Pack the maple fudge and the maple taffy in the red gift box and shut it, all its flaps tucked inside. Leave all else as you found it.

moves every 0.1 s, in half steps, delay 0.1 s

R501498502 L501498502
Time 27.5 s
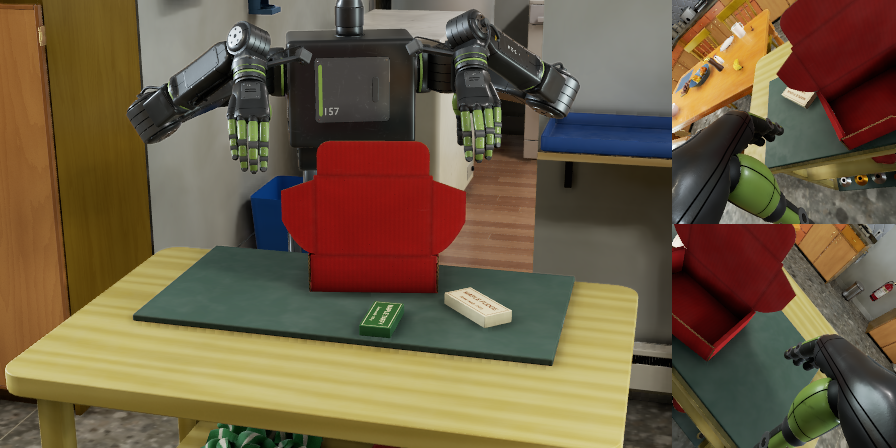C518 R462628744500600501506501400096t515488623i521606624m504606625r487607622l472604602e406621802 L557625743501600501493499600096t515512623i521394624m504394625r487393622l472396602e607612810

L501494502
R499500503e499498503 L501488502e499490498
Re496492506 L499480503e500482500
Re494488507 L499472503e500474500
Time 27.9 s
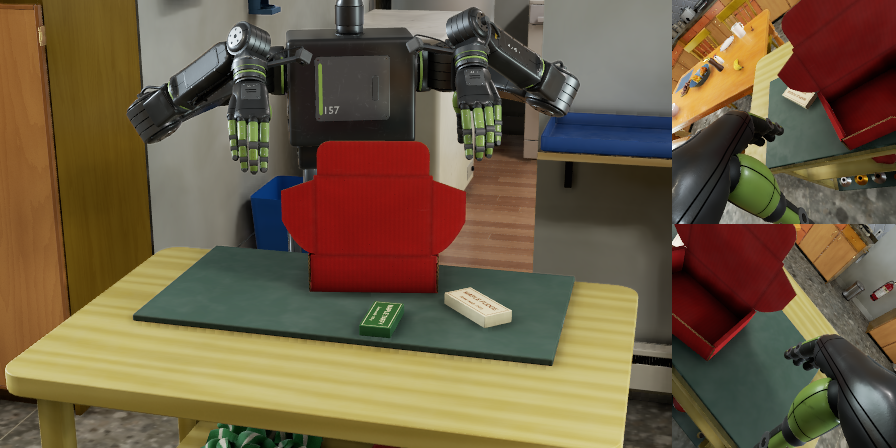C518 R462628744500600501506501400096t515488623i521606624m504606625r487607622l472604602e406621802 L558623743501600501493499600096t515512623i521394624m504394625r487393622l472396602e607611810

Re494486507 L501466502e500468500
R501500502e495484509 L501462502e499466498
Re495480509 L501460502e500464500
R501498502e493482509 L499464503e500466500
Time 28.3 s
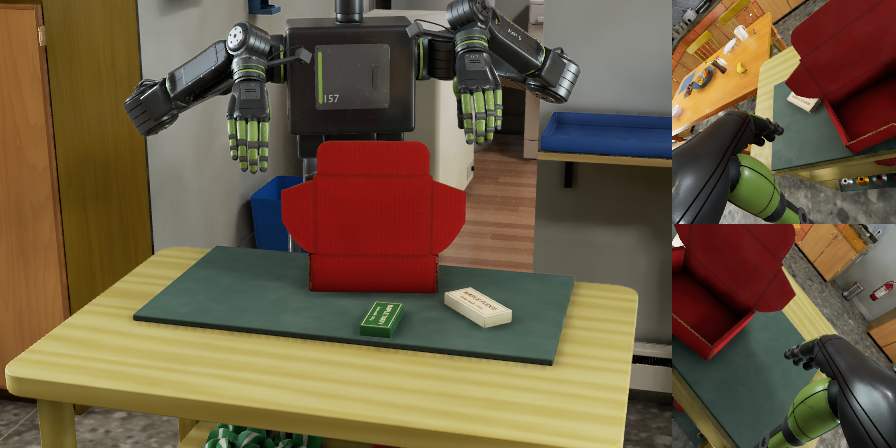C518 R462628744500600501506501400096t515488623i521606624m504606625r487607622l472604602e404617804 L557616743500600501493499600096t515512623i521394624m504394625r487393622l472396602e607604810

Re495484509 L502468504e500470500
Re498488505 L502474504e500476500
R501496502e499492503 L501482502e500484500
R502498504
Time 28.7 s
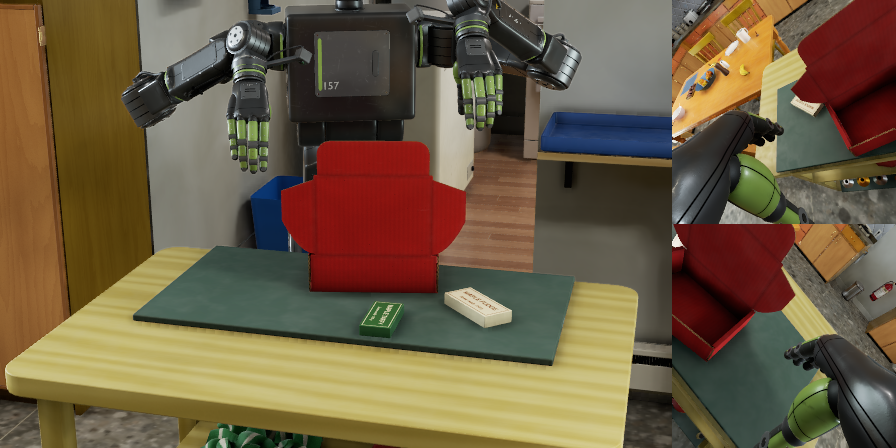C518 R462628744500600501506501400096t515488623i521606624m504606625r487607622l472604602e403613806 L558610743501600501493499600096t515512623i521394624m504394625r487393622l472396602e607598810

L499494503
hold
hold
hold
L511490500500508500500t500496501i500504501m500505500r500505500l500503502
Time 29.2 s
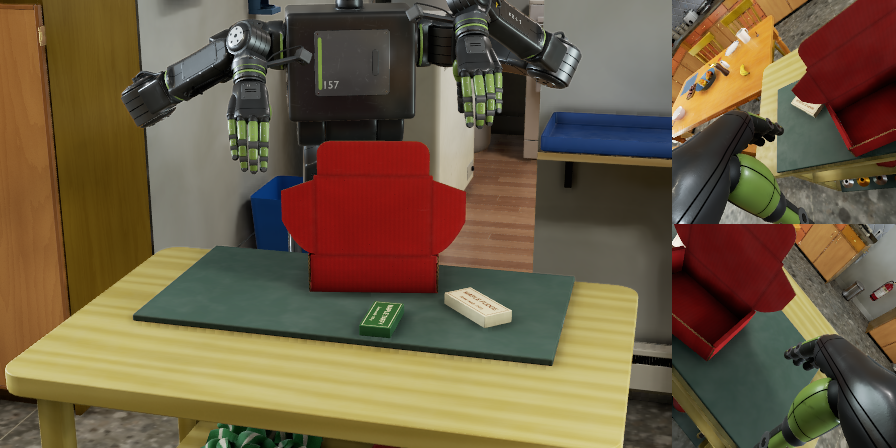C518 R462628744500600501506501400096t515488623i521606624m504606625r487607622l472604602e403613806 L557609743501600501493499600096t515512623i521394624m504394625r487393622l472396602e607597810

L524482494500518500500t500489501i500512501m500512500r500512500l500509505
L543470489498532501500i500507501m500512500r500512500
L558460482498542501500t500494500i500504500m500505500r500505500l500503502
L565454479498548501500t500496501i500502500m500501500r500502500l501502501
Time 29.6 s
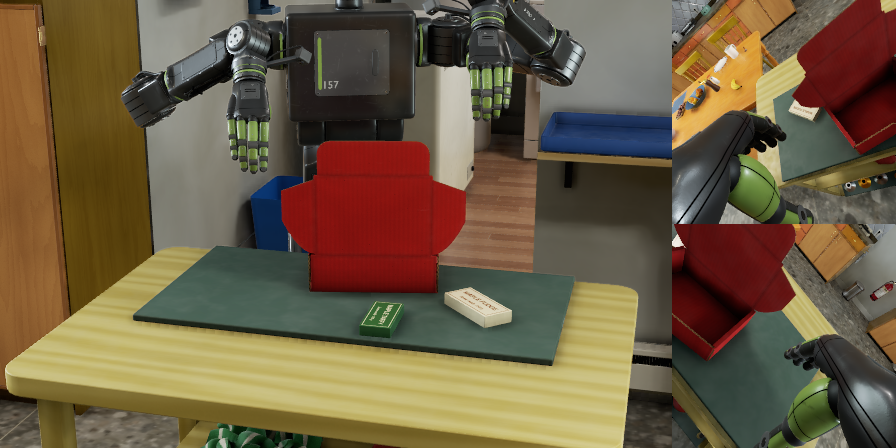C518 R462628744500600501506501400096t515488623i521606624m504606625r487607622l472604602e403613806 L564605741501600501511499599082t515502624i521404626m504405625r488405622l472404607e610596812

L561456481498546501500t500486501i500509501m500504500r500501500
L547466487500536500500t500496500i500501500m500501500
L529478492499524498500t500490500i500503501m500503500
L512488497499512498500t500507499i500498499m500499500
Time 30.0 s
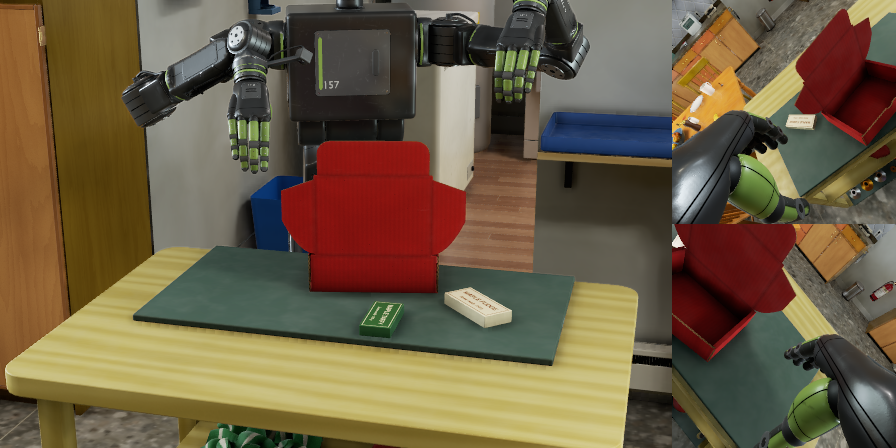C518 R463628744500600501506501400096t515488623i521606624m504606625r487607622l472604602e403613806 L576597737500600501540499592071t515493625i521408626m504407625r488406622l473405607e612592814

Li500499499
hold
hold
hold
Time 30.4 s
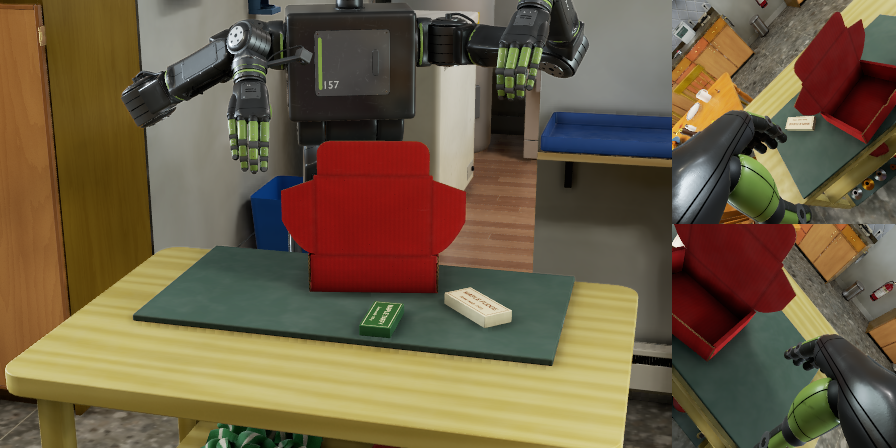C518 R462628744500600501506501400096t515488623i521606624m504606625r487607622l472604602e403613806 L577596737500600501543499590077t515499624i521407625m504407625r488406622l473405607e611591813

hold
L500496504
hold
L500496504
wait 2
B501500499
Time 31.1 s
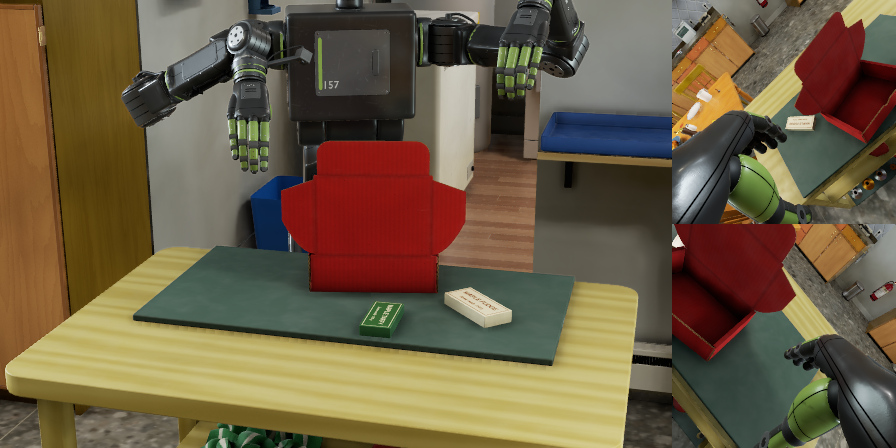C518 R462628744500600501506501400096t515488623i521606624m504606625r487607622l472604602e403613806 L577596737500600501543499590077t515499624i521407625m504407625r488406622l473405607e611591814

B505504493
B513510481
B522516466
B531522453
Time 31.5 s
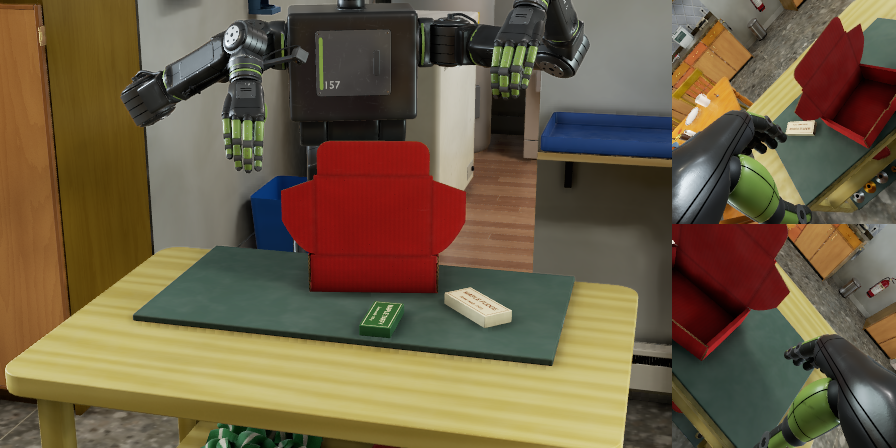C518 R459628744500600500502500400096t515488623i521606624m504606625r487607622l472604602e403613806 L573595732501600500546499589077t515499624i521407625m504407625r488406622l473405607e611591809

B539527443
B545530434
B549531429
B550532427
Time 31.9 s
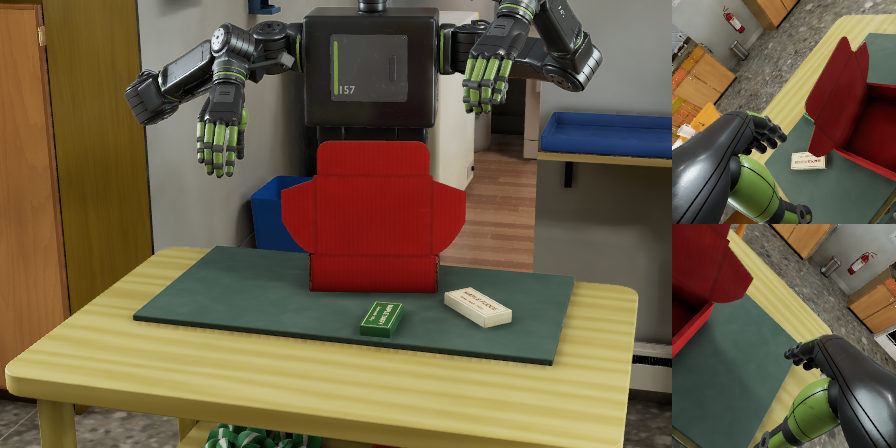C518 R449628736500600501484501401096t515488623i521606624m504606625r487607622l472604602e404613808 L559596704500600501561499579077t515499624i521407625m504407625r488406622l473405607e609591776

B550533428
B547531430
B543528436
B537525445
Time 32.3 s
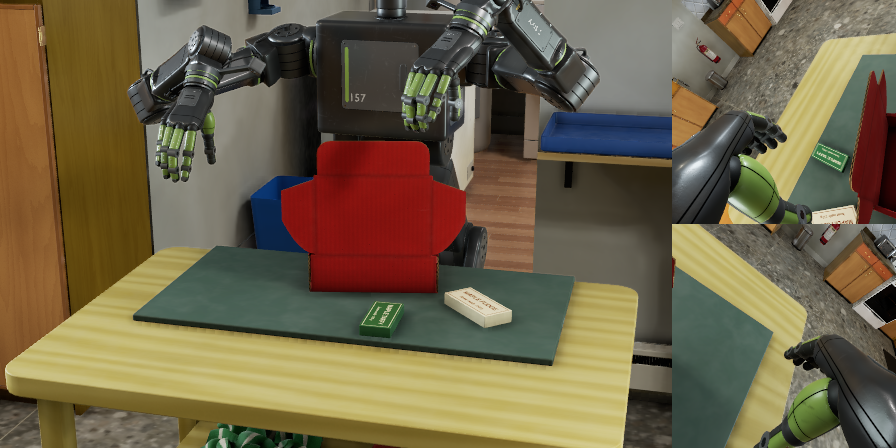C518 R433628730500600501463501407096t515488623i521606624m504606625r487607622l472604602e405613811 L534596675501600501577499564077t515499624i521407625m504407625r488406622l473405607e599591735

B530521456
B521515469
B511508483
hold
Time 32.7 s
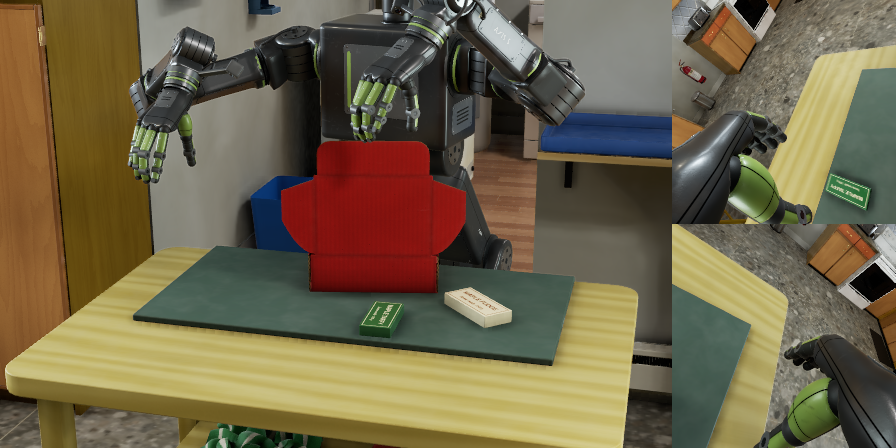C518 R424628728500600501452501412096t515488623i521606624m504606625r487607622l472604602e406613813 L517596661501600501584499554077t515499624i521407625m504407625r488406622l473405607e588591710

hold
hold
hold
hold
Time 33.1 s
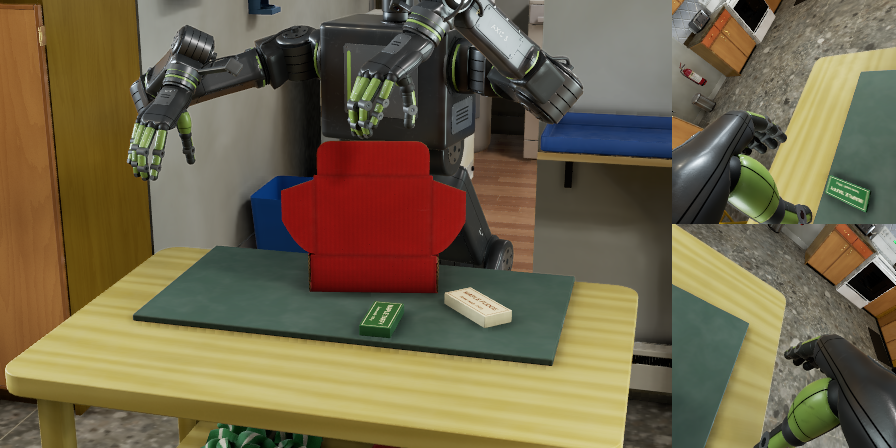C518 R424628730500600500452500412096t515488623i521606624m504606625r487607622l472604602e406613813 L517595663501600500584499554077t515499624i521407625m504407625r488406622l473405607e587591709

hold
hold
hold
hold
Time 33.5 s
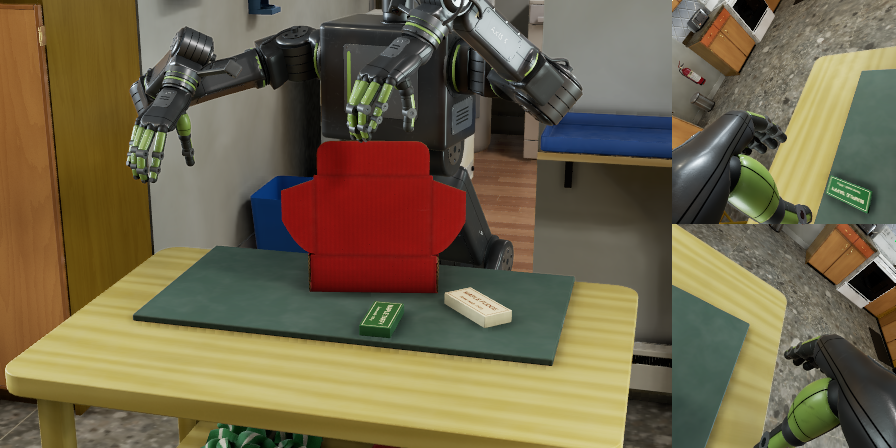C518 R424628729500600501452501412096t515488623i521606624m504606625r487607622l472604602e406613812 L517596662501600500584499554077t515499624i521407625m504407625r488406622l473405607e586591708

hold
L500514500500508500500t500499500i500501500m500501500r500501500l500501500
L498534496500516500500
L500560494500528500500
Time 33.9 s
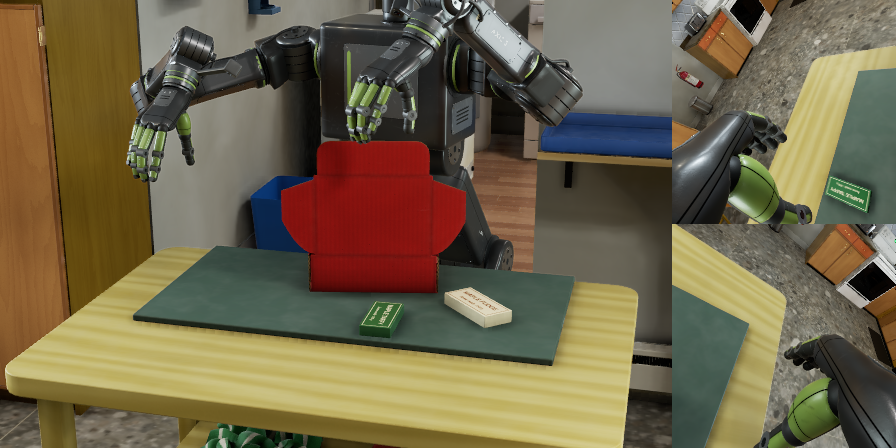C518 R424628729500600501452501412096t515488623i521606624m504606625r487607622l472604602e406613813 L517598662501600500586499550077t515499624i521407625m504407625r488406622l473406607e587592708

L499582492500538500500
L500598489498546501500
L500602489498548501500
L498604490500550500500
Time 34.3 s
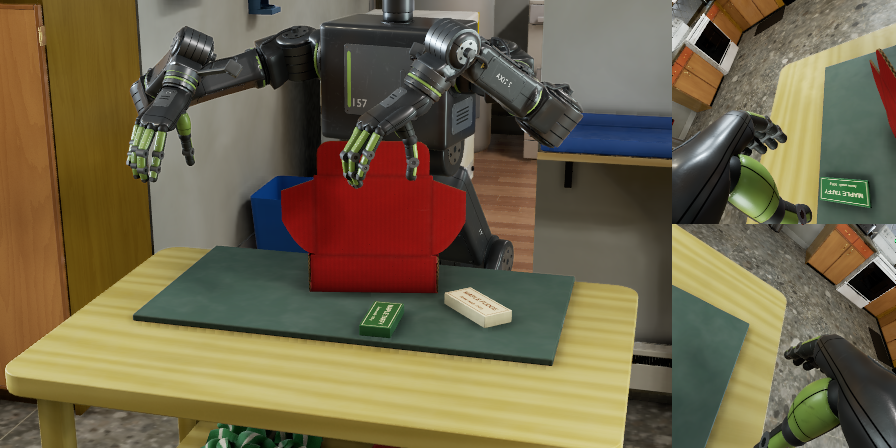C518 R424628729500600501452501412096t515488623i521606624m504606625r487607622l472604602e406613813 L516617659501600500597499523076t515499624i521408625m504408625r488407622l473406607e587601709

L495604489500550500500
L498598490498546501500
L499590492498542501500
L500568494498534501500
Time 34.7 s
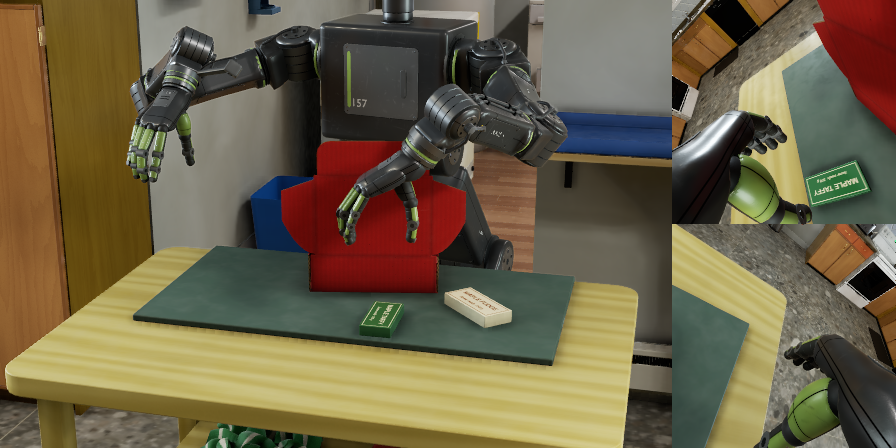C518 R424628729500600501452501412096t515488623i521606624m504606625r487607622l472604602e406613813 L516639657500600500599500488076t515499624i521408625m504408625r488407622l473406607e581609709

L499542498498522501500
L501518502500510500500
hold
hold
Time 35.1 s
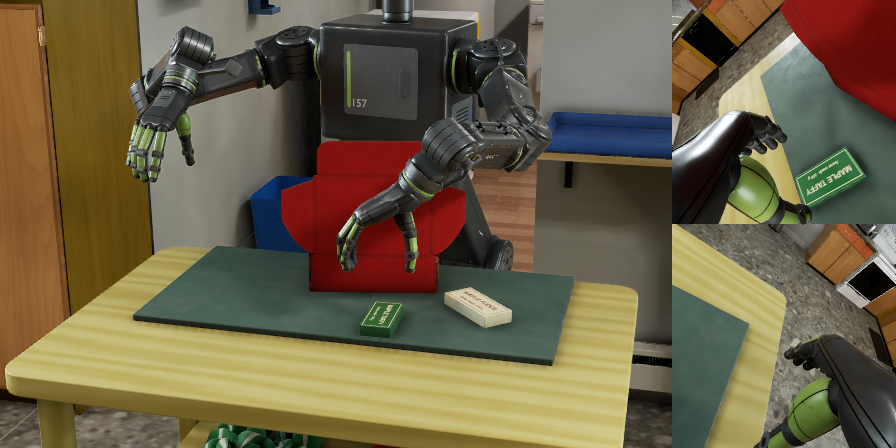C518 R424628729500600501452501412096t515488623i521606624m504606625r487607622l472604602e406613813 L515648656500600501596500474076t515499624i521408625m504408625r488407622l473406607e575611709

L501496502
L501500502
L502512506
L505526511
L508544518
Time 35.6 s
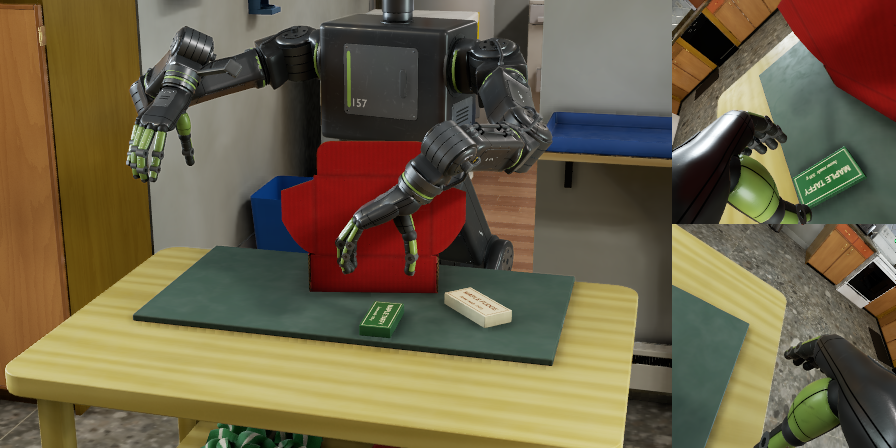C518 R424628729500600501452501412096t515488623i521606624m504606625r487607622l472604602e406613813 L516650656500600500597500474076t515499624i521408625m504408625r488407622l473406607e575612709

L507560523498500501500e526534506
L506564519
L505558511
L502550506
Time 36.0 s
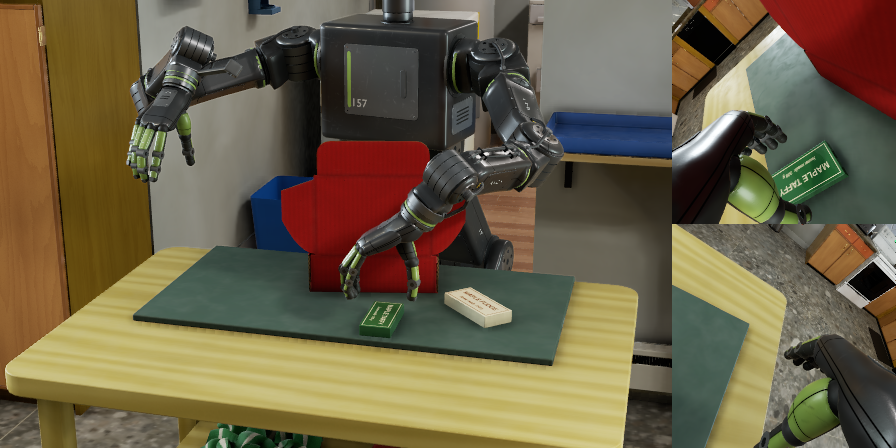C518 R424628729500600501452501412096t515488623i521606624m504606625r487607622l472604602e406613813 L517663660500600500596500474076t515499624i521408625m504408625r488407622l473406607e581619711

L500540504
L502526504
L501512502
L501504502
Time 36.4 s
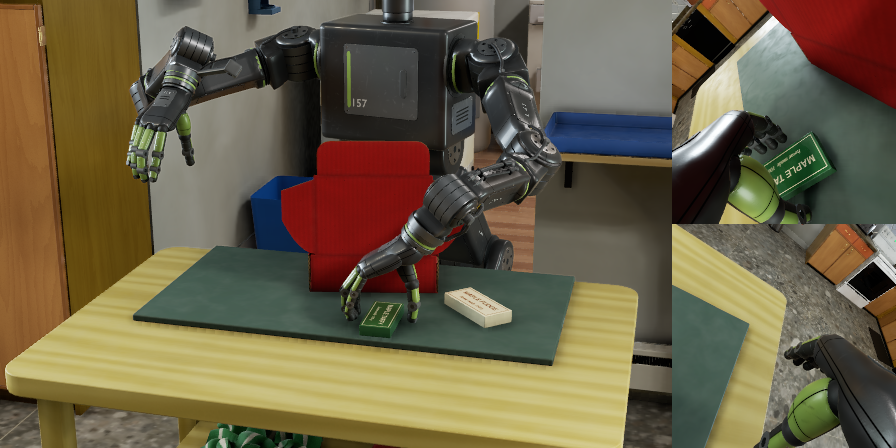C518 R424628729500600501452501412096t515488623i521606624m504606625r487607622l472604602e406613813 L517671660500600500596500474076t515499624i521408625m504408625r488407622l473406607e580623713

hold
hold
hold
Lt500487500i500513500m500512500r500512500l500518502
hold
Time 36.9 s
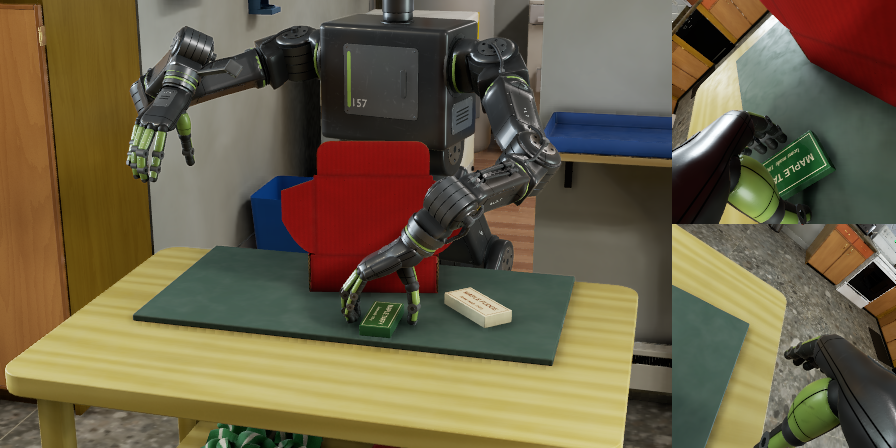C518 R424628729500600501452501412096t515488623i521606624m504606625r487607622l472604602e406613813 L517671660500600500596500474075t515498624i521408625m504408625r488407622l473407607e580623713

Lt500488500i500512500m500512500r500512500l500515501
Lt500490500i500511500m500512500r500512500
Lt500491500i500505500m500505500r500505500
Lt500502500i499500500m500500499r500506500
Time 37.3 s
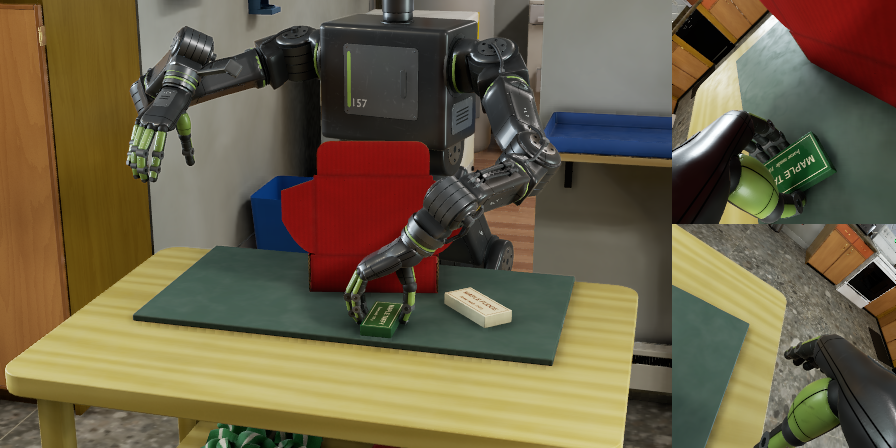C518 R424628729500600501452501412096t515488623i521606624m504606625r487607622l472604602e406613813 L517671660500600500596500474046t515485625i521424626m504424626r488424622l472425609e580623713

Lt500496499i500501499m500499499r500501500
Lt500491498i500504499m500501499
Lt500489499i500505500m500503500r500502499
Li500505500
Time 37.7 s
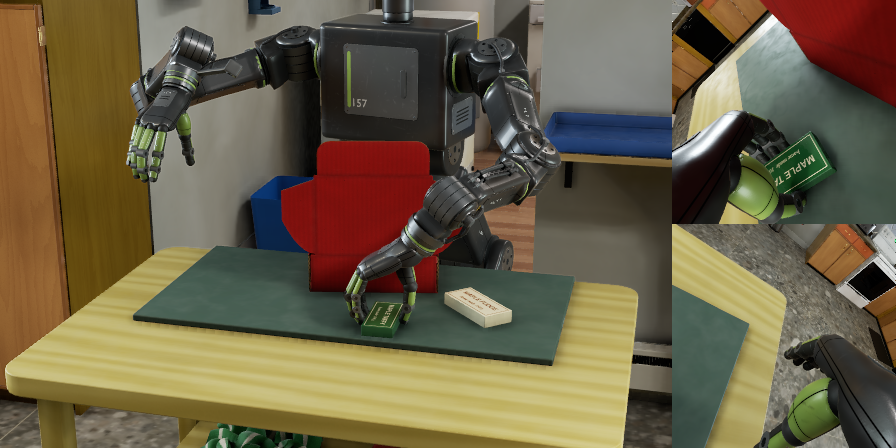C518 R424628729500600501452501412096t515488623i521606624m504606625r487607622l472604602e406613813 L517671660500600500596500474046t516484624i521423625m504423625r487424622l472425609e580623713

Lt500489499i500508499m500505500l500502500
Ll500503500
Lt500488498
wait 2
L501490502
L502480504
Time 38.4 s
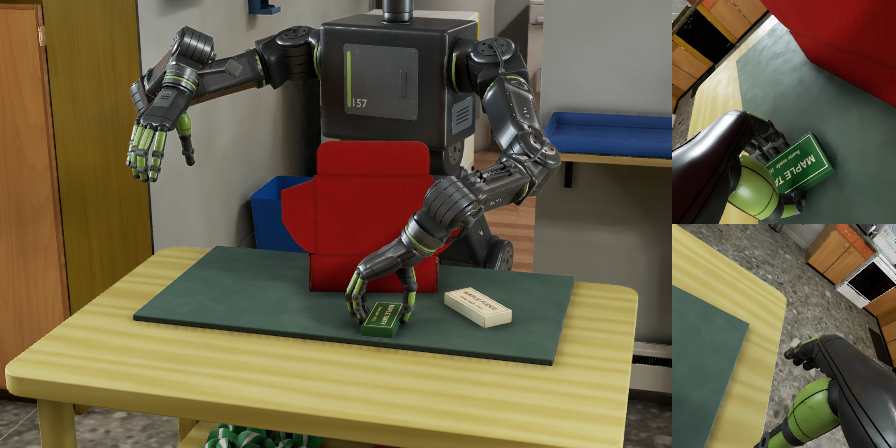C518 R424628729500600501452501412096t515488623i521606624m504606625r487607622l472604602e406613813 L517671660500600500596500474045t516484624i521424625m504424625r487425621l472428609e580623713

L510466502500494500500
L520458500500484500500
L538454497500472500500
L551456498500460500500
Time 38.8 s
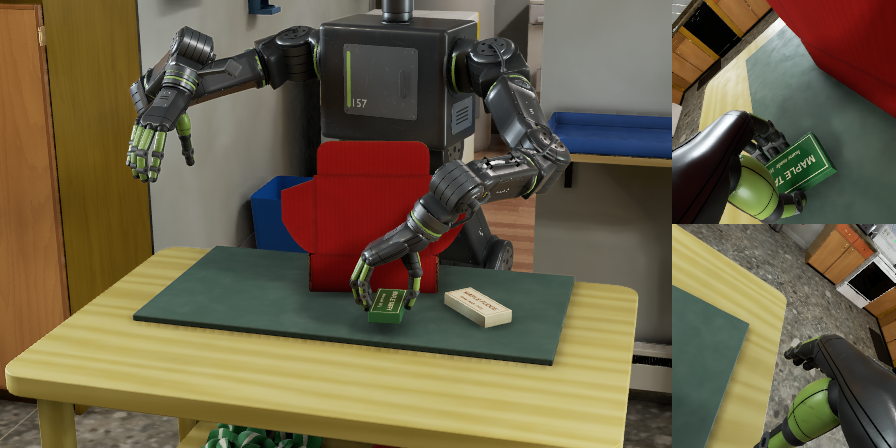C518 R424628729500600501452501412096t515488623i521606624m504606625r487607622l472604602e406613813 L520664660500600500598500482045t516484624i521424625m504424625r487425621l472428609e584622713

L562458498500452500500
L566458496501448502500
L568460496501446502500
L566460496501446502500
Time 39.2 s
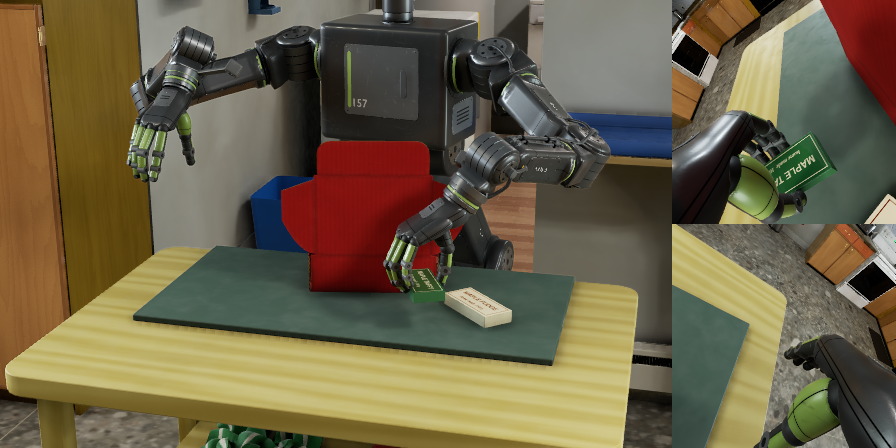C518 R424628729500600501452501412096t515488623i521606624m504606625r487607622l472604602e406613813 L533656659500600500598500518045t516484624i521424625m504424625r487425621l472428609e602621717

L564462497500450500500e566472522
L558464498502454499500
L543472499502464499500
L526482500500478500500
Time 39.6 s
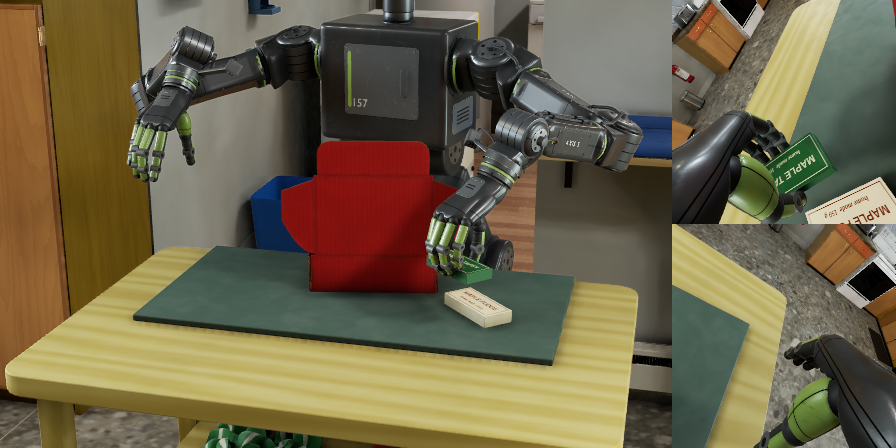C518 R424628729500600501452501412096t515488623i521606624m504606625r487607622l472604602e406613813 L546648659500600500585500552045t516484624i521424625m504424625r487425621l472428609e617616722

L513490501500490500500
L504494500
L499496503
hold
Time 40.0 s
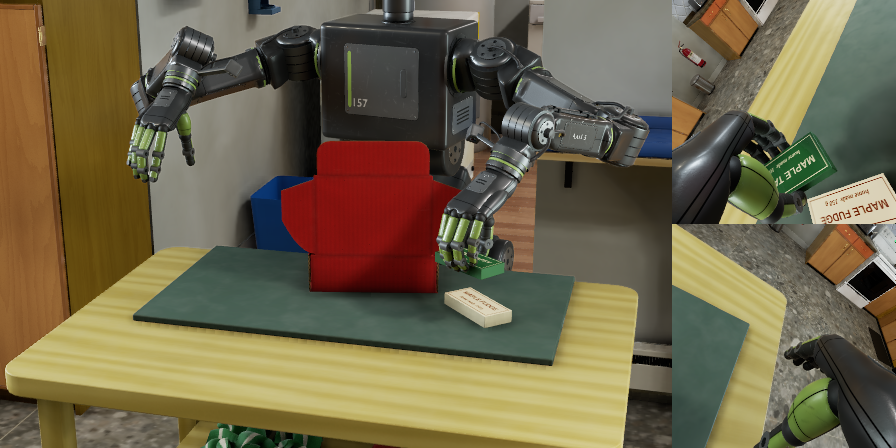C518 R424628729500600501452501412096t515488623i521606624m504606625r487607622l472604602e406613812 L549647658500600500582500558045t516484624i521424625m504424625r487425621l472428609e620615724

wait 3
L499496503
hold
hold
B500500501
B497498508
B493495523
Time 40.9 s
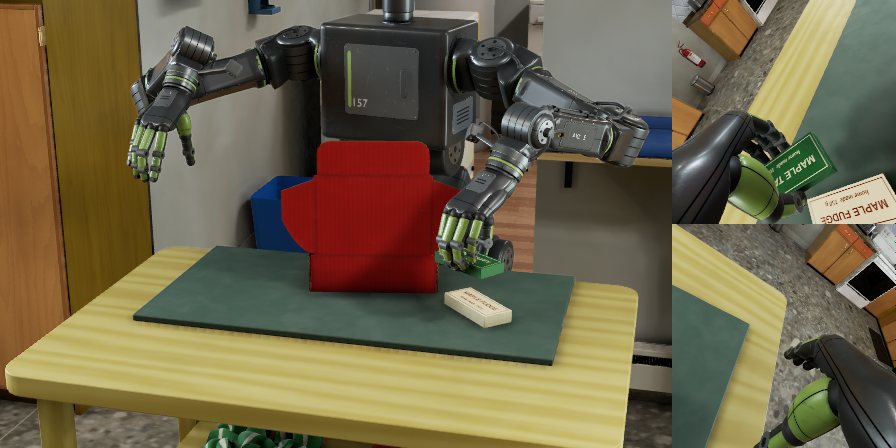C518 R424628728500600501452501412096t515488623i521606624m504606625r487607622l472604602e406613812 L549647658500600500582500558045t516484624i521424625m504424625r487425621l472428609e620615724

B488491539
L501494508498498501500t499488498m500504498 B484487552
B481484561
B480483568
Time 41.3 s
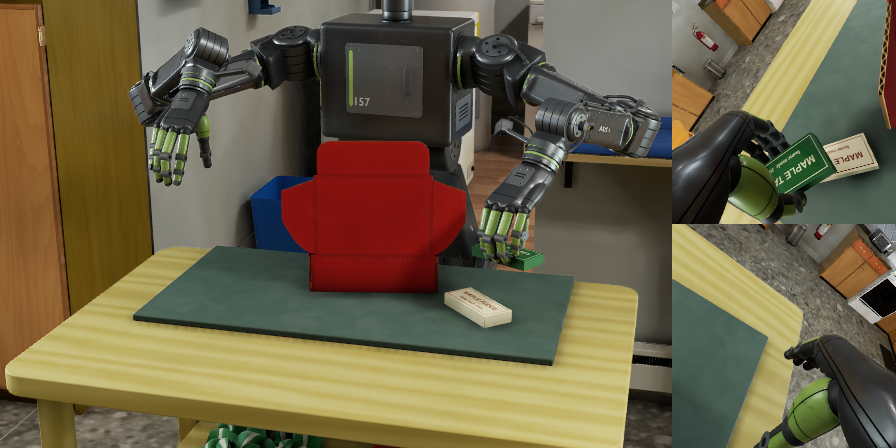C518 R436628723500600501464501407096t515488623i521606624m504606625r487607622l472604602e407613805 L568647669500600500573500568045t515485624i521425625m504425625r487425621l472428609e629615740

B480483570
L497498499 B480483567
B482485560
B486488549
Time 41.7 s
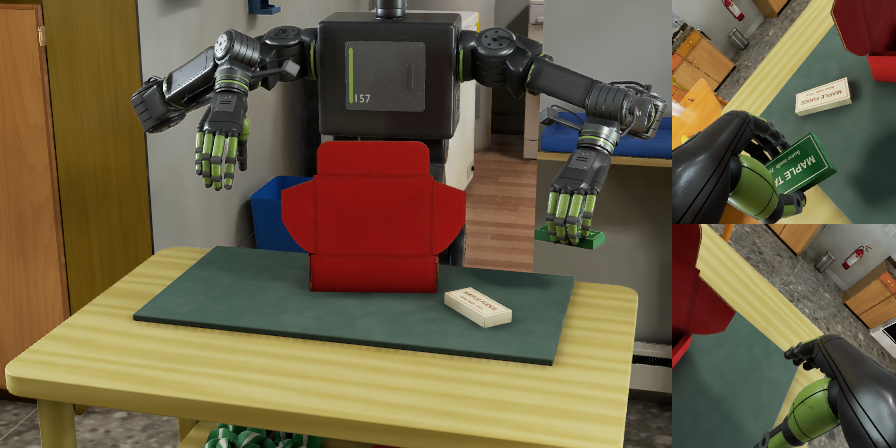C518 R455628716500600501484501401096t515488623i521606624m504606625r487607622l472604602e410613791 L596647691500600500557500582045t515485624i521425625m504425625r487425621l472428609e641615773

B489491536
B494495520
hold
hold
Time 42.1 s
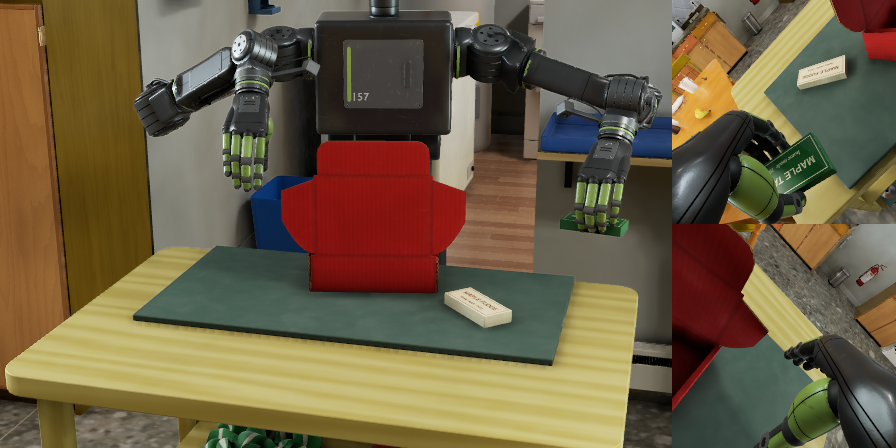C518 R464628715500600501493501400096t515488623i521606624m504606625r487607622l472604602e413613783 L606647703500600499550501587045t515485624i521425625m504425625r487425621l472428609e644615791

hold
hold
hold
hold
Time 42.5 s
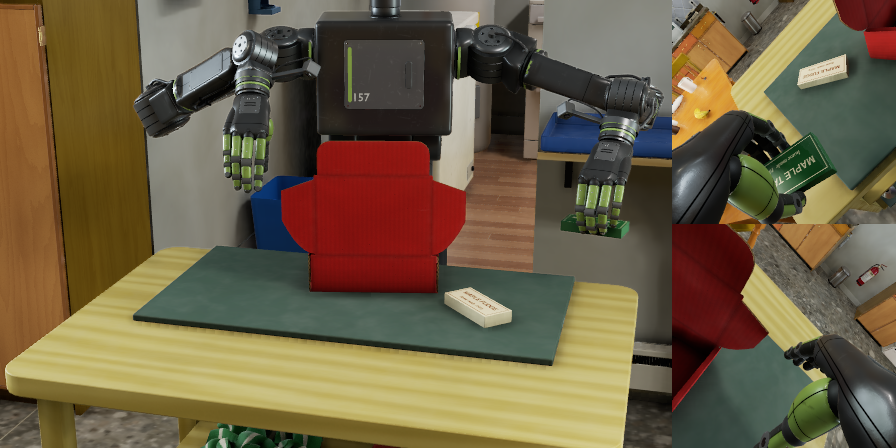C518 R464628714500600501493501400096t515488623i521606624m504606625r487607622l472604602e413613783 L607647702500600500550500587045t515485624i521425625m504425625r487425621l472428609e644615791

hold
hold
R498498496500500494500t500504501i500496501m500495500r500495500l500497502 L485498506500498500500
R498496490500500485500t500512501i500488501m500488500r500488500l500491505 L468498511500496500500
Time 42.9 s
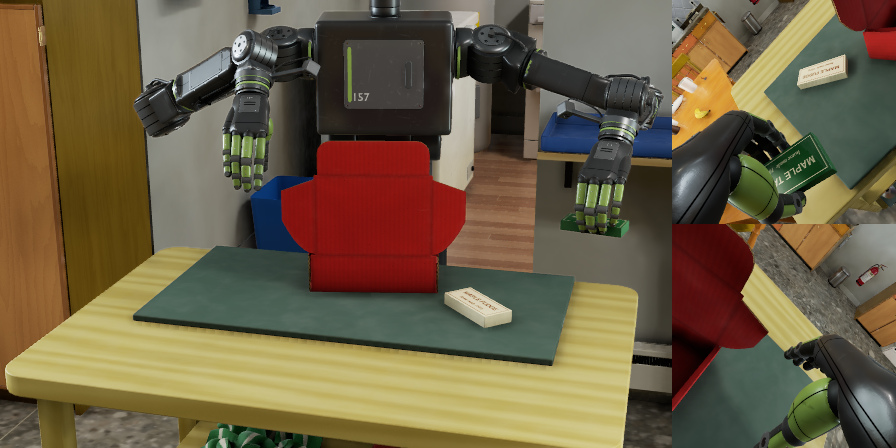C518 R464628714500600501493501400096t515488623i521605624m504606625r487607622l472604602e413613783 L606647702500600500550500587045t515485624i521425625m504425625r487425621l472428609e644615791

R499496481500502474500t500510501i500486501m500488500r500488500 L443498520500492500500
R500496474500502463500t500512500i500489500m500488500r500488500l501491504 L422498526500488500500
R499496468499502457500t500512500i500489500m500488500r500488500l501490503 L408500530500488500500
R498496464500502452500t500512500i500489500m500488500r500488500l501490502 L402500530500486500500
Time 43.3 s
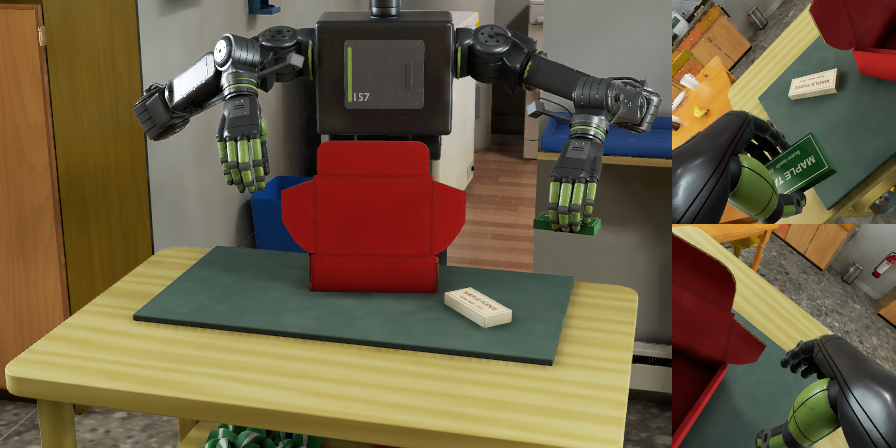C518 R465627709522597501492503400073t515502624i521590626m504591625r488591622l472594608e412615785 L593647706500600500544500590045t515485624i521425625m504425625r487425621l472428609e643616790

R502496462501502450500t500512500i500489500m500488500r500488500l500487501 L399498527500486500500
R502496462499502451500t500511500i500489500m500488500r500488500l500488500 L396498522500486500500
R502498464499502455500t500510500i500490500m500489500r500490500l500489500 L398498515501486502500
R502500469499502461500t500508500i500494500m500495500r500495500l500496500 L398498510501486502500
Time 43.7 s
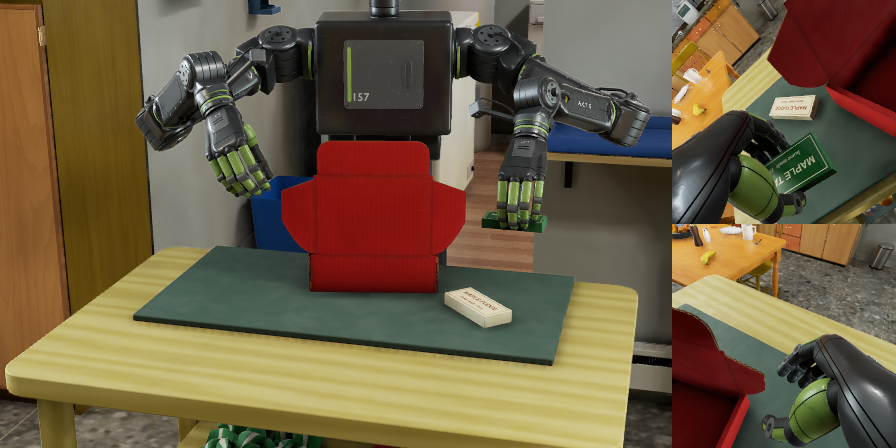C518 R467627701555583502493507401044t515517624i521575626m504575625r488575622l473577609e413620786 L571648710500600499534500594045t515485624i521425625m504425625r487425621l472428609e636621782

R501498478500502470500t500503500i500497500m500497500r500497500l500497500 L397498508500486500500
R502496488500500480500t500499500 L395498507500486500500t501488499i499507499r501501500
R500498496499500492500t500504499i500496499m500497499 L396498507500486500500e412506446
Rt500501500i500499500m500499500 L397496508500486500500
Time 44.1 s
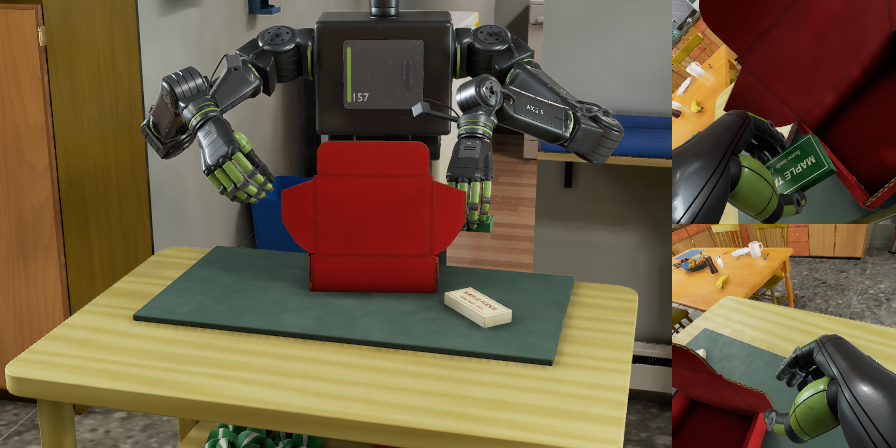C518 R468626696571571502494509401035t515521624i521571626m504571625r488571622l473573609e416624785 L548648711500600500523500597045t515485624i520425625m504425625r488425621l472428609e620625770

Rt500506499i500497499m500499500 L397496508500486500500
R502498504500500500500t500500501i500502500m500501500 L399498508500486500500
L405498507500486500500
Rt500498500 L414498508500488500500
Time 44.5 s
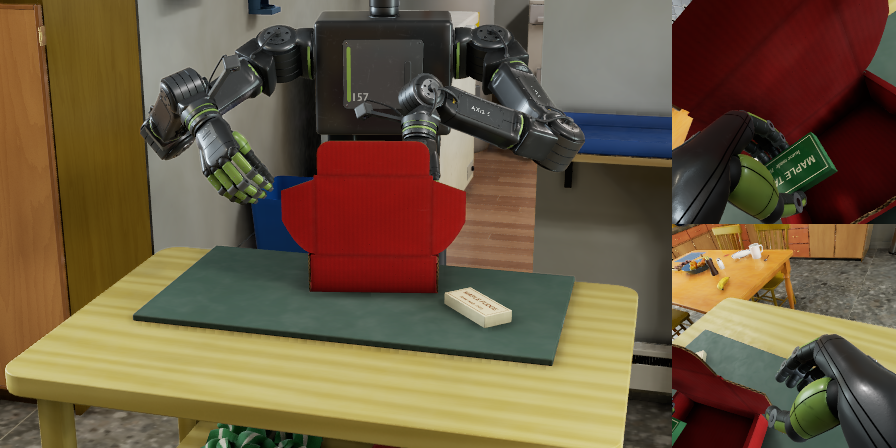C518 R468626696571570502494509401030t515525624i521569625m504570625r488571622l473573609e416624785 L526648711500600500513500599045t516485624i520425625m504425625r488425621l472428609e600626760

R503496503 L438498507500492500500
L460498504500494500500
L484498502
hold
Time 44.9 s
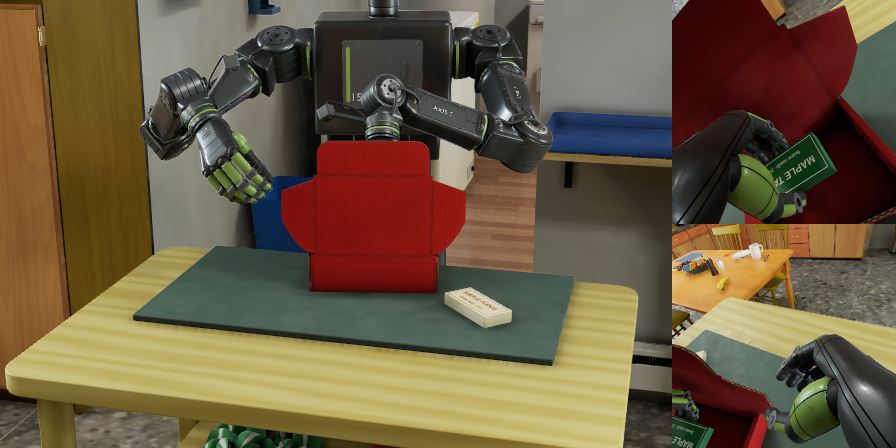C518 R468626696571570502494509401032t515523624i521571625m504571625r488571622l473573609e416624785 L513648712501600500506500600045t516485624i520425625m504425625r488425621l472428609e585625757

hold
hold
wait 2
R503496503 L504498500
R504494505
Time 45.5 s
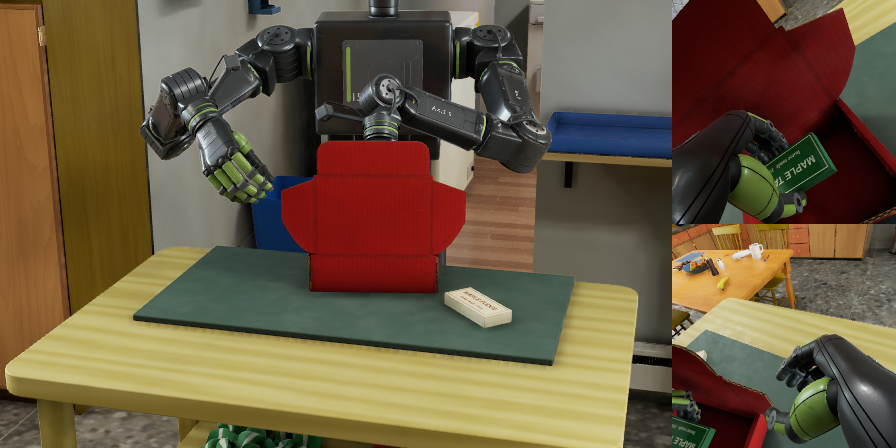C518 R468626696571570502494509401032t515523624i521571625m504571625r488571622l473573609e416624785 L513648712501600500507500600045t516485624i520425625m504425624r488425621l472428609e584625757

hold
hold
hold
L503510501e504502500
L503528501e506510504
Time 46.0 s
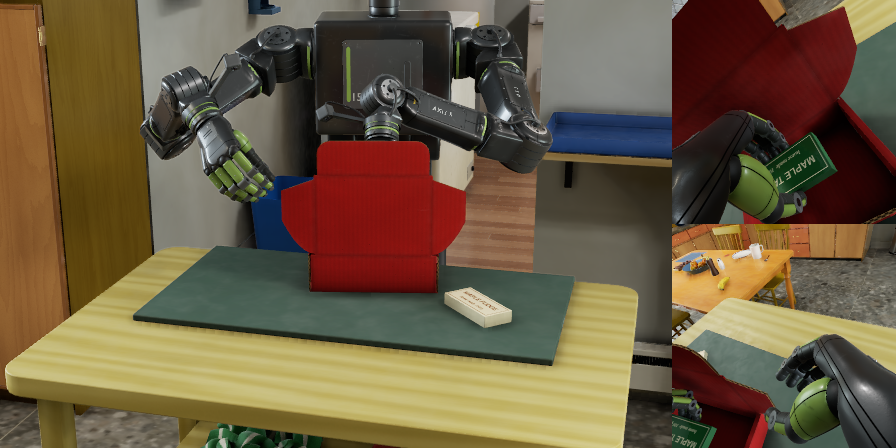C518 R468626696571570502494509401032t515523624i521571625m504571625r488571622l473573609e416624786 L514648711501600500507500600045t516485624i520425625m504425625r488425621l472428609e585625757

L503548501e508522510
L503564501e508530514
L503568501e507532517
L503562501e504528516
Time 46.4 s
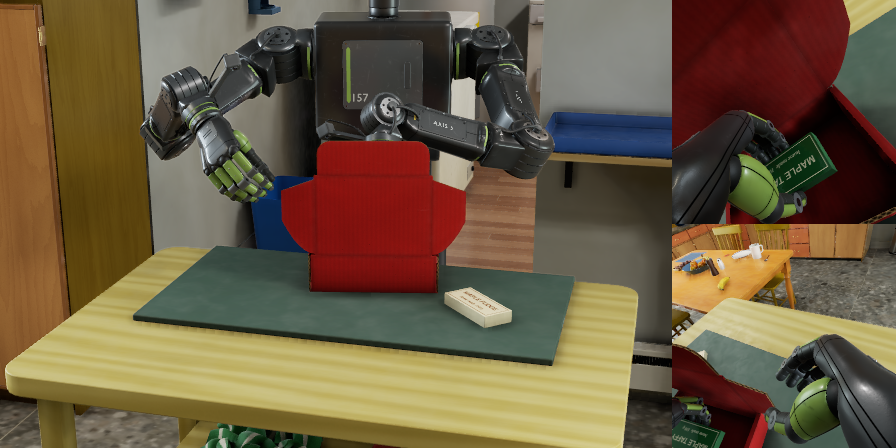C518 R468626696571570502494509401032t515523624i521571625m504571625r488571622l473573609e416624785 L514658711501600500507500600045t516485624i520425625m504425624r488425621l472428609e586629759

L503546501
L503532501
L501518502
L503508501t499488498m501504499r499501501
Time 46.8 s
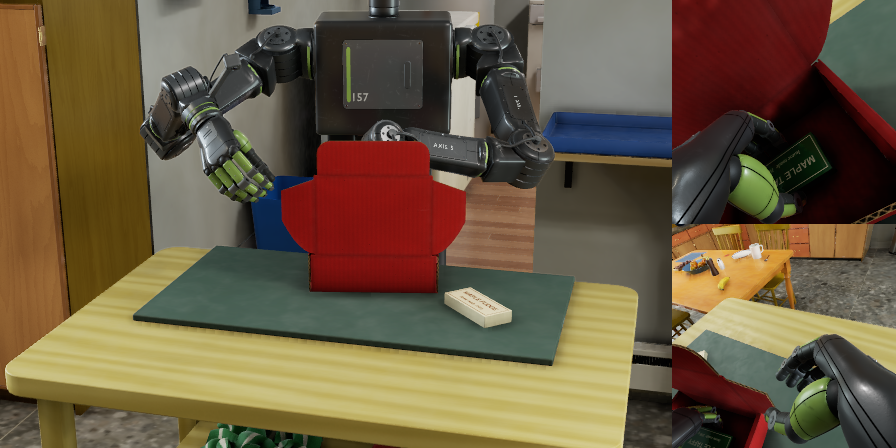C518 R468626696571570502494509401032t515523624i521571625m504571625r488571622l473573609e416624785 L514669711501600500507500600045t516485624i520425625m504425624r488425621l472428609e587634761

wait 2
R503498501 Lt500494500i500503500m500502500
Lt500500501i500501500m499500500r501500499
Lt500502500i500498500m500498500r501497499l500498500
Lt500504500i500496500m500496500r501495500l500495500
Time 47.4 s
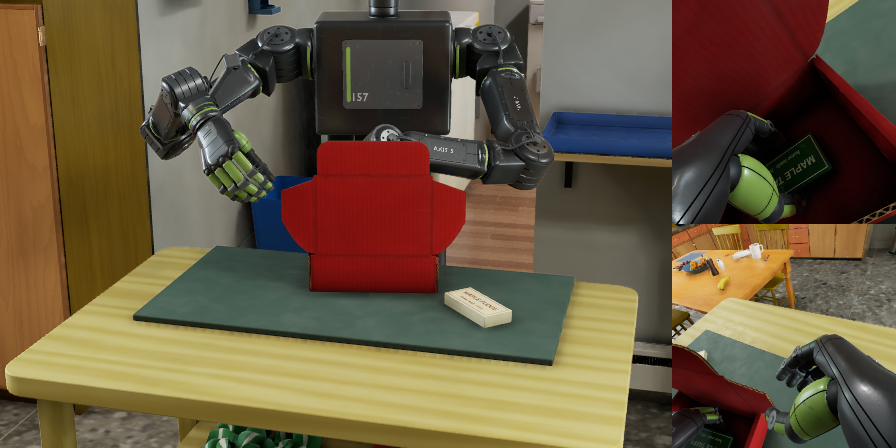C518 R468626696571570502494509401032t515523624i521571625m504571625r488571622l473573609e416624785 L514671711501600500507500600046t515486625i520424625m504424625r487425622l472428609e587635762

Lt500509499i500489500m500489500r500488500l500485500
Lt500514499i500484500m500485500r500484500l500479498
Lt500511500m500487500
Lt500505500i501494500
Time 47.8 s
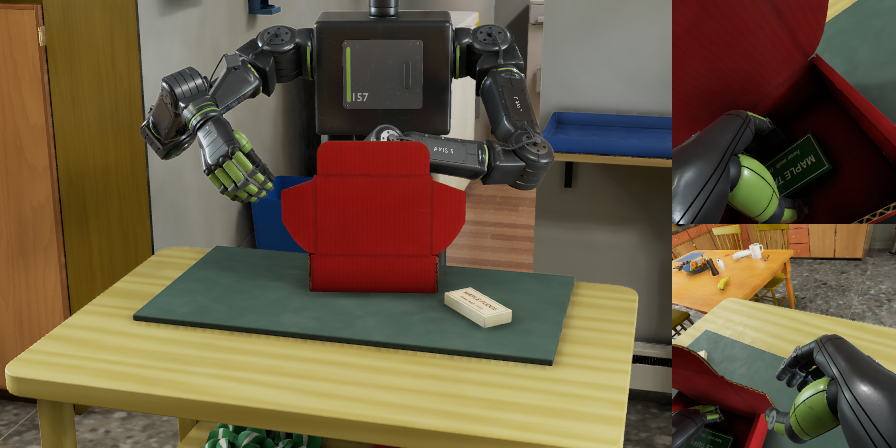C518 R468626696571570502494509401032t515523624i521571625m504571625r488571622l473573609e416624785 L514671711501600500507500600066t515495624i520413626m504414625r488413622l472413609e587635762

hold
hold
L501490502m500499501
L502476504
L503452503
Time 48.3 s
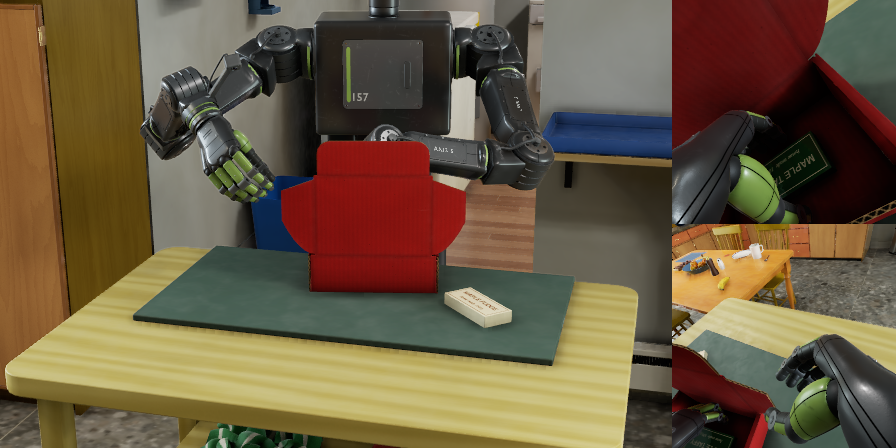C518 R468626696571570502494509401032t515523624i521571625m504571625r488571622l473573609e416624785 L514670711501600500507500600078t515500624i521407625m504407625r488406622l472405607e587635762

L506428504
L520420507500504500500
L540430507499510498500e539468490
L567454509499516498500e567476500
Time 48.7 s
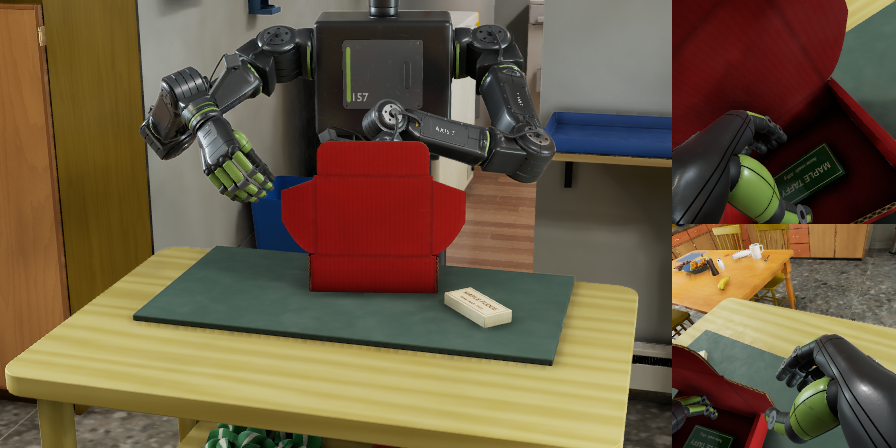C518 R468626696571570502494509401032t515523624i521571625m504571625r488571622l473573609e416624785 L515657712500600500508500600078t515500624i521407625m504406626r488406622l472405607e588630759

L590474508497522497500
L604488511497526497500
L607492512498528496500
L607494512498528496500
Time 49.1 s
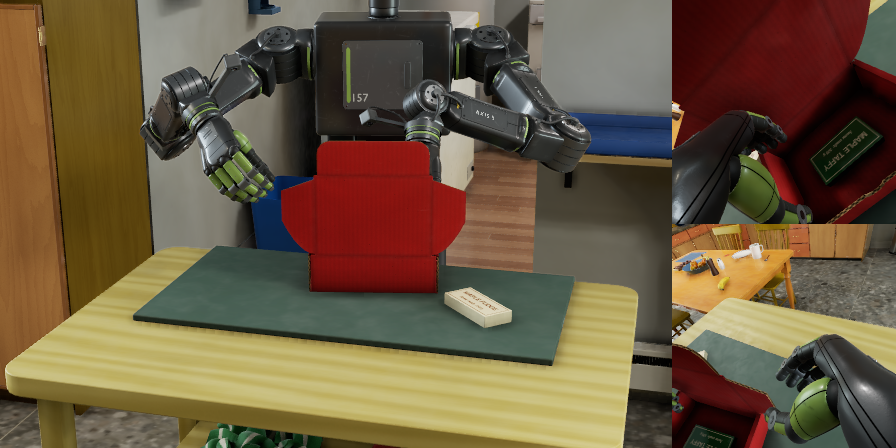C518 R468626696571570502494509401032t515523624i521571625m504571625r488571622l473573609e416624785 L533651714502600497523502597078t515500624i521407625m504406626r488406622l472405607e607627763

L606494510498528494500
L603494507498526494500
L598494502497526497500e584466560
L580492484497528497500m500500499e557470543
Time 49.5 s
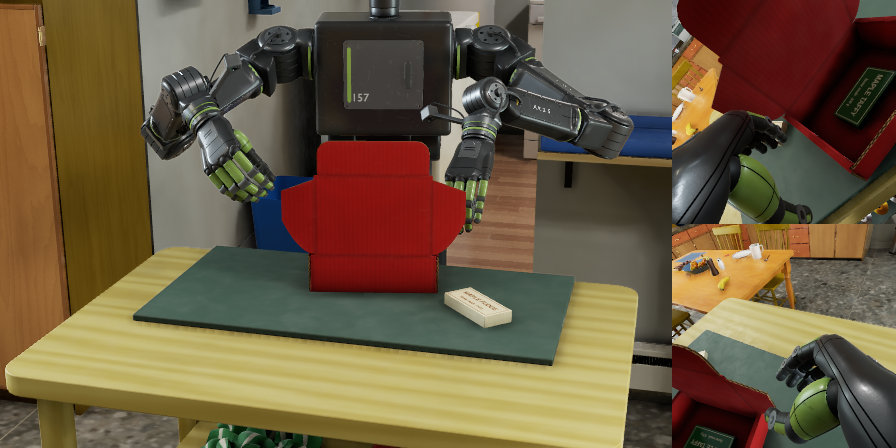C518 R468626696571570502494509401032t515523624i521571625m504571625r488571622l473573609e416624785 L556650716505600495543502590078t515500624i521407625m504406626r488406622l472405607e628623775

L553490456498528494500e518482512
L524490429498528494500e484490478
L501486409496526495500
L488486399496526495500
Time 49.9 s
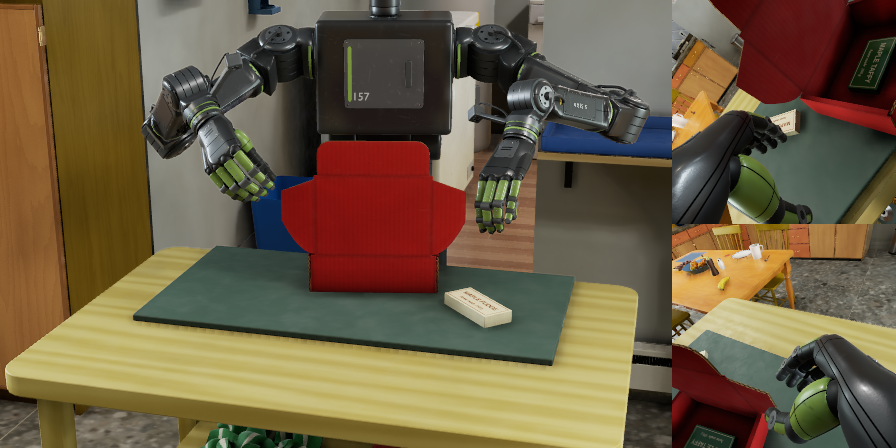C518 R469626696571571502494509401032t515523624i521571625m504571625r488571622l473573609e416624785 L569648707507599492561502579078t515500624i521407625m504406625r488406622l472405607e634618779

L487486397496528495500
L489488401496528495500
L488488403496526495500
L480492415496526495500
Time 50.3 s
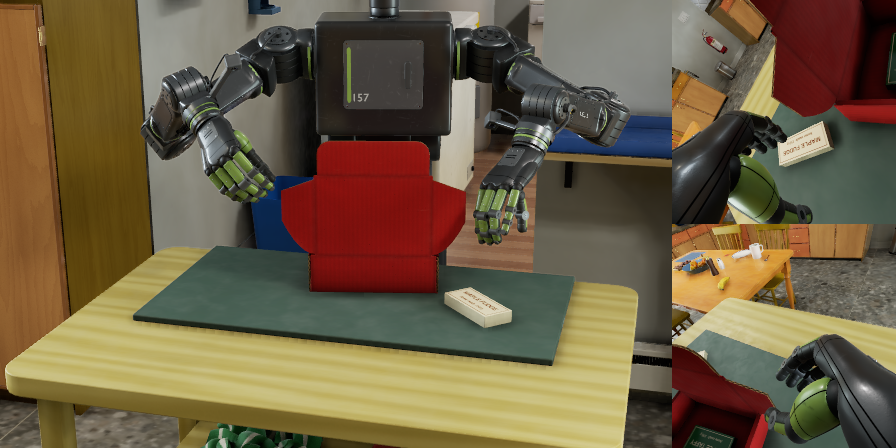C518 R468626696571570502494509401032t515523624i521571625m504571625r488571622l473573609e416624785 L567646684508599489576501565078t515500624i521407625m504406625r488406622l472405607e620616766

L465498432496526495500
L459504454496522495500
L463506479497516497500
L474504494497510497500
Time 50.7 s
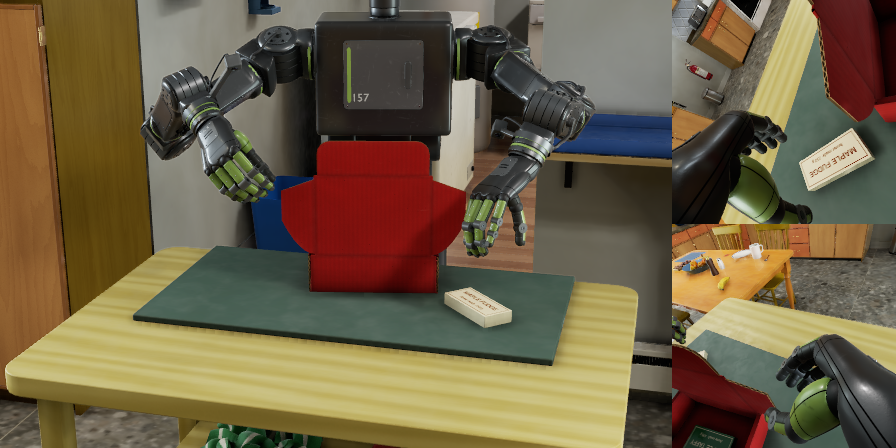C518 R468626696571570502494509401032t515523624i521571625m504571625r488571622l473573609e416624785 L561646669508599486586500550078t515500624i521407625m504406625r488406622l472405607e601610755

L487500501
hold
hold
hold
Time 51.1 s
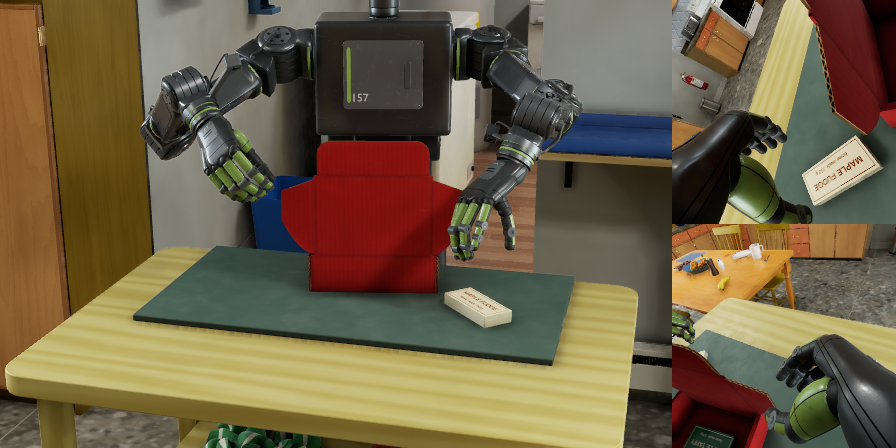C518 R468626696571570502494509401032t515523624i521571625m504571625r488571622l473573609e416624786 L557646667508598484589500546078t515500624i521407625m504406625r488406622l472405607e597609754

L499514507
L496532512
L494550518
L493564520
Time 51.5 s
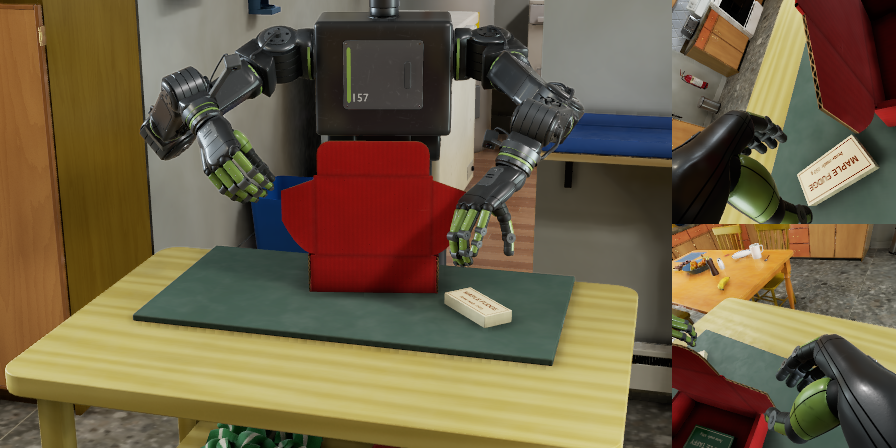C518 R468626696571570502494509401032t515523624i521571625m504571625r488571622l473573609e416624785 L557650668509598485589500546078t515500624i521407625m504406625r488406622l472405607e598611755

L494568516
L496564510
L497552508
L500542504
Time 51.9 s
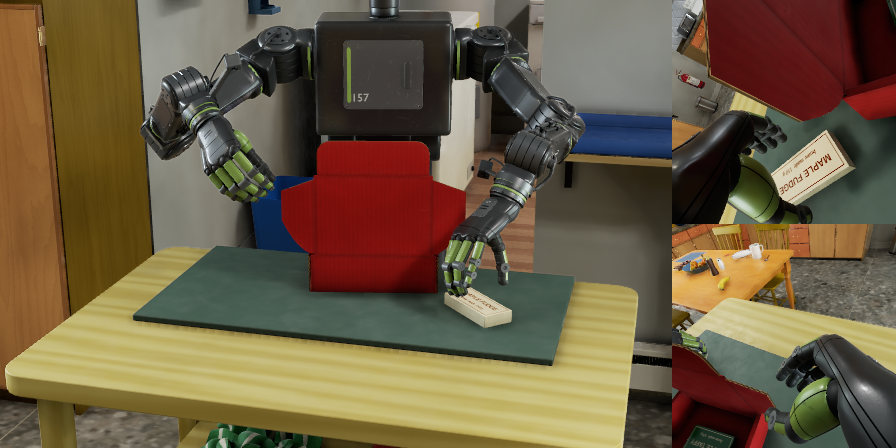C518 R468626696571570502494509401032t515523624i521571625m504571625r488571622l473573609e416624785 L555664671509598485589500546078t515500624i521407625m504406625r488406622l472405607e599620757

L501526502
L502514504
L502506504
hold
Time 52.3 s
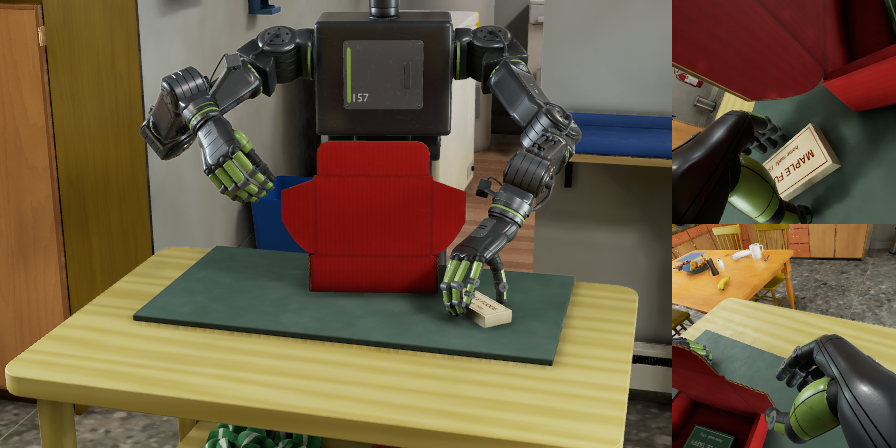C518 R468626696571570502494509401032t515523624i521571625m504571625r488571622l473573609e416624785 L555671671508598485589500546078t515500624i521407625m504406625r488406622l472405607e598623758

hold
Lt500487500i500512500m500512500r500512500l500511502
hold
Lt500488500i500511500m500512500r500511500l500512501
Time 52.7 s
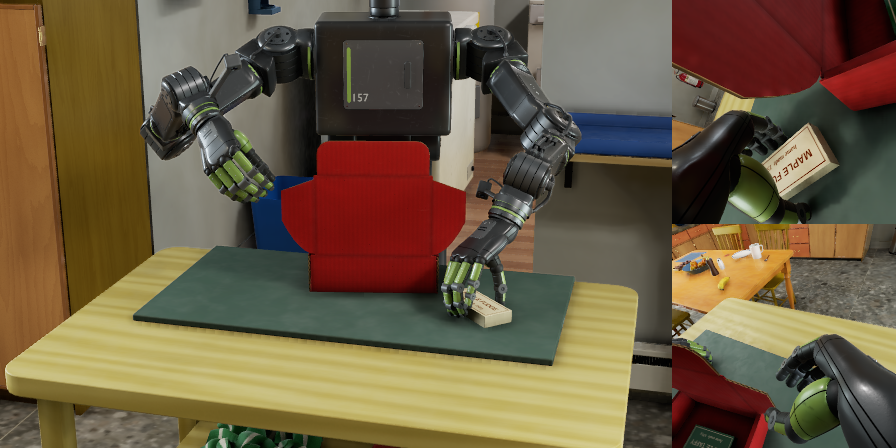C518 R468626696571570502494509401032t515523624i521571625m504571625r488571622l473573609e416624785 L555671671508598484589500546066t515493624i521412626m504413625r488413622l472412609e598623758

Lt500489500i500512500m500512500r500512500l500511500
Lt500501500i500501500m500500501r500505500l500503500
Lt500497500i500502500m500499500r500501500l500501500
Lt500492499i500501499m500499499r500501500l500498500
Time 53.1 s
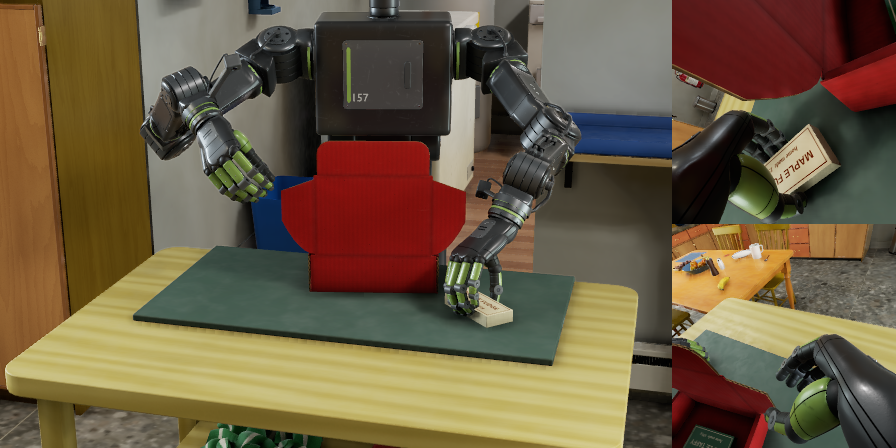C518 R468626696571570502494509401032t515523624i521571625m504571625r488571622l473573609e416624785 L555671671508598484589500546051t516487625i521420626m504421626r488422622l472422609e598623758

Lt500490499i500504499m500502499
Lt500489498i500507499m500505499r500502499l500501500
Lt500490499i500508500l500503500
Ll500504500
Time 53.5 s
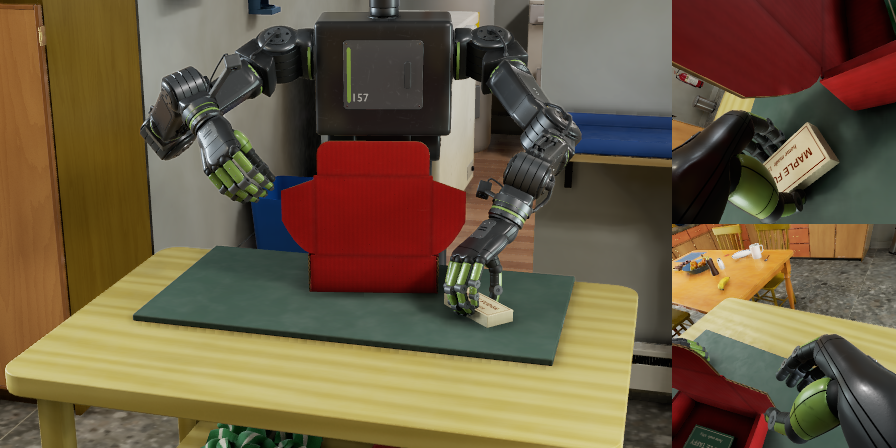C518 R468626696571570502494509401032t515523624i521571625m504571625r488571622l473573609e416624785 L555672671508598484589500546047t516483624i521420625m504421625r488422622l472422609e598623758

hold
Lm500504500
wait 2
L502490504e500488494
L504482505500500500500
L509466511498496501500
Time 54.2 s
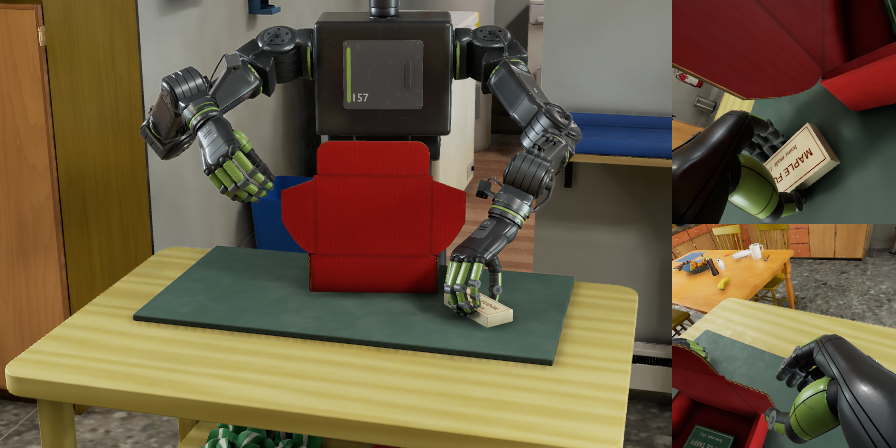C518 R468626696571570502494509401032t515523624i521571625m504571625r488571622l473573609e416624785 L555671671508598485589500546047t516483624i521421626m504422625r488422621l472425609e598622758

L518458523500492500500t499489498i500505499
L537454541500484500500
L553456560501476502500
L559460573501470502500
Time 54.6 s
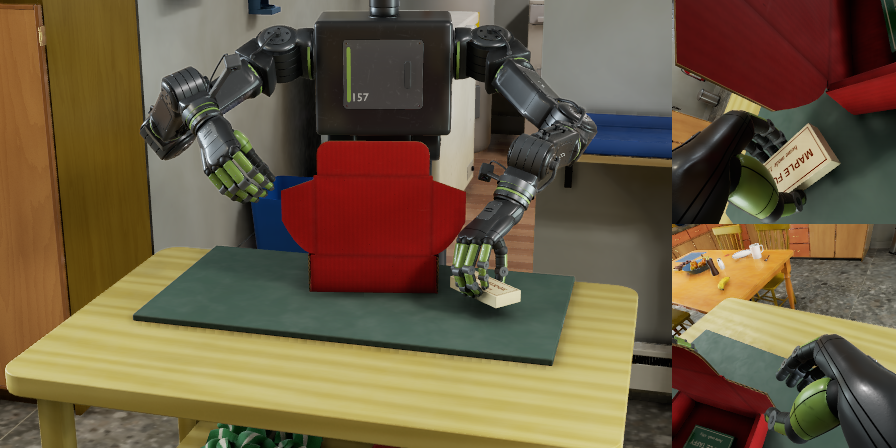C518 R468626696571570502494509401032t515523624i521571625m504571625r488571622l473573609e416624786 L559664676510598485585500552047t516483624i521421625m504422625r488422621l472425609e608621761

L552462578501468502500
L525462581500468500500
L496462584500468500500
L468464585503468501500
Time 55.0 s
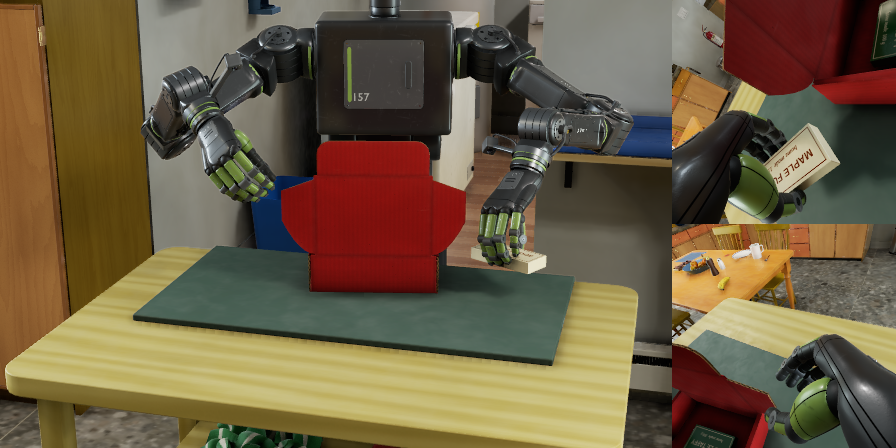C518 R469626696571570502494509401032t515523624i521571625m504571625r488571622l473573609e416624786 L569656693512598487571500571047t515483624i521422625m504422625r488422621l472425609e626621773

L449468580503468501500
L429474564502468499500
L415480544502468499500
L401488522500468500500e411506442
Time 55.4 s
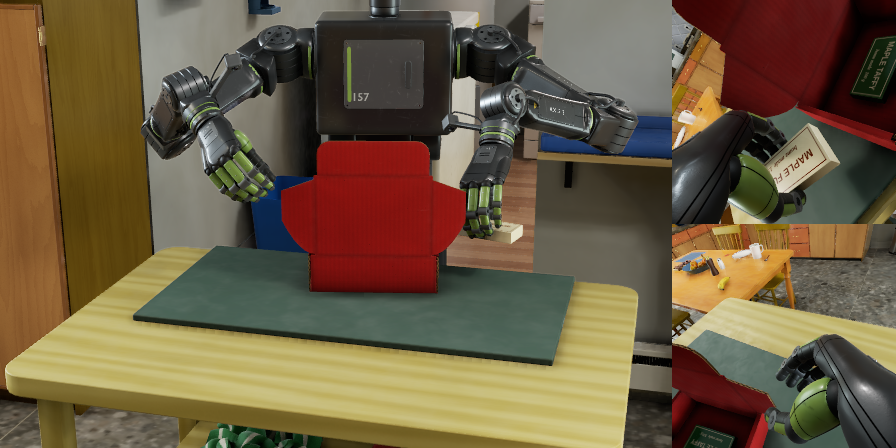C518 R469626696571570502494509401032t515523624i521571625m504571625r488571622l473573609e416624785 L559650709515598491552500585047t516483624i521422625m504422625r488422621l472425609e626622773

L391494509500468500500e393506441
L389496503500466500500e380504446
L391496504500468500500e376502457
L398496504500470500500e380496468
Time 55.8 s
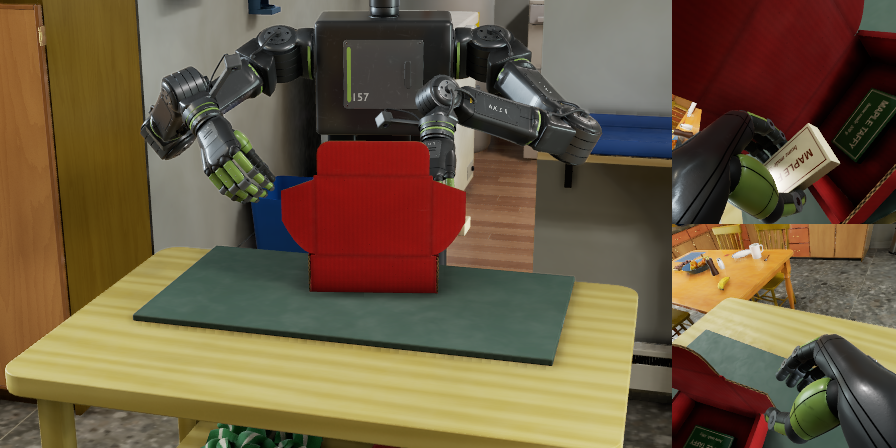C518 R468626696571570502494509401032t515523624i521571625m504571625r488571622l473573609e416624785 L537649711517598495529500596047t515483624i521422625m504422625r488422621l472425609e605623761

L406496505501472502500e390482475
L431496505501478502500e421470481
L458496503500486500500e450476490
L481496501
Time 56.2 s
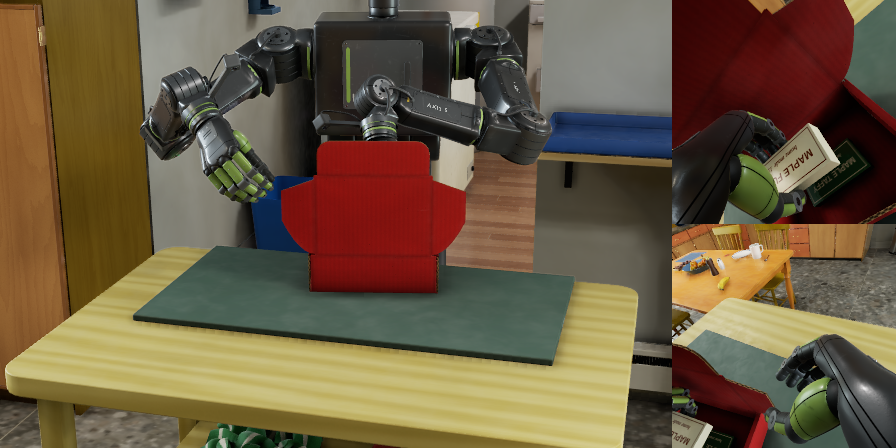C518 R468626696571570502494509401032t515523624i521571625m504571625r488571622l473573609e416624785 L516648711517598499509500600047t516483624i521422625m504422625r488422621l472425609e583620755

hold
hold
hold
L501514502
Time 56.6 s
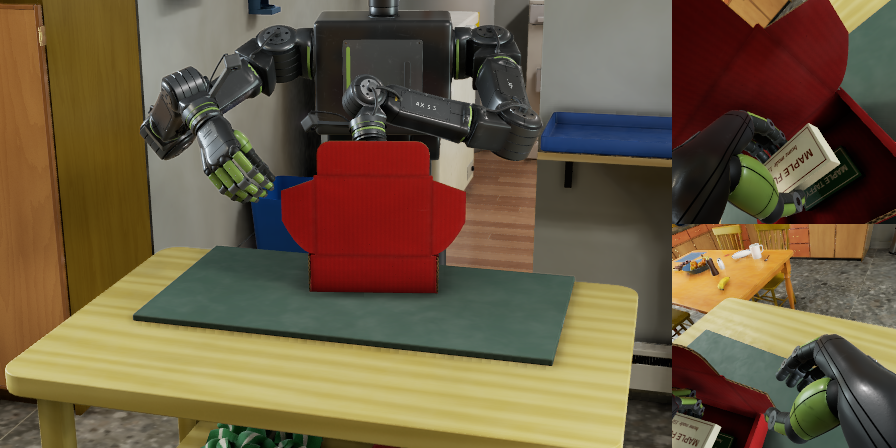C518 R468626696571570502494509401032t515523624i521571625m504571625r488571622l473573609e416624785 L514648711518598499506500600047t516483624i521422625m504422625r488422621l472425609e580619754

L500534500
L501556497
L502566499
L502558499
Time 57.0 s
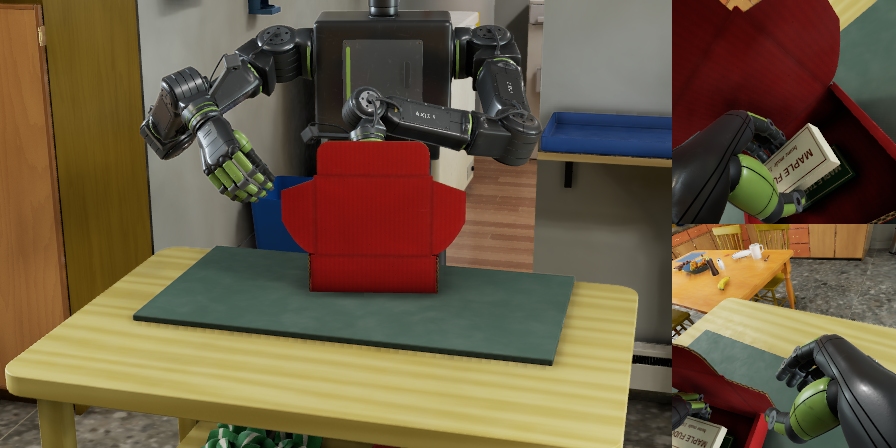C518 R468626696571570502494509401032t515523624i521571625m504571625r488571622l473573609e416624785 L513656711517598499507500600047t516483624i521422625m504422625r488422621l472425609e580622755

L502540499
L501524502
L502512504
hold
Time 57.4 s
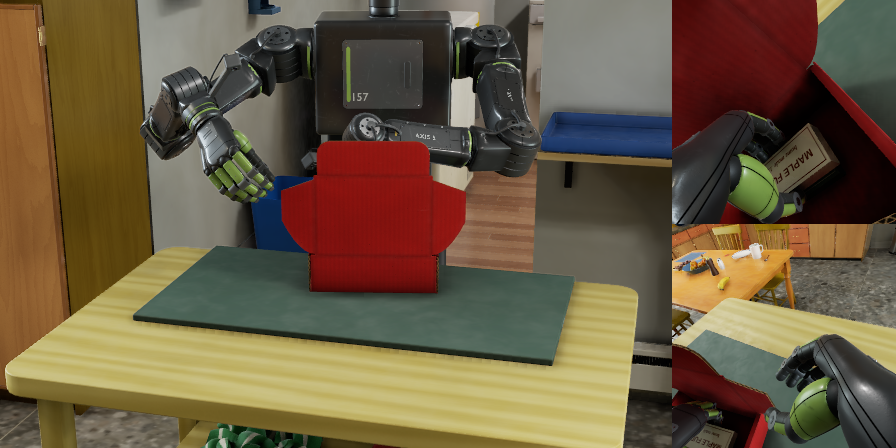C518 R468626696571570502494509401032t515523624i521571625m504571625r488571622l473573609e416624785 L513666710518598499507500600047t516483624i521422625m504422625r488422621l472425609e580627757

hold
Lt500492499i499504500m500503499r500501500
Lt500497500i500501500m500501500
Lt500501500i500499500m500499500r500499500l500499500
Lt500503500i500497500m500497500r500497500l500496500
Lt500505500i500495500m500495500r500494500l500494500
Lt500511500i500490500m500490500r500491500l501488500
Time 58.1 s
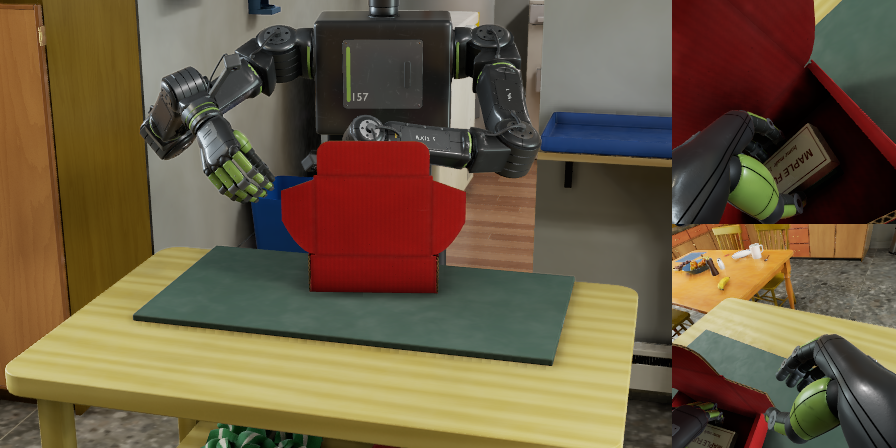C518 R468626696571570502494509401032t515523624i521571625m504571625r488571622l473573609e416624785 L513666710517598499507500600052t516486624i521419625m504419625r488420621l472423609e580628758

Lt500508500i500494500m500493500l501491500
hold
Ll500498500
L502494499l500498500
L502490499l500498499
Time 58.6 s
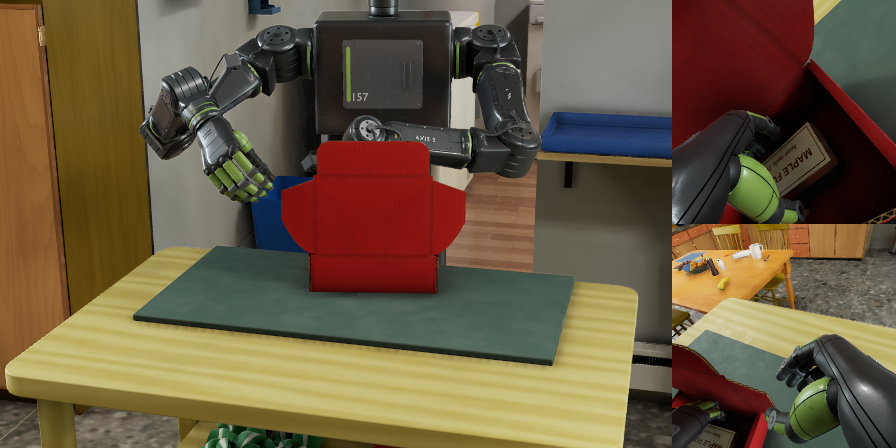C518 R468626696571570502494509401032t515523624i521571625m504571625r488571622l473573609e416624785 L513667710517598499507500600067t515494624i521412625m504412625r488412621l473412609e580628758

L501480502
L502474504
L503480503
L503492501
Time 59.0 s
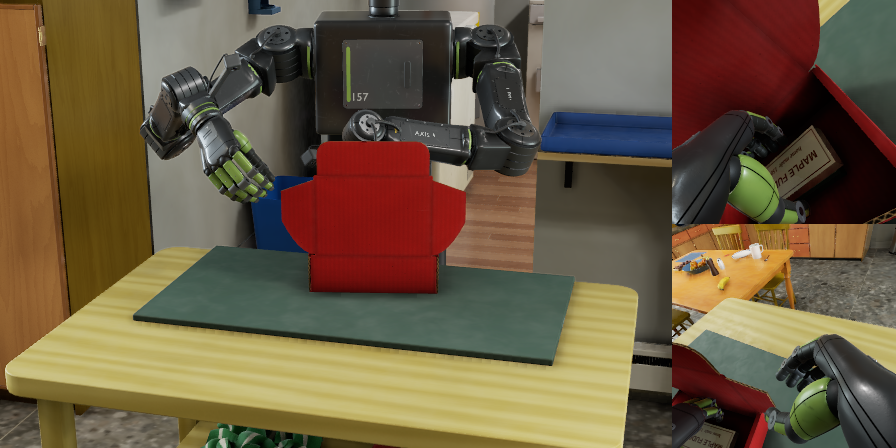C518 R468626696571570502494509401032t515523624i521571625m504571625r488571622l473573609e416624785 L513663710517598499507500600068t515495624i521412625m504412625r488412621l473413610e580627757

hold
hold
L510488502498500505500t500493500i500506500m500506500r500506500l499501499e516494498
R504498500 L520474500495500513500t500487500i500512500m500512500r500512500l499508499
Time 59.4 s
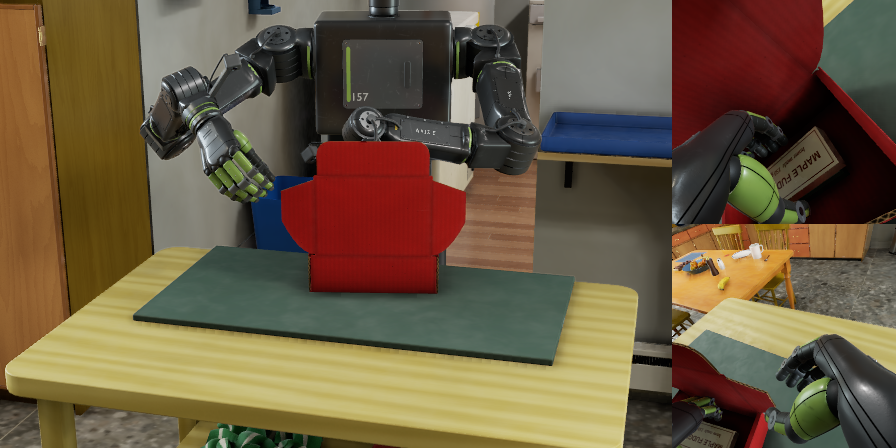C518 R468626696571570502494509401032t515523624i521571625m504571625r488571622l473573609e416624785 L513662710517598499507500600068t515495624i521412625m504412625r488412621l473413610e580626757

R507496501 L539458499491500525500t500488500i500512500m500512500r500512500
L558446499489502537500t500489500i500512500m500512500r500511500
L577438498493504544500t500499500i500501500m500501500r500505500l500504499
L587436496496504547500t500494499i500503499m500501499r500504500l500505500
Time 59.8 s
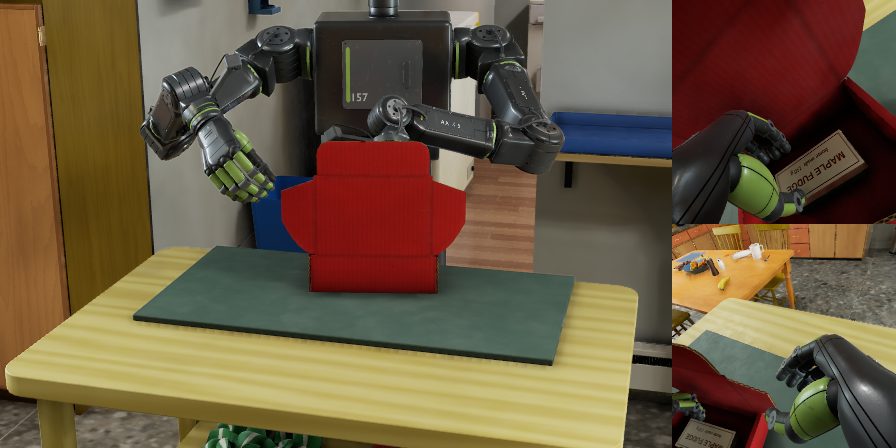C518 R469626696571570502494509401032t515523624i521571625m504571625r488571622l473573609e416624785 L520655710500600493507507600041t516482624i521426625m504425625r488425621l473422609e594627759

L593436494499504548500t499497500i500502500m500503500e625498554
L595438493500506548500
L596436492502506547500t500499500i500501500m500501500l500501500
L595438488504506546500t500501500m500501500
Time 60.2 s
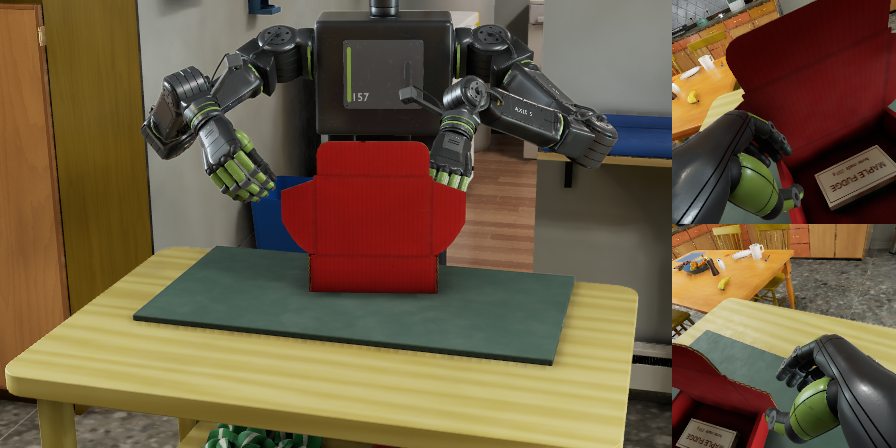C518 R469626696571570502494509401032t515523624i521571625m504571625r488571622l473573609e416624785 L538641709465593491507512599034t515478624i521429625m504429625r488429621l473427609e620627771

L581446477507504543500t500496500i500502500m500502500
L565456458513502536500t501492499i500504500m500503500
L540470435522502527500t500501500i500499500m500501500
L518484423529502518500t500503500i500499500m500499500
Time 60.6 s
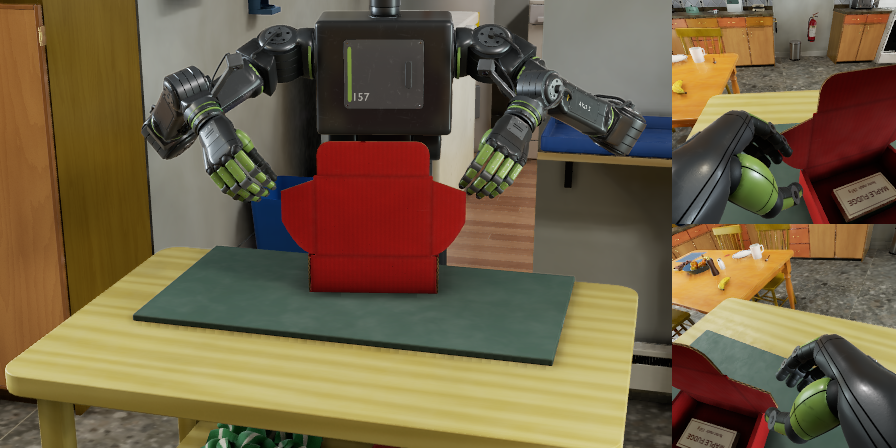C518 R469626696571570502494509401032t515523624i521571625m504571625r488571622l473573609e416624785 L555629704438578497506509599028t515474624i521431625m504431625r488429621l473427609e634624782

L503492436524500511500
L499496457518500506500
L500496480
hold
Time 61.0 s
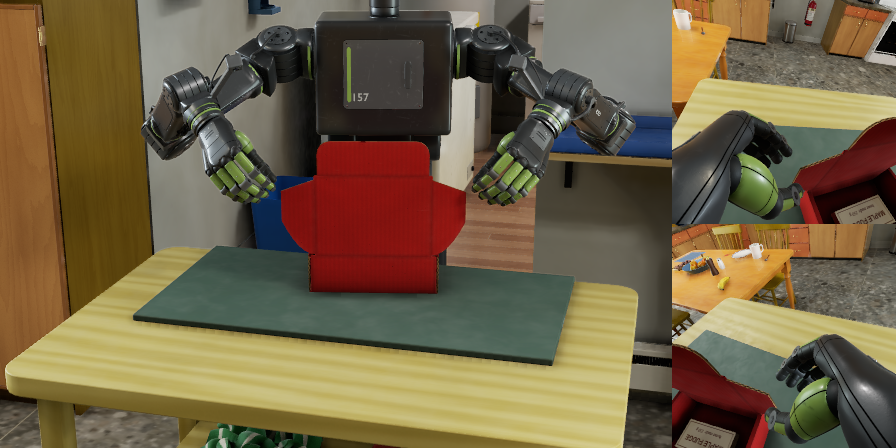C518 R469626696571570502494509401032t515523624i521571625m504571625r488571622l473573609e416624785 L557627690430570510507492599032t515477624i521430625m504430625r488429621l473427609e626622772

hold
hold
hold
hold
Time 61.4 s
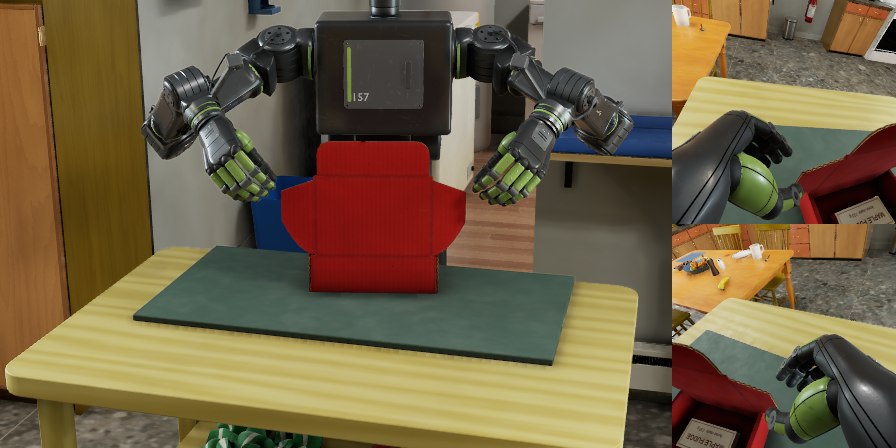C518 R469626696571570502494509401032t515523624i521571625m504571625r488571622l473573609e416624785 L558626690430570511507491599032t515477624i521430625m504430625r488429621l473427609e625621772

hold
R498498501 L499498503
hold
R501498502
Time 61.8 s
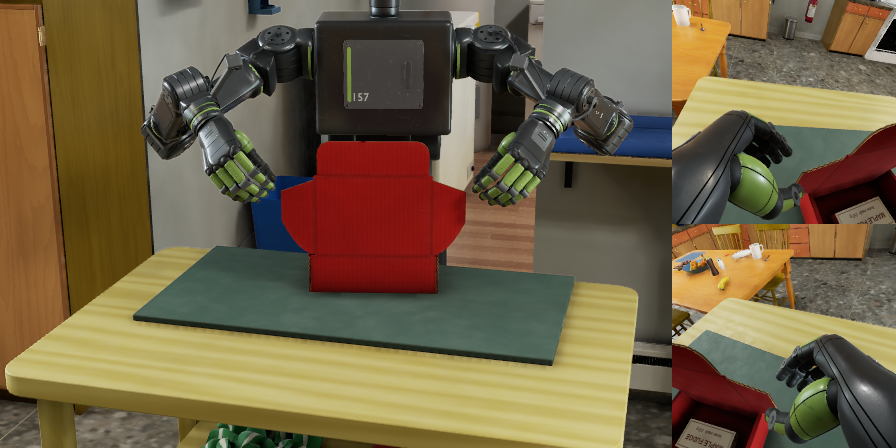C518 R469626696571570502494509401032t515523624i521571625m504571625r488571622l473573609e416624785 L557627689430570511506491599032t515477624i521430625m504430625r488429621l473427609e625621772

L499498503
hold
R505500502t500511500i500489500m500489500r500488500l500489500 L495500504t500489500i500511500m500512500r500511500l500512500
R513504501 L485504506
R523510499t500511500i500489500m500490500r500494500l500492500 L473510507t500489500i500510500m500507500r500510500l500508500
R535516496t500505499i500498499m500499500r500496500l500496500e520516490 L462516507t500495499i500503499m500501499l500504500
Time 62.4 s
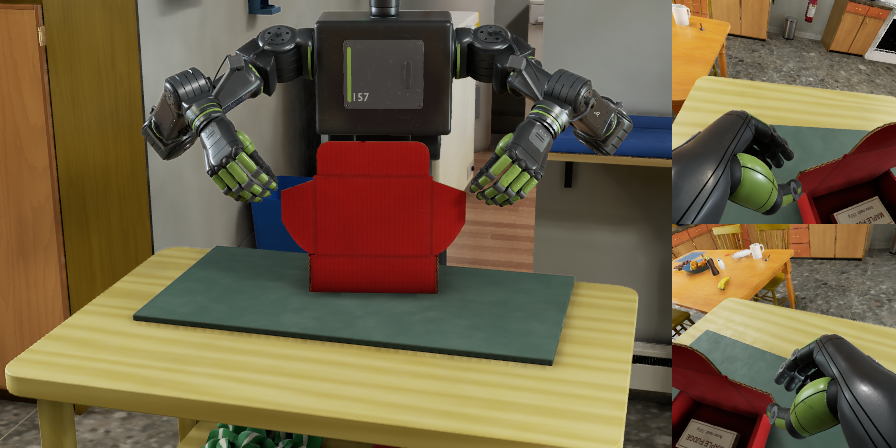C518 R470626696571570502494509401017t515531624i521563625m504563625r487562622l472564609e416625785 L556627690430570511506491599016t515469624i521438625m504438626r487437622l472436609e624622771

R540518496500502500500t500502500i500498500m500498500r500498500e523518488 L457518507t500498500i500502500m500502500r500502500
R542518497t500504498i500497499 L457518507502498499500t500496498i500503499m500503499
R536516502506510498500t501512496i500492498m500496498 L466514508504490500500t501489496i500507498m500505499
R522510506511522495500t500502500i500499500m500499500 L479510511512478502500t500498500i500501500m500501500
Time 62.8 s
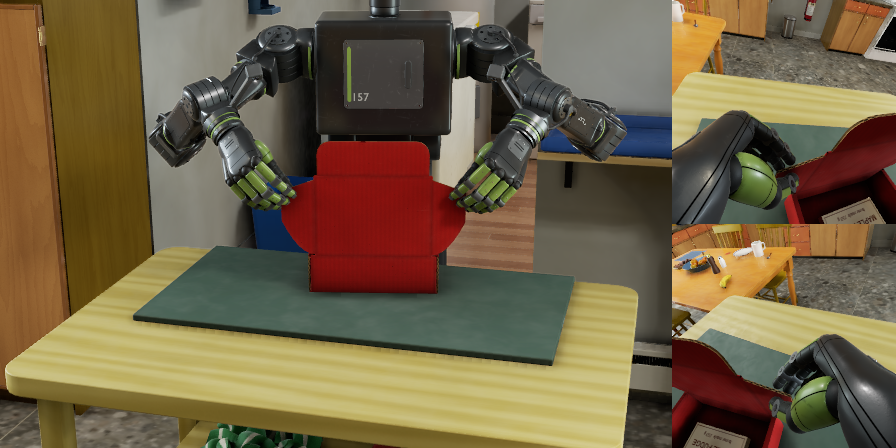C518 R478630695571570501493509401007t515536624i521558625m504559625r488559622l472561609e420628783 L547631691430571511506491599007t515464624i521442625m504442625r488441622l472440609e621624770

R511502511517532495500t501506498i500498499m500498499r500495500l500496500 L490504513519468503500t501493498i500503499m500502499r500505500l500504500
R510502513521538493500t502513495i499494498m500496499r500496499 L493502514523464503500t502487495i499506498m500504498r500503499
R507502512521542493500t503515494i499493497 L495502513523460503500t503485494
R507500512520542491500t502513495r501495498l500498500 L495502513521458504500t502487495r501503499l501502500
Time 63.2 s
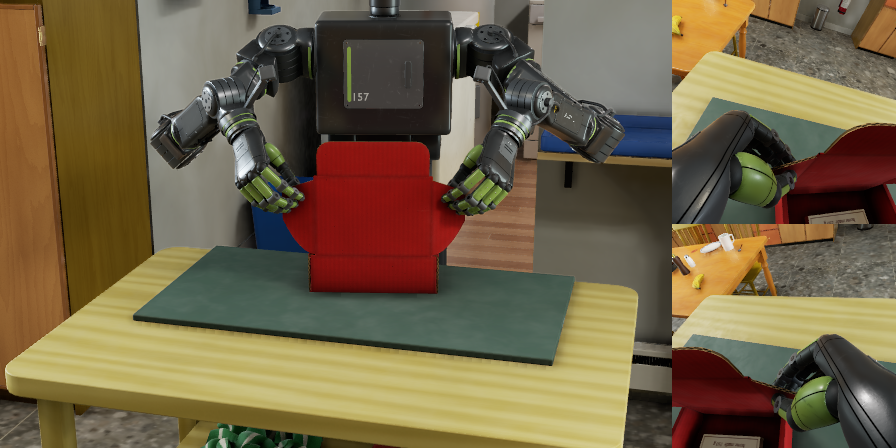C518 R481632696573568493472521406000t515541622i521555624m504557624r487558622l472558610e421629783 L545633692427568503485479597000t515460622i521446624m504444624r487442622l472443609e621625770

R510500513517544493500t502512496i500496499r501496498 L494502516517456504500t503489496i500503499m501503499r501503499e493498494
R511500515509546496500t502511496i500498499m500498499 L493502518510454504500t502491497i500502499r500502499
R511500517505548496500t502509497i500499500r500497499 L491502519508452503500t502492498i500501500m500502500
R513502516503548497500t502506498m500499500r500498499 L489502520505452502500t502494498m500501500r500501500
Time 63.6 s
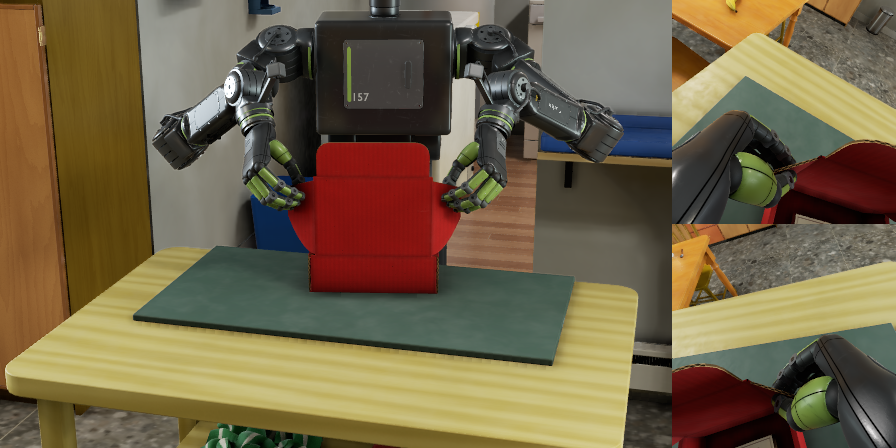C518 R482632698570567477445531423000t515540623i521554624m504557624r488558622l472556610e422629782 L544633694427567486456469584000t515460623i521446624m504443624r488441621l473445609e620624769

R515502515500546500500t502505498i501500500e532516484 L486504519500452500500t502495498i500499500r500501500
R518502516494546502500t502504499i500501500m500499500r500499500e535514481 L484504518492454497500t502497499m500501500r500501500
R523502514492544501500t502503499e527496478 L479504517491456499500t501498499i500498500
R526502511494542496500l500499500e521480472 L475502517495458504500t501497499i501500500
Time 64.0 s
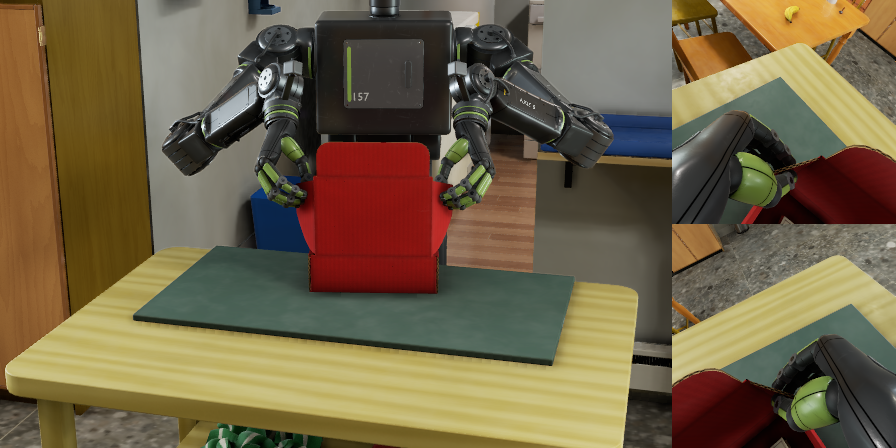C518 R484632700558566453422530446001t515540623i521555624m504557625r487559621l472556610e427631780 L542632696436566461429470564001t515461623i521445624m504443624r487441621l473445609e614627767

R525502507497534493500t501504499i500498500e519474473 L473504513499466509500t501494499i500502500
R522502506501526491500t501505499e517478478 L478504509502476510500t501492498i500504499m500502500r500501500
R517502504501514493500t500506498i500496499r500499500e511484485 L485504506503486507500i499505498
R512502502502506495500t500505499i500497499e505490491 L489504505t500495498i500504499
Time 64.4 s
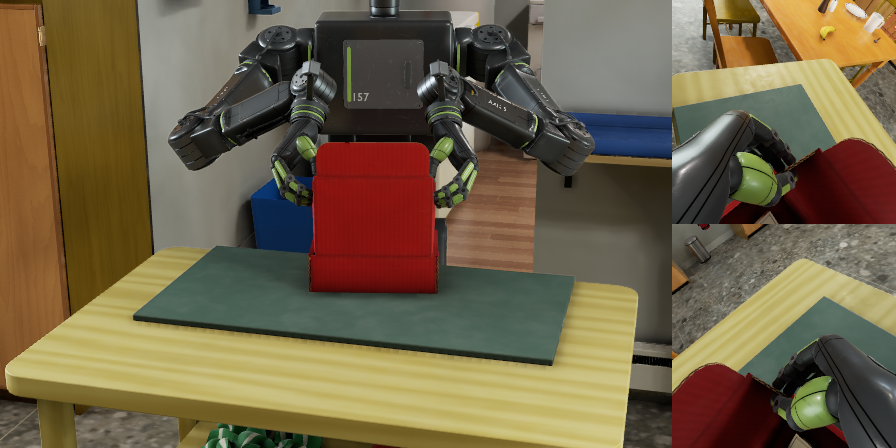C518 R488632701546563437411532467003t516540623i521557625m504558625r487558622l472555610e431627775 L539632698446562444417468545003t516460623i521443625m504442625r487442621l473445609e605629763

R507502501501500497500t500503499e503498497 Lt500497498i500503499m500502499
Rt500502499i500498499 Lt500497499
Rt500501499m500498500 Lt500498499i500503499m500502500
Rm500499500r500499500 Lt500494498i499505499m500503500
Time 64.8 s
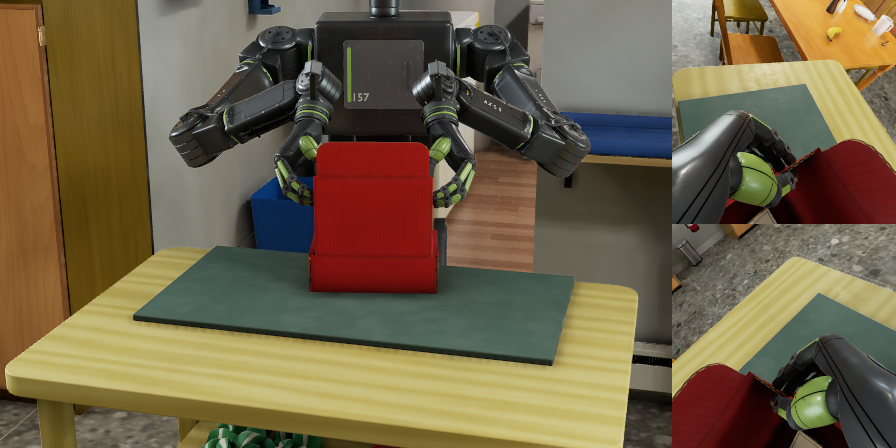C518 R489632701545562436411533470004t516539623i521557625m504558625r487557622l472555610e431626774 L538632698447562442416467542003t516461623i521443625m504442624r487443621l473445609e603629763

R507502501499500498500t500505499i500496499m500498500 L491502504499500503500t500492497i499506498r500501500
R510502504496502495500t500506498e502500499 L488504507496496506500t500493497i499505498
R514506514490504496500r500499500e493496503 L487508516490496506500t500494498
R515514524481504497500e483500511 L491516530482498508500t500495499i500504499
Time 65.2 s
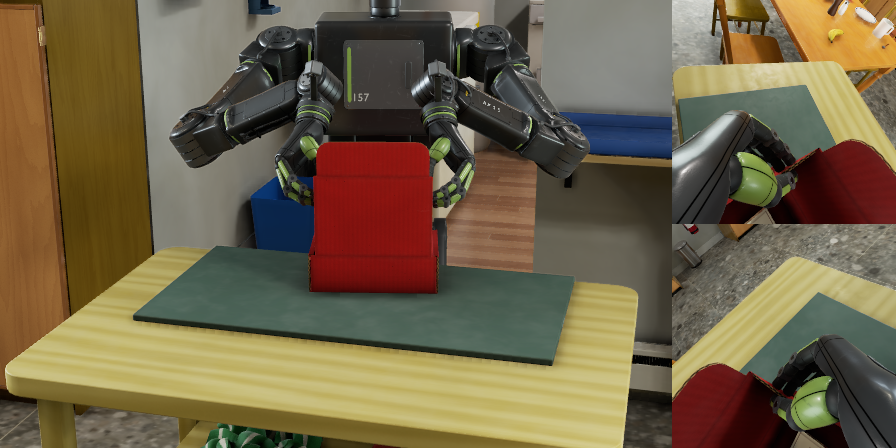C518 R489632701545561434411534471004t516539623i521558625m504558625r487556622l472555610e431626774 L538632699447560440415467541003t516461623i521443625m504442625r487443621l473445609e603630763

R514522533475500497500e475504519 L494522537476502506500m500503500
R516524539474498500500r500498499e467482514 L494528542476504504500i500504499
R517530541478496500500e463438500 L495532541480504504500m500503499
R514534538487496499500e472416490 L496536536486504504500t500495498m500504498e511542537
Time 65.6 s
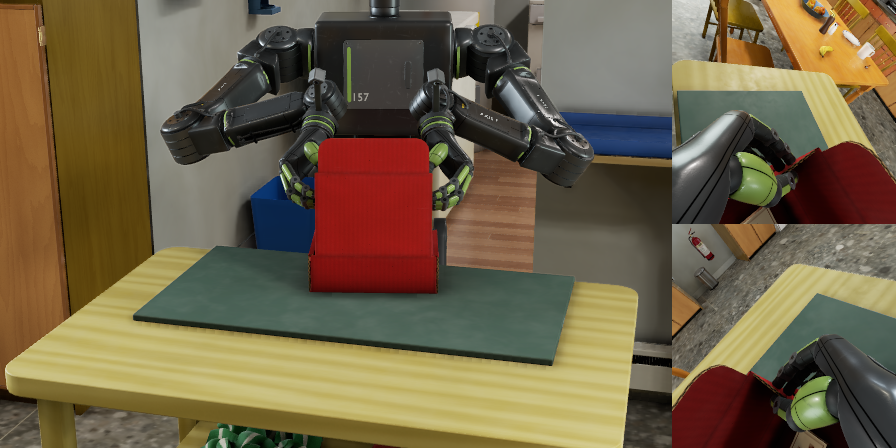C518 R490634708542548423410529468005t515539623i521558625m504559626r487556622l472555610e425624777 L538635705447548430415472545005t516461623i521442625m504441626r487443621l473445609e607636768

R510540535493496499500e486422486 L497542534494502502500e502552540
R511544532e498436486 L496544532498504501500e496552543
R509542527e507450486 L497542525e497544540
R508536518504496500500t504506498m501496498e508464488 L496536517t504495498m500503499e496534532
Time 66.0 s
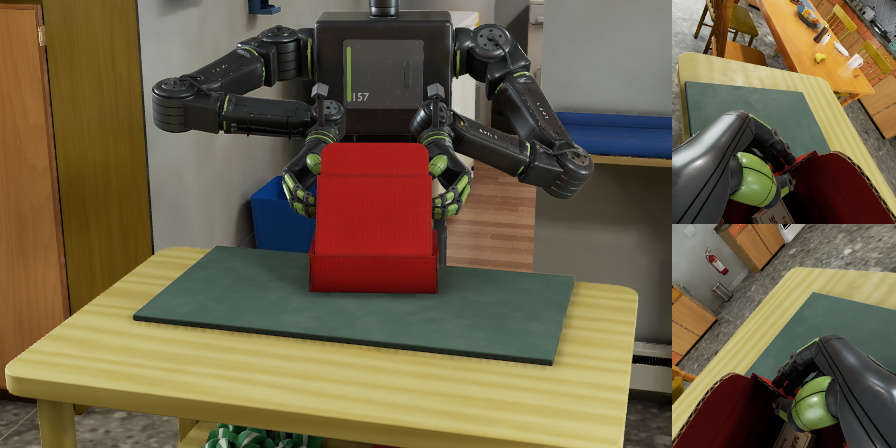C518 R490640715542540419410526466005t513539623i522558625m504559626r487555621l472555610e422608774 L538641713446541426416475547004t513462623i522443624m504441625r487444621l473445609e609645776

R506526508e508478492 L495526509e495522519
Rt505506498 L494516502t506494499i499502500m500502500e497510508
R506508500 L494510500e496502502
hold
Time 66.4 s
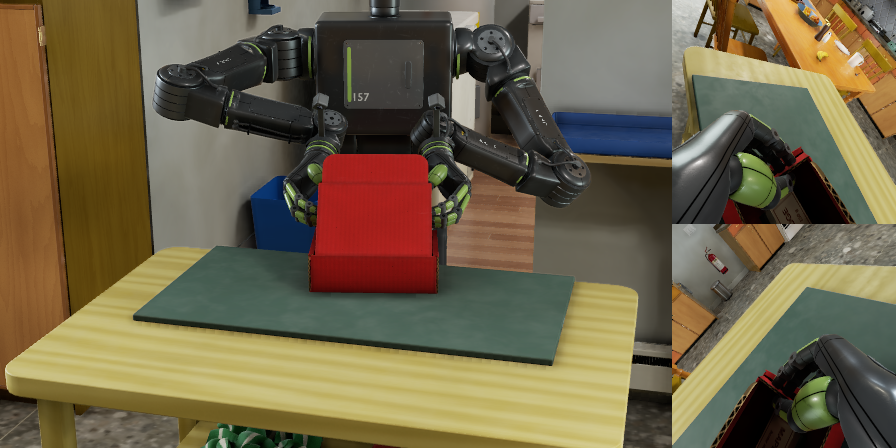C518 R490645718543540419410526465004t513539623i522557625m504558625r487554621l472555610e423603773 L539645715446540426416475548004t512462623i521444624m504442625r487444621l473445609e608650781

hold
Rt505506498m500498499
R504504498 Lt503497499i500502499m500501499
R502504499 L498506501504500500500t500499500i500501500m500501500e493508505
R497502499 L500504504504502498500t500502500i500498500m500498500r500498500l500498500e491512510
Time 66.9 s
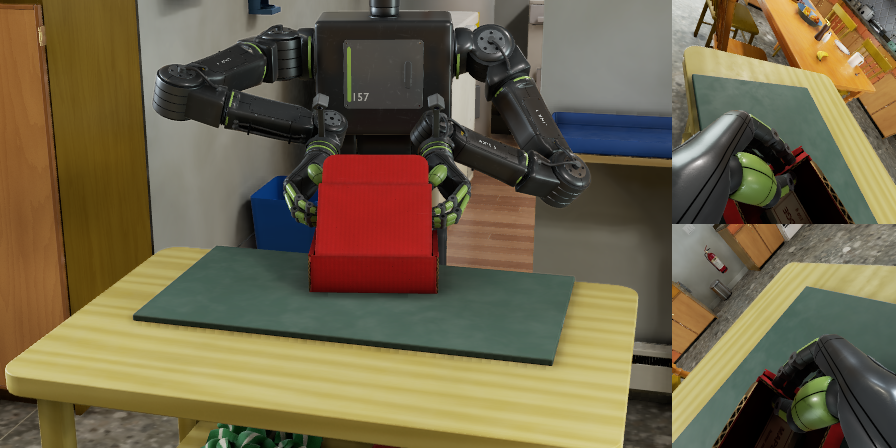C518 R491645718543541419410526465004t514538623i522558625m505558625r487554621l472555610e423603773 L539645715446540426416474548004t513462623i521443625m504442626r487444621l473445609e608650781

R496502500 L501500508505504496500t500504500i500496500m500496500r500495500l500495500e496510510
R497502499 L503494512506510489500t501510500i500490500m500489499r500490500l499488500e503500503
L504488516507522480500t501522501i500477500m500482499r500479500l500481501e519484494
Re498492501 L505480517508530473500t501531501i499463499m501470498r500473501l499470499e530468483
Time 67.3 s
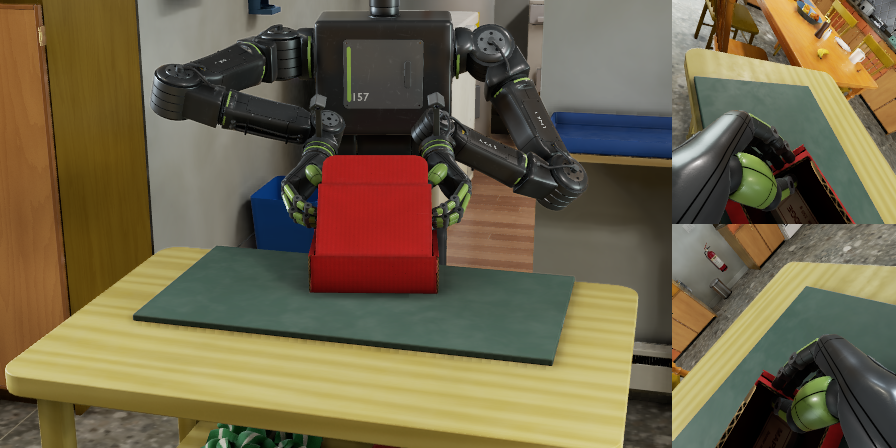C518 R490646718543541420410526465003t514539623i522556625m505558625r487554621l472555610e422602773 L539645717445544429416476549015t513467624i522438625m504436626r487438621l473439609e608652783

R501500502 L504472516510536468500t501533501i499463499m501468500r500465500l500470496e534452473
L503466512511540465500t501526499m500473500r500474500l499474493e535436464
L503458507513540464500t501517497i500491499r500483499l501485494e529432462
L502452504513540464500r500493499l500492496
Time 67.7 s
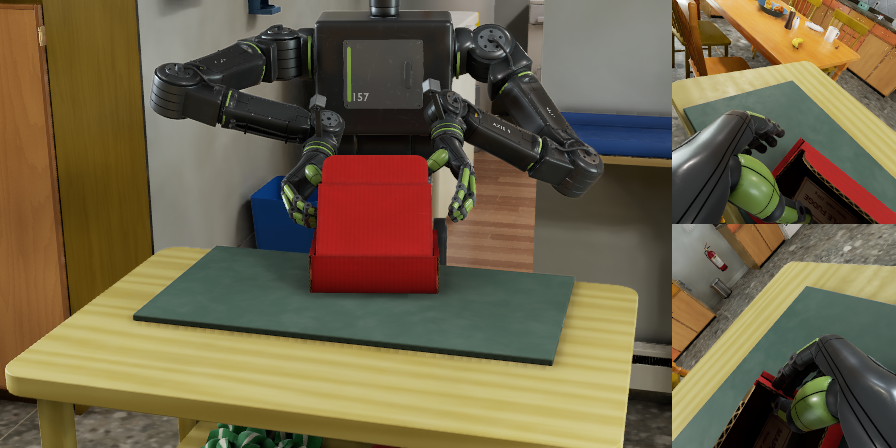C518 R490646718543541420410526465003t515539623i522556625m505558625r487555621l472555610e422602773 L539641720442562448428489568091t515504625i521395624m504400626r487400622l472403606e615642778

L501450502512540467500t500504499
L494454502512540467500
L484462502512542467500
L464474502515542468500
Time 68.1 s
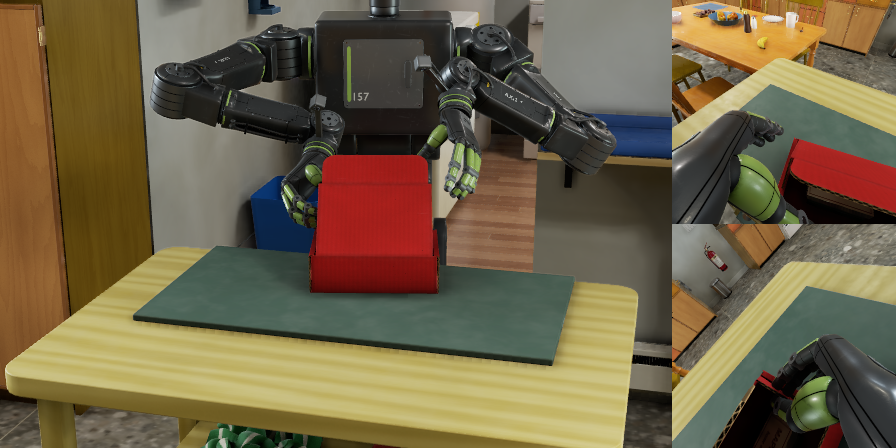C518 R490645718543541420410526465003t515539623i522556625m505558625r487555621l472555610e422602773 L539632722448581472449497586096t515513623i521394624m504394625r487394621l472395602e617629770

L441490503516542472500
L424502506513544475500
L415508510512544478500
L422508511510540483500e440474471
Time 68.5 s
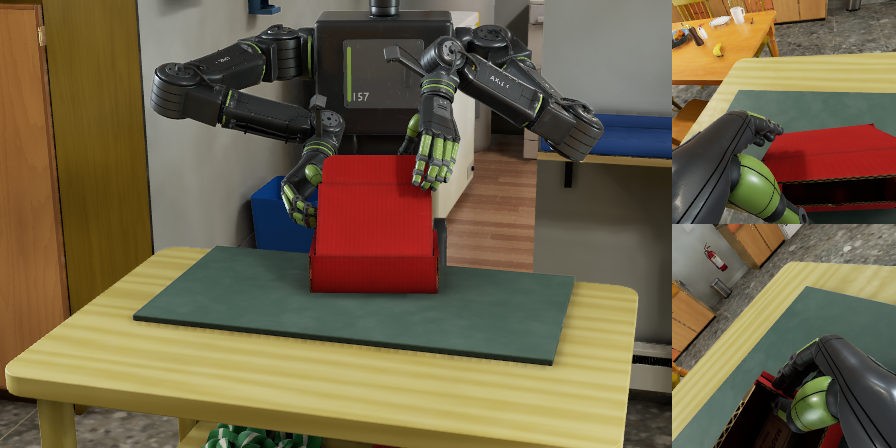C518 R490646718543541420410526465003t515539623i522556625m505558625r487555621l472555610e422602773 L528630723462593497479494598096t515512623i521394624m504394625r487394621l472395602e607621761

L440506512506530489500e453482481
L465504510502518495500
L487500505499508498500
hold
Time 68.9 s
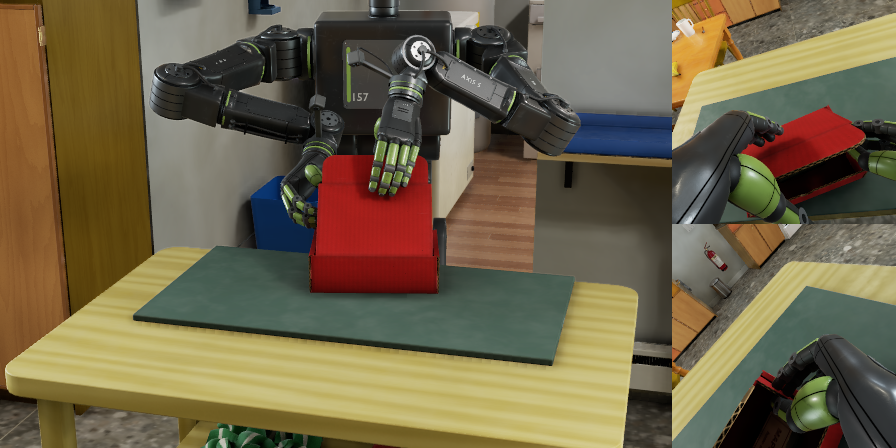C518 R489646718544541420410526465003t515538623i522556625m505558625r487555621l472555610e422602773 L515632725472596511501489599096t515512623i521394624m504394625r487394621l472395602e596617756

L503498501
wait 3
L503498501
L504498500
hold
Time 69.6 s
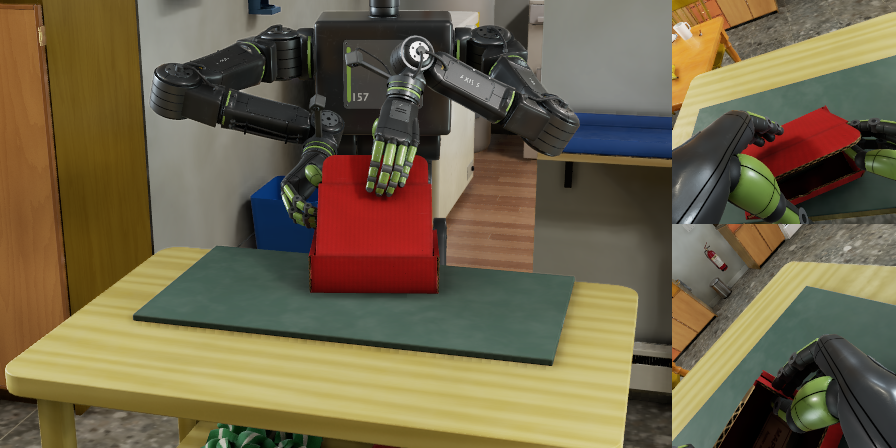C518 R490646718544541420410526465003t515539623i522556625m505558625r487555621l472555610e422602773 L515632725473596510502490599096t515512623i521394624m504394625r487394621l472395602e596617756

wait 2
R501498502t503504500i499498500m500499500r500500501
R501498502500498500500t500501500i500499500m500499500r500500501
R500494506t500498500i500502500m500502500r500502500l500502500
R499490509502496499500t500496500i500504500m500504500r500505500l500505500
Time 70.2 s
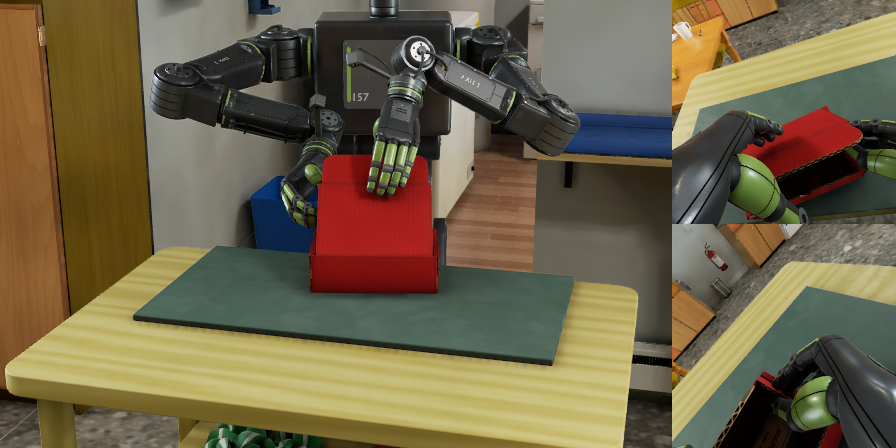C518 R489645718544541420410526464004t515538624i521557625m505558625r487555622l472555610e422602773 L515632725473596510502490599096t515512623i521394624m504394625r487394621l472395602e597617756

R496480517t501492500i500508500m500508500r500510500l500512500
R489472526501494502500t500492500i500508500m500507500r500511500
R475468523502486506500t500494501l500508500
R462466514506476508500r500503500l501505500
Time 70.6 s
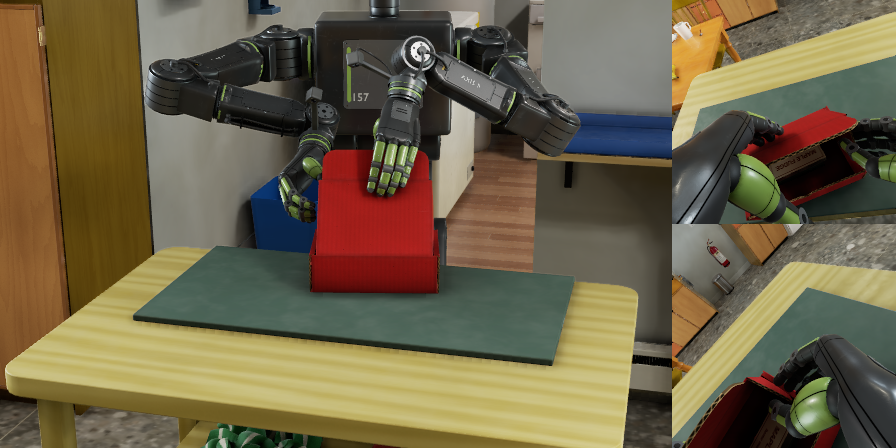C518 R488642721546542422411526462019t515531623i522564625m505565625r487564622l472565610e418600776 L515632725473596510502490599096t515512623i521394624m504394625r487393621l472395602e597617756

R456470493510466513500t500498500
R456474468514456518500t500499500 Lr500500501
R473478440513452521500e467452551 L502500504
R494484418512452523500e500452506 L502504506
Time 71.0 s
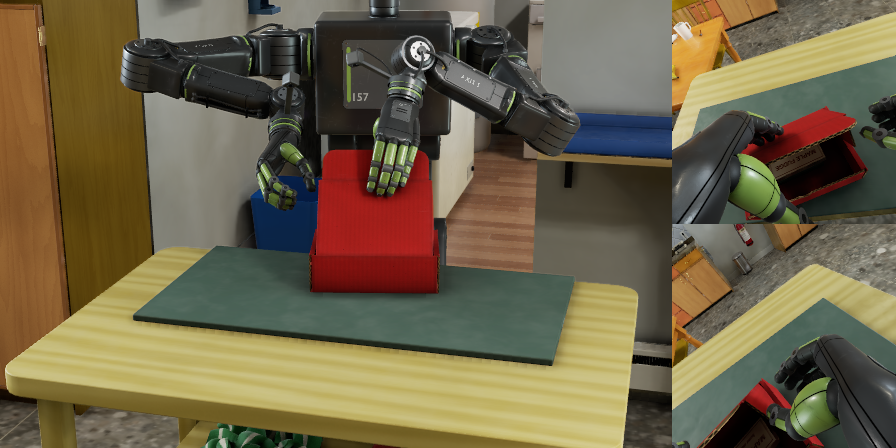C518 R480637720559552438421522443024t515527624i522567625m505567625r487567622l473570610e404591790 L515632725473596510502490599096t515512623i521394624m504393625r487393621l472395602e597617756

R521500411512454523500e534462462 L506510508499502498500
R546516413512454523500e552466439 L507518512497504497500r501502500
R566534425513454521500e572472424 L507526517496504495500
R576542433514456518500 L506532519492504492500m500501500r500501500
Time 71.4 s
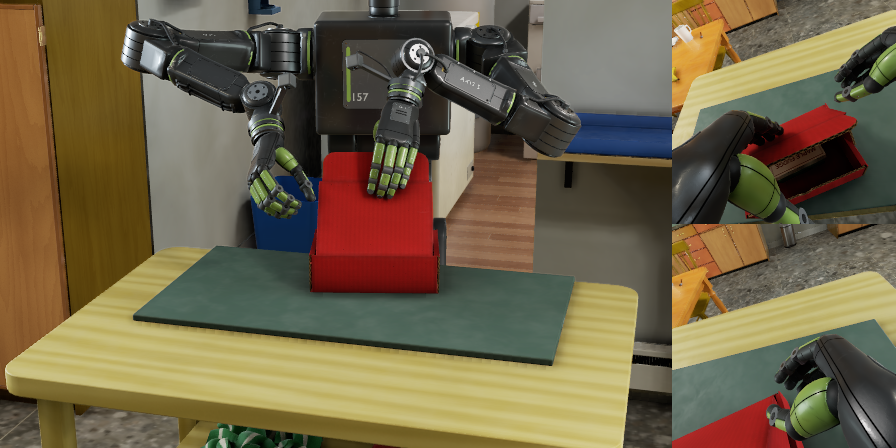C518 R483637703566567466442517420025t515527624i522567625m505567625r487567622l473570610e410582786 L515634726474596509503492600096t515512623i521394624m504393625r488393622l472395602e598618757

R578546437513458516500 L507538521490506491500
R575544440511462517500 L507542521490508491500
R576542442511462517500 L505546517490508491500
R576542444511462517500 L505548513488508492500m499499501
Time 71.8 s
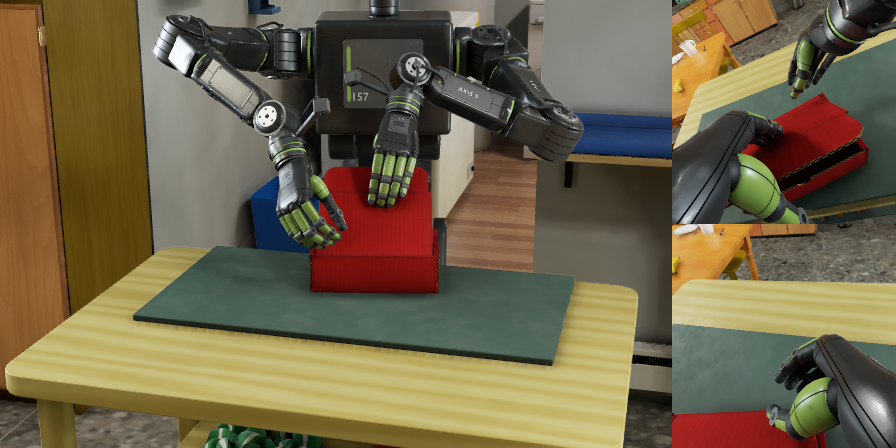C518 R499647690564577494468519407025t515527624i522567625m505567625r487567622l473570610e429579770 L516641730480598502508499600096t515512623i521394624m505395625r488394622l472395602e599622758

R573548452511464515500 L504550514486508493500m499499501
R562554467509470511500 L503550512484506494500
R545554488508478508500 L500546506487504495500
R527548508504486505500 L500536500490502496500r500499500
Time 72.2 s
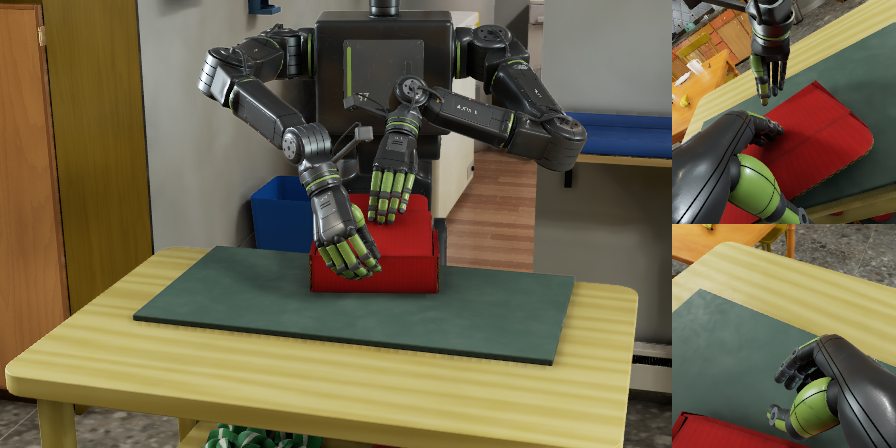C518 R513657680554583515490524404025t515527624i522567625m505567625r487567622l473570610e450594760 L517651732485599492513510599096t515512623i521394624m504393625r488394622l472395602e601627761

R512534519 L499524492494502496500
R501516517 L498512486497500499500
R498506512 L498506486500500500500
L499504487
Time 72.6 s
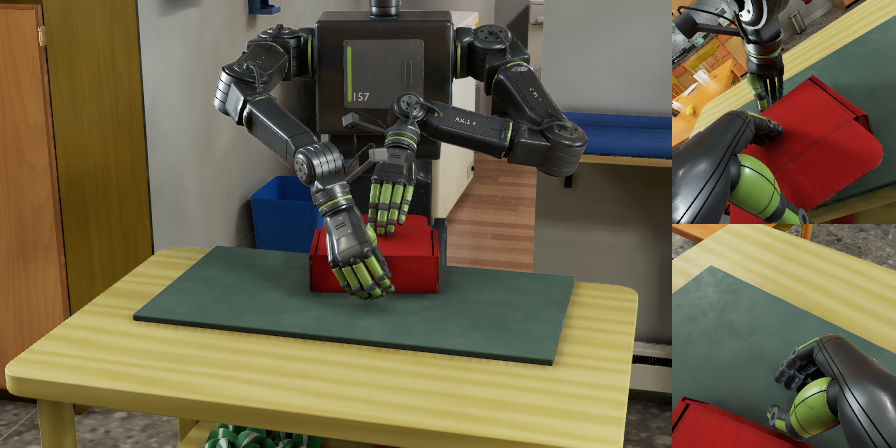C518 R517665682551583520495526404025t515527624i522567625m505567625r487567622l473570610e454600760 L517656730487598486515515598096t515513623i521394624m504393625r488393622l472395602e602629762

L501502491m500501500
Lt500496501
L501502497t500495502
R502498504t500498500 Lt500494502
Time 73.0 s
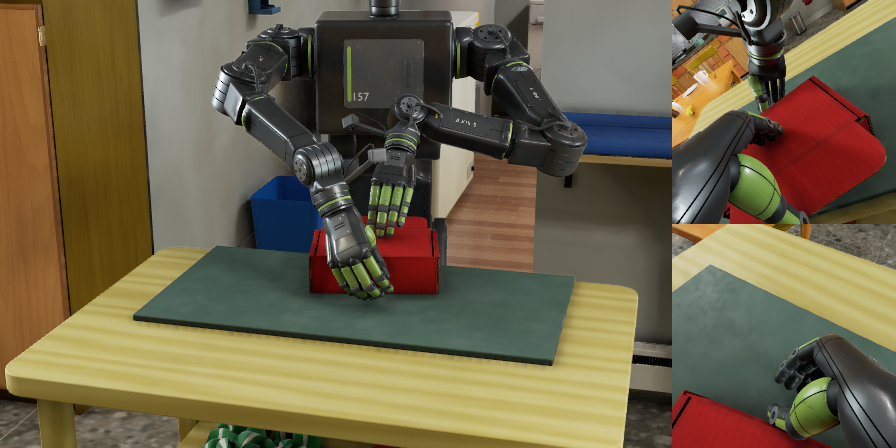C518 R516665683551583520495526404024t515528624i522567625m505567625r487567622l473570610e453600760 L517656728487598486515515598096t515516622i521394624m504393625r488393622l472395602e602629762

Lt500494502
Rt501497501 Lt500493502
L501504497498500501500t499492502e504496498
Rt501496501 L502506499492500501500t499492503
L502510499482500503500
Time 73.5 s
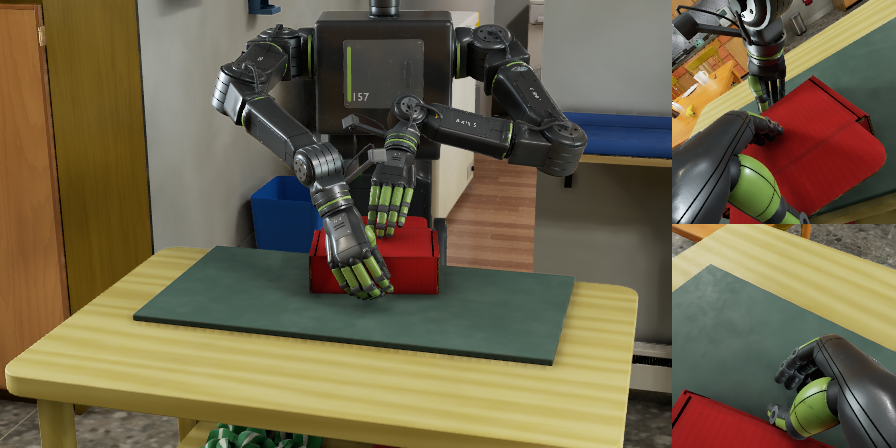C518 R516665683551583520495526404023t515528624i522567625m505567625r487567622l473570610e453600760 L517657728487598485515516597096t516515622i521394624m504393625r488393622l472395602e602629762

L503514497472500505500t499492503m500501501
Rt500495500 L504514494466498506500
L502514488466498506500t499490503
L499508483470500506500t498488504m500500499
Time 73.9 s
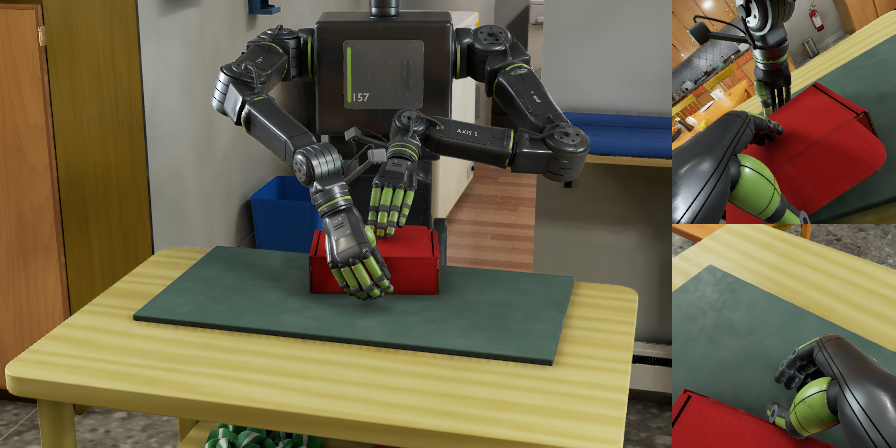C518 R516665682551583520495526404022t516530624i522567625m505567625r487567622l473570610e453600760 L517659728484593468515534593096t516517621i521394624m504394626r488393622l472395602e605633765

Rt499492501 L501496476478500505500t498486504
Rt499490502 L502482473486498502500t498485504e502490495
Rt499488502 L501468471t498481506e499480487
Rt498487502 L500458474494500500500t498481506e499476487
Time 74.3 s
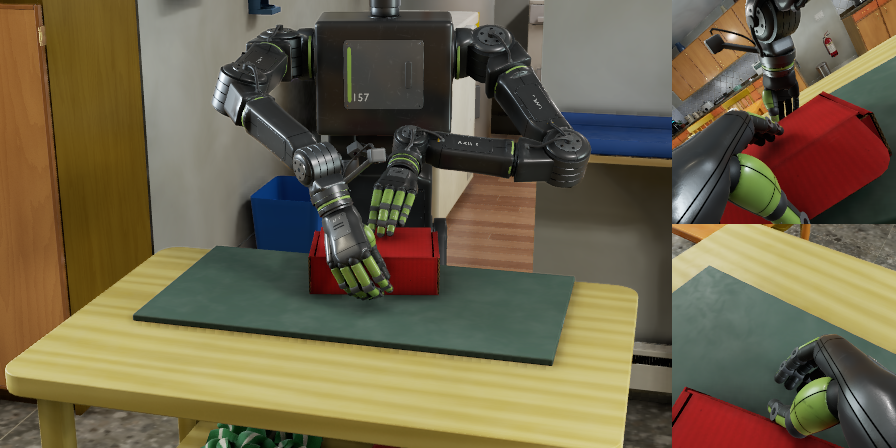C518 R516665682551583520495526404020t516532623i522567625m505567625r487567622l473570610e453600760 L517659724482587455514548587096t515519620i521394624m504394625r488393622l472395602e606635767

L499456477t499485504
Rt499490501 L499458477494500500500t500491502
L499464472492498501500t500495501
Rt500493500 L499472472492498501500t500497501
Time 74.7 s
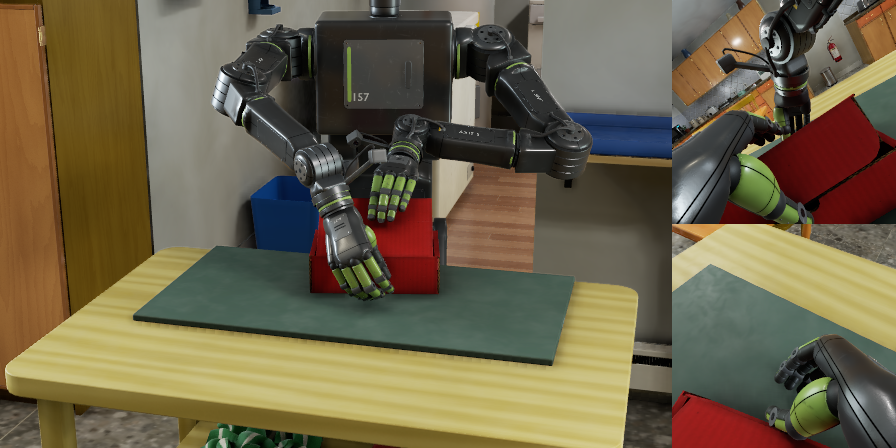C518 R517665682551583520495526404026t515525625i522567625m505567625r487567622l473570610e453600760 L517651719482586452514550585096t515505625i521394624m504394625r488393622l472395602e605630764

L500484474494500500500t499495501
L501490487496500502500
L502488504500500500500
L503480523506500500500t499486504
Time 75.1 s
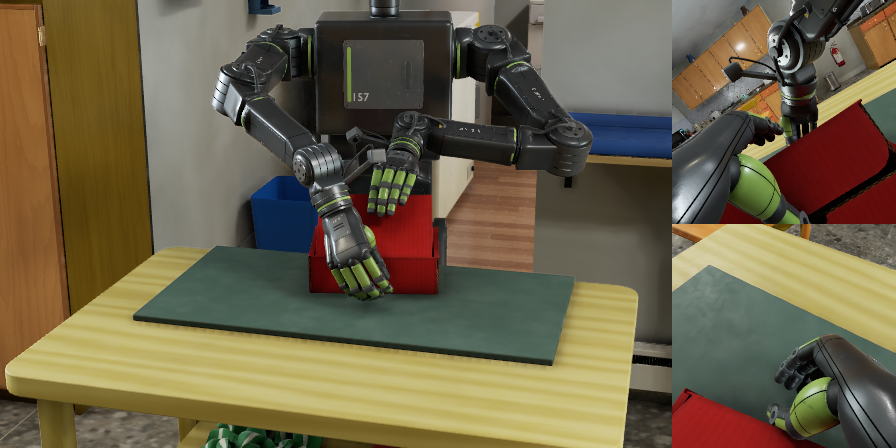C518 R516665682551583520495526404024t515528624i522567625m505567625r487567622l473570610e453600760 L517648715481585450513553584096t516516622i521394624m504394625r488393622l472395602e605629764

L504470540510498498500t499487503e495482489
L502460547514500496500
Rt500498500 L502452540518500497500t499495501
Rt500499500 L502450530518500497500t499499500
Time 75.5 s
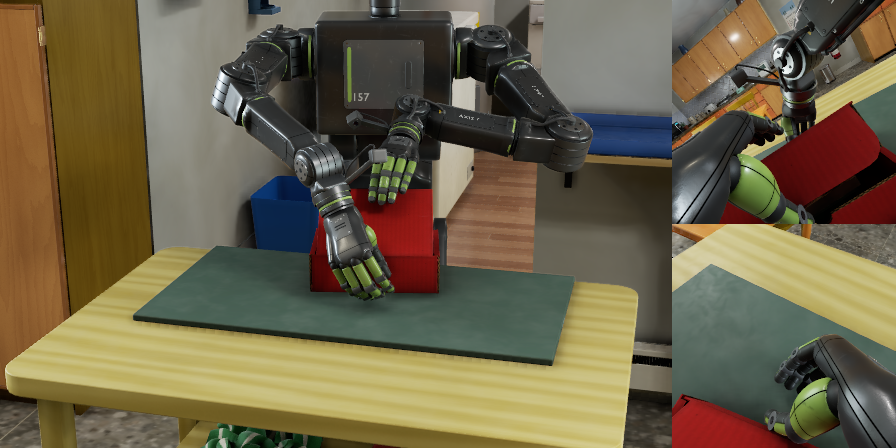C518 R517665683551583520495526404030t515521625i522567625m505567625r487567622l473570610e453600760 L517643723483588456514546588095t515504625i521394624m504394625r488393622l472395602e605626762

Rt500501500 L500458520514500496500t500502500
L498470512508500499500t501508498
Rt500503500 L500484504t501508498
Rt500504500 Lt501506498
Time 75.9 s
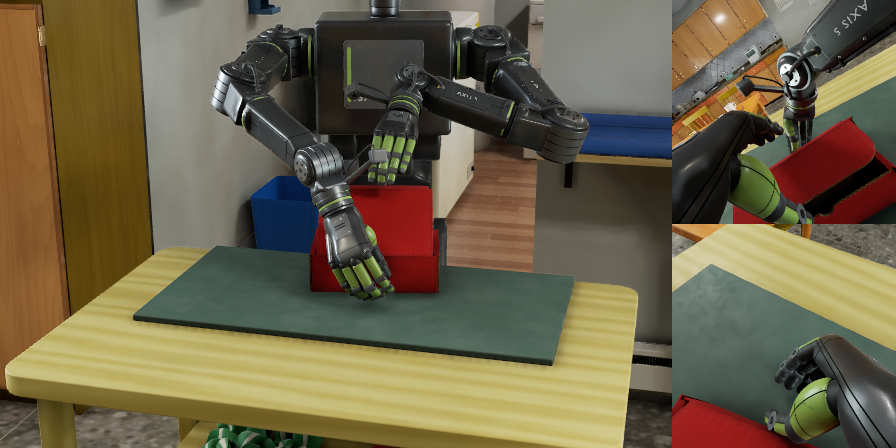C518 R517665683551583520495526404030t515522625i522567625m505567625r487567622l473570610e453599760 L517635727484593466514536592096t514506625i521394624m504394625r488393622l472395602e602621759

Rt500504499 Lt500503499
hold
Rt500502500 Lt500501500
hold
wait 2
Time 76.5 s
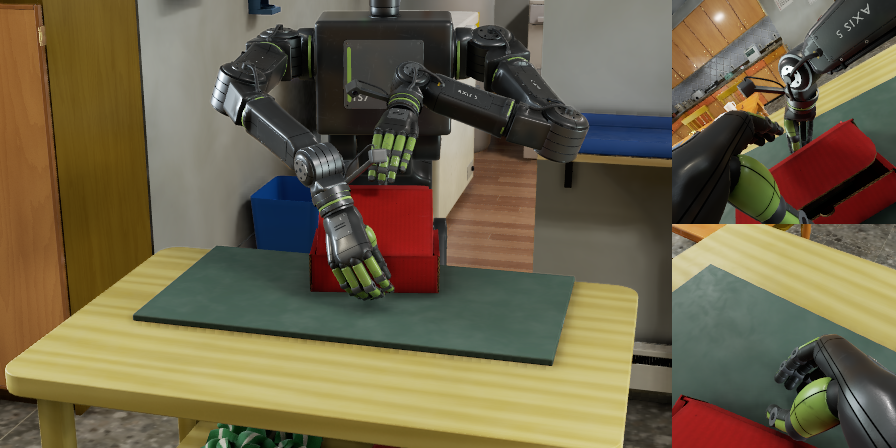C518 R517665683551583520495526404025t515527624i522567625m505567625r487567622l473570610e453599760 L517635727484593466514536592096t515512623i521394624m504394625r488393622l472395602e602621759

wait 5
L498486494504500498500
L498476484506502498500
L495474467506502500500
L497480456506502500500
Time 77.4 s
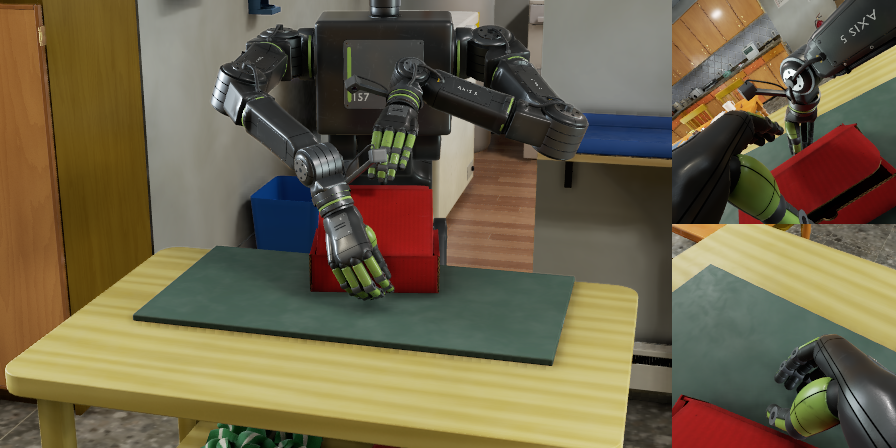C518 R517665683551583520495526404025t515527625i522567625m505567625r487567622l473570610e453599760 L517632725484594468515534593096t515512623i521394624m504394625r488393622l472395602e601619758

L496496460e498486496
L497512473498500501500
L500526485490500502500
L501536493480500504500
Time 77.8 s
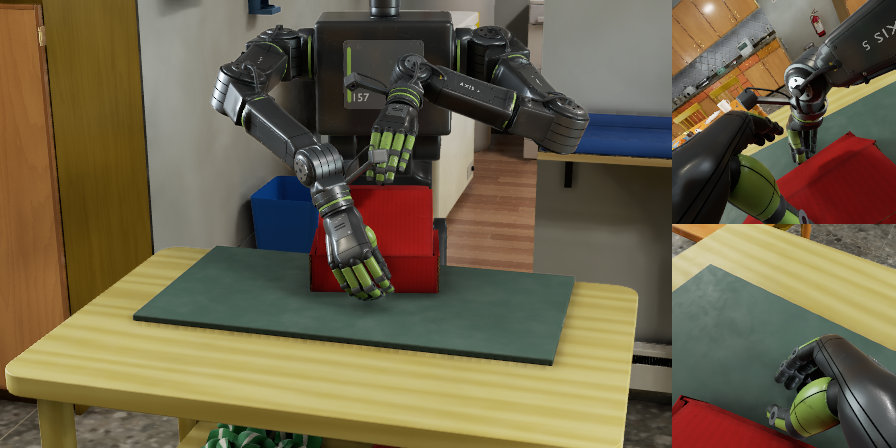C518 R517665683551583520495526404025t515527625i522567625m505567625r487567622l473570610e453600760 L516632717484594471516531594096t515513623i521394624m504394625r488393622l472395602e601617757

L500536489470500506500
L500530485464500507500t500497501
L500520485469500504500t500494502
Rt500497500 L500512489480498504500t499492503
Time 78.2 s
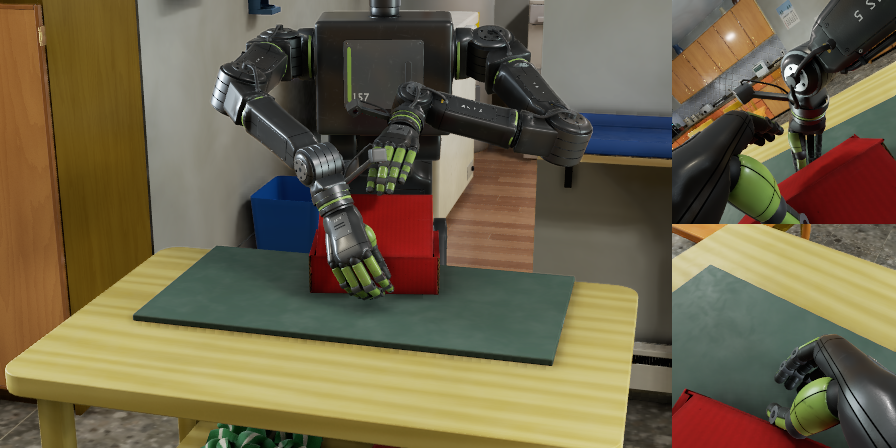C518 R517665683551583520495526404023t515529624i522567625m505567625r487567622l473570610e453600760 L517638714481587454515549586096t516518621i521394624m504394625r488393622l472395602e604625761

L500504494488498503500t499490503
Rt500496500 Lt499489503
Lt499488504
Rt500495500 Lt499488504
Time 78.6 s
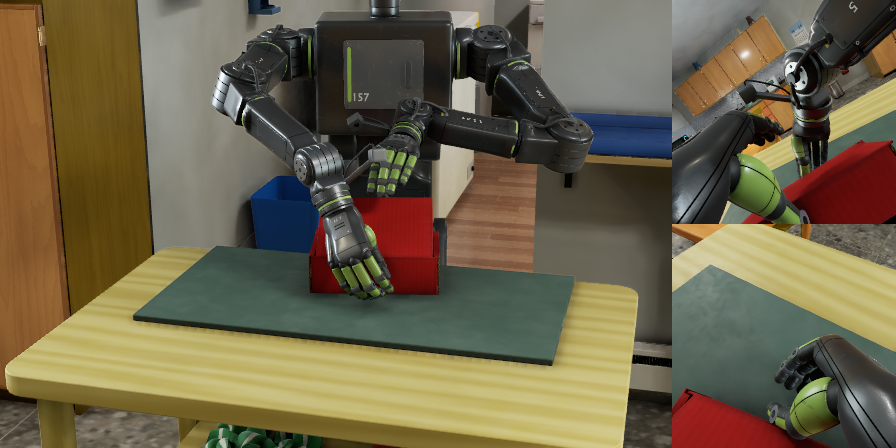C518 R517665682551583520495526404022t515529624i522567625m505567625r487567622l473570610e453600760 L516640712480582446513556581096t516517621i521394624m504394625r488393622l472395602e605627762

Rt499494501 Lt499488504
Lt499489503
Lt499489503
Rt499494501
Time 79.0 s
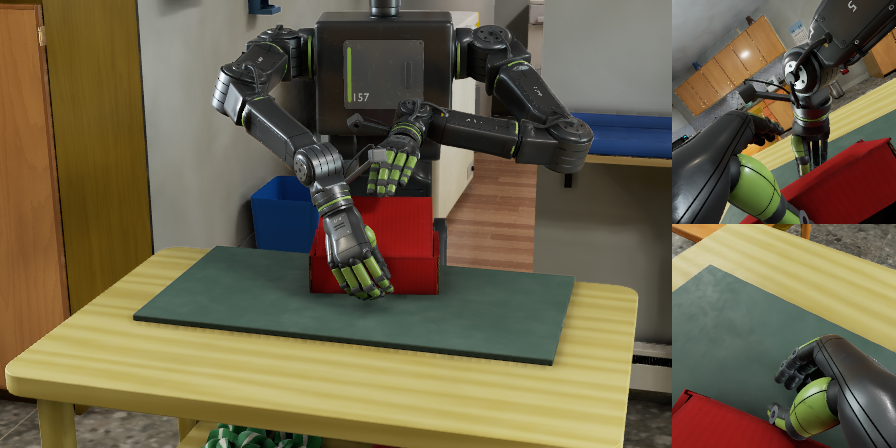C518 R517665682551583520495526404023t515529624i522567625m505567625r487567622l473570610e453600760 L517640712480582446513556581096t515513623i521394624m504394625r488393622l472395602e605627763

Rt499494501
Rt499493501
Lt499492502
hold
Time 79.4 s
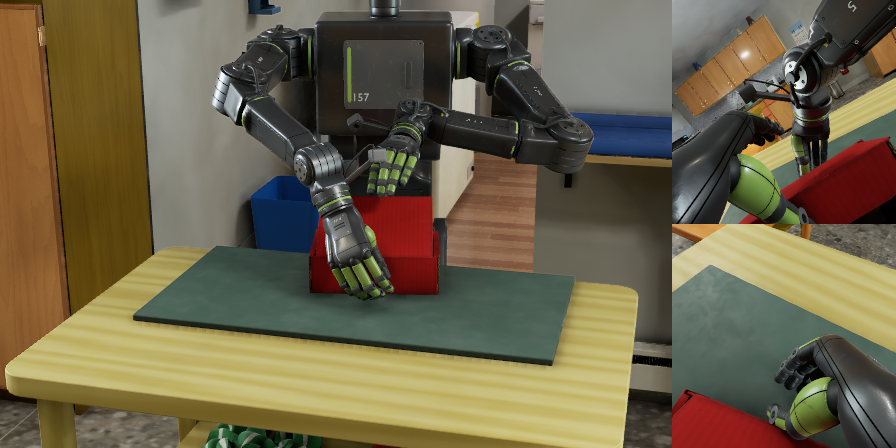C518 R517665682551583520495526404024t515528624i522567625m505567625r487567622l473570610e453600760 L516640712480582446513556581096t515511623i521394624m504394625r488393622l472395602e605627763

Lt499493502
hold
Rt499493500
L500500500
L500506500500500500500t499494502
Rt499492501 L501514502502500499500
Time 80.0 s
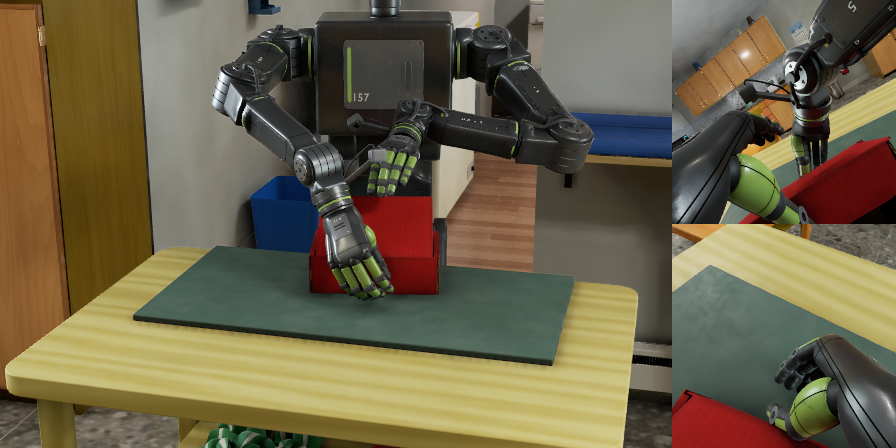C518 R517665682551583520495526404023t515528624i522567625m505567625r487567622l473570610e453600760 L516640712480582446513556581096t515511623i521394624m504394625r488393622l472395602e605627763

L500522504504500498500e505502502
Rt499491501 L500526506
L499524509502500499500
L501522517504500498500
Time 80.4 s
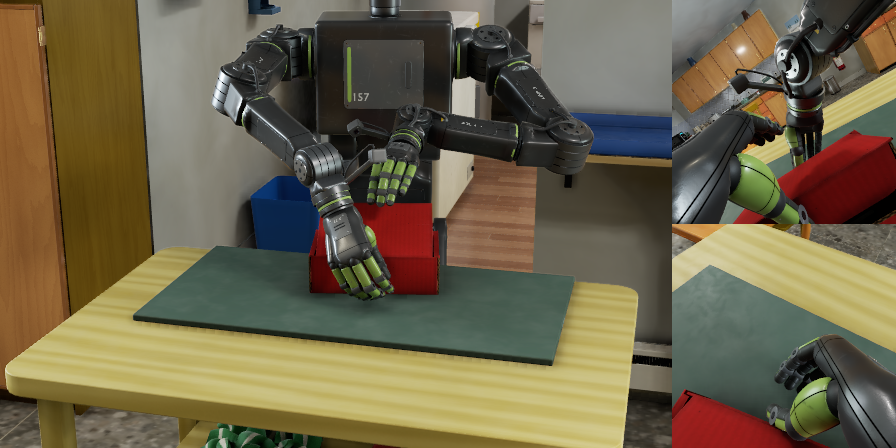C518 R517665682551583520495526404024t515527624i522567625m505567625r487567622l473570610e453600760 L517645714481584449514554583096t515511623i521394624m504394625r488393622l472395602e605628763

L503518529511500495500t499495501
L505516539518498490500
Rt500495501 L506520545522494484500
L504526546522494480500t501503499
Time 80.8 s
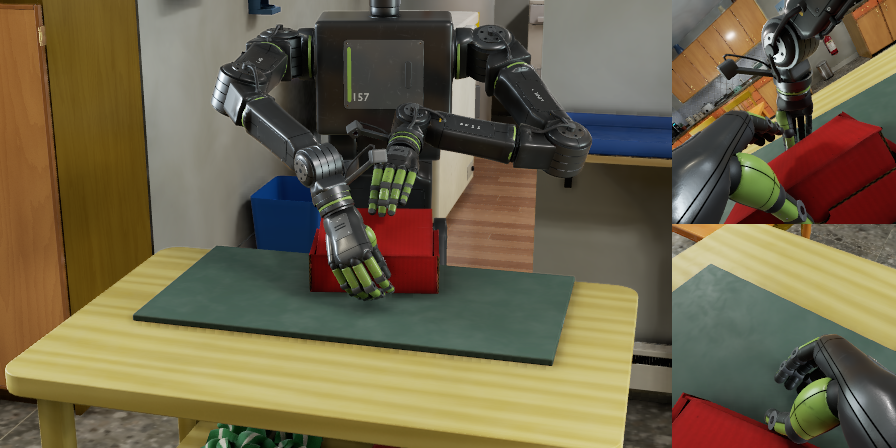C518 R517665683551583520495526404030t514521625i522567625m505567625r487567622l473570610e453600760 L518649720486590458515544589096t514507624i521394624m504394625r488393622l472395602e605630764

Rt501500500 L504532535514496486500t501505499e483504496
Rt501501500 L504534524506498493500t501505499e494508502
Rt500503500 L502534516
Rt500505499 L502534514
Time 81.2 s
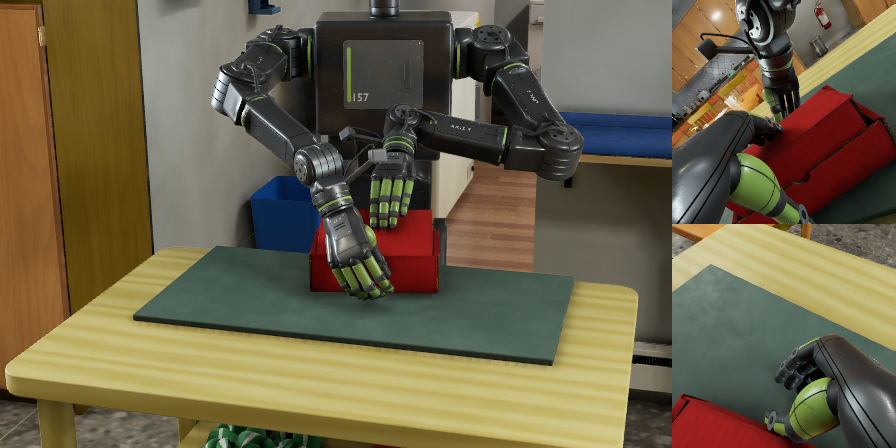C518 R517665683551583520495526404030t515521625i522567625m505567625r487567622l473570610e453599760 L519656727494594466516535592096t515511623i521393624m504392625r488393622l472395602e601631763

L501530508m500502501
L500526506i500503501
L502518504m500504501
Rt500501500 L501514502i500503501m500505502
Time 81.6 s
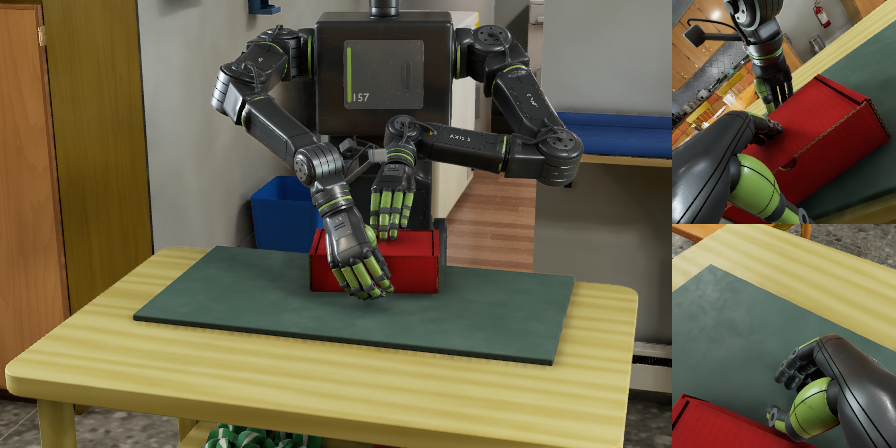C518 R517665683551583520495526404026t515526624i522567625m505567625r487567622l473570610e453599760 L519662728494594465516535592096t515512623i521393624m504390624r488393622l472395602e602634765

hold
L501510502m500506502
Li500504501m500508502
hold
Lm500509502
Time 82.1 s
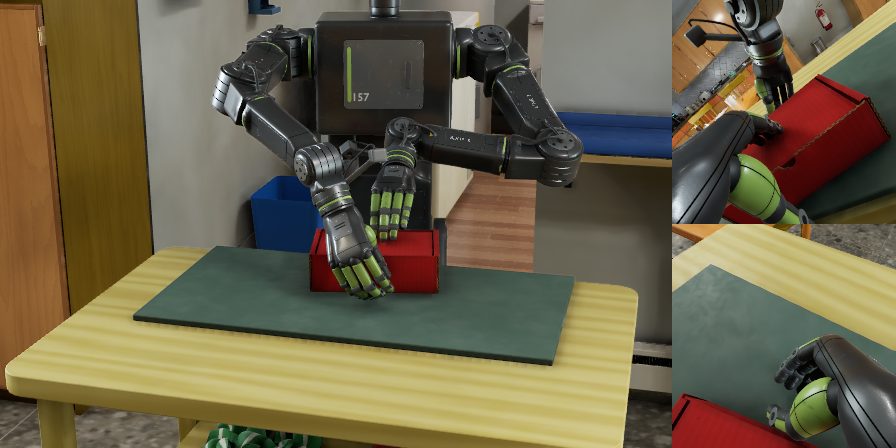C518 R517665683551583520495526404025t515527624i522567625m505567625r487567622l473570610e453600760 L519662728494593464516537592096t515512623i521393624m504390625r488393622l472395602e602635765

Li500504501
Lm501509502
Li500505501m501510502
Li500507502
Li499508503m500511503
Li499510503
Rt500494500i499506500m499506500r500506500l500505500 L500510504i499511503
R498490496t500483500i499518500m499517500r500517500l500517500 L500500506m500511502
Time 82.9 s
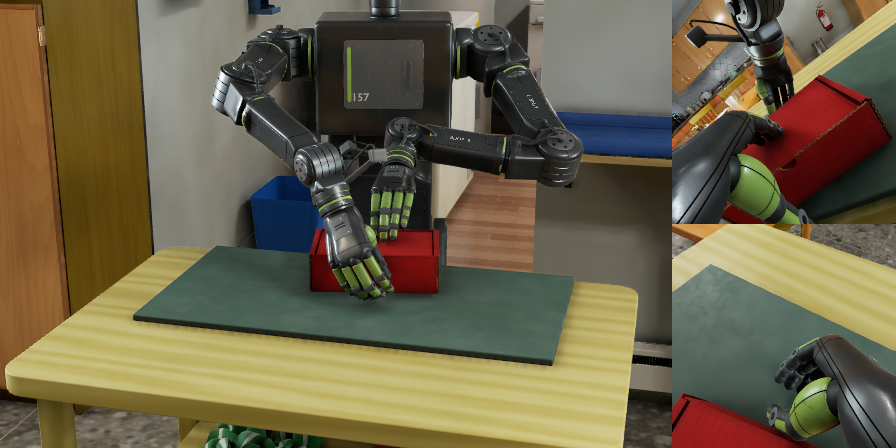C518 R517665683551583520495526404025t515527624i522567625m505567625r487567622l473570610e453600760 L519662728494593464516537592096t515512623i521396625m504392625r488393622l472395602e602635765

R495478489t500476500i500524500m500519500r500524500l499522498 L503484507i500510502
R489460485i500518500m500518500l500517498 L508458508i500510502e504476488
R479444485 L516430506m500503500e506462482
R469430493 L526414504i500492499m500494499e515458485
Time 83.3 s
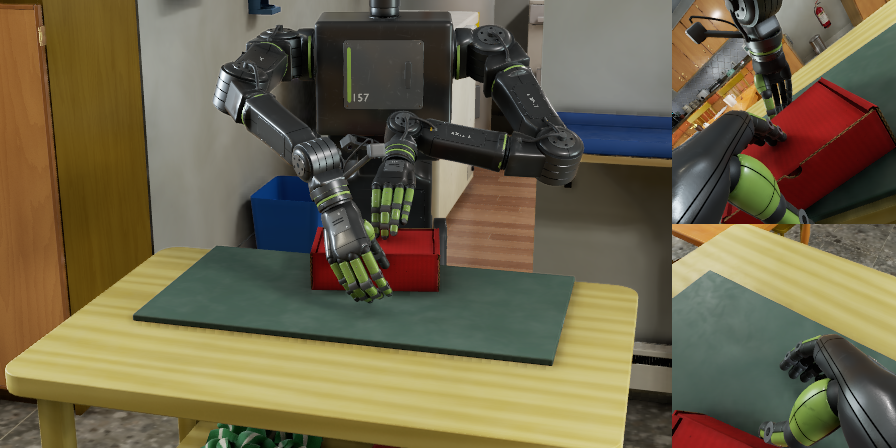C518 R516661680551583520495526404068t515505624i521589625m504586625r487590622l472591608e454598759 L519658729494594466516535592093t515512623i521406627m504402627r488393622l472395602e602632764

R462424503 L535412501i500488497m500492498e526456489
R460422513 L539416501i500489497e529456492
R457422516 L539424501m500497499e528460495
R459426517 L530442500e523468497
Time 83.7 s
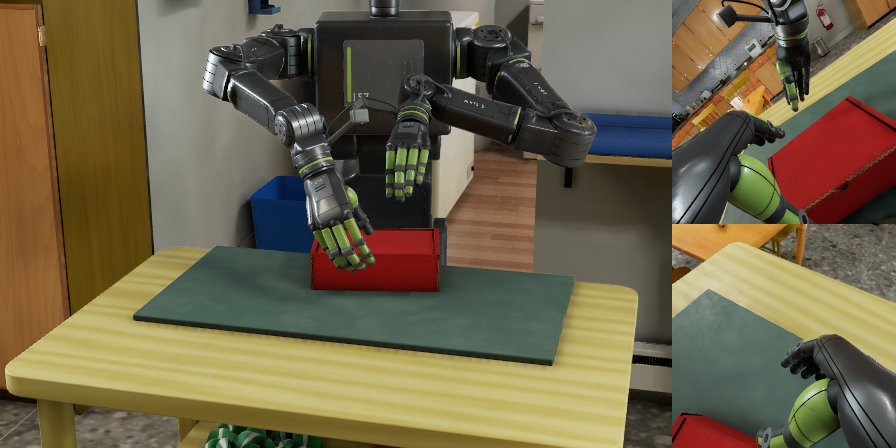C518 R508646680551583520495526404075t515502624i521591625m504591625r487592622l473592608e448590761 L526640729494594466516534593096t515512623i521399626m504395626r488393622l472395602e607623761

R463434515 L520460500m500499500
R472452512 L509478501
R482468510 L503492501
R492482506
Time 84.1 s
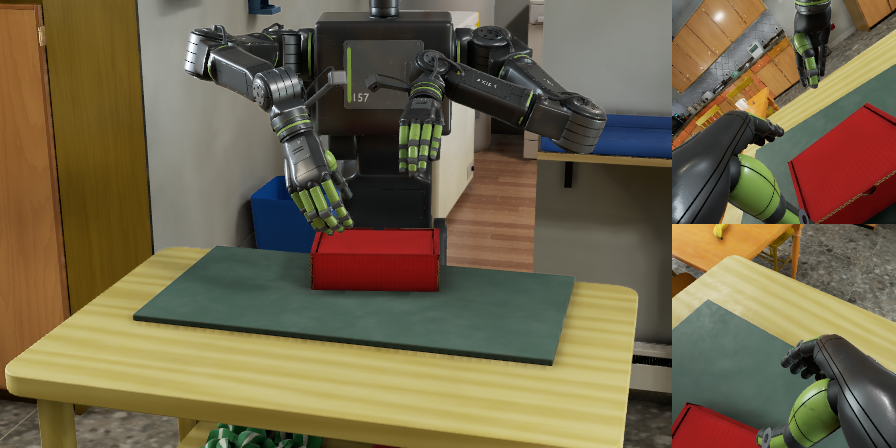C518 R500632682551583520495526404075t515502624i521591625m504591625r487592622l473592608e440583764 L531631729494594466516534593096t515512623i521396625m504394625r488393622l472395602e610618761

hold
hold
hold
hold
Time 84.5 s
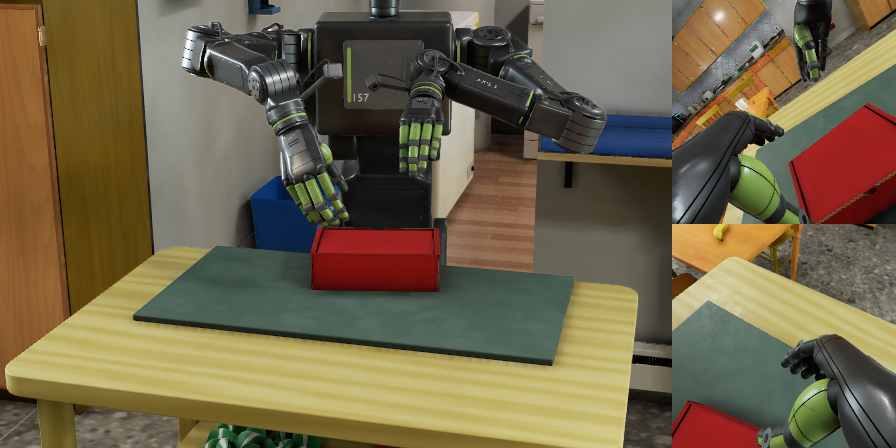C518 R499630682551583520495526404075t515502624i521591625m504591625r487592622l473592608e439582765 L531631729494594466516534593096t515512623i521396625m504394625r488393622l472395602e610618761

hold
L499498503
hold
hold
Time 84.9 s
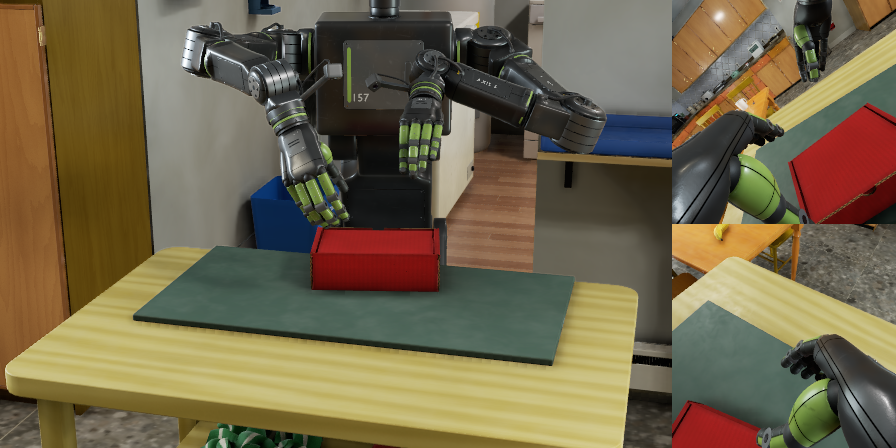C518 R499630682551583520495526404075t515502624i521591625m504591625r487592622l473592608e439582765 L531631729494594466516534593096t515512623i521396625m504394625r488393622l472395602e610618761

hold
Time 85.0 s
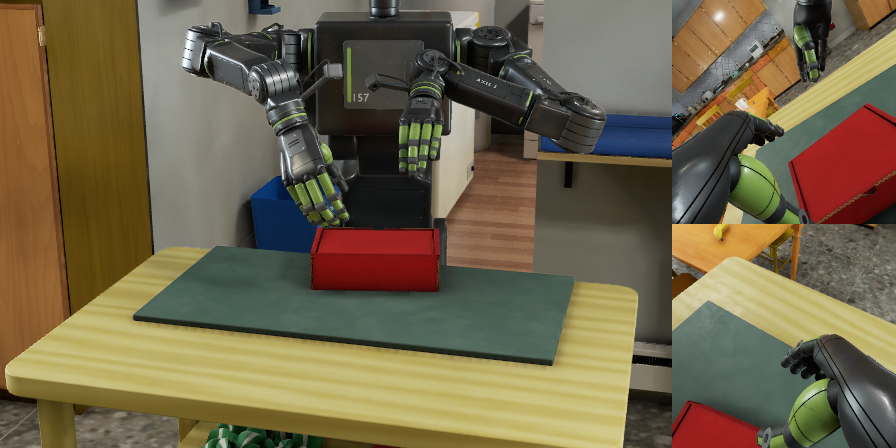C518 R499630682551583520495526404075t515502624i521591625m504591625r487592622l473592608e439582765 L531631729494594466516534593096t515512623i521396625m504394625r488393622l472395602e610618761

hold
hold
hold
hold
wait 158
done
